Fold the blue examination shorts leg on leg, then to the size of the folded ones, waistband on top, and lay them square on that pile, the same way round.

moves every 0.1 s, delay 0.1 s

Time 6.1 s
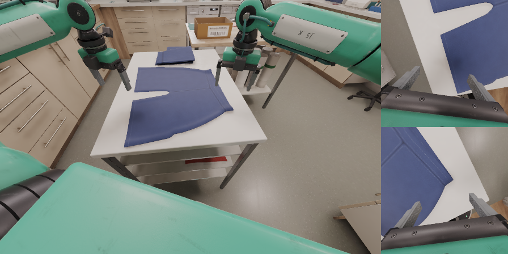C551 R542573354500600499596500472110e612529294 L428571351499600499596501472110e357533294

R501499499 L501499499
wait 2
R500500498e500499501 Le500496501
Re500497502 L500499498e500494501
Re501496502 Le499492501
R501500499e501495502 L500500499e499492501
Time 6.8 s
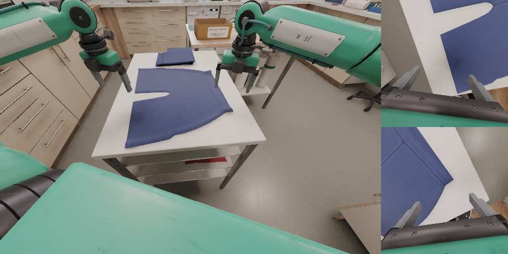C551 R541576354500600499596499472110e612531294 L428574351499600499596501471110e357534294

Re501494502 Le500490501
Re501494502 L501500499e500489501
Re501492502 Le500487501
Re501491502 Le500486501
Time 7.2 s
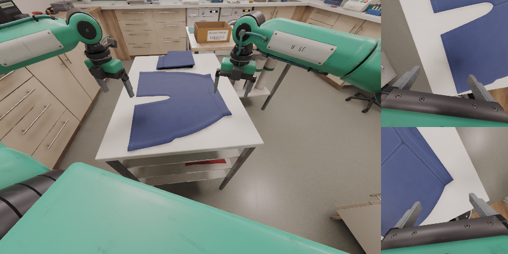C551 R541584354500600499596499472110e613535295 L428582351499600499596501471110e356537293

Re501491502 Le499485501
Re501491502 L500500499e500484501
Re500491502 Le500484501
Re500492502 Le500485502
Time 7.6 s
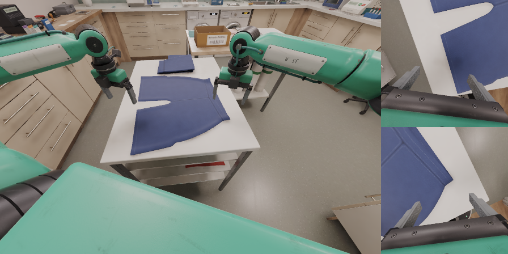C551 R542591354500600499596499472110e614538295 L428589351499600499596500471110e356538293

Re500491502 Le500484502
Re500490502 Le501483502
R500499499e500492502 Le501484503
Re499491502 Le501483503
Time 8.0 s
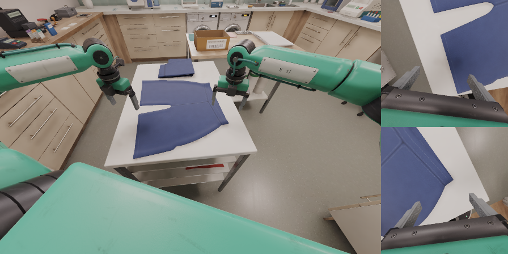C551 R541601354500600499596499472110e614544296 L428599351499600499596500471110e355542293

Re499491502 Le501482503
Re499491502 Le502482504
R501499499e499490502 Le502481504
Re499490502 Le502480504
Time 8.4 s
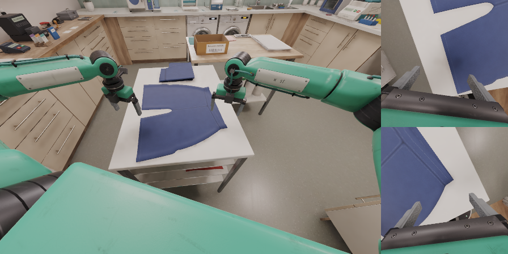C551 R542609354501600499596499472110e614547296 L428607351500600499596500471110e355542294

Re499491502 Le502481505
Le501484503
Re499495501 L500498499501500501500e502488504
R500499499 Le503490504
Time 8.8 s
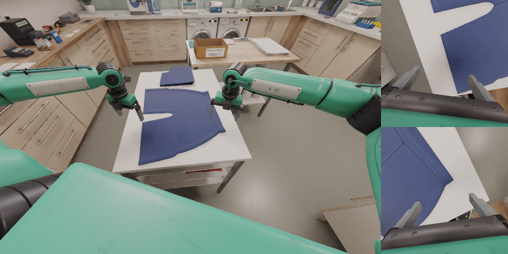C551 R542617354500600499596499472110e614551297 L428615351499600500596501471110e356544295

hold
R501498499e499497501 Le502495503
hold
hold
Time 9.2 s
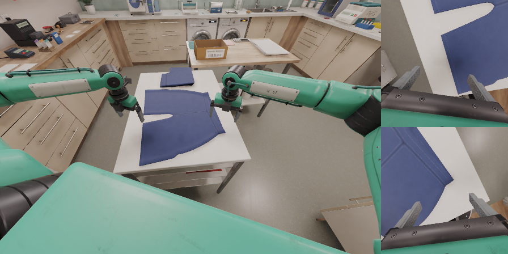C551 R541618354500600499596499472110e614552297 L428617351499600500596501471110e356544295

hold
hold
hold
R502499497 L502498499 B500500501
R504499496500501500500 L504498499 B501500503
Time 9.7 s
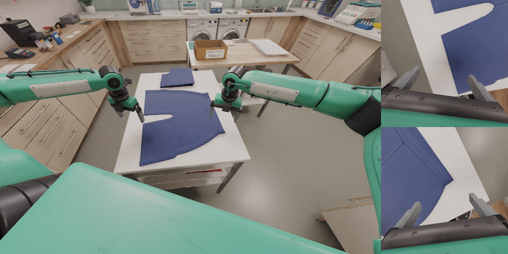C551 R542619353501600499596499472110e614552296 L429617351499600500596501471110e356544295

R506499494 L507499499500501500500 B503500506
R509499492500502500500 L509499499500502500500 B505500509
R512499490500503500500 L511499500500503500500 B506501512
R514499488500503500500 L513498499500503500500 B506501514
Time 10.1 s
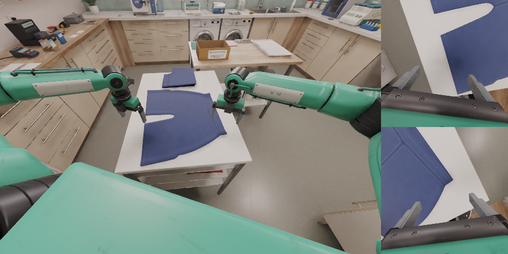C551 R545619351500600499595499469110e618552294 L432617351499600500595501469110e358542298

R514498485500503500500 L515498499500504500500 B507501516
R516498483500504500500 L517498498500504500500 B508500519
R518499483500504500500 L520499499500504500500 B509501521
R519500482500504500500 L521499499500504500500 B510501522
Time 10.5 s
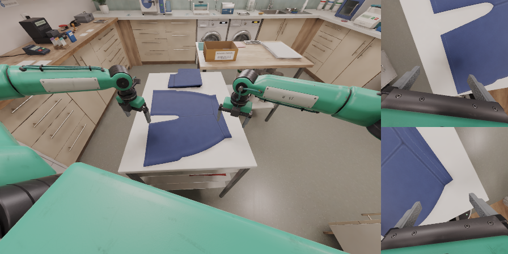C551 R552618345500600499593499464110e625551289 L438617351499600500593501464110e362539304

R520499480500505500500 L521499498500505500500e515489516 B511501522
R519499479500505500500 L521499498500505499500e515488515 B511501523
R520499478500505500500 L522498497500505500500 B511501523
R519499478500505500500 L521498497500505500500 B511501523
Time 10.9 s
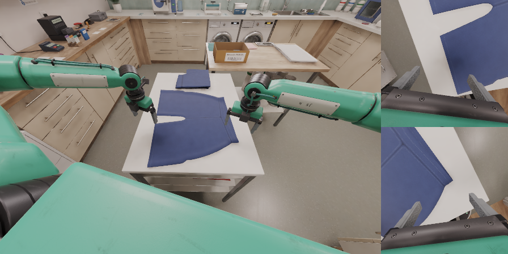C551 R561618335500600500590499456110e634551280 L448616350499600499590501456110e369534310

R518500478500505500500 L521499496500504500500 B510501523
R517500479500504500500 L520499496500504500500 B510501523
R515499480500504500500e515498482 L519498496501504500500 B509501521
R514499481500504500500e512496484 L517498496501504499500 B509501519
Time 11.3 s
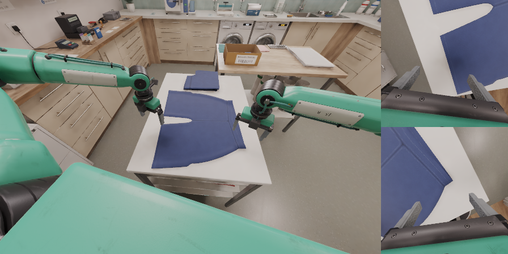C551 R567618328500600500587500451110e641551273 L455616349499600500588501452110e374532316

R512499482500503500500 L516499496500504499500 B508501517
R511499484500503500500 L513499496500503500500 B507500516
R510499488499503500500 L511499497500502500500 B506500513
R507499489 L509499497500502500500 B505500510
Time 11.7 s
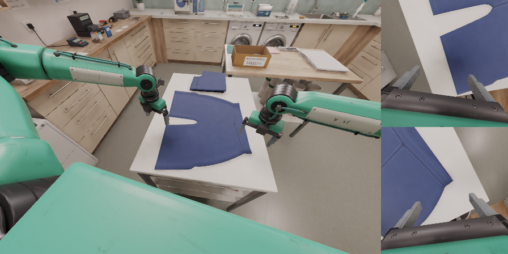C551 R572618321500600499585499447110e645550266 L461616348499600500585501447110e378530319

R505499492500501500500 L507499498500502500500e509495506 B503500507
R503499495 L504499498 B502500505
R501499496500501500500
hold
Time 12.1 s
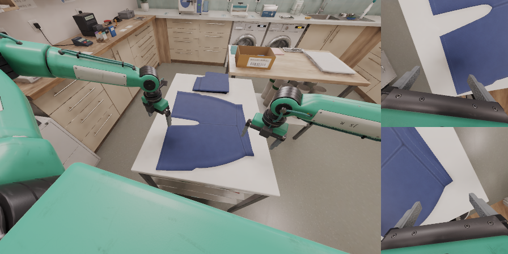C551 R573618320500600499584499446110e646550265 L463616348499600500584501446110e380529320

hold
R500500499500501500497 L500500498500501500497
R501502499500504500500 L500502495500504500500
R501505500501507500494 L500505491500507500496e499510502
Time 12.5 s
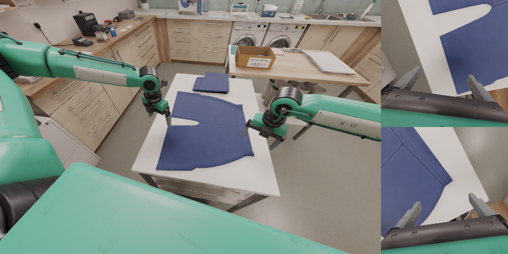C551 R573618320500600499583499444107e646550265 L463616347499600500583500444107e380529320

R502507501501509500500 L500508487501509500500e497517502
R502508501501511500495 L500510485501511500494e495517501
R502509501501513501500 L500510484501512500500e497513501
R502511501501514501494 L501511483501514501495
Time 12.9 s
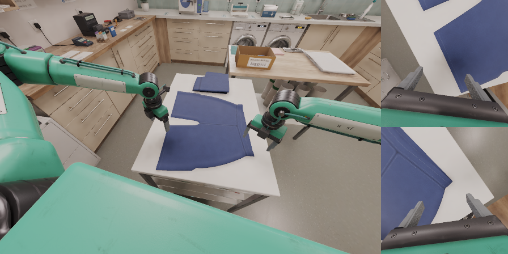C551 R574623321500600501571501430091e647552265 L463621341499600501572501430092e378536320

R502512501501514500500 L502512482501515501500
R503512501501515500494 L501513481500515500493e500511502
R503512502501516501500 L500513481500516500500e500512502
R503513502501516501494 L500514480501517500494
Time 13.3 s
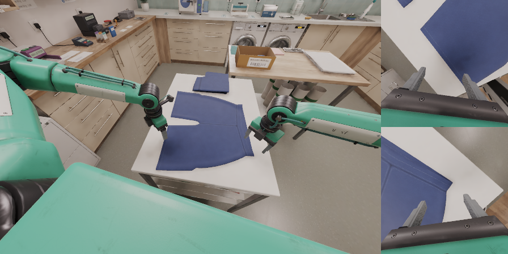C551 R574628321500600502556502417085e647555264 L463626334499600502556502417085e377539321

R503513502501517500500 L501514479501517500500
R503513501501517500493 L501515478501517500494e502510503
R502513502501517501500 L501515479501517500500e501512503
R502513502501517501495 L501514480501516500494e504510504
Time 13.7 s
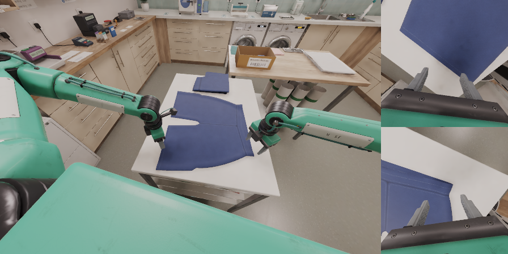C551 R576634323500600503534503406072e647559264 L464633326500600503533503406073e377544322

R503512502501516500500 L501513480501516501500e501514504
R503512501501515500494 L501513480501516501495e500519503
R502511501501515500500 L500513482501515500500e501515502
R502511501501514500496 L500512483500514500495
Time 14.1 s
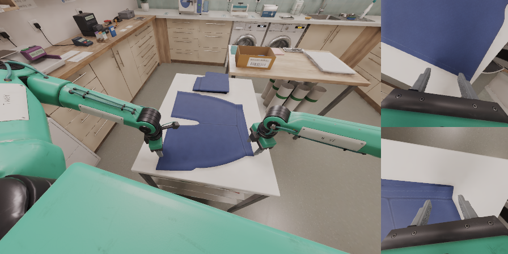C551 R577639324501600504508504400057e647562264 L464639317500600505508505400057e378550323

R502510501501513501500 L501511484500513500500
R503509501501512501497 L501510484501512500497
R502507501501510500500 L501509486501510500500
R501506500501508500500 L500507488500508501500e503510503
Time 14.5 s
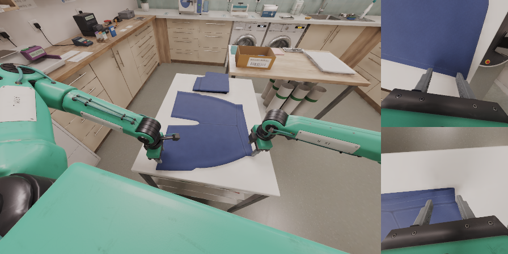C551 R578643324501600505493505400054e646564264 L464643312501600505493505400054e379552324

R501504500500505500500 L500504493500505500500
R501501499500502500500 L500501497500502500500
hold
hold
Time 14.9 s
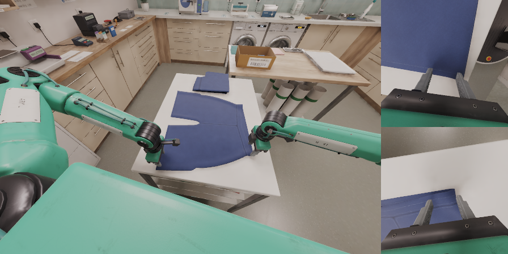C551 R578644324501600505489505401054e647565264 L464644310501600505488505401054e380554325

hold
hold
hold
R499498499
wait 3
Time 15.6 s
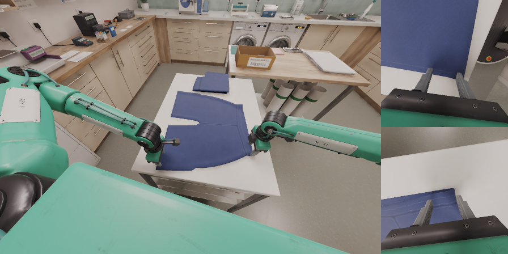C551 R578644324501600505489505401054e646565264 L464644311501600505489505401054e380554325

R501502499 L500501496
R501505499 L500504492
R500507499e498500503 L500506489
R500508499 L501507488
R500507499 L501506489
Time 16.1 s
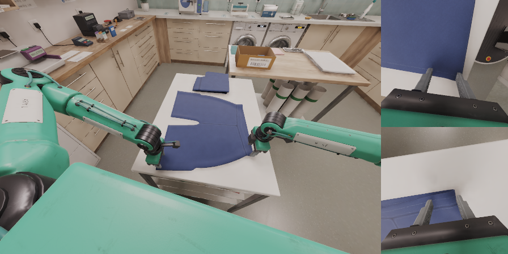C551 R578646324501600505489505401054e646565265 L464646308501600505489505401054e381556326

R500506499 L500505491
R500503499 L500502494
hold
hold
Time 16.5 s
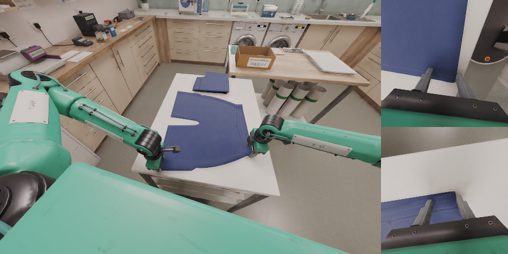C551 R578649324501600505489505401054e646566265 L465648305501600505489505401054e382558326

hold
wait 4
R500501499 L500501499
R500503499 L499502499
R500504499 L499503499
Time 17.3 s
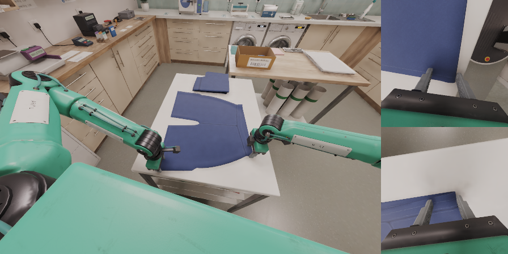C551 R578649324501600505489505401054e646567265 L465648305501600505489505401054e382558326

R500503499 L500503499e498506499
R500503499 L500504499e497512497
R500504500 L499505499e496510497
Le499508498
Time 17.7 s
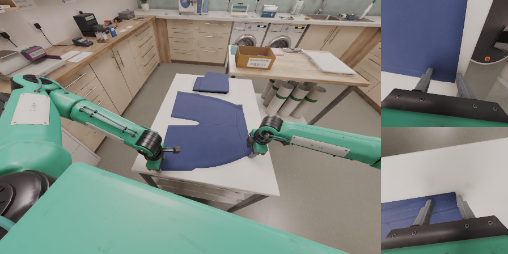C551 R578650325501600505489505401054e646567265 L465649305501600505489505401053e381561326

R500504499
hold
hold
R500503499499500500500 L500503500500500500500
R500502500498500500494 L500502500498500500494
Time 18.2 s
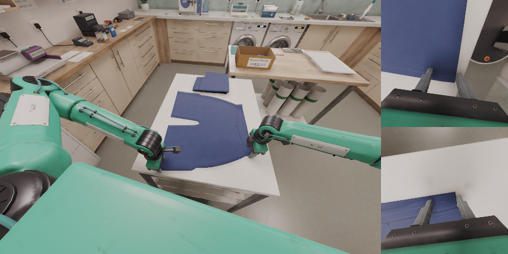C551 R578650325501600505489505401054e646567266 L465649305501600504488504401053e380561326

R500502501 L500501501
R500502502500500500493 L500501503500500500494
R500501502 L500501504
R501501503500500500494 L500501504501499500494
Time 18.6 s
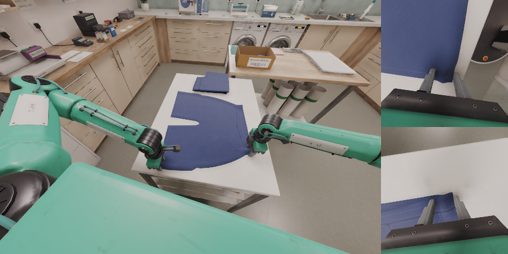C551 R578650325501600503489503401042e645567266 L465649306500600502488502401042e380561325

R501502504 L500501503
R501502503500501500494 L500501503500500500494
R501501503 L500501504
R501501503500500500493 L500501503500500500494
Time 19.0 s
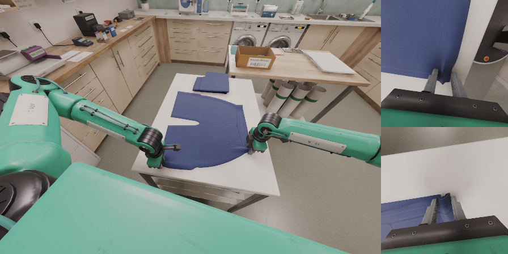C551 R578650327500600502489503401030e645567267 L465649307500600502489502401030e380561325

R501502503 L500501503
R501502503500500500495 L500501503500500500494
R501501503 L500501504
R501501503500500500494 L500501504500500500493
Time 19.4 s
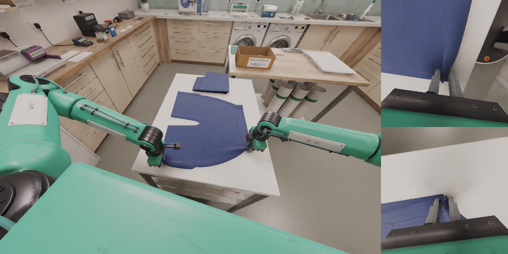C551 R578650328500600503489503401018e644567268 L465649309501600502488502401019e380560325

R501502503 L500501503
R501502503500500500495 L500501503500500500495
R501502503 L500501503
R501502503 L500501503
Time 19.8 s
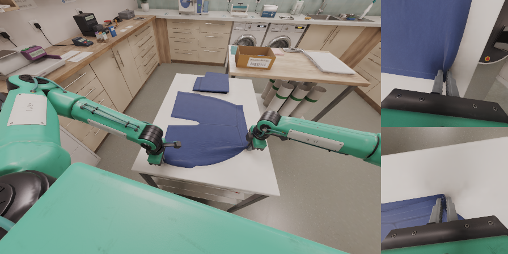C551 R579650330500600503489503401010e644567268 L465649310501600502488502401008e380560325

L500501502
hold
hold
R501502500500500499495
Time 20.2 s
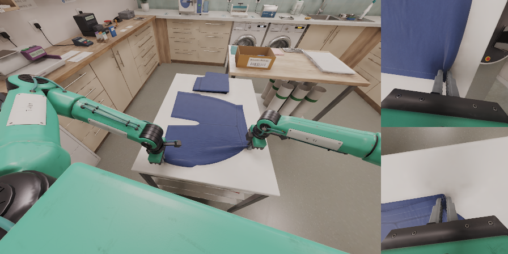C551 R579650331500600503489503401010e644568269 L465649311501600502488502401008e380560325

L500501501
R501502501
hold
hold
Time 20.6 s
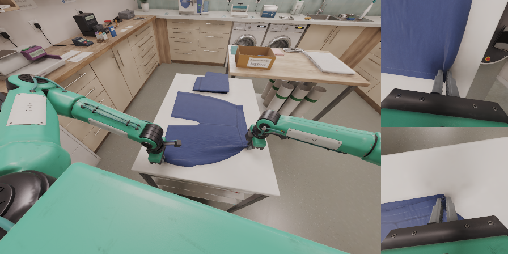C551 R579650331501600503489503401009e643567269 L465649311501600502488502401008e380560325

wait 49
R501493501 L500487503
R501485503 L501473507
R501481505e500495501 L502466510e496480497
R501482505e498491503 L502468512500500500495e497480496
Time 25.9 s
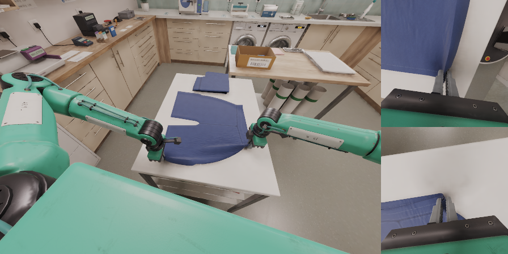C551 R579645332501600503489503401009e643566269 L466640314501600502488502401006e378555323

R501483507 L502470515
R501484509 L502471517
R501484509 L502471518
R502484509 L503472518
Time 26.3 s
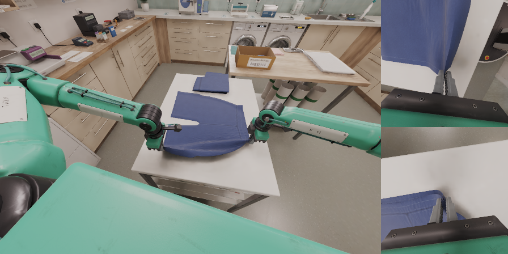C551 R579640335501600503489503401009e643562270 L466630320501600502488502401005e377549322

R502485510 L503473519
R501486510 L503473520
R501486511 L502474521e503487500
R502485511 L502474522e502486500
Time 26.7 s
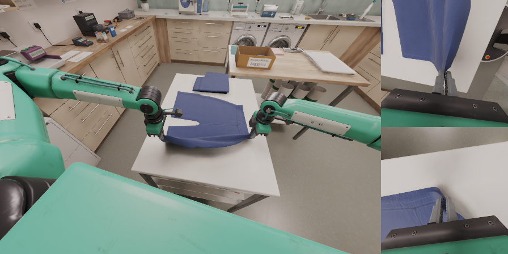C551 R579634340501600503489503401009e641560272 L467618329500600502488502401005e376544321

R502486511 L503475523
R502487511 L503475523
R502487512 L503476523
R501486513 L503477524
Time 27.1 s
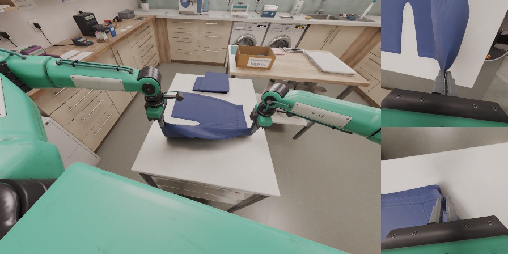C551 R580627346501600503489503401009e640557274 L469607340500600502488502401005e378539321

R501487513 L503478525
R502488513 L503478525
R502488513 L503479526
R502488513 L503479527e510491506
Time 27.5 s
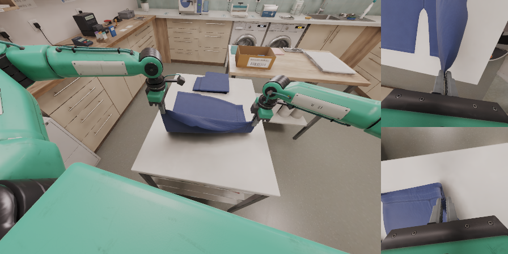C551 R581623351501600503489503401009e637555277 L470599350500600502488502401005e381536323

R502489514 L503480527e511490506
R502489514 L504481528e512492507
R502490514 L504483528e513494508
R502490515 L504484530e514495509
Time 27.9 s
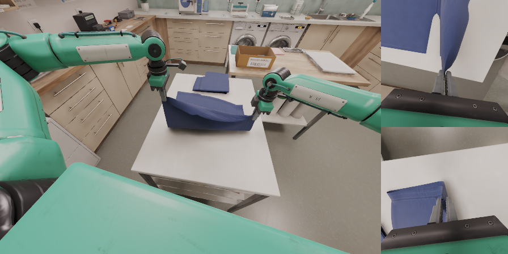C551 R582619358501600503489503401009e634553280 L471591362500600502488502401005e386533325

R502492516 L503486530e515496509
R502494516 L503490531e517497510
R503498516 L504497531e518500511
R502501516 L504504531e519503512
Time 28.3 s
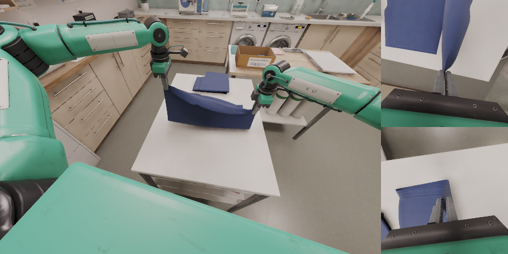C551 R582616366501600503489503401009e630553284 L473587378500600502488502401005e392531329

R502505515 L504510531e519506512
R502505514 L503511528e518506511
R502503508 L502507517
hold
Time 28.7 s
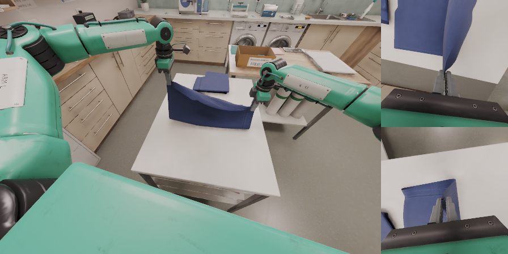C551 R583618371501600503489503401009e626554287 L474591389500600502488502401005e398533333

hold
L499498497501500499500
hold
L500499500
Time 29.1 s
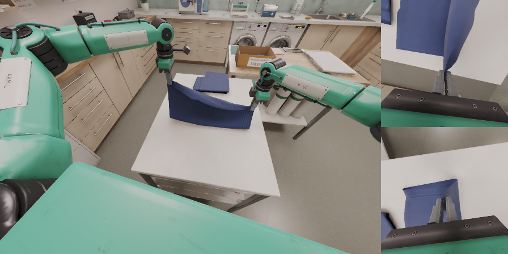C551 R583618372501600503489503401009e626554288 L474591389501600503488503401005e397533333

hold
hold
hold
hold
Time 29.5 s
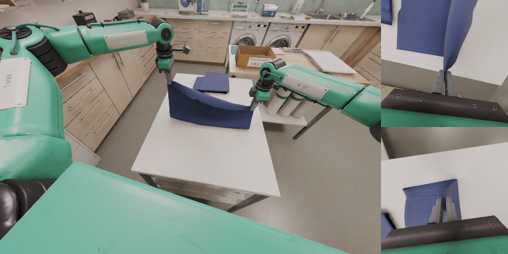C551 R583618372501600503489503401009e626554287 L474591389501600503488503401005e398533333

hold
hold
hold
hold
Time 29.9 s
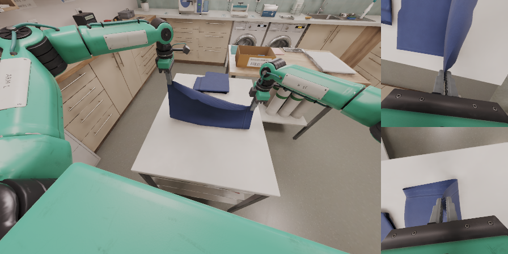C551 R583618372501600503489503401009e626554287 L474591389501600503488503401005e398533333

hold
hold
hold
R501502506501500500500 L501505510501499500500
R501506512502500500500 L502512522502499500500
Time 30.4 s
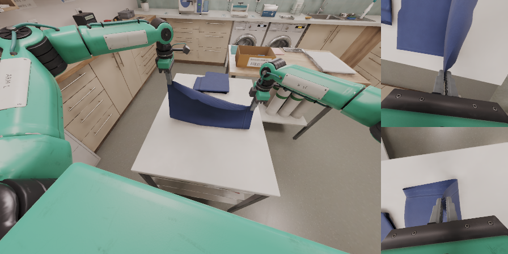C551 R583618373501600503489503401009e626555288 L474591391501600503489503401005e398534334

R501509516502500500500 L503517528503500500500
R502509516503500500500 L503517528
R502508514 L502517526503500500500e519508510
R502508513503500500500 L502517524503500500500
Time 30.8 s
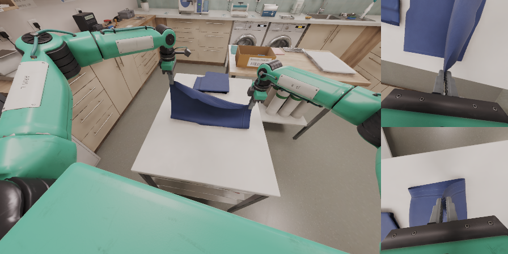C551 R584623379501600506489506401009e622557291 L475599403501600506489506401005e405538337

R501509513 L502518524503500500500
R501510513502500499500 L502520524503500500500
R501510513503500499500 L501521524503500500500
R501510513 L501521523503500500500
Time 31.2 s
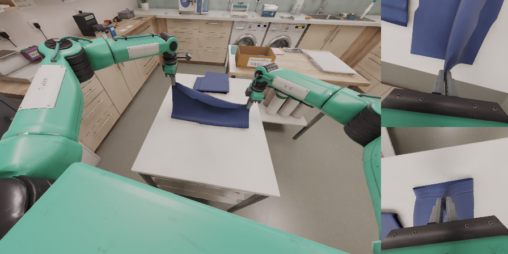C551 R584627386502600510489510401009e617560294 L476608413501600509489509401005e412543340

R502510512502501500500 L501520522503500500500
R501511512502500500500 L502521521503500500500
R502511511503500500500 L501522520e524515507
R501512511 L501523520502500500500e525516506
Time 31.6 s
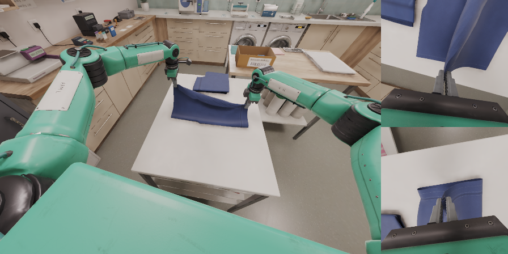C551 R585633392501599513489513401009e613563296 L477619424502599512489512401005e419549343

R501512510502500500500 L502524519503500500500e525519506
R501512510502500499500 L502524518e527521506
R501512509502500499500 L501525517502500500500e529521504
R502513508502500500500 L501526516502500500500
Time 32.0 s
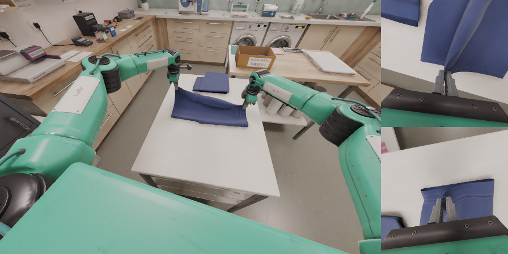C551 R585638396502599515489515402009e608567299 L478629432502599514488514402005e429557345

R502513507 L501526515503499501500
R502514506501500500500 L501526513
R500512504 L501523509502500500500
R500510503502500499500 L500520506
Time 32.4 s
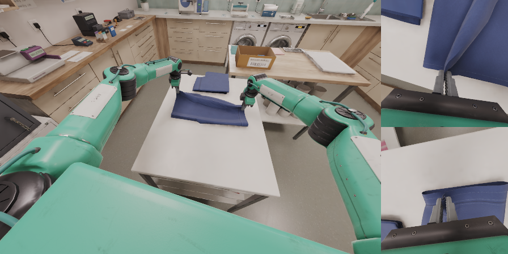C551 R585644399502599516489516402009e603570300 L479641438502599516489516402005e439566345

R501507501 L499515503
R501505500 L500510501
L500505499
hold
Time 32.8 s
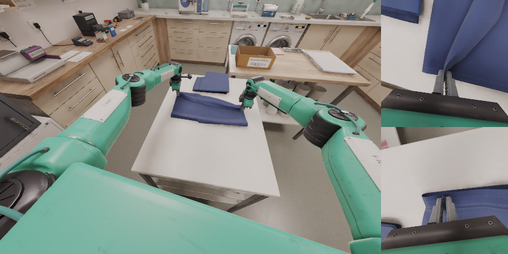C551 R586647401502598518489518402009e602572301 L479646440503599517489517402005e445571345

hold
hold
hold
R500499498 L499499497
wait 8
R501498498500500500540 L499499497500500500540
R501497498500500500540 L499497497500500500540
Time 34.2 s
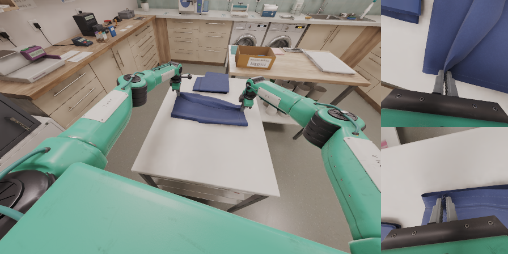C551 R586647400502598518489518402011e602572301 L479646440503599517489517402007e446571345

R500495498500500500540 L500496497501500501540
R499493498500500500540 L500493497501500501540
R499491498500500500540 L500493496500500500540
R500491498500500500539 L500493496500500499540
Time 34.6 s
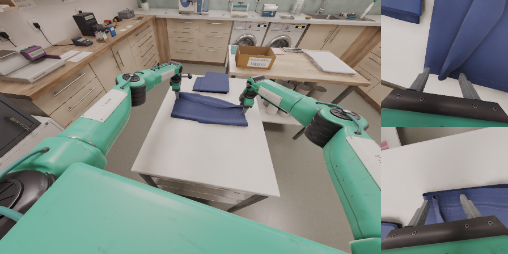C551 R586645400503598517489517402091e603571301 L479644440502599517489517402087e445569345

R500492499 L500493497500500500523
R500493499 L499493497
hold
hold
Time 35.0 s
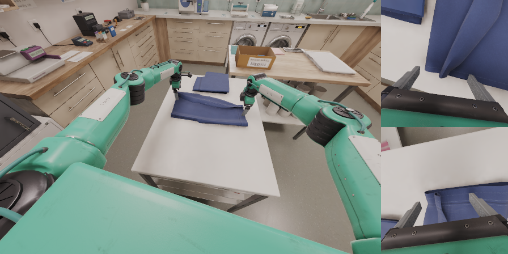C551 R586642400503598517489517402110e603569301 L478642440502599517489517402110e443568345

hold
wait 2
L500498496
L500497495
hold
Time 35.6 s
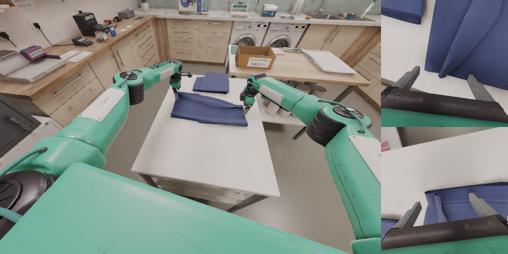C551 R586642400503598517489517402110e603570301 L479642440502599517489517402110e442568345

hold
R500499499500500500495 L500498497501500500495
R500499502502500500500 L501498499502500499500
R499498506504500500491 L502496502504500499495
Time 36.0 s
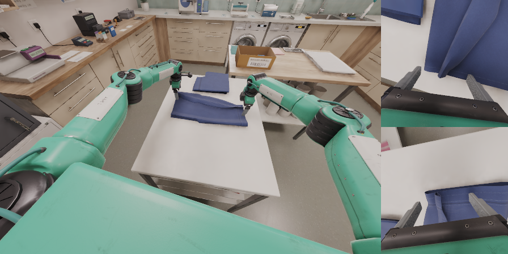C551 R586642401503598518489518402105e603570301 L479642440502598518489518402105e441568345

R499499508505500500500 L504496503505500500500
R499499508505500500495 L504497504505500500496
R499500508505500499500 L503497505505500499500
R499499508505500499495 L503497504505500499494
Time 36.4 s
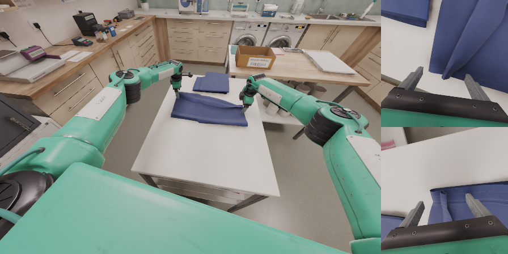C551 R585643405503597525489525404095e602570301 L480642442503597525489525404096e440567345

R499500508505500499500 L503497504505500500500
R500499507505500500500 L503498504504500500500
R500500504503500500500 L502498502503500499500
R500499500
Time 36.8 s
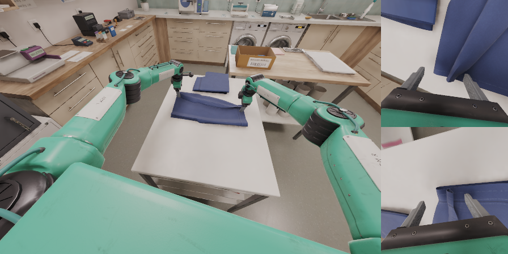C551 R585643409504595530489531405090e600571302 L481641445504595530489531405090e440567345

L500498498
hold
hold
hold
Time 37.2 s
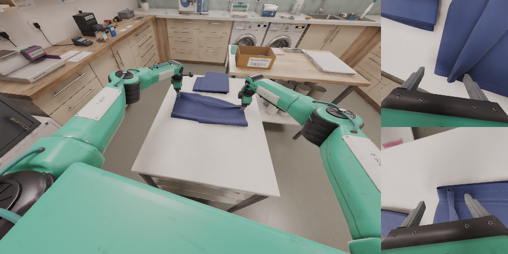C551 R585643409504595530489531405090e600571302 L481641445504595531489531405090e440567345

hold
L499499498
hold
L500498498
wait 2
R501498502502500500497 L500499501502500500497
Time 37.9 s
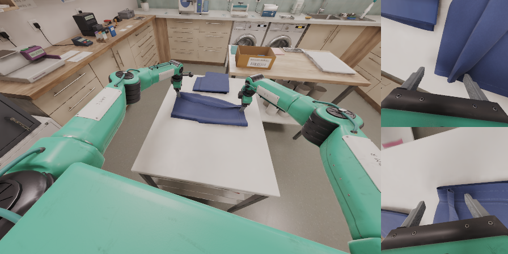C551 R585643409504595530489531405090e600571302 L481641445504595531489531405090e440568345

R501497506504500500500 L501500504505500500494
R501497507505500499500 L501499506506500500500
R500497506505500499494 L501498506505500500497
R501497506504500499500 L501497506504500500500
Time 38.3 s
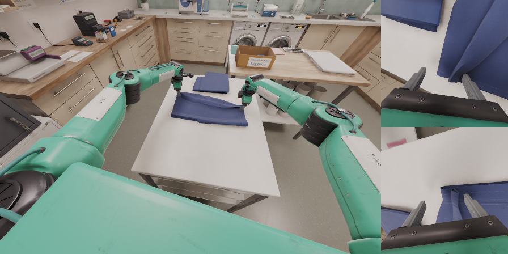C551 R585642412504593536490536407081e600571302 L482642448504593537489537408081e440568345

R502497506504500500497 L501497506504500499497
R501497506504500500500 L501497506505500499500
R502497506504500500497 L500498506505500500497
R501497506504500500500 L501497505505500500500e512502501
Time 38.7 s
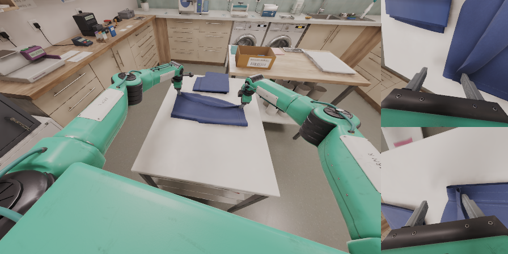C551 R586642415505591541490541409075e599571302 L482641451505591542490542410074e442569345

R501498506504500499496 L501497505505500499497
R501498506504500499500 L501496506505500499500
R501498506504500499496 L501498506505500500496
R501498506505500500500 L501498505506500500500
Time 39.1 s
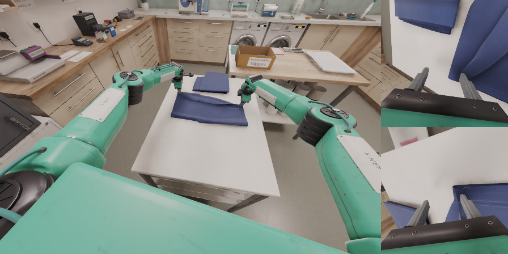C551 R586641419506589546491546412067e597572303 L483641456506587549490549414068e443569345

R501498506505500500497 L501497505506500499496
R501498506505501500500 L500497505506500499500
R500498505504500499500 L501497504506500499500
R500498502 L501498502
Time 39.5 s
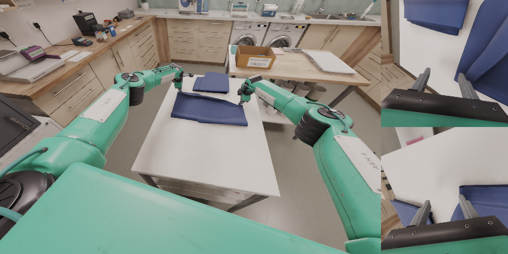C551 R586641422506586551490552415064e596573303 L483640458507583555490556417064e443570345

R500498500501500500500
hold
hold
hold
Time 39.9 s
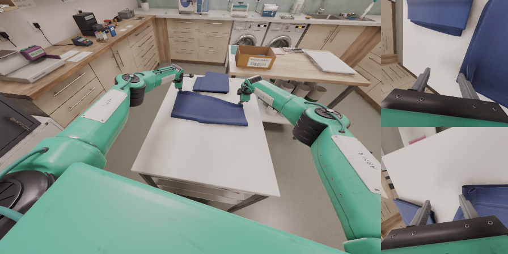C551 R586641423506585552491553416064e595573303 L483640459507582557491557418064e443570345

R501498497
L499497497
hold
hold
L500498496
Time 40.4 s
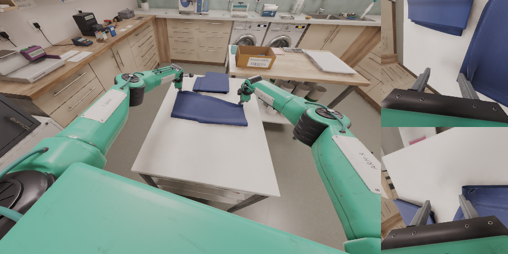C551 R587641423506585552491553416064e596573303 L483640459507582557491557418064e443570345

hold
hold
R499490496499500500503 L500488495499500501503
R499483495498500500506 L499480493498500501506
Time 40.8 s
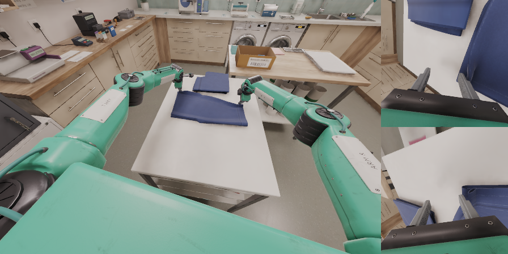C552 R586640423506585552491552415067e596572303 L483639459507582556491557418066e442569345

R500483492497500500500 L498479490497500500500
R499489489496500501506 L498486487496500500506
R498494484494500501500 L498494483494500501500
R498500480492500501500 L498499480492500501500
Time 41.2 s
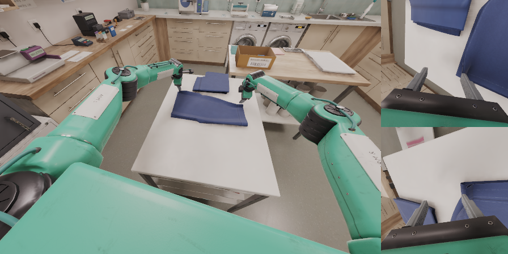C551 R586635419505588547490547412076e600569302 L482633455506586551490552415076e437563345

R498510481492500501500 L499509483492500501500
R499517487494500501500 L499517488494500501500
R500517495498500500500 L501519496498500500500
R501512502501500500496 L501512503501500500497
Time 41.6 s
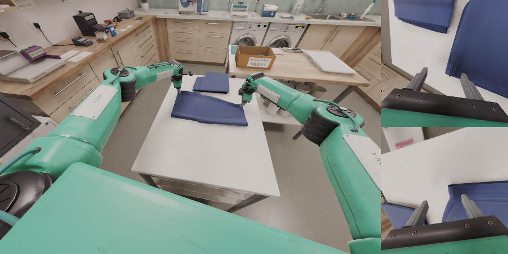C551 R586641414505592540490540409076e599571302 L482640451505590544490545411075e437566345

R501505505503500500500 L501505506503500500500
R501501505504500500497 L501499507505500499500
R501498504504500499500 L501498507505500499497
R500499504504500499500 L502498506505500500500
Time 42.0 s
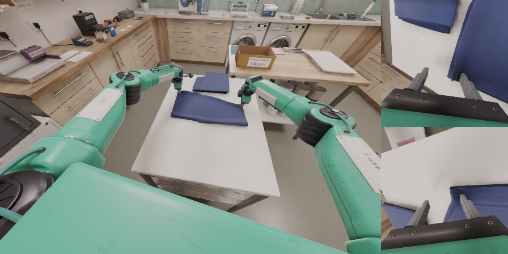C551 R586642417505590543490544411070e598572303 L482641454506587549490549413070e440569345

R501500503 L502499504504500500500
R501501502502500500500 L501500502
R500502501 L499502501502500500500
R500503500501500500500 L500503500
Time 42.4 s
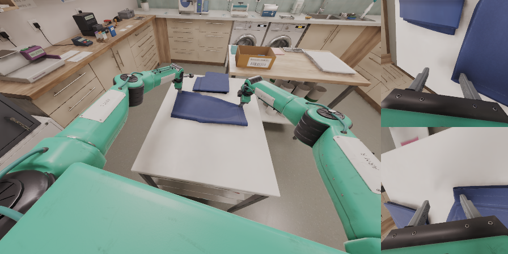C551 R586644419505589546490546412070e596574303 L483642457506585553490553416070e443571345

R500502499
hold
hold
hold
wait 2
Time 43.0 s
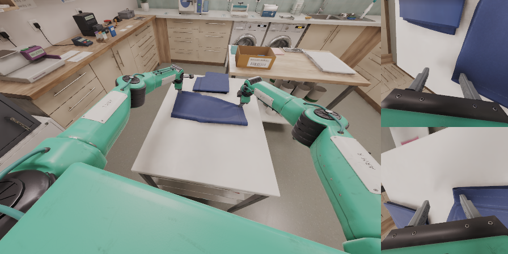C551 R586644419505589546490546412070e595574303 L483643457506585553490553416069e444571345

L500499497
L500500498
hold
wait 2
R501502498 L500501498
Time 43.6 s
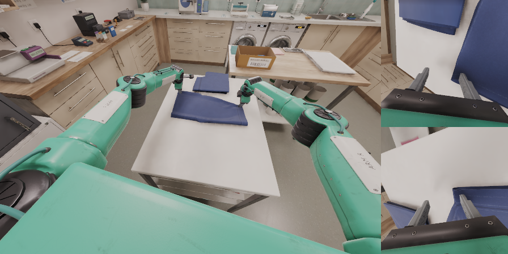C551 R586644420505589546490546412070e595574303 L483643457506585553490553416069e444572345

R501503498 L500504499
L500504499
R501503499 L500505500
hold
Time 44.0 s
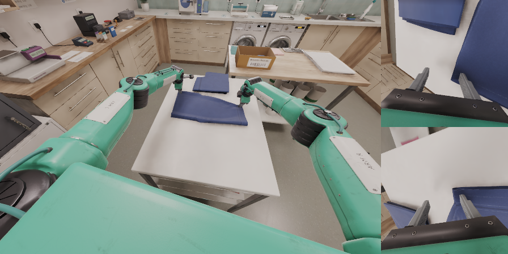C551 R586644420505588546490547412069e595574304 L483643459506585552490553416069e448573345

hold
L500505499
hold
hold
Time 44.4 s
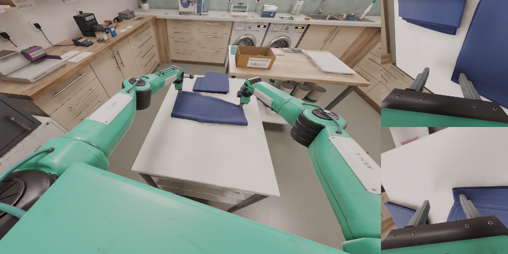C551 R586644420505589546490547412069e594575304 L483643459506585552490552415069e449574345

R500499499 L500500499
R500494498 L500496498500500500500
R500490497499500500500 L500491497
R500485496 L499485495500500500500
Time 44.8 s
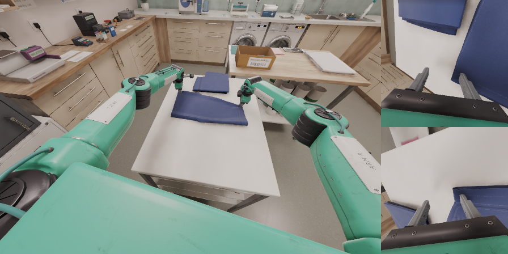C551 R586642419505589545490546412070e596573303 L483642458506586551490552415070e447572344

R499481493498500500500 L498481493498500500500e497487501
R499480490497500500500 L499480490497500500500
R498480487495500501500 L499478486495500500500
R498479485493500501500 L498478482493500500500
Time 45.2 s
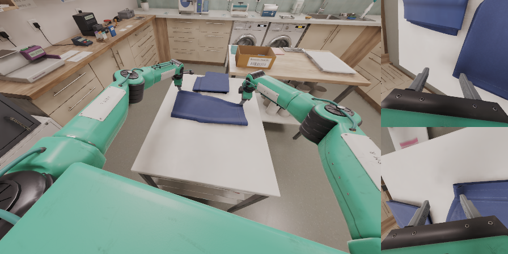C551 R586635416505591541490542410070e600568302 L483635455506588547490548413070e441565345

R496478482491500501500 L496476479492500501500
R496477481491500501500 L497476479491500501500
R498485486 L498483485
hold
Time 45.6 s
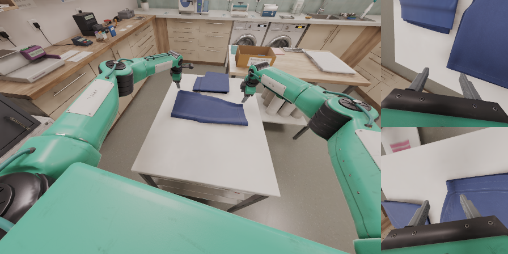C551 R585627410504595531489532406070e603563302 L481626448505593538489538408070e435558346

R501500498499500500500
hold
hold
hold
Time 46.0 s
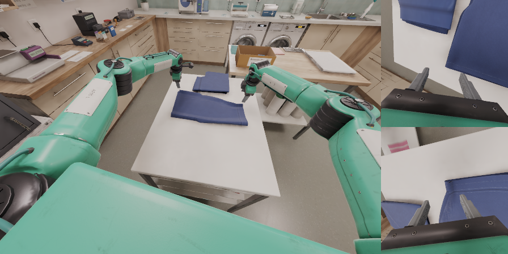C551 R584627410504595530489531405070e602563302 L481626448505593537489538408070e435558345

L500498498500500500500
L500498498
R501499498
R500499497
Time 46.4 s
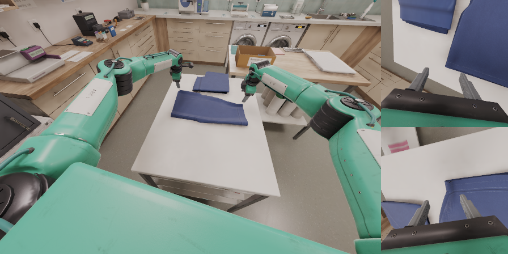C551 R585627410504595530489531405070e602563302 L481626448505593537490537408070e435558345

hold
hold
hold
R497504494498500500505 L500497492
R494509488495500501512 L500495486
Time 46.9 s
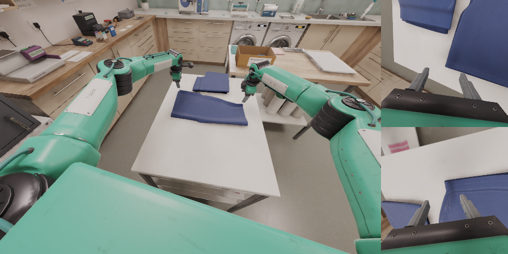C551 R584627409504595529489530405074e602563302 L481626447504593537489538408070e434557345

R491513484492500501500 L500492482
R490514482491500501507 L500492480
R489517480490499501500 L501492478501500500500e484489498
R490518479490500501507 L501492476e483486496
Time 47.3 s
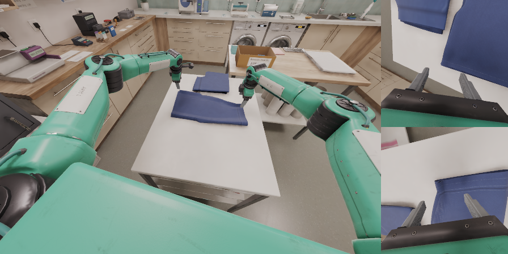C551 R580634402502599517489517402089e600566302 L481624439504592538490538408070e424552344

R489518479490500501500 L501490474
R490516480491500501504 L501490473
R491513483492500501500 L501490472500500500500
R493512486493500501500 L501490471501500500500
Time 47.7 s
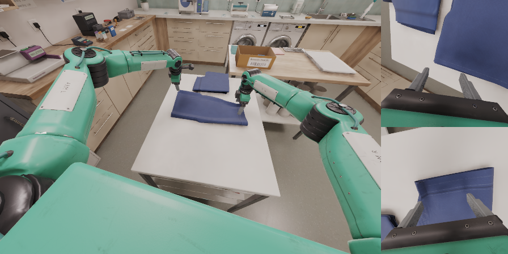C551 R576640396501600505489505401100e598569303 L482620430504592539490539408070e415546342

R496513491496500501500 L501490471
R499514496 L501489471
R501512498 L501489470e487490494
R501509498 L501490470500500500500e486490493
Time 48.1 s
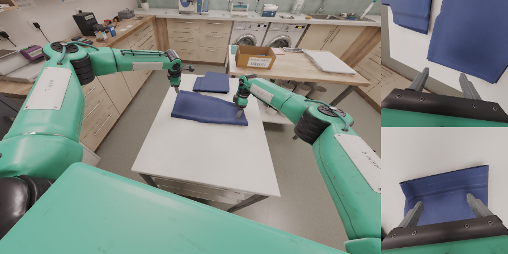C551 R575647393500600500489500401100e595572304 L482616416504592540490540409070e407542339

R501505498 L501490470501500500500e488492494
R500504498 L501490471e489492494
L501490472
L501490473500500500500
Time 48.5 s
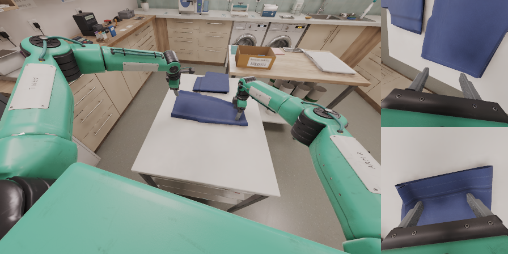C551 R575649393500600500489500401100e595573304 L482613406505591541490541409070e401538336

R503501498 L501492474
R506500497 L501492476
R510500496 L501492478501500500500
R514500495 L502492479
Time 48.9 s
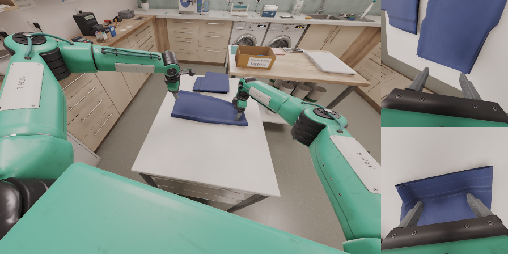C551 R576649393500600500489500401100e596573303 L482609396505591541490542410070e397536333

R516500494 L502493481
R516500493 L501494485
R512501495 L501496491
L501498496
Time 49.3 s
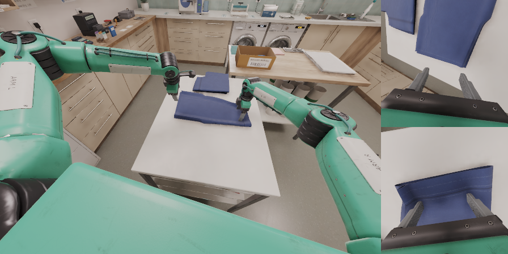C551 R582649391500600500489500401100e600573302 L482607389505591542490542410070e395536332

hold
hold
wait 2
L501499500
hold
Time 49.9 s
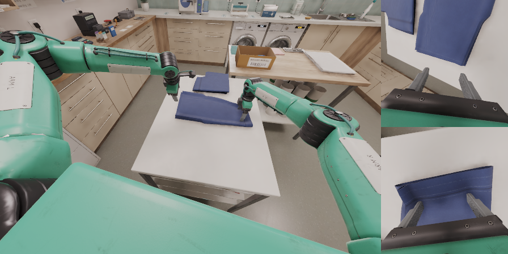C551 R582649391500600500489500401100e600573302 L482607389505591542490542410070e395536332

hold
L501499499
hold
R502500498
R506500497
R510500495
R514500494
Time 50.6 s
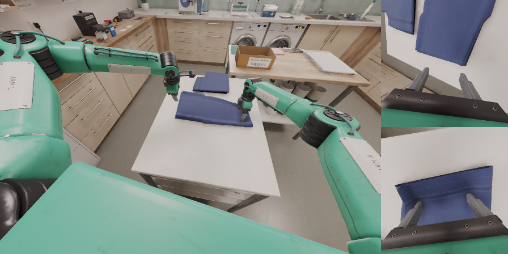C551 R584649391500600500489500401100e602573301 L482607389505591542490542410070e395536332

R517500493
R518500493500501500500
R520500492
R521500492
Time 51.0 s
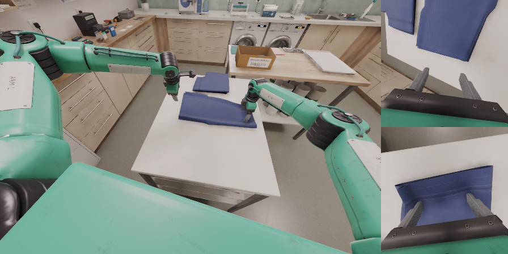C551 R589649389500600500488500401100e607573299 L482607389505591542490542410070e395536332

R521500491
R521500491
R522500492500501500500
R521500492
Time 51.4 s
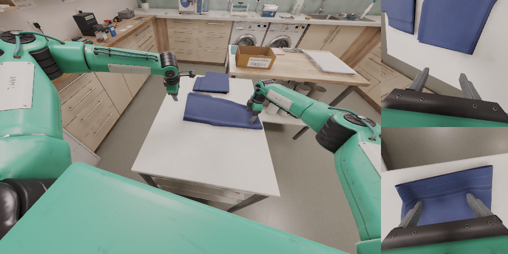C551 R598649386500600500488500401100e613573296 L482607389505591542490542410070e395536332

R520501492
R518500492
R517500493500501499500
R516500493
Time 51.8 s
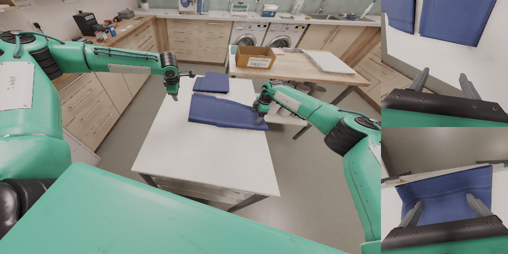C551 R606649384500600500486500401100e617572293 L482607389505591542490542410070e395536332

R512500494
R508500496
hold
R502496498
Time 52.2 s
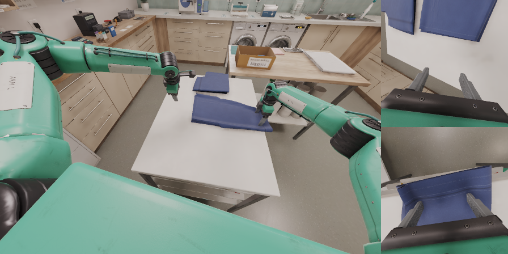C551 R609649382500600500486500401100e619572292 L482607389505591542490542410070e395536332

R501489498
R500480496
R498472493
R496464488
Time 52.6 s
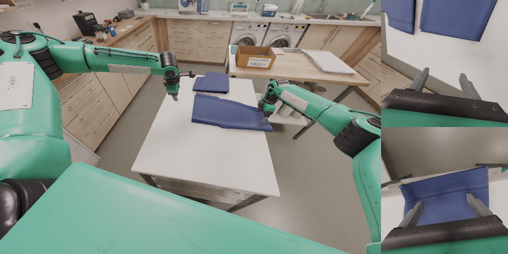C551 R609644381501600500486500401100e622568290 L482607389505591542490542410070e395536332

R494462485e514478492
R495475489 Le503498501
R498490495
hold
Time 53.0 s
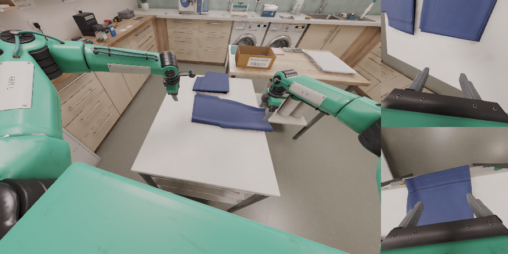C551 R607632378501600500486500401100e627562287 L482607389505591542490542410070e395535332

hold
hold
hold
hold
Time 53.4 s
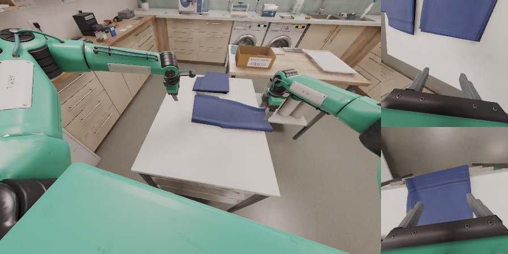C551 R607632377500600500486500401100e626562287 L482607389505591542490542410070e395535332

R499500500
R499500500
hold
hold
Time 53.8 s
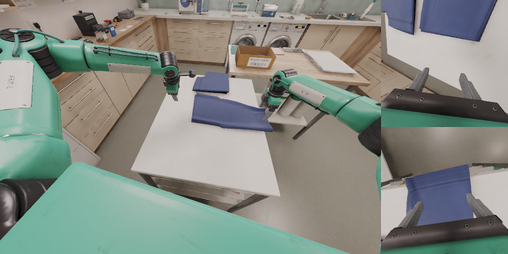C551 R607632378500600500486500401100e626562287 L482607389505591542490542410070e395535332

L501501494502502499500
L501503489504503498503
L501505485505504497500
L501506484505504496500
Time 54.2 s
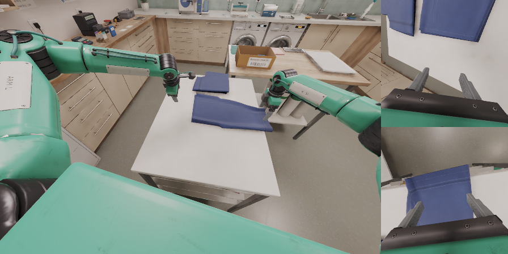C551 R607632378500600500486500401100e626562287 L482608386509588546488547412073e392536330

L501507483505504495500
L502508481506505496500
L502508479507506496500
L502508478507506495503
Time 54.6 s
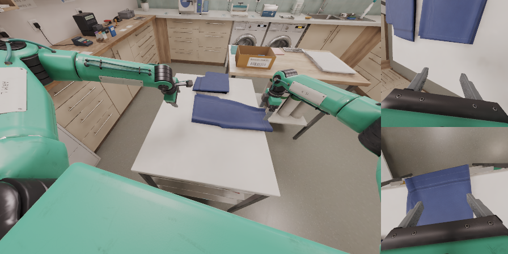C551 R607632378500600500486500401100e626562287 L483611379517584551485554417073e386540328

L502508478507506495500e486511493
L502509478507506495504e489511494
L502509478507506495500e488514493
L502508478507506495506e489514493
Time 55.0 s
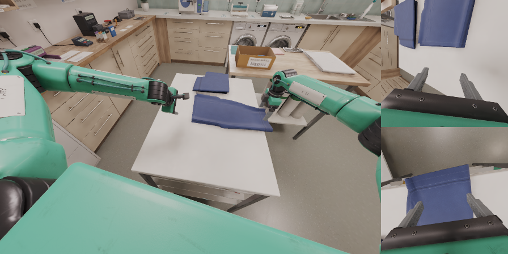C551 R607632378500600500486500401100e626562288 L484616369529576558482564425077e380546324

L501508478507505495500
L502507479507505495500
L502507481506505496500
L502506483506505496500
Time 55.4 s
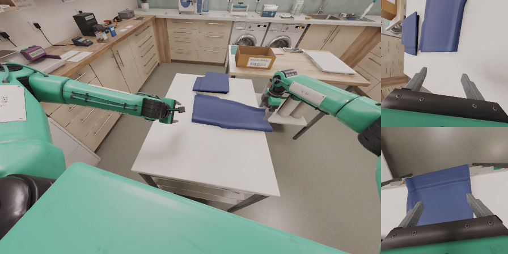C551 R607632378500600500486500401100e626562288 L485619361538568563482572433079e376552321

L501505485505504497500
L501504487504503497500
L501502492
hold
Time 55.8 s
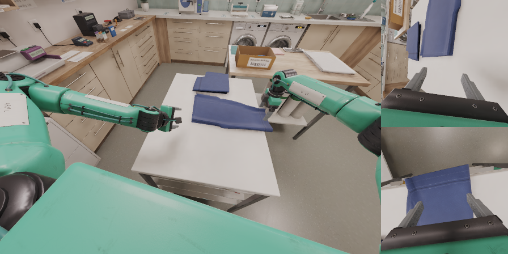C551 R607632378500600500486500401100e626562288 L485621356544562565482577438079e373556319

hold
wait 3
L499499499
hold
hold
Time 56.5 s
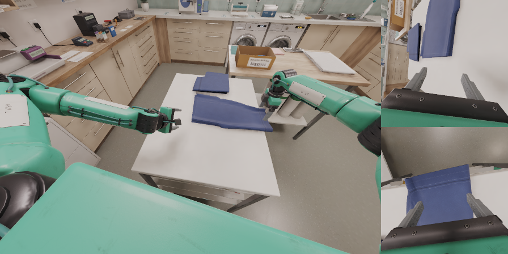C551 R607632378500600500486500401100e626562288 L485621356544562565482577438079e373556318

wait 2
R496499500501500502500
R488500502503501504500
R478501505505502506500e497503503
R469501507506502509500e496502504
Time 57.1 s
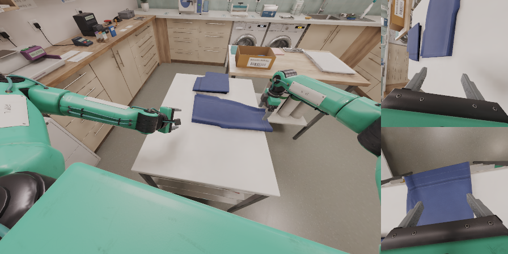C551 R603632379497600502485502401100e626563288 L485621356544562565482577438079e373556318

R460499508507503512500e496502504
R452497509508505515500e497503502
R444495509509506519500e497503503
R437492508508507522500e496504503
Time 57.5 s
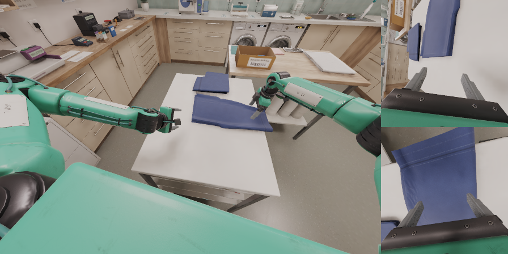C551 R585632383479597513478509403100e626563288 L485621356544562565482577438079e373556318

R431487507507509525500e497505501
R427481504506511528500e497505502
R425475501504513530500e497506502
R426470498502515533500e497504502
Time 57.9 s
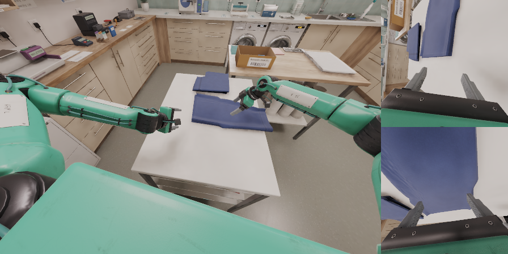C551 R552625386445578529459505409100e625564289 L485621356544562565482577438079e373556318

R430467495499517535500e497507502
R435462494495519536500e496506503
R442461492491520537500e496506503
R451462490488521537500e497507502
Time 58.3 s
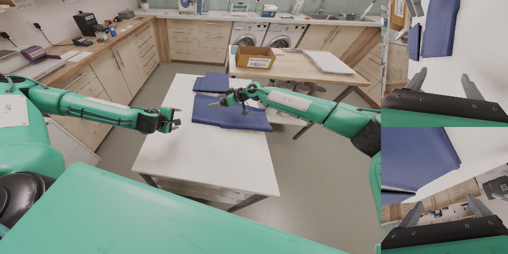C551 R527613385424550542442478422100e624564289 L485621356544562565482577438079e373556318

R461465490485522536500e497510501
R470470489483522535500
R479477489481522534500e497510501
R487487488478523531500e497510501
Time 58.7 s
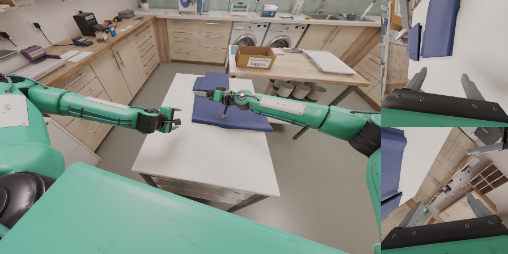C551 R511600381423521560444432452100e623566290 L485621356544562565482577438079e373556319

R494495486476523528500e497509501
R500503484476523526500e497508501
R504510481476523523500e498505501
R507516478476522519500e498504501
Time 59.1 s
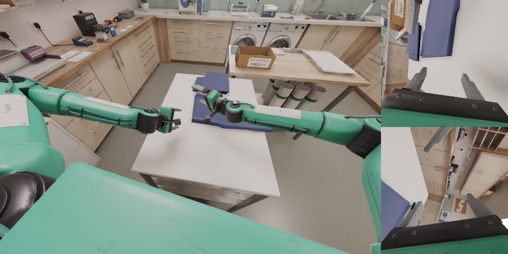C551 R509599375440517578469405497100e622568290 L485621356544562565482577438079e373556319

R509521475476522516500e497503502
R511523473478521513500e497503502
R513524470479519510500e497504501
R514523470481517507500e497503501
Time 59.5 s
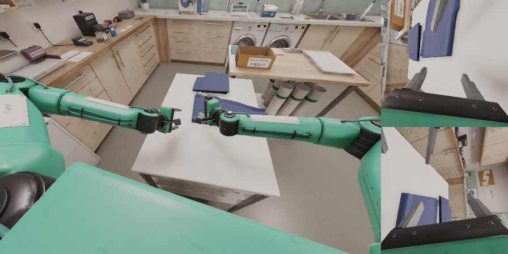C551 R513608364460534585496407535100e622570290 L485621356544562565482577438079e373556319

R513521470484516505500e499502501
R512518471486514503500e497501502
R511515474488511501500e498501501
R510513478490509501500e498500501
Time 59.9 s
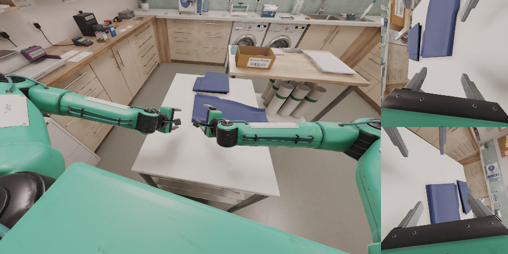C551 R519618351478553582513419557100e621571291 L485621356544562565482577438079e373556319

R509509482493507500500
R507506487495505500500
R504503493497503500500
hold
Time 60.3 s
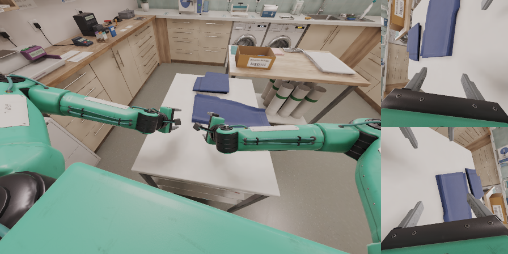C551 R521621346483559579518423562100e621571291 L485621356544562565482577438079e373556319

R500499499
hold
hold
B500499500
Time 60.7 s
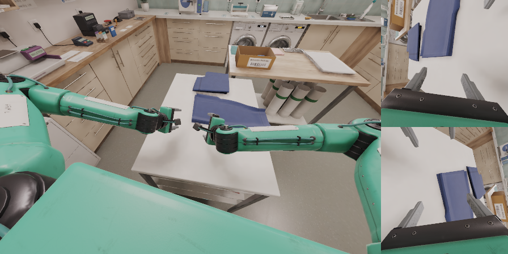C551 R521621345484560579518423562100e621571291 L485621356544562565482577438079e373556319

B499494502
B498485505
B498475508
B497465510
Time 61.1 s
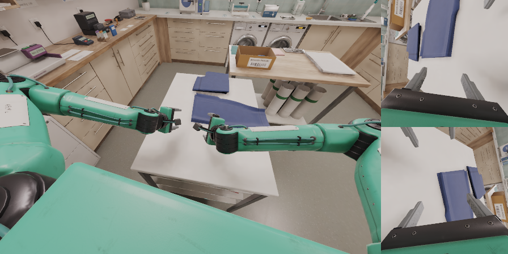C551 R522621345484560579518423562100e622571290 L486621356544562565483577438079e375556319

B496455512
B494447515
R501499498 B494442517
B494437518
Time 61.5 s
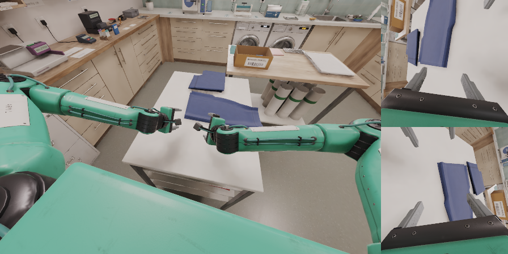C551 R522621345484560579518423562100e619571291 L486621356544562565482577438079e371556321

B494433519
B494431520
B494430520
B493431520
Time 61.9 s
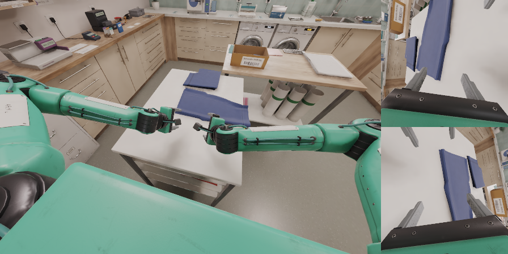C551 R521621345484560579518423562100e618571291 L485621356544562565482577438079e371556321

B493434519
B494439518
B495445516
B496451514
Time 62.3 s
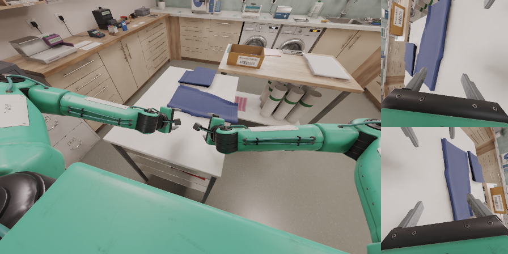C551 R521621346484560579518423562100e618571292 L485621356544562565482577438079e371556321

B496460512
B497469509
B498479506
B499489503
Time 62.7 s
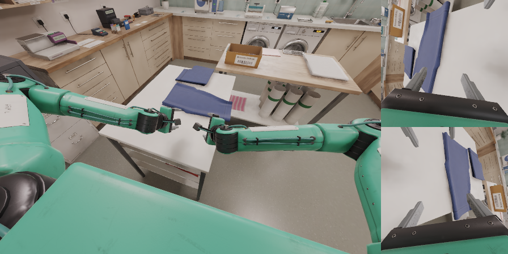C551 R521621346484560579518423562100e620571291 L485621356544562565482577438079e372556319

B499496502
B500496503
B502492506
B503487509
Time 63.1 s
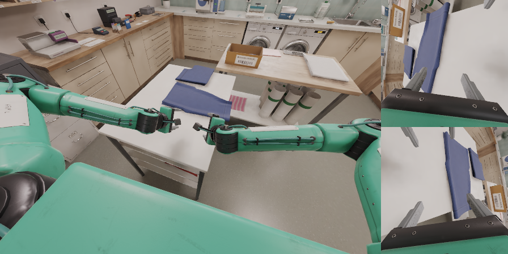C551 R522621345484560579518423562100e621571291 L486621356544562565483577438079e374556319

B503483512
B504479515
B505476518
B506472520
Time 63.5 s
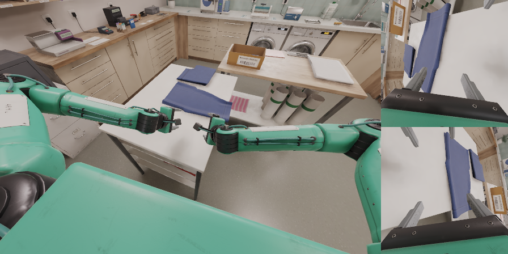C551 R522621345484560579518423562100e620571290 L485621356544562565482577438079e373556320

B506468523
B507464526
B508461529
B510457531
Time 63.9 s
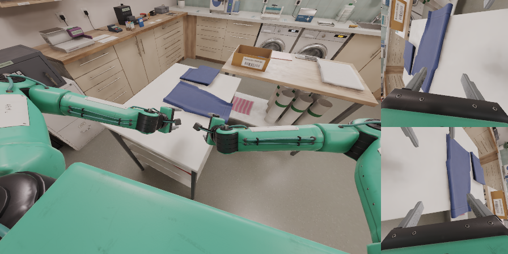C551 R522621345484560579518423562100e620571290 L485621356544562565482577438079e372556321

B510454534
B511450536
B511447539
B512444540
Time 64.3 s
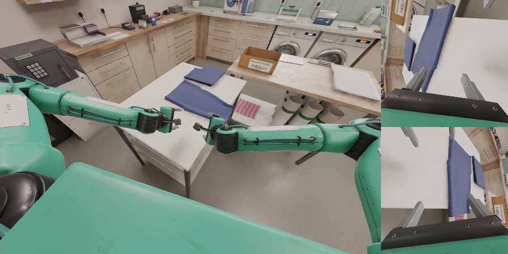C551 R522621345484560579518423562100e621571291 L485621356544562565482577438079e374556319

B513442543
B514440544
B515437546
B515434548
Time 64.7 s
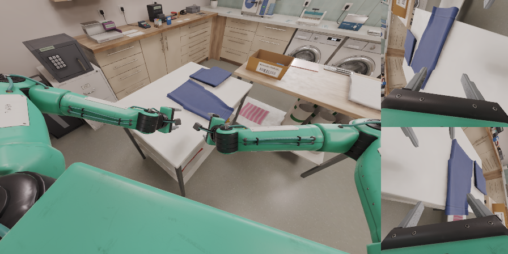C551 R522621346484560579518423562100e621571291 L485621356544562565483577438079e374556319

B515433550
B516431551
B517429551
B517428552
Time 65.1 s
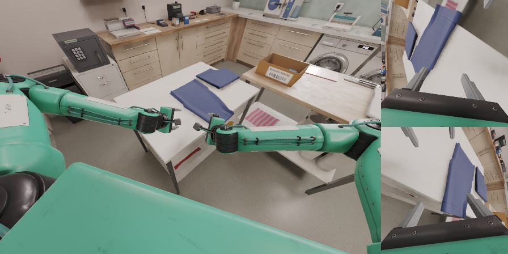C551 R522621346484560579518423562100e619571289 L485621356544562565482577438079e372556322

B517427554
B517426555
B517424555
B517424555
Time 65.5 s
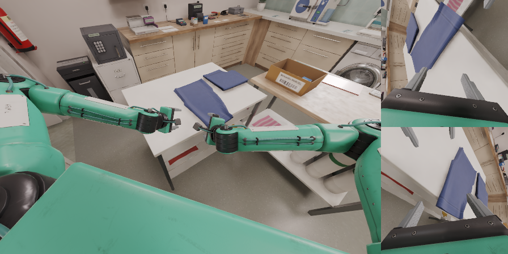C551 R522621346484560579518423562100e621571291 L485621356544562565482577438079e373556319

B518424555
B518424556
B518425555
B518425555
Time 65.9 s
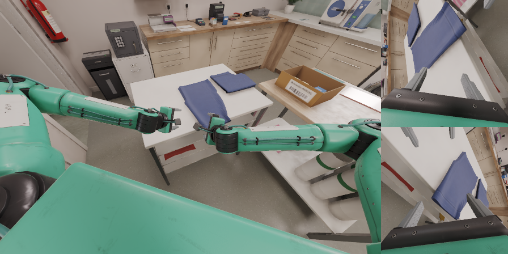C551 R521621346484560579518423562100e621571291 L485621356544562565482577438079e373556319

B518426554
B517426555
B517427554
B517428552
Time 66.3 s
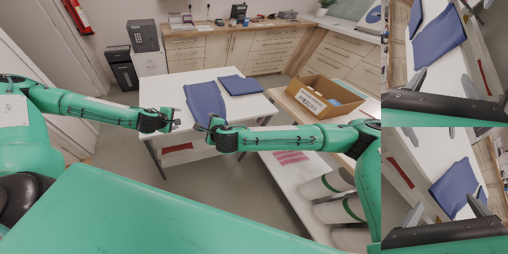C551 R521621346484560579518423562100e621571291 L485621356544562565482577438079e373556319

B516430551
B516431550
B515433549
B515435547
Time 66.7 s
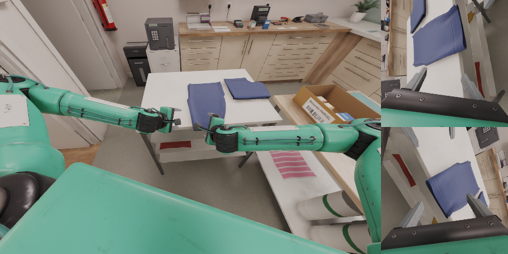C551 R521621346484560579518423562100e621571291 L485621356544562565482577438079e373556319

B514438546
B514440544
B513443542
B512446539
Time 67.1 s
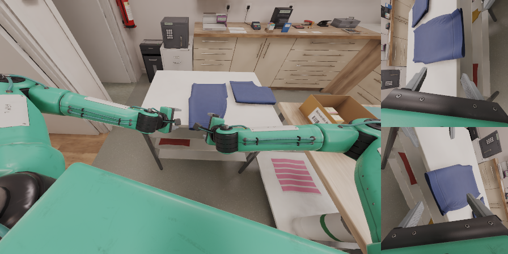C551 R521621346484560579518423562100e620571291 L485621356544562565482577438079e373556319

B511448538
B510451536
B510455533
B509458530
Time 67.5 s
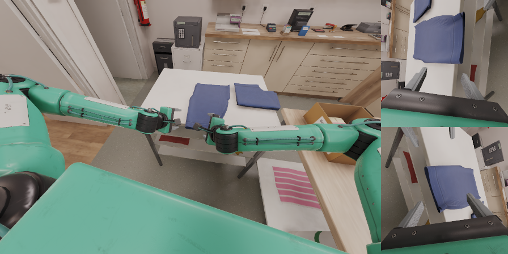C551 R521621346484560579518423562100e619571290 L485621356544562565482577438079e372556321

B508462528
B507466525
B506469522
B505473520
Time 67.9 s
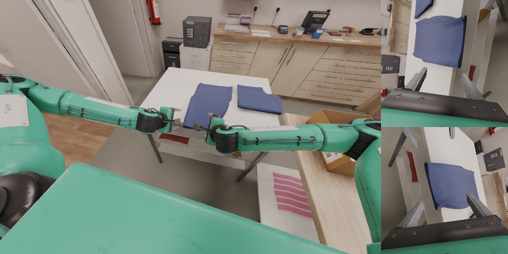C551 R521621345484560579518423562100e620571290 L485621356544562565482577438079e372556320

B505477517
B504481514
B503484511
B502489508
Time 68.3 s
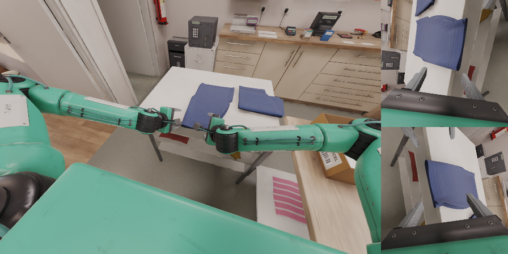C551 R521621345484560579518423562100e620571291 L485621356544562565482577438079e373556319

B501493505
hold
hold
hold
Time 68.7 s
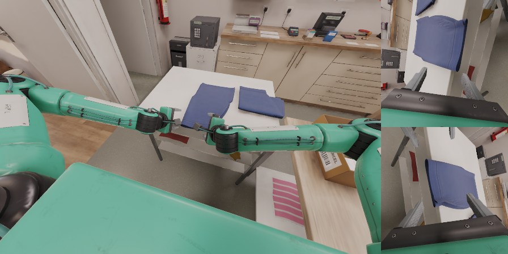C551 R521621345484560579518423562100e621571291 L485621356544562565482577438079e373556319

hold
hold
R500504497502500500497 L501504496502500500500
R499510495504500499500 L501510494504500499497
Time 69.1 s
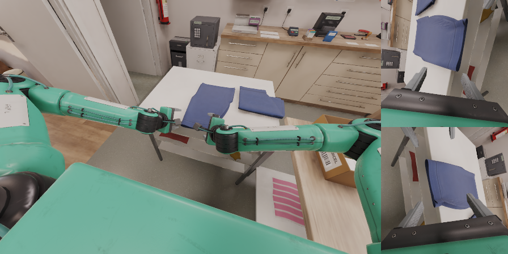C551 R521623345484558580518422561097e621572291 L485623355544561566483578440079e373557319

R499514495506500498495 L501514494506500498500
R500515497507499498489 L501516495507499498496
R500518498508499498500 L502519496508499499500
R501519500509500498494 L503520498509499499500
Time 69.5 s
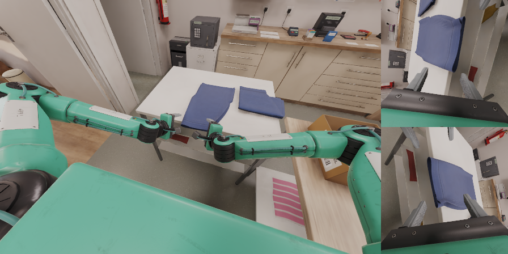C551 R521629344485552584515417554086e619579290 L486629354545554571485583447074e375565320

R501521502509500498500e495518498 L504521499509500498500
R501521503509499498494 L504521500509500498495
R501520504509499498500 L504521502509499498500e512521506
R503520505508500498496 L505520503509499498500e513519507
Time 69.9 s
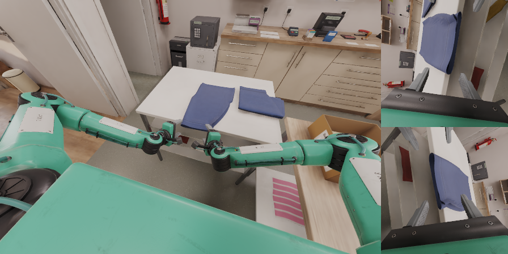C551 R521639346486539591511409541070e617587289 L487639355546541579489591459069e379575321

R503519506508500498500 L505518504508500498500
R503516507508499498496 L505517505507500498497
R503514507506499498500 L505514506506499498500
R503511507505500498500 L504511506505499499500
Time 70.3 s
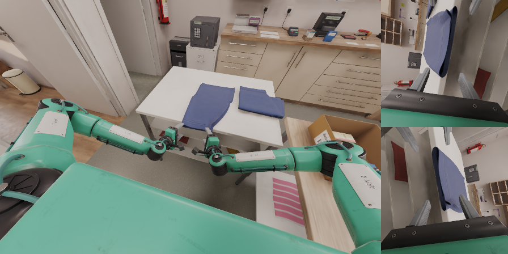C551 R522645349486531594509406532066e616593287 L489646357547533582492594467066e383582323

R502507504 L503506503503500500500
hold
L500499499501500500500
hold
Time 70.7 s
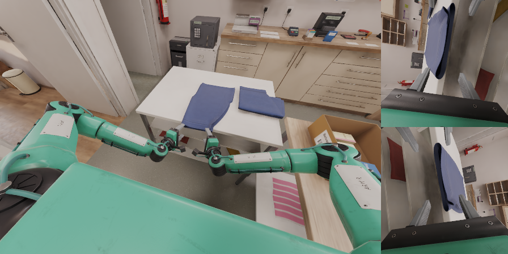C551 R523647350486529595508405530066e615595287 L490648358547530583492595470066e385584323

hold
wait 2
R501499500
Re500497502
hold
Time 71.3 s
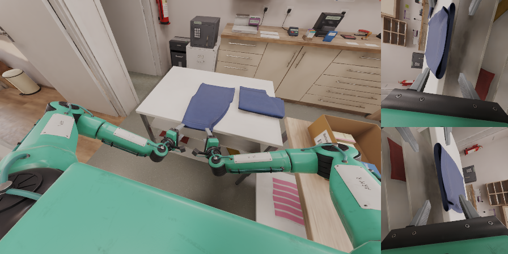C551 R523647351486529595508405530066e615594287 L490647359547530583492595470066e385584323

R501499499
hold
hold
R502499504 L502499504
R503500510 L504499510
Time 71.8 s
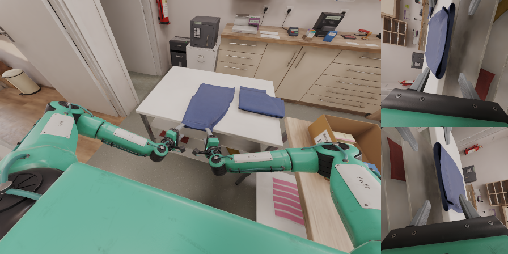C551 R523647351486529595508405530066e615594287 L490647359547530583492595470066e385584323

R504501515 L505499515
R505501517e498495503 L506500517e507496507
R505501518e498494504 L506499518e508495507
R505501518e498496503 L505499517e507497506
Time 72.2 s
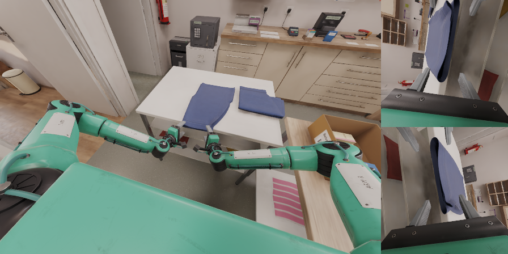C551 R525648358486529595508405530066e614592288 L492648366547530583492595471066e387583325

R505501516e498498502 L504499515e506498505
R504500512500500500482e499497502 L504499512500500500482
R503499507 L503498506
R501498501501500500465 L501498501500500500474
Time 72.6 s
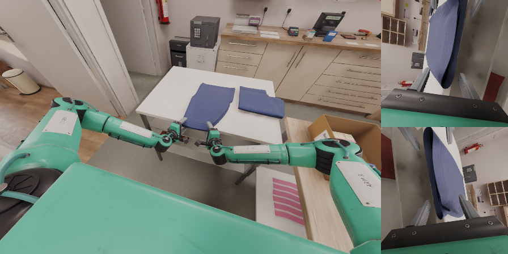C551 R526649364486529595508405530054e614591289 L493648372547530583492595470048e389582327

hold
R501498499500500500484 L501498499500500500484
R501498500 L501498500
R501497500500500500493 L501498500500500500493
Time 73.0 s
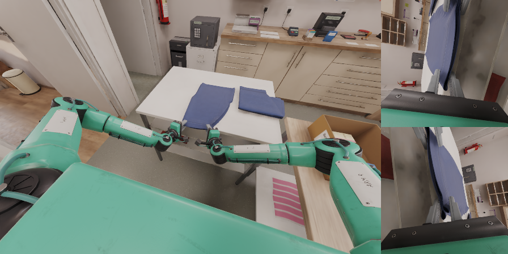C551 R526648365486529595508405530014e614591289 L494647372547530583492595470014e389582327

R501497500500500500493 L500498500500500500493
L500497500
hold
hold
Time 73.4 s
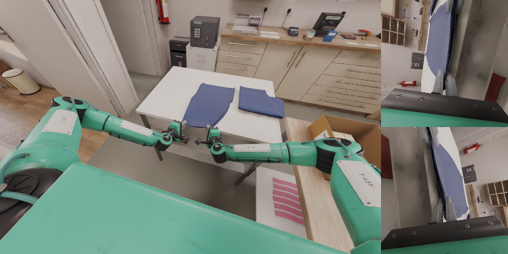C551 R526648365486529595508405530007e614591289 L494647372547530583492595470006e389582327

hold
R500497498498500501500 L500497498498500501500
R500494497496500502500 L500494497495500501500
R500490496494500502500 L500490496494500502500
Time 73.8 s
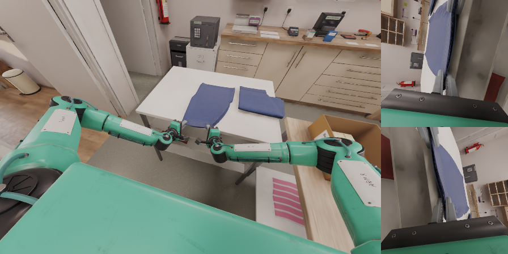C551 R526647365486531594509406533007e615590289 L493646372547533582491594467006e388580327

R499489495492500502500 L500488496493500502500
R499486496490500502500 L499486496490499502500
R498484495488500503500e505474506 L499484495488499503500
R499480495486499504500 L500480495486500504500
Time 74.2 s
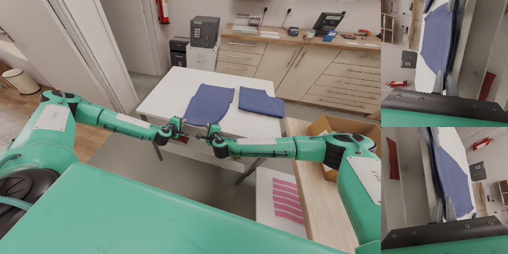C551 R526642363485544588512412546007e617582291 L493641371545546577488588454006e386573327

R499478494485499504500 L500478495485500504500
R499477494485500504500 L500476495484500504500e499462504
R499476494485500504500 L499476494485500504500e502462504
R499475494486500504500 L499475494486500503500
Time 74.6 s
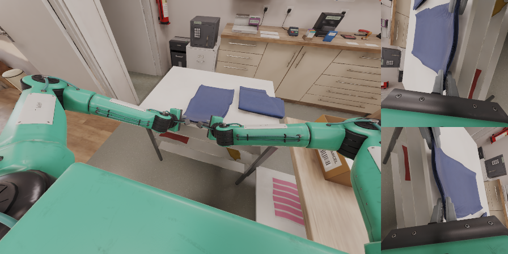C551 R525631361481563575517427566007e619568292 L492630368541566563483573434006e385558328

R498475493487500503500 L499475494487500503500
R498475493487499503500 L499473494487500503500
R498473493488499503500 L499473493488500503500
R499472493489500503500 L499473493489500503500
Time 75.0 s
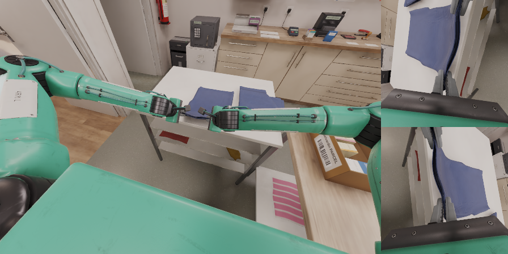C551 R524621359478575563520441578007e620555293 L491620366538578550480560422006e384545327

R498473493490500503500e499472499 L499473493489500503500e503471497
R498473494490500503500 L499471494490500503500e502472496
R498471494490500503500 L499470494490500502500e501477495
R499471493491500502500 L499471493491500502500e502483496
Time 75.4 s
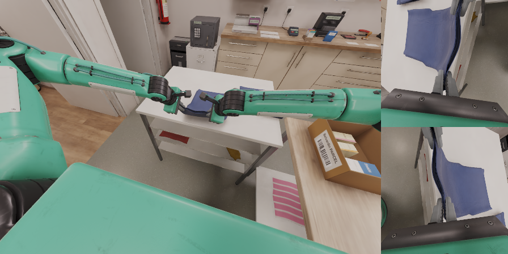C551 R523610357475581553523452585006e620544292 L491609365535585539478548415006e385534325

R499472493492500502500 L499472493492500502500e501484496
R498474494493500502500 L499474494493500502500
R499477495494500502500 L499477495494500502500
R500482496495499501500 L500482496495500501500
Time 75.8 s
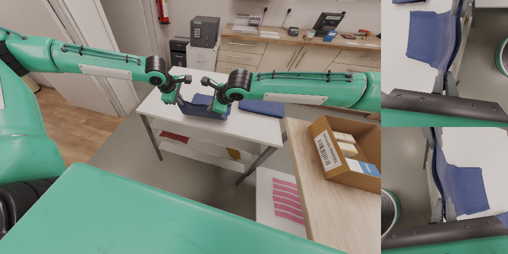C551 R523600355473586544524462589006e620537291 L490599363533590530476539411006e384528323

R500486496497499501500 L500485496496500501500
R500488497498500501500 L500488497
R500491497 L500491497498500500500
R501495498499500500500 L500495498499500500500
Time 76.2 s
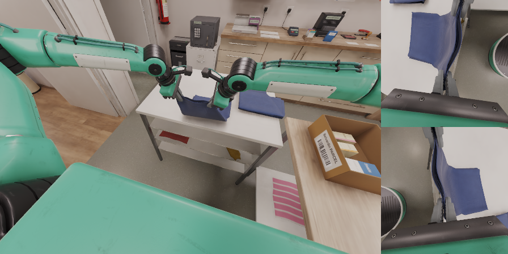C551 R522595354472587540524465591006e620535290 L490594362532591526476534409006e384527322

hold
hold
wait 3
R500498498 L501499498
hold
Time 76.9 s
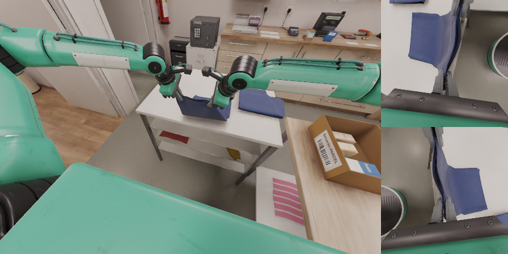C551 R522595354472587540523466591006e620535290 L490594362532591526476534409006e384526322

hold
R501499498
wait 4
R500501499495500502500 L501501499495500501500
R501504499491500503500 L501503499491500503500
R501505500489500503500 L502505500489500503500
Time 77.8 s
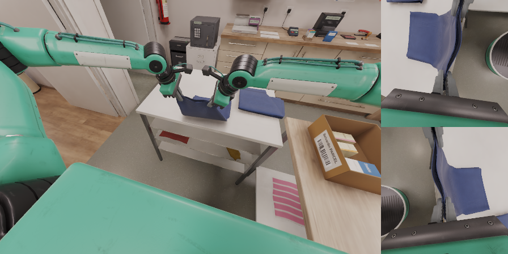C551 R523596354469590532524474594006e620537291 L490595362530594518475526407006e386527323

R501505500489500503500 L502505499489500503500e514499509
R500504499488500503500 L501504499488500503500
R501504498488500503500 L500504499488500503500
R501504499489500503500 L500505499489500503500
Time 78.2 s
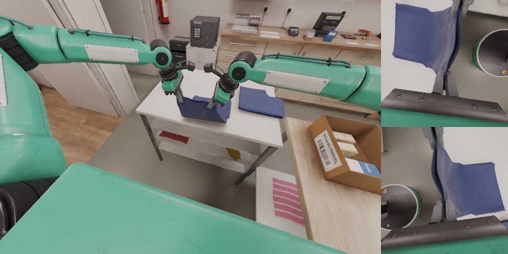C551 R522598354466592518525490596006e618541292 L490597362526597503475510404006e390527327

R501505500490500503500e495509505 L501504499490500503500
R501503500494500502500 L501502499494500502500
hold
L500499498500500500500
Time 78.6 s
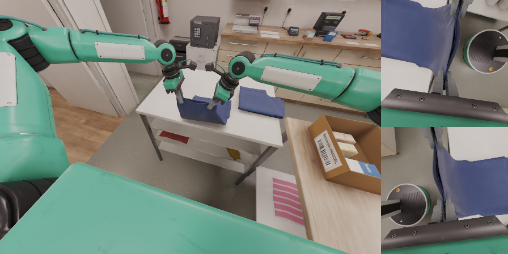C551 R523600355464593510525500597006e617543293 L490599362523597494475500403006e393528328

R500498497500500500500
hold
hold
hold
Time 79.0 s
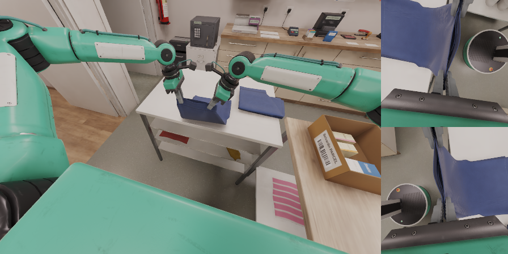C551 R523600355464593510525500597006e617543293 L490599362523597494475500403006e393528329

L501498498
hold
B505500500
B513500500
B523501500
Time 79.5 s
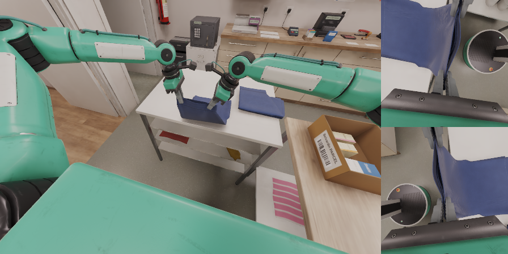C551 R523600355464593510525500597006e618543296 L490599363523597495475501403006e394528331

L501501502499500500500 B531501500
B539501501
B545501501
R500498498 L501498498 B550502500
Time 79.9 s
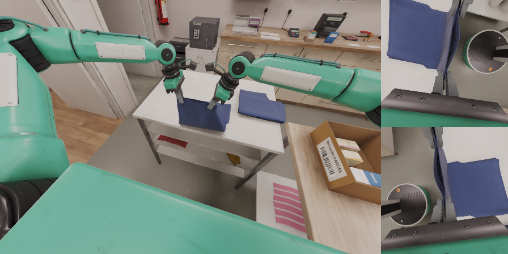C551 R523600355464593510525500597006e618543297 L490599363523597494475500403006e394528332

B552502500
B553502501
B553502501
B551502500
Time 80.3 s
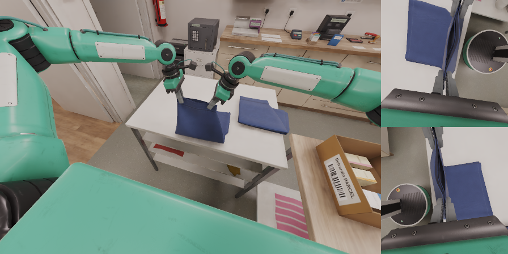C551 R522600355464593509525500597006e618543296 L490599362523597494475500403006e394528331

B547501500
B541501500
B534501501
L500498497 B526501500
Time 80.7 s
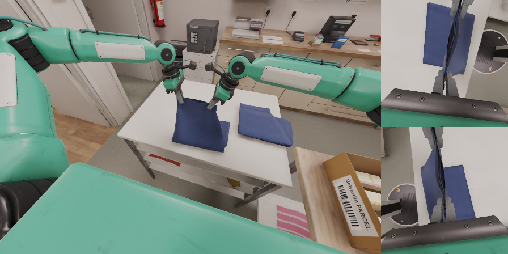C552 R522600354464593509525500597006e617543294 L490599362523597493475500403006e393528329

B517501500
hold
hold
hold
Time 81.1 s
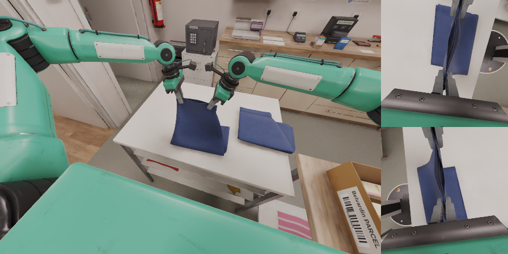C552 R522600354464593509525500597006e617543293 L490599362523597494475500403006e393528328

hold
hold
hold
hold
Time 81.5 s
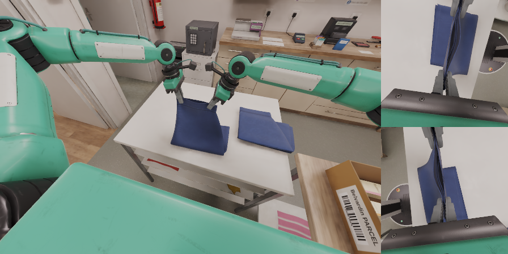C551 R523600355464593509525500597006e617543293 L490599362523597494475500403006e393528329

hold
hold
R501499499
hold
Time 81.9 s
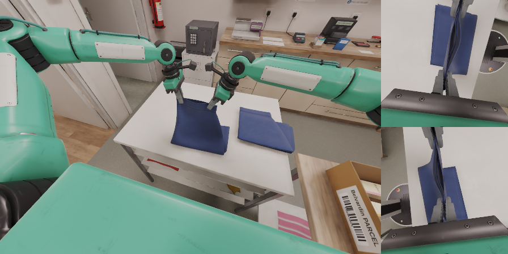C551 R523600355464593510525500597006e617543294 L490599362523597494475500403006e393528329

hold
hold
hold
hold
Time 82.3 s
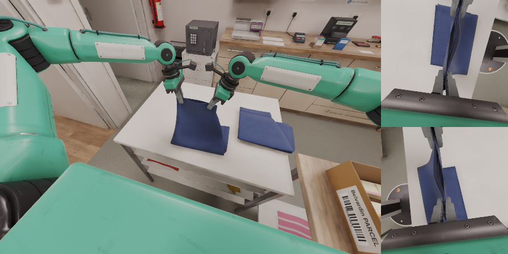C551 R523600355464593510525500597006e617543294 L490599362523597494475500403006e393528329

hold
hold
hold
hold
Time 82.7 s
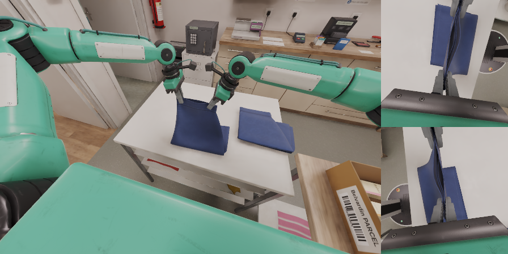C551 R523600355464593510525500597006e617543294 L490599362523597494475500403006e393528329

hold
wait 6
R500500499 L501500500
R501503504497500501500 L501504503497500501500
R501508509494500501500 L501508507495500502500
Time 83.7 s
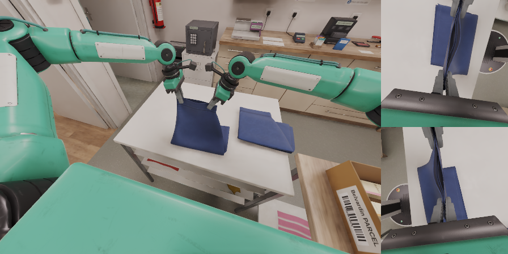C551 R523601356463593507525503597006e617544294 L490600364522597491475497403006e394529330

R502511512493500502500 L501511510494500502500
R501512513494499502500 L500512510493499501500
R501512512494499502500 L500512509493499501500
R501513511494499502500 L500513509494499502500
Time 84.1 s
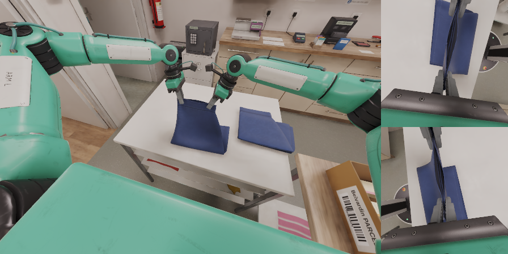C551 R523607362460592497524513596006e612550297 L490606368521596482476487404006e398533333

R502514511494499501500 L500514509494499502500
R502515512494499501500 L501515510494499502500
R501516513494499502500 L501516510494499501500e516510509
R501517513495499502500 L500517510495498501500
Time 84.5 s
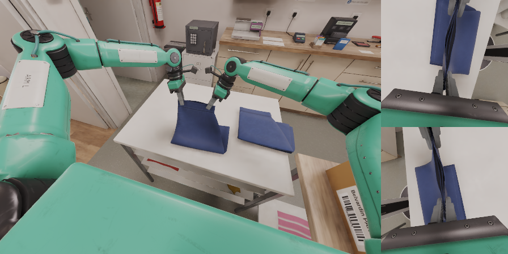C551 R523613367459590489522522595006e606556301 L490612372519595474477478405006e404537336

R501518512495499501500 L500518510495498501500
R501519511495499501500e478513509 L500519509495499502500
R501521511495499501500 L500520509495499502500
R501521512495499501500 L500522509495499501500
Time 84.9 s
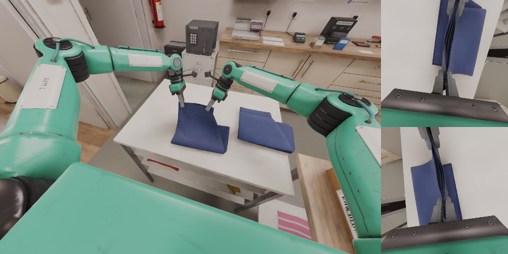C551 R523622373457588480520530593006e597562304 L490622378517592466480470407006e410543340

R501523511495499501500 L500523508495499501500
R501524511495500501500 L500523508496499501500e520516508
R501523509496500501500 L500522507497499501500
R501520507 L500520505498499501500
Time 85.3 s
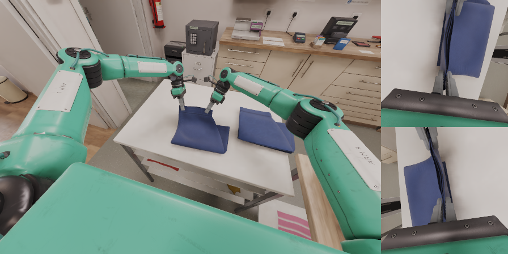C551 R523633378456586474519537591006e586569307 L490632381517590461482464409006e416549342

R500518505 L500518504
R500515504500499500500 L500515504500500500500
R501514503 L500514503
R500513502 L500513502
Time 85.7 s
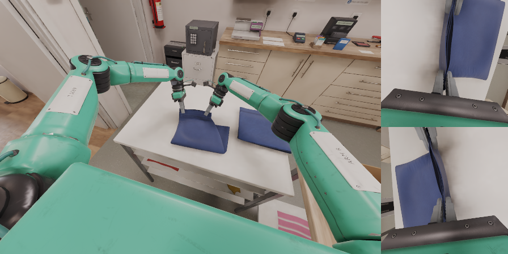C551 R524640380456586473518537591006e578574308 L490639383517590460482463409006e419555343

R500511501 L500511501
R501509500 L501508500
R501505499 L501505500
hold
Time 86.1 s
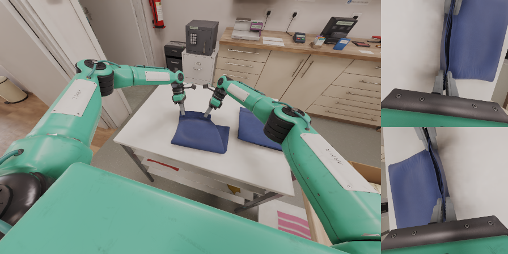C551 R523643381456586473517537591006e574576308 L490642384517590460482463409006e420558343

hold
L500498498
hold
hold
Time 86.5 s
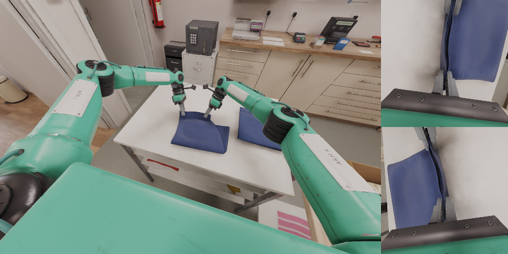C551 R523643381456586473518537591006e574576308 L490642384517590460482463409006e420558343

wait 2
R501498499501500499516 L501499500501500500516e507498502
R501498501502500499534 L502499503502500500534e507498501
R501498503503500499500 L502498504503500500500
R502498504504500500525 L502497506504500499528
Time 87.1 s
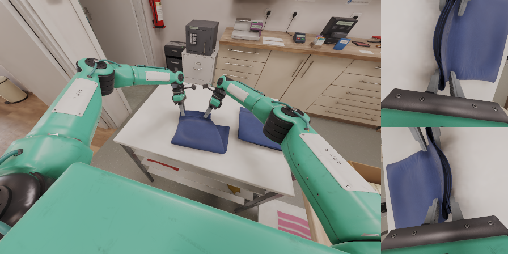C551 R524643382457587475518535592041e574576308 L490642385517591462482465408041e420556343

R502497505506500499500 L502496508505500499500
R503496507507500499516 L502496509506500499516
R503494508507500499500 L503495509507500499500
R502493506507500499505e503493501 L503494508508500498505
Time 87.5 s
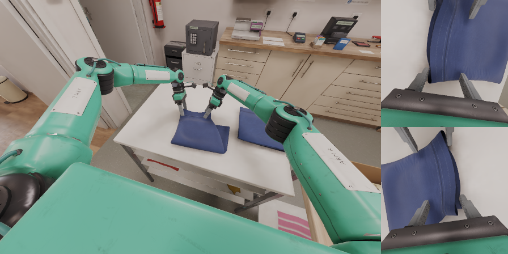C551 R524642386458589482518527594076e577575308 L491641389518593469481472406076e420555343

R501490503507500499500 L502490505507500499500
R502487501506500499503 L501487502506500499500
R502483499506500499500 L502483501506500499500
R502481498506501499500 L501481501506499499500
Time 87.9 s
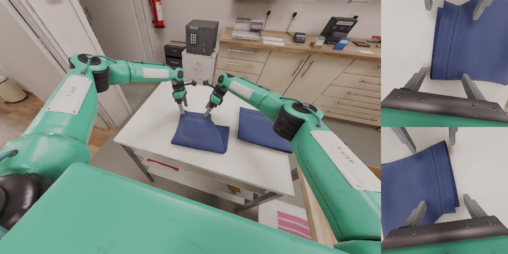C551 R525637388460591492519517597084e583570307 L492637391520596479481483403081e416551342

R501481496506500499500 L501481498506500499500e493487497
R502482493506500499500 L500482495506500499503e491486496
R503482489506501499500 L499483492506501499500e489487495
R504481485506501499500e526484492 L499484489506501499500
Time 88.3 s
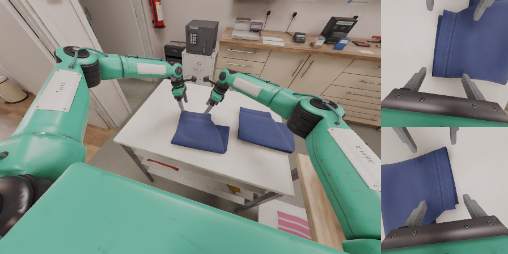C551 R525631386462592499519509598084e593565305 L491630391522597487481491402085e411545340

R504482480506501499500 L500483486506501499500
R504482480506501499500 L499483485506501499500
R502489486504500499500 L499489489504501499500
R501495494
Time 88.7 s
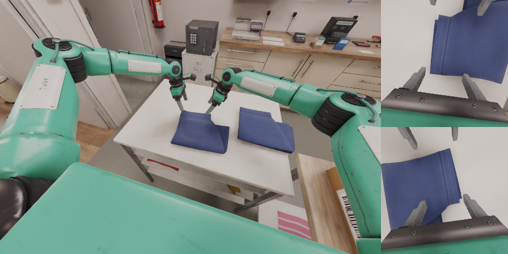C551 R527624379463593508521500598084e604558302 L491624386523597495479500402084e405540338

hold
hold
hold
hold
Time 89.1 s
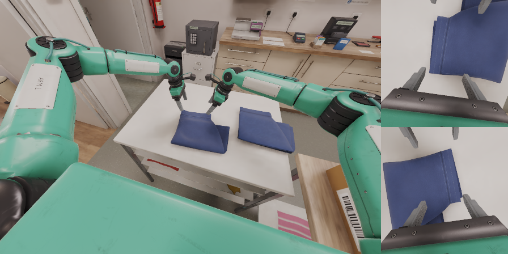C551 R527624379463593508521500598084e604558301 L491624385524597495479500402084e405540337

hold
R501498498
hold
L501498498
L501498498
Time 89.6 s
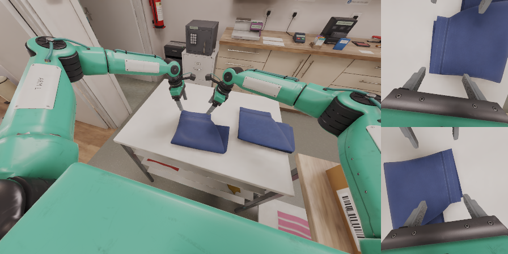C551 R527624379463593508521500598084e604558301 L491624385524597495479500402084e405540337

hold
L500500499
R500500499e497500501 Le504500502
Re497498501 Le505497503
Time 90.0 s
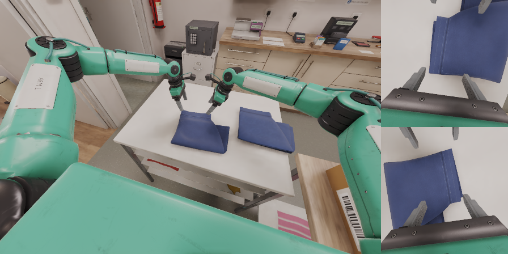C551 R527624379463593508521500598084e604558302 L491624385524597495479500402084e405540337

Re496496501 Le505495503
R501500498e496496501 Le505494504
Re496495501 Le506493504
Re495494501 Le506492504
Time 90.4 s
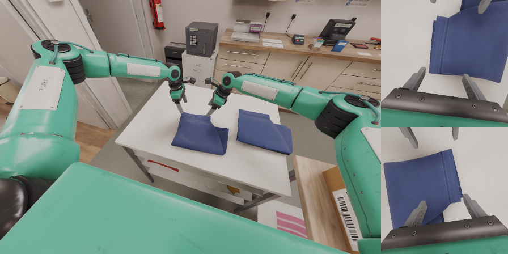C551 R527631379463593508521500598084e603562302 L491630385524597495479500402084e406543338

Re495493501 Le507492504
R500499499e495493501 Le507491504
Re494494501 Le507493504
Re495494501 Le506493503
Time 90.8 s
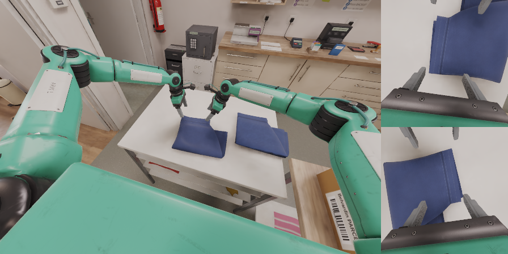C551 R527639379463593508520500598084e602566302 L491639385524597495479500402084e407547339

Re495495501 Le506494503
R501499498e496497501 Le505496503
R501497499e496497501 Le504497502
Re496500501 L500498499e504500502
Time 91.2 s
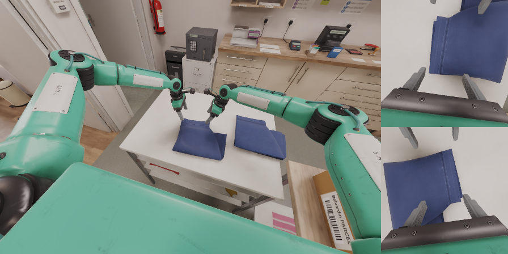C551 R527644379463593508520500598084e601569302 L491644385524597495479500402084e408550340

hold
hold
hold
hold
R502498486504501497500 L499498487505500500500
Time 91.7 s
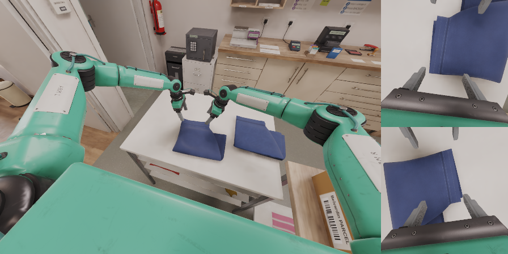C551 R527645379463593508520500598084e601569302 L491645385524597495479500402084e408550340

R503497473509501495500 L498497475510500500500
R503496467511500494500 L498496469513500500500e481494492
R502497468511500494500 L498497470513500500500e484498493
R502500469510501493500 L497499472512500500500e484502493
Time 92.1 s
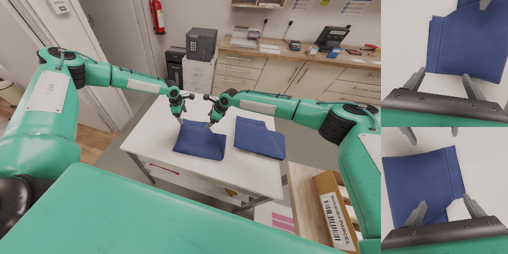C551 R528644369470593520521486597084e610562298 L490644376524597509479514403084e400547337

R502502470510501493497 L497500472511500500497e484509493
R503501470510501494497 L497502471511499500500e486511494
R503501469510502494500 L498501471512499500500e488509495
R503502468510502493500 L498501471512500500500
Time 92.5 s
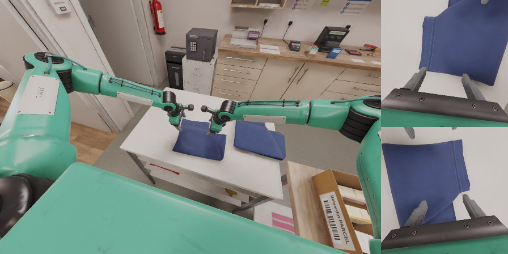C551 R529645356480592534520469593081e615556296 L488645364524594525480530407081e394550333

R503503467511502493500 L497502470512500500500
R503503466511502493500 L496503469513499500500
R503504464511503493500 L496504466513499500500
R503505461512503493500e498513501 L496504463514499500500
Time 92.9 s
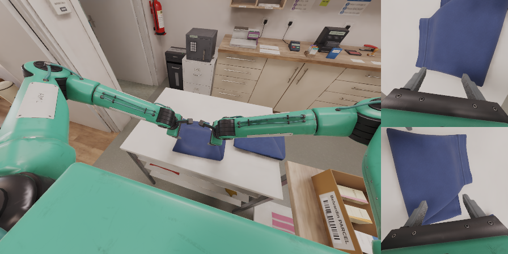C551 R530647343490586549519453586081e616560295 L487646352524587542481547414081e390557332

R504505460512503493500 L496505462514499500500
R503506462512503493500 L496506464514499500500e509527503
R503507466511504494500 L497506468513499499500e511527503
R502508473510503495500 L498508474511499499500
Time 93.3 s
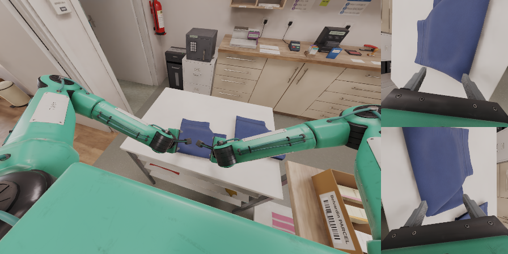C551 R531649327501577564517437576081e613567297 L485648337524577559483563425081e393569333

R502509481508502496500 L499509482509499499500e506530498
R502510490507501497500 L500510490507500499500e502527495
R502511495506501498500 L501510495506500499500e500522495
R501511498505500499500 L501511498505500499500e502517496
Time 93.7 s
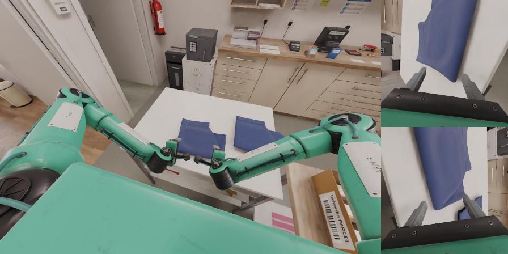C551 R532653321506568573515427567081e609575297 L484652331525569568485572433081e395580331

R501513498504500499500 L501512498504500499500
R501514499503500499500 L501513498504500500500
R501513499502500500500 L501513499
R501508499501500500500 L501508500501501500500
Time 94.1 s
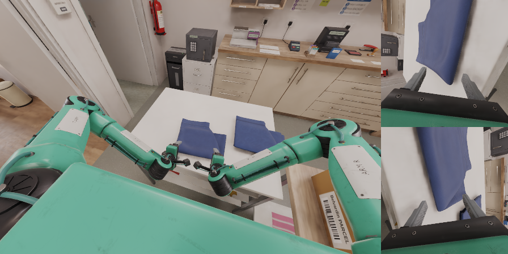C551 R532659320507564577514423563081e608580297 L485658330525564572486576437081e396586330

hold
hold
hold
hold
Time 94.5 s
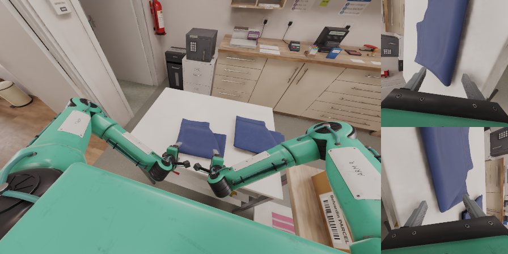C551 R532660320507564577514423563081e607581297 L485659331526564572485576437081e396586330

hold
R501500500 L500500500
R501500501
hold
R500499499
hold
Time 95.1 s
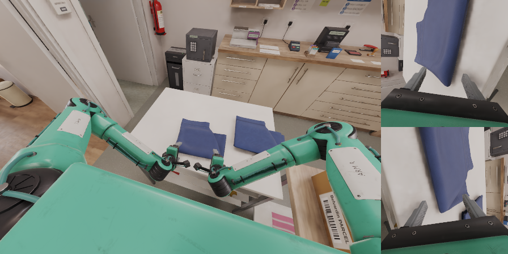C551 R532660321507564577514423563081e608581297 L485659331526564572485576437081e396586330

R500500499 L501500499
R501502502 L501501502
R502504506e505505496 L502503505
R503504508e508508493 L502503506
R504502508e508507493 L503502506
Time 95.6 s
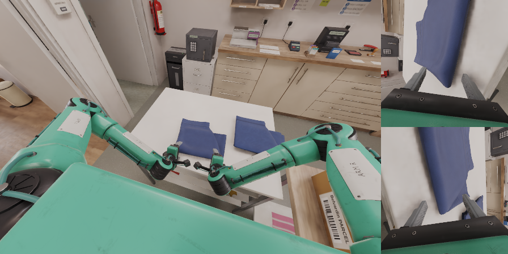C551 R533662323507564576514423563081e609583295 L485661333526564572485576437081e396586330

R503501507 L503501507
R503500508 L502500507
R503500509 L502500509
R502500509 L503500510
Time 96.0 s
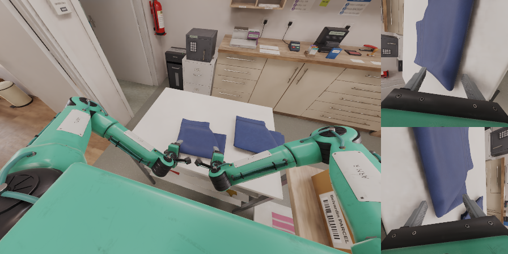C551 R534662327507564576514424563081e611583295 L486661336526564572485576437081e396585331

R503500510 L503500510
R503500510 L503500510e502495503
R503500510 L503500511e503495503
R502500509 L503500511e503497502
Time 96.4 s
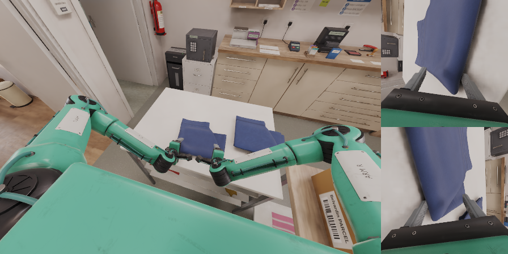C551 R535662331507564576514424563081e611582295 L487661340526564572485576437081e397583332

R502500506 Le502499501
hold
hold
hold
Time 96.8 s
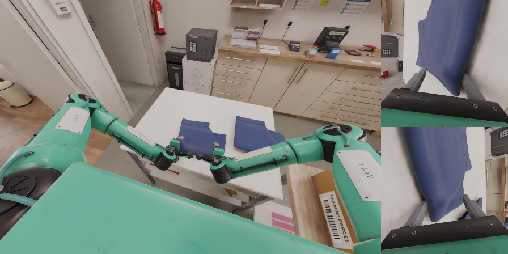C551 R535662332507565576514424563081e612581295 L487661342526565572485576437081e397582332

R500502500497500501493 L501502500496499500493
R500505499492500502483 L501505500491499502483
R500507499487500503500 L500506499488500503500
R501507498485500504491e505487500 L500507498485501503491
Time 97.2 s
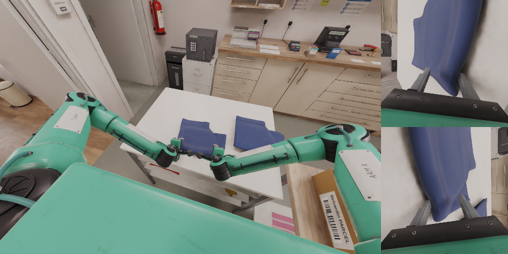C551 R535665332505575566517434573056e613579294 L487664341523575562483566427056e397580332

R500507497484500504500 L500507497484500503500
R499506497484499504492 L500506497484500504492
R499506497485499504500 L500505497485500504500e506483507
R500505496487500503493 L501505497486500503493
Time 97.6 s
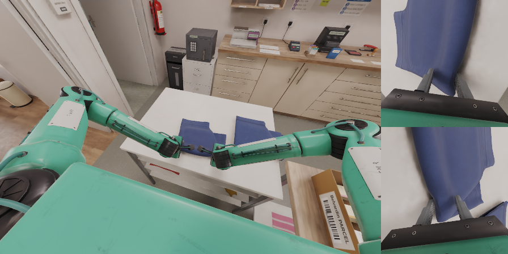C551 R535668331501587550519451585047e615574294 L487666341519587546480549415047e398574334

R500503496489500503500 L500504496489500502500
R499502496492500502492 L499502496492500502492
R499502495496500501500 L499501495496500501500
R499502495499500500492 L500501495499500500492
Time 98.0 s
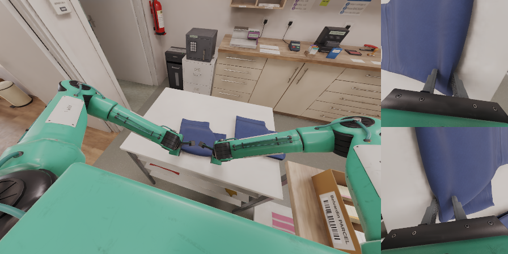C551 R534669330498592539521462590033e615573294 L487668339517592535479538410033e399571335

R500501494503500499500 L499501495503500499500
R500500494506500499491 L499500495506500499491
R499501494508500498500 L498501494508500499500
R499500495508500498492 L499500494509500498491
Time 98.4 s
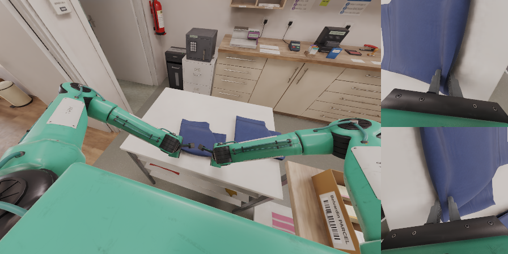C551 R534670328500589545520456587017e615575294 L486668338518589541479544413018e398574334

R499499496508500498500e496506501 L499500495508500498500
R500500497507500499500e497506500 L500499497507500499500
R500500498505500499500
hold
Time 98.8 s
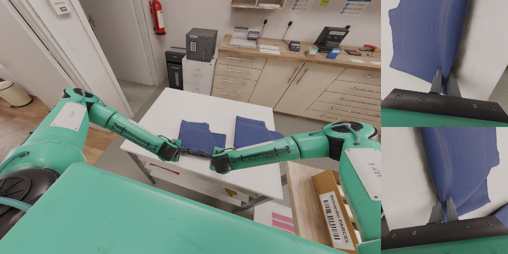C551 R534670327502584554519447583011e614578294 L486668337520585549481553417013e397577333

hold
R501500499500500500495 L500500498500500500490
hold
L500499499500500500495
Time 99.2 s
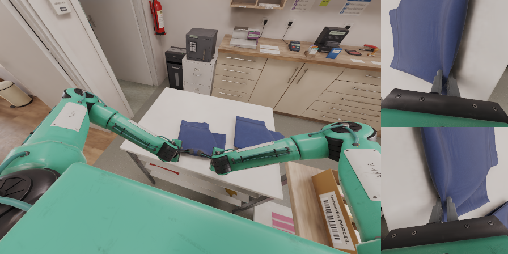C551 R534670327502584554519446582010e614578294 L486668337520584550481553417009e397578333

hold
L500500499500500500495
L500500499500500500495
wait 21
R501495501 L501496501
R501491503 L501491503501500500500
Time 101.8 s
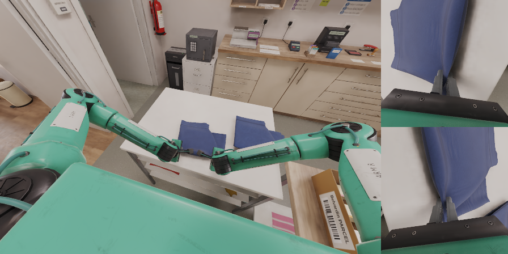C551 R534669327502584554519446582009e614578294 L486668337520584550481553418009e397577333

R502489505501500500500 L502489505
R502490505 L502489506502500500500
R502489505502500500500 L502489506
R502488505502500499500 L502488505502500499500e500491502
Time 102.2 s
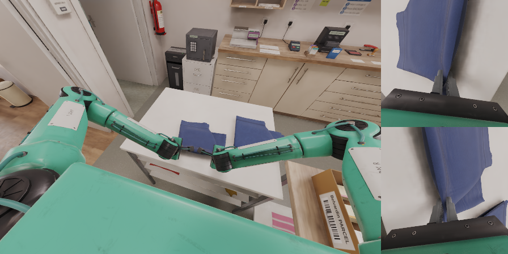C551 R534665330502583555519446582009e615575294 L487664339521583551481555419008e396575333

R502488506502500499500 L502488505
R502488506 L501488506502500500500
R502488506502500500500e499490502 L501487507502500500500
R502488506 L502487506502500500500
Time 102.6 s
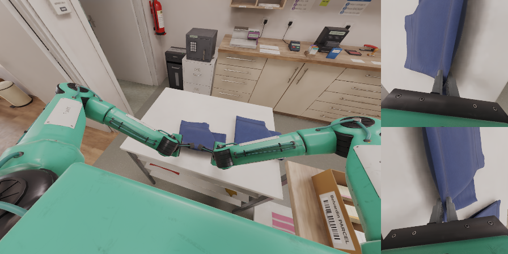C551 R535661332502582557518444581009e615571294 L488659342521582553481556420008e396571334

R501492503502500500500 L501492503
hold
hold
hold
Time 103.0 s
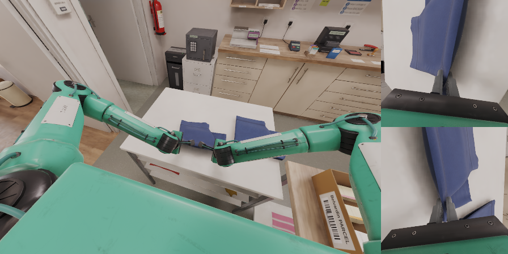C551 R535658334502581558518442580009e615569295 L488657343521582554481557420008e396570334

hold
R502489508499500500500 L502488508499500500500
R504478517498500500500 L505478517
R506473521498500500500 L506473521498500500500
R506475519498500500500 L505475519498500500500
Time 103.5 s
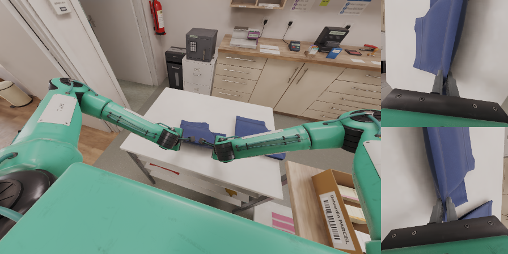C551 R537651340502583556519444581009e617563295 L489650349521583552481556419008e395565334

R505476518498500501500 L505475518498500500500e501478502
R504477517498500501500 L505476517498500501500
R504478517 L505477517498500501500
R504479516498500500500e499482500 L505478517498500500500e502491502
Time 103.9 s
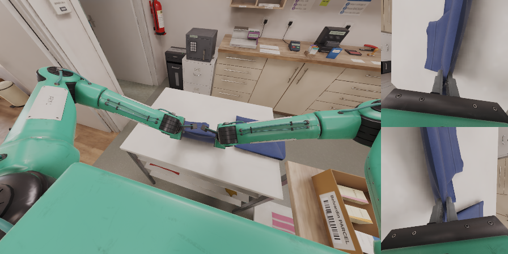C551 R538643346501584554519447583009e618555294 L491642356520585549480553417008e395556334

R504479516498500500500e499482500 L504479516498500500500e503485501
R504480515498500501500e498484500 L503480515498500500500
R504482514498500501500e500487499 L504480515498500501500
R505482514498500500500 L504481514498500501500
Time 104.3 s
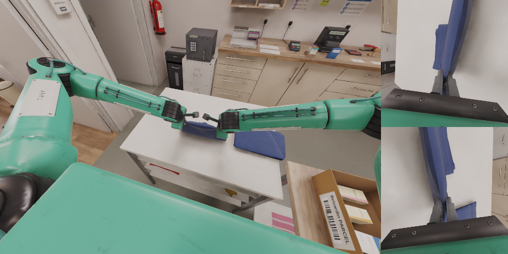C551 R540634354501586551520450585009e618548294 L493633364520587546480550415008e396550334

R505483514498500500500 L504482514498500500500
R503484512498500501500 L503484512498500500500
R502490506 L502489507
R501495501
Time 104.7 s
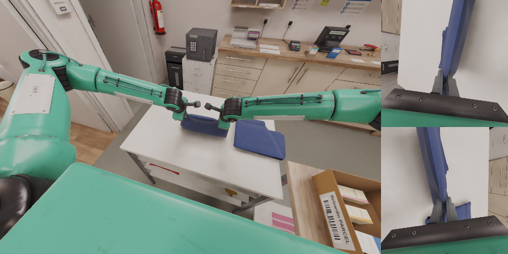C551 R541628359500588548520453586009e617544293 L494627369519588544480547414008e396546334

hold
hold
hold
hold
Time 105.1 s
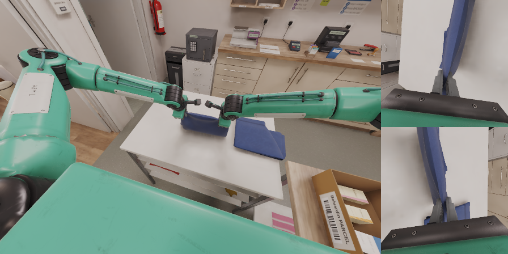C551 R541628360500588548520453586009e617544293 L494627369519588544480547414008e396546334

hold
R501499499
hold
R501498499 L501498500
R502489507 L502489508
R504478518 L504477518
R506471524 L505471523
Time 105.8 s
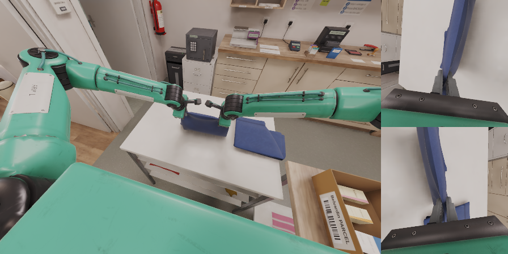C551 R542624364500588548520453586009e617542293 L494623373519588544480547414008e397544334

R507471523 L506470523e509485502
R507473521 L507472521e511487503
R507474520 L508473520e511488503
R508476518 L507475518
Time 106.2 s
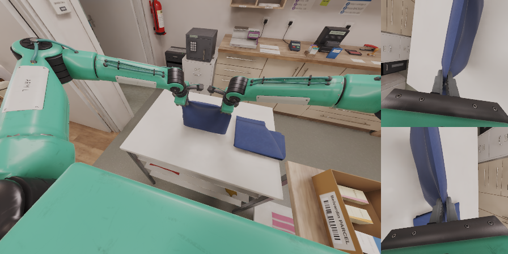C551 R544614372500588548520453586009e616538293 L497613382519588543480547414008e400538335

R508476517 L508476516
R509477515e497491500 L509477515
R511478513 L510477514
R512481512 L511480512
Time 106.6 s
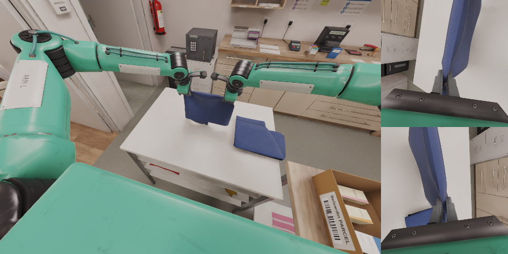C551 R547605380500588548520453586009e615534293 L500604390519588544480547414008e404535336

R513484511501501499500 L513484511
R517488510 L517488511
R521490508501501500500 L521490509501501500500
R527492505501501500500 L527492506
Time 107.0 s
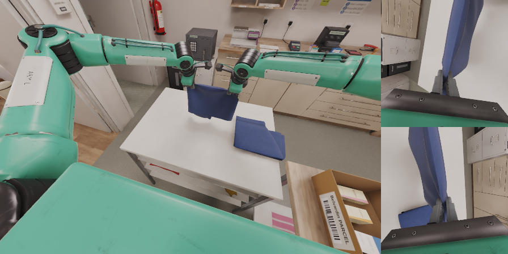C551 R554599385501588548520453586009e617533291 L506598395519588544480547414008e411533338

R532493502501501500500 L532493504502501499500e531497508
R535495501501501500500 L535494503502502499500
R535496501501502500500e514501489 L535495503
R534497501 L535497502
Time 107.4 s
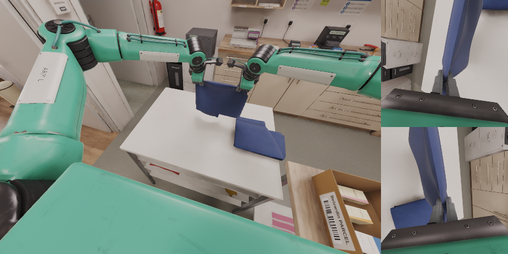C551 R566597387501587549522452585009e623534286 L519596398521587545478549415008e423532341

R534498501501501499500 L533498502501501500500
R534499500501501499500 L533498502
R534498500 L534498502501501500500
R535498500500502500500e511504491 L535498502500502500500e538505502
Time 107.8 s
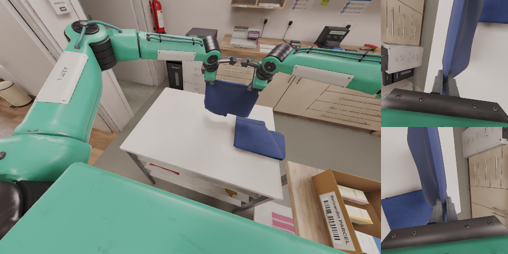C551 R583597388503587550523451584009e630535281 L536595400521587545477549416008e437534343

R535499499e510503491 L535498501e539505501
R534498499501502500500e510504491 L535498501501501499500e537505499
R534498499e510506491 L534499500501501499500e537508499
R533498499501501499500e508506492 L533498500e536509498
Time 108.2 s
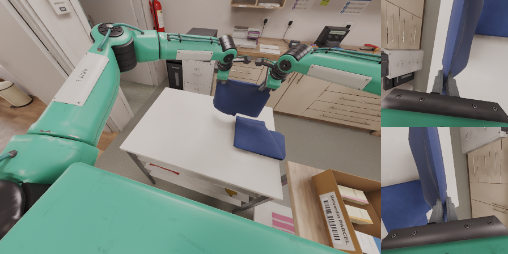C551 R596597388504587550525451583009e635536276 L549595401522587544475549416008e452535343

R532498499e508506493 L532498500501501500500e536507495
R530499498500501500500e507506494 L530499500501501500500e535508494
R529498498500502500500 L529498499501501499500e534509494
R527498498 L527498499500501499500e533510493
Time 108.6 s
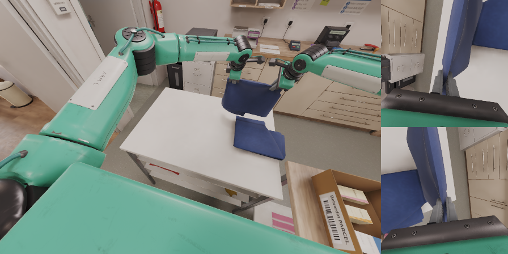C551 R610597388504587550526451583009e638538272 L563596401522587544474549417008e466537341

R527498497501501499500 L526499499e532510491
R527498497501501499500 L526499499501502500500
R527499497 L526499498
R526500497500502500500 L525499498
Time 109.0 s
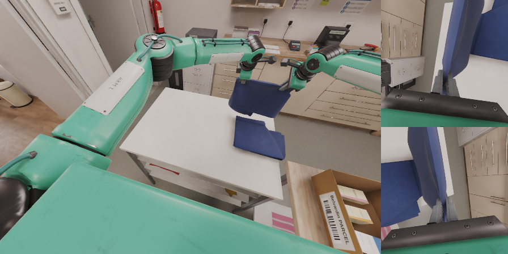C551 R622597387505586550527450582009e641540268 L575596401523587544472549418008e479541337

R524500497 L524500498501501499500
R523500497 L522500498
R520499497501501499500 L519500498
R516499497e501502499 L516500498501501500500
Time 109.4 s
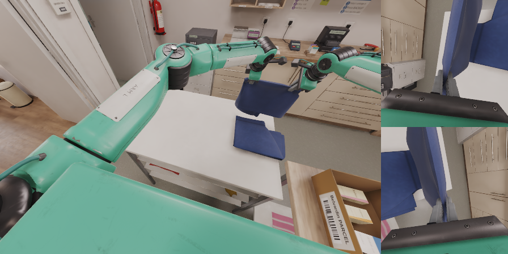C551 R633598386506586550529450582009e643542266 L587596401524586544472550418008e491545332

R513499498e499500502 L512500499
R510499499 L508499499
R508499499 L506499498
R506499498 L504499498
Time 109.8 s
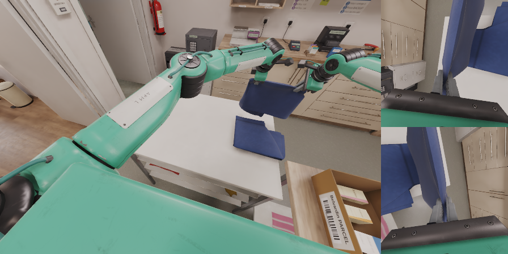C551 R638598386507586550529450582009e644542265 L592597401525586544471550419008e499548327

R505499498 L503500498
R503499499 L501499498
R502499499500501500500 L500499498
L498498498
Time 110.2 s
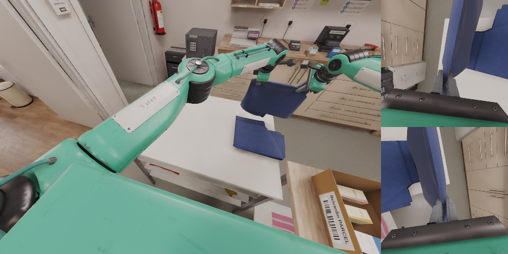C551 R640599386507586550529450582009e644542265 L595597402525586545471550419008e503549324

hold
hold
hold
hold
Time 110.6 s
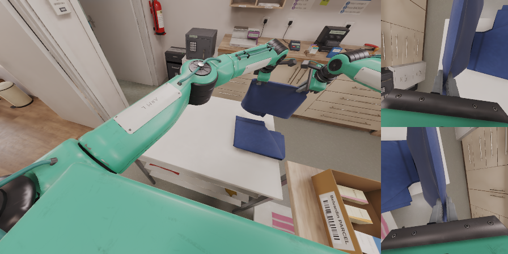C551 R641599386507586550529450582009e644543265 L595597402525586545471550419008e504549324

hold
hold
hold
hold
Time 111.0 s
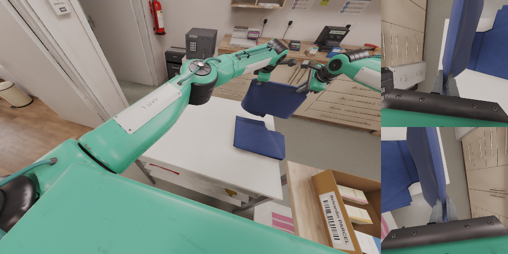C551 R641599386507586550529450582009e644543265 L595597402525586545471550419008e504549324

hold
hold
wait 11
R498504499 L496504497
R497510499 L495510497
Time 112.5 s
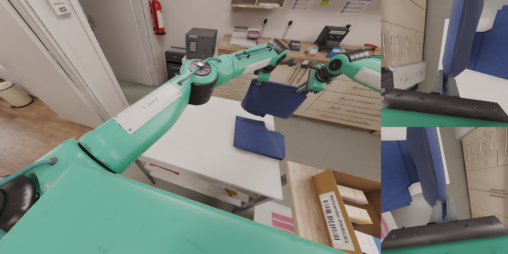C551 R641599386507586550529450582009e644543265 L595597402525586545471550419008e503550324

R497514498 L495514497
R497513498 L495514497
R497513495501500500500 L495513494
R496513492 L494512491
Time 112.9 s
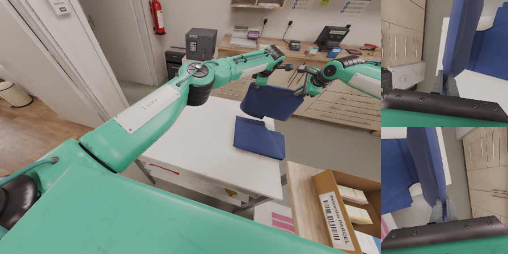C551 R640605386507586550529450582009e644546265 L594604401525586545471550419008e501552326

R494513488502500499500 L494512488502501499500e489500509
R493513486e505503492 L493513486e486499509
R494513484502500499500 L492513484502500499500
R494512485502500499500 L493513483
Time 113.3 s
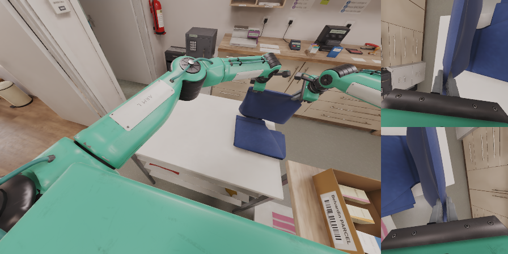C551 R638611381508585552529448580009e647546260 L592609397526585546471552420008e493550331

R493517483502500499500 L493516482502500499500
R494515484 L493515484
R494516483502500500500 L493515483502500500500
R493516482502500500500 L493516482502500499500
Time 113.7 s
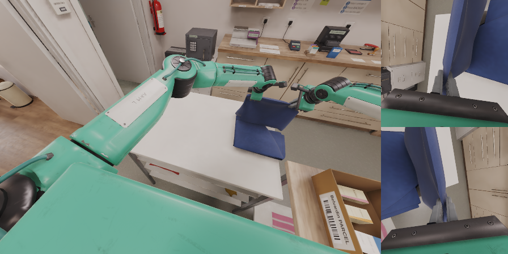C551 R636618375508583554528446579009e650549255 L590617390526584548472554421008e488550334

R493516482502500499500 L493516482
R493516482502500499500e504505492 L493516482502501499500
R493516482502500499500 L493516482
R493516482502500499500 L493517481502500500500e501502500
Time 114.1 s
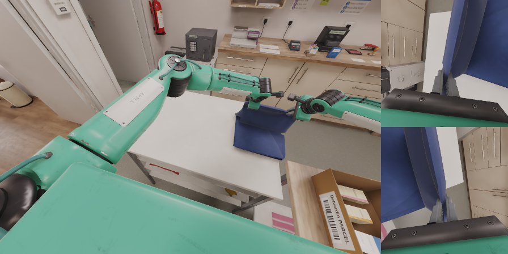C551 R634626368509582557528443577009e653552250 L588625383528582551472557423008e485551336

R493516481 L493516481502500500500
R493515482502500499500 L494515482502500499500
R493515483 L493515483502500499500
R493515483502500500500 L493515483
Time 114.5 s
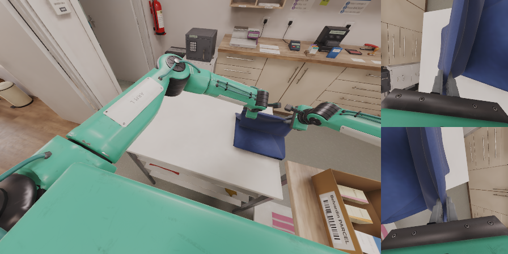C551 R631633360510580559527441576009e655555245 L585632376528580553473559424008e484552337

R494514483502500499500 L493515483502500500500
R494515483502500499500 L493515483502500499500
R493514483502500499500 L494514483502500499500
R493514483502500499500 L494514483502500499500
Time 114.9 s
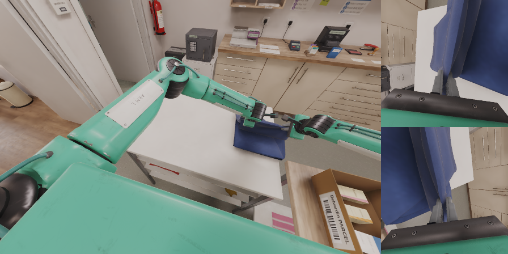C551 R629640353511579561527439575009e657559241 L583639369529579555473561426008e483554337

R494514484502500500500 L494514483e504506499
R494514484502500500500 L494514484502500500500
R494513484502500499500 L494512485502500500500
R494511485502500499500e501505495 L494512485502500499500
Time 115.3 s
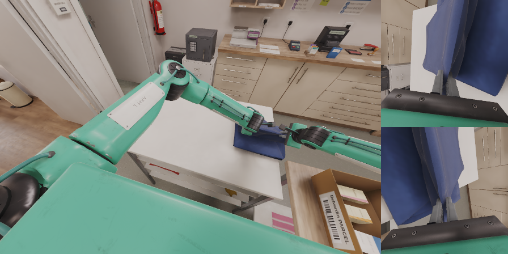C551 R627647347511577563526437573009e658564236 L581645362529577557474563427008e484557337

R494510486 L494511486
R494510486501500499500 L494510486501500499500
R495510486502500499500 L494509486502500500500
R496508487 L495509487
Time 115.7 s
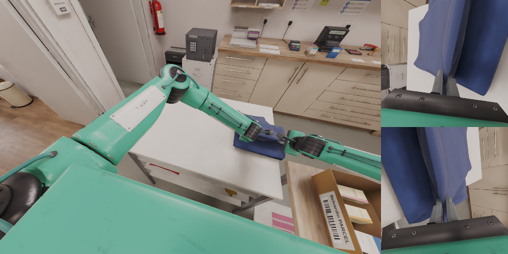C551 R625652341512576564525435572009e658566233 L579650356530576558475565428008e484560337

R495508487501500500500 L496509487
R495508488 L495508487501500499500
R495508489501500499500 L495507488
R495506490 L495506490e504504498
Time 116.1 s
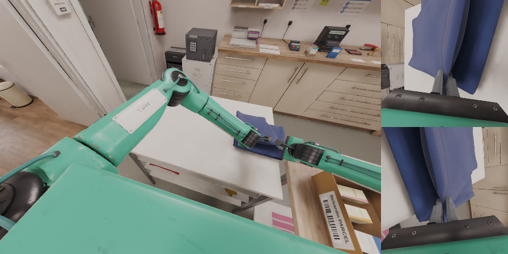C551 R623656336512574566525434570009e659569230 L577654351530574559475566430008e484563336

R497502493501500500500 L497503493501500500500
hold
R499499499
hold
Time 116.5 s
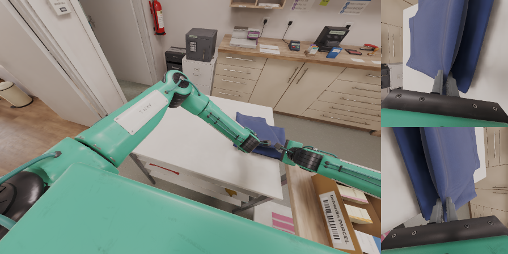C551 R623657334512574566525433570009e659569229 L577656349530574560475567430008e485563336

hold
hold
R498498499 L497498499
R497498499
hold
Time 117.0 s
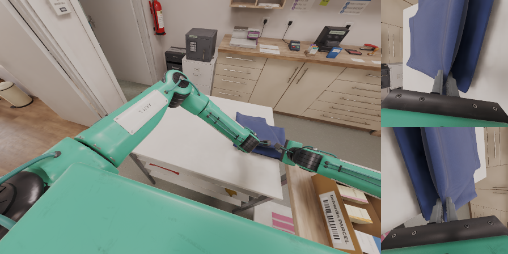C551 R622657334512574566525433570009e659569229 L576655349530574560475567430008e485563336

hold
hold
R497503494501500499500 L497503494501501499500
R496507490502500499500 L495507490502501499500
R496508488503501499500 L495509488503500499500
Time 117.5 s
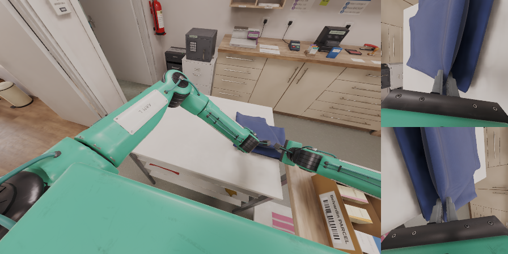C551 R622659332513573567524432569009e659571228 L576657347531573561475568431008e485564336

R496507490 L496507489e501514498
R497505492502500499500 L497505491502500499500e495518500
R497503494502500499500 L497503494502500499500e495516500
R498503494502500499500 L497503494e499511499
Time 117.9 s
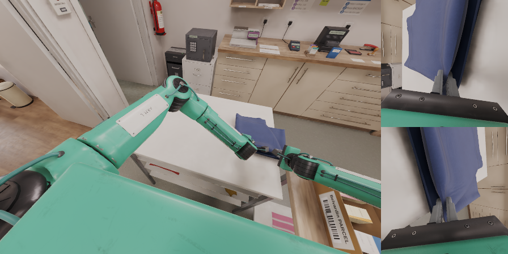C551 R621662329514571569524430567009e659573226 L575660344532571563476570433008e484570336

R498502494 L497502495502500500500
R498502495501500500500 L498502495
R498501496501500500500 L498501496501500500500
hold
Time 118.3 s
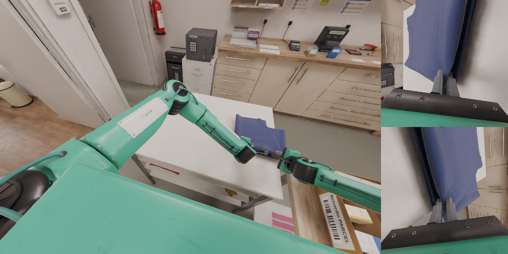C551 R620662328514569571523428565010e659574225 L574661343532569565476572435008e484571336

hold
hold
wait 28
R499497500500500500510 L499497500499500500510
R499495501500500500514 L499494502499500500516
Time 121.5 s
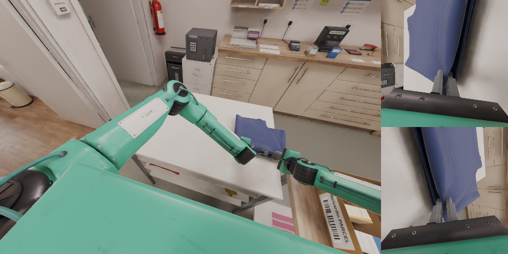C551 R620662328514569571523428565016e659574225 L575660343532569565477572435014e484571336

R499494501 L499494502
R500494503499500500512 L500494503500500500512
R500493503 L500493504
R500494502500500500512 L500495502500500500512
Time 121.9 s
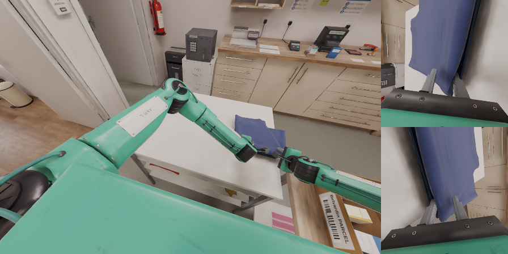C551 R621660329514569571523428566045e659573225 L575658345532569565476572435044e484570336

R500493501 L500493501
R499493500500500500511 L499494499500500500511
R498493498 L498493498
R497493495500500500507 L497494495499500500507
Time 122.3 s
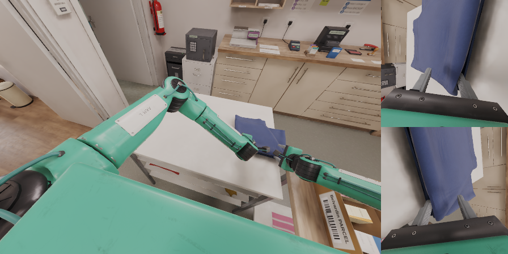C551 R621658329514569571524428566059e659572224 L575656344532569565476572435059e483568336

R496493492499500500500 L496493493
R495493490499500500503 L495493491499500500503
R493492488498500500500 L494492488498500500500
R491490486497500501500 L493489485497500501500e500490501
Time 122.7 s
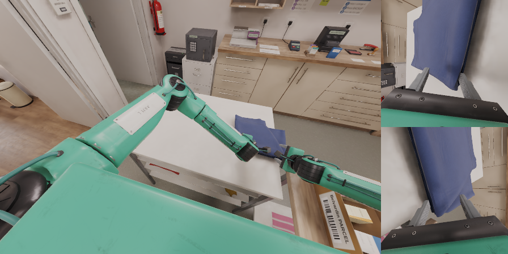C551 R618655324513571569524430567069e660571222 L573653340532571563476570433069e482567337

R491487486497500501500 L493486485497500501500
R491485486497500501500 L493485486497500501500
R491484488496500501500 L493485487496500502500
R492483491496500501500 L494483490496500502500
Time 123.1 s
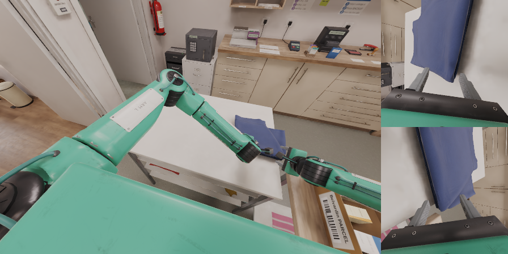C551 R615649319512575565525434571069e660567218 L571647334530575559474566429069e481562338

R492483493496500502500 L494483493496500501500
R492482494495500502500 L494483493495500501500
R492481496495500501500e501489503 L495481494495500502500
R493481497496500501500 L496481496495500502500
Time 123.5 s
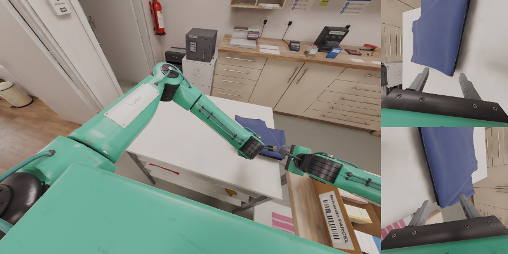C551 R613642317511579561527439575069e661563217 L569640332529579554473561426069e478557340

R495488498497500501500 L497488498
hold
L499499499
hold
hold
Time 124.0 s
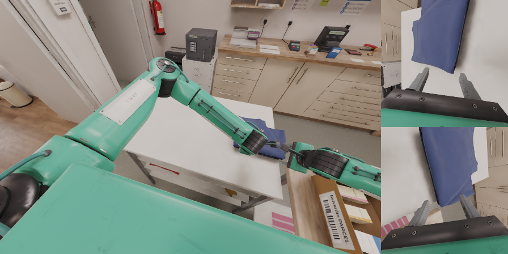C551 R612639317510581558527441576069e661562217 L568637332528581552472559424069e477555340

hold
R499495498499500500504 L491497501499500500504e494495502
R499492496498499501508 L484495503499500500508
R499490495497499501500 L478493504498500500500
R499490494497500501505 L475493504498499501505
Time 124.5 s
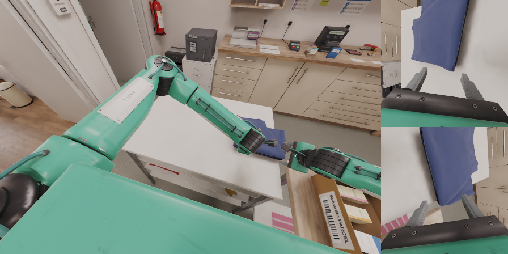C551 R612638316509582557527443578077e661561216 L564637333528581551472558423077e471553342

R499488494496500501500 L473492505497499501500
R499487493496500501505 L471492506497500501505
R499486493496499501500 L469491507497500501500e470489506
R498487492495499501506 L467491506497499501506e469487505
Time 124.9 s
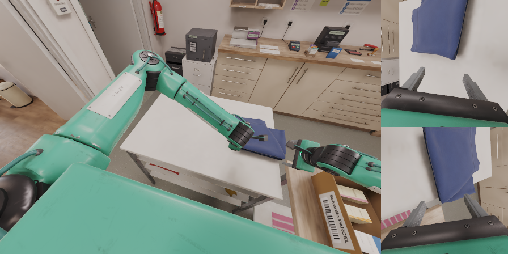C551 R612633313507585552528449581087e661559213 L551633336526584548472554420087e460549345

R499486491495500501500 L466490506497499501500
R499486491495500501505 L466490507497499501505
R499486492495500501500 L466490507496499501500
R499486493495499501505 L467491507496499501505
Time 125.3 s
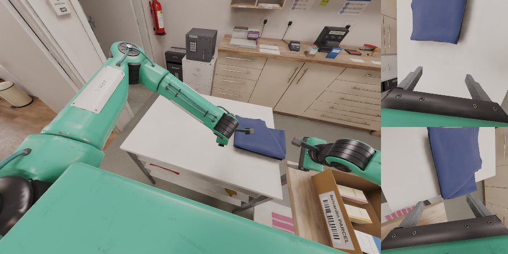C551 R612628310505589546529455584098e661557211 L539629338524586544472550418098e445545346

R499486493495499501500 L468491506497500502500e467489499
R499487492495500501504 L470491506498500502504e469489498
R499488493496500501500 L472492505497499501500e470491497
R499490493497500501503 L474493504497499501503e473493496
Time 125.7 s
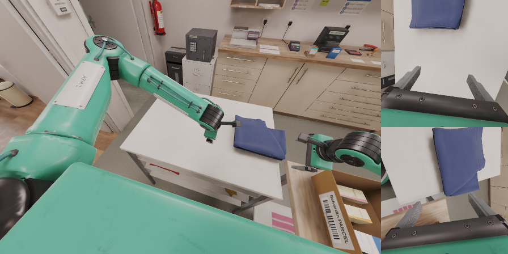C551 R612622307503592539529461588107e662555210 L527626341522589540472546416107e431541345

R499490494497500501500 L477493504
R499492495497500501500 L481495503498500501500
R499495497 L489496502
hold
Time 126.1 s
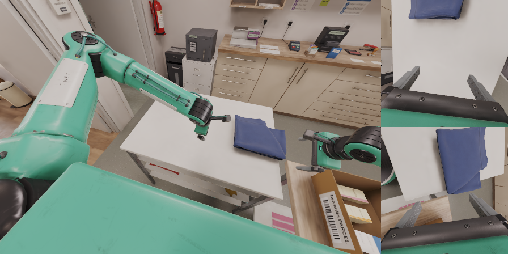C551 R612619305502594535529466589110e662554209 L518623343521590537472542414110e423538343

hold
hold
hold
L498500499
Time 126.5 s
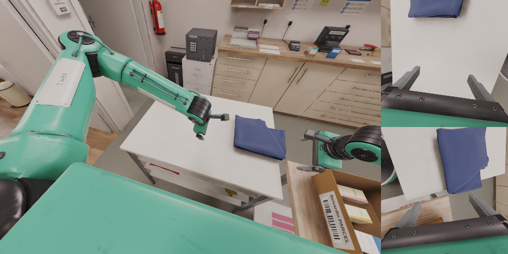C551 R612619305502594535530466589110e662554209 L518623343521590537472542414110e423538343

hold
hold
hold
hold
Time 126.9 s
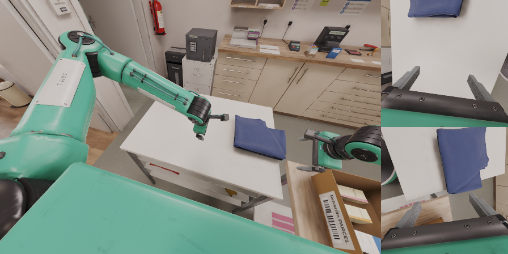C551 R612619305502594535529466589110e662554209 L518624343521590537472542414110e423538343

hold
hold
hold
hold
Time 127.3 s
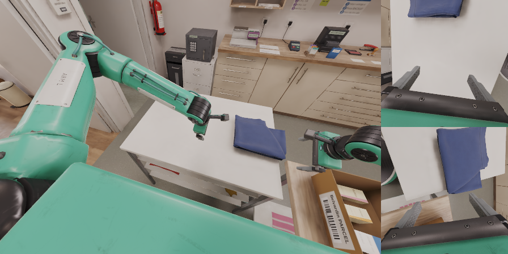C551 R612619305502594535529466589110e662554209 L518624343521590537472542414110e423538343

done
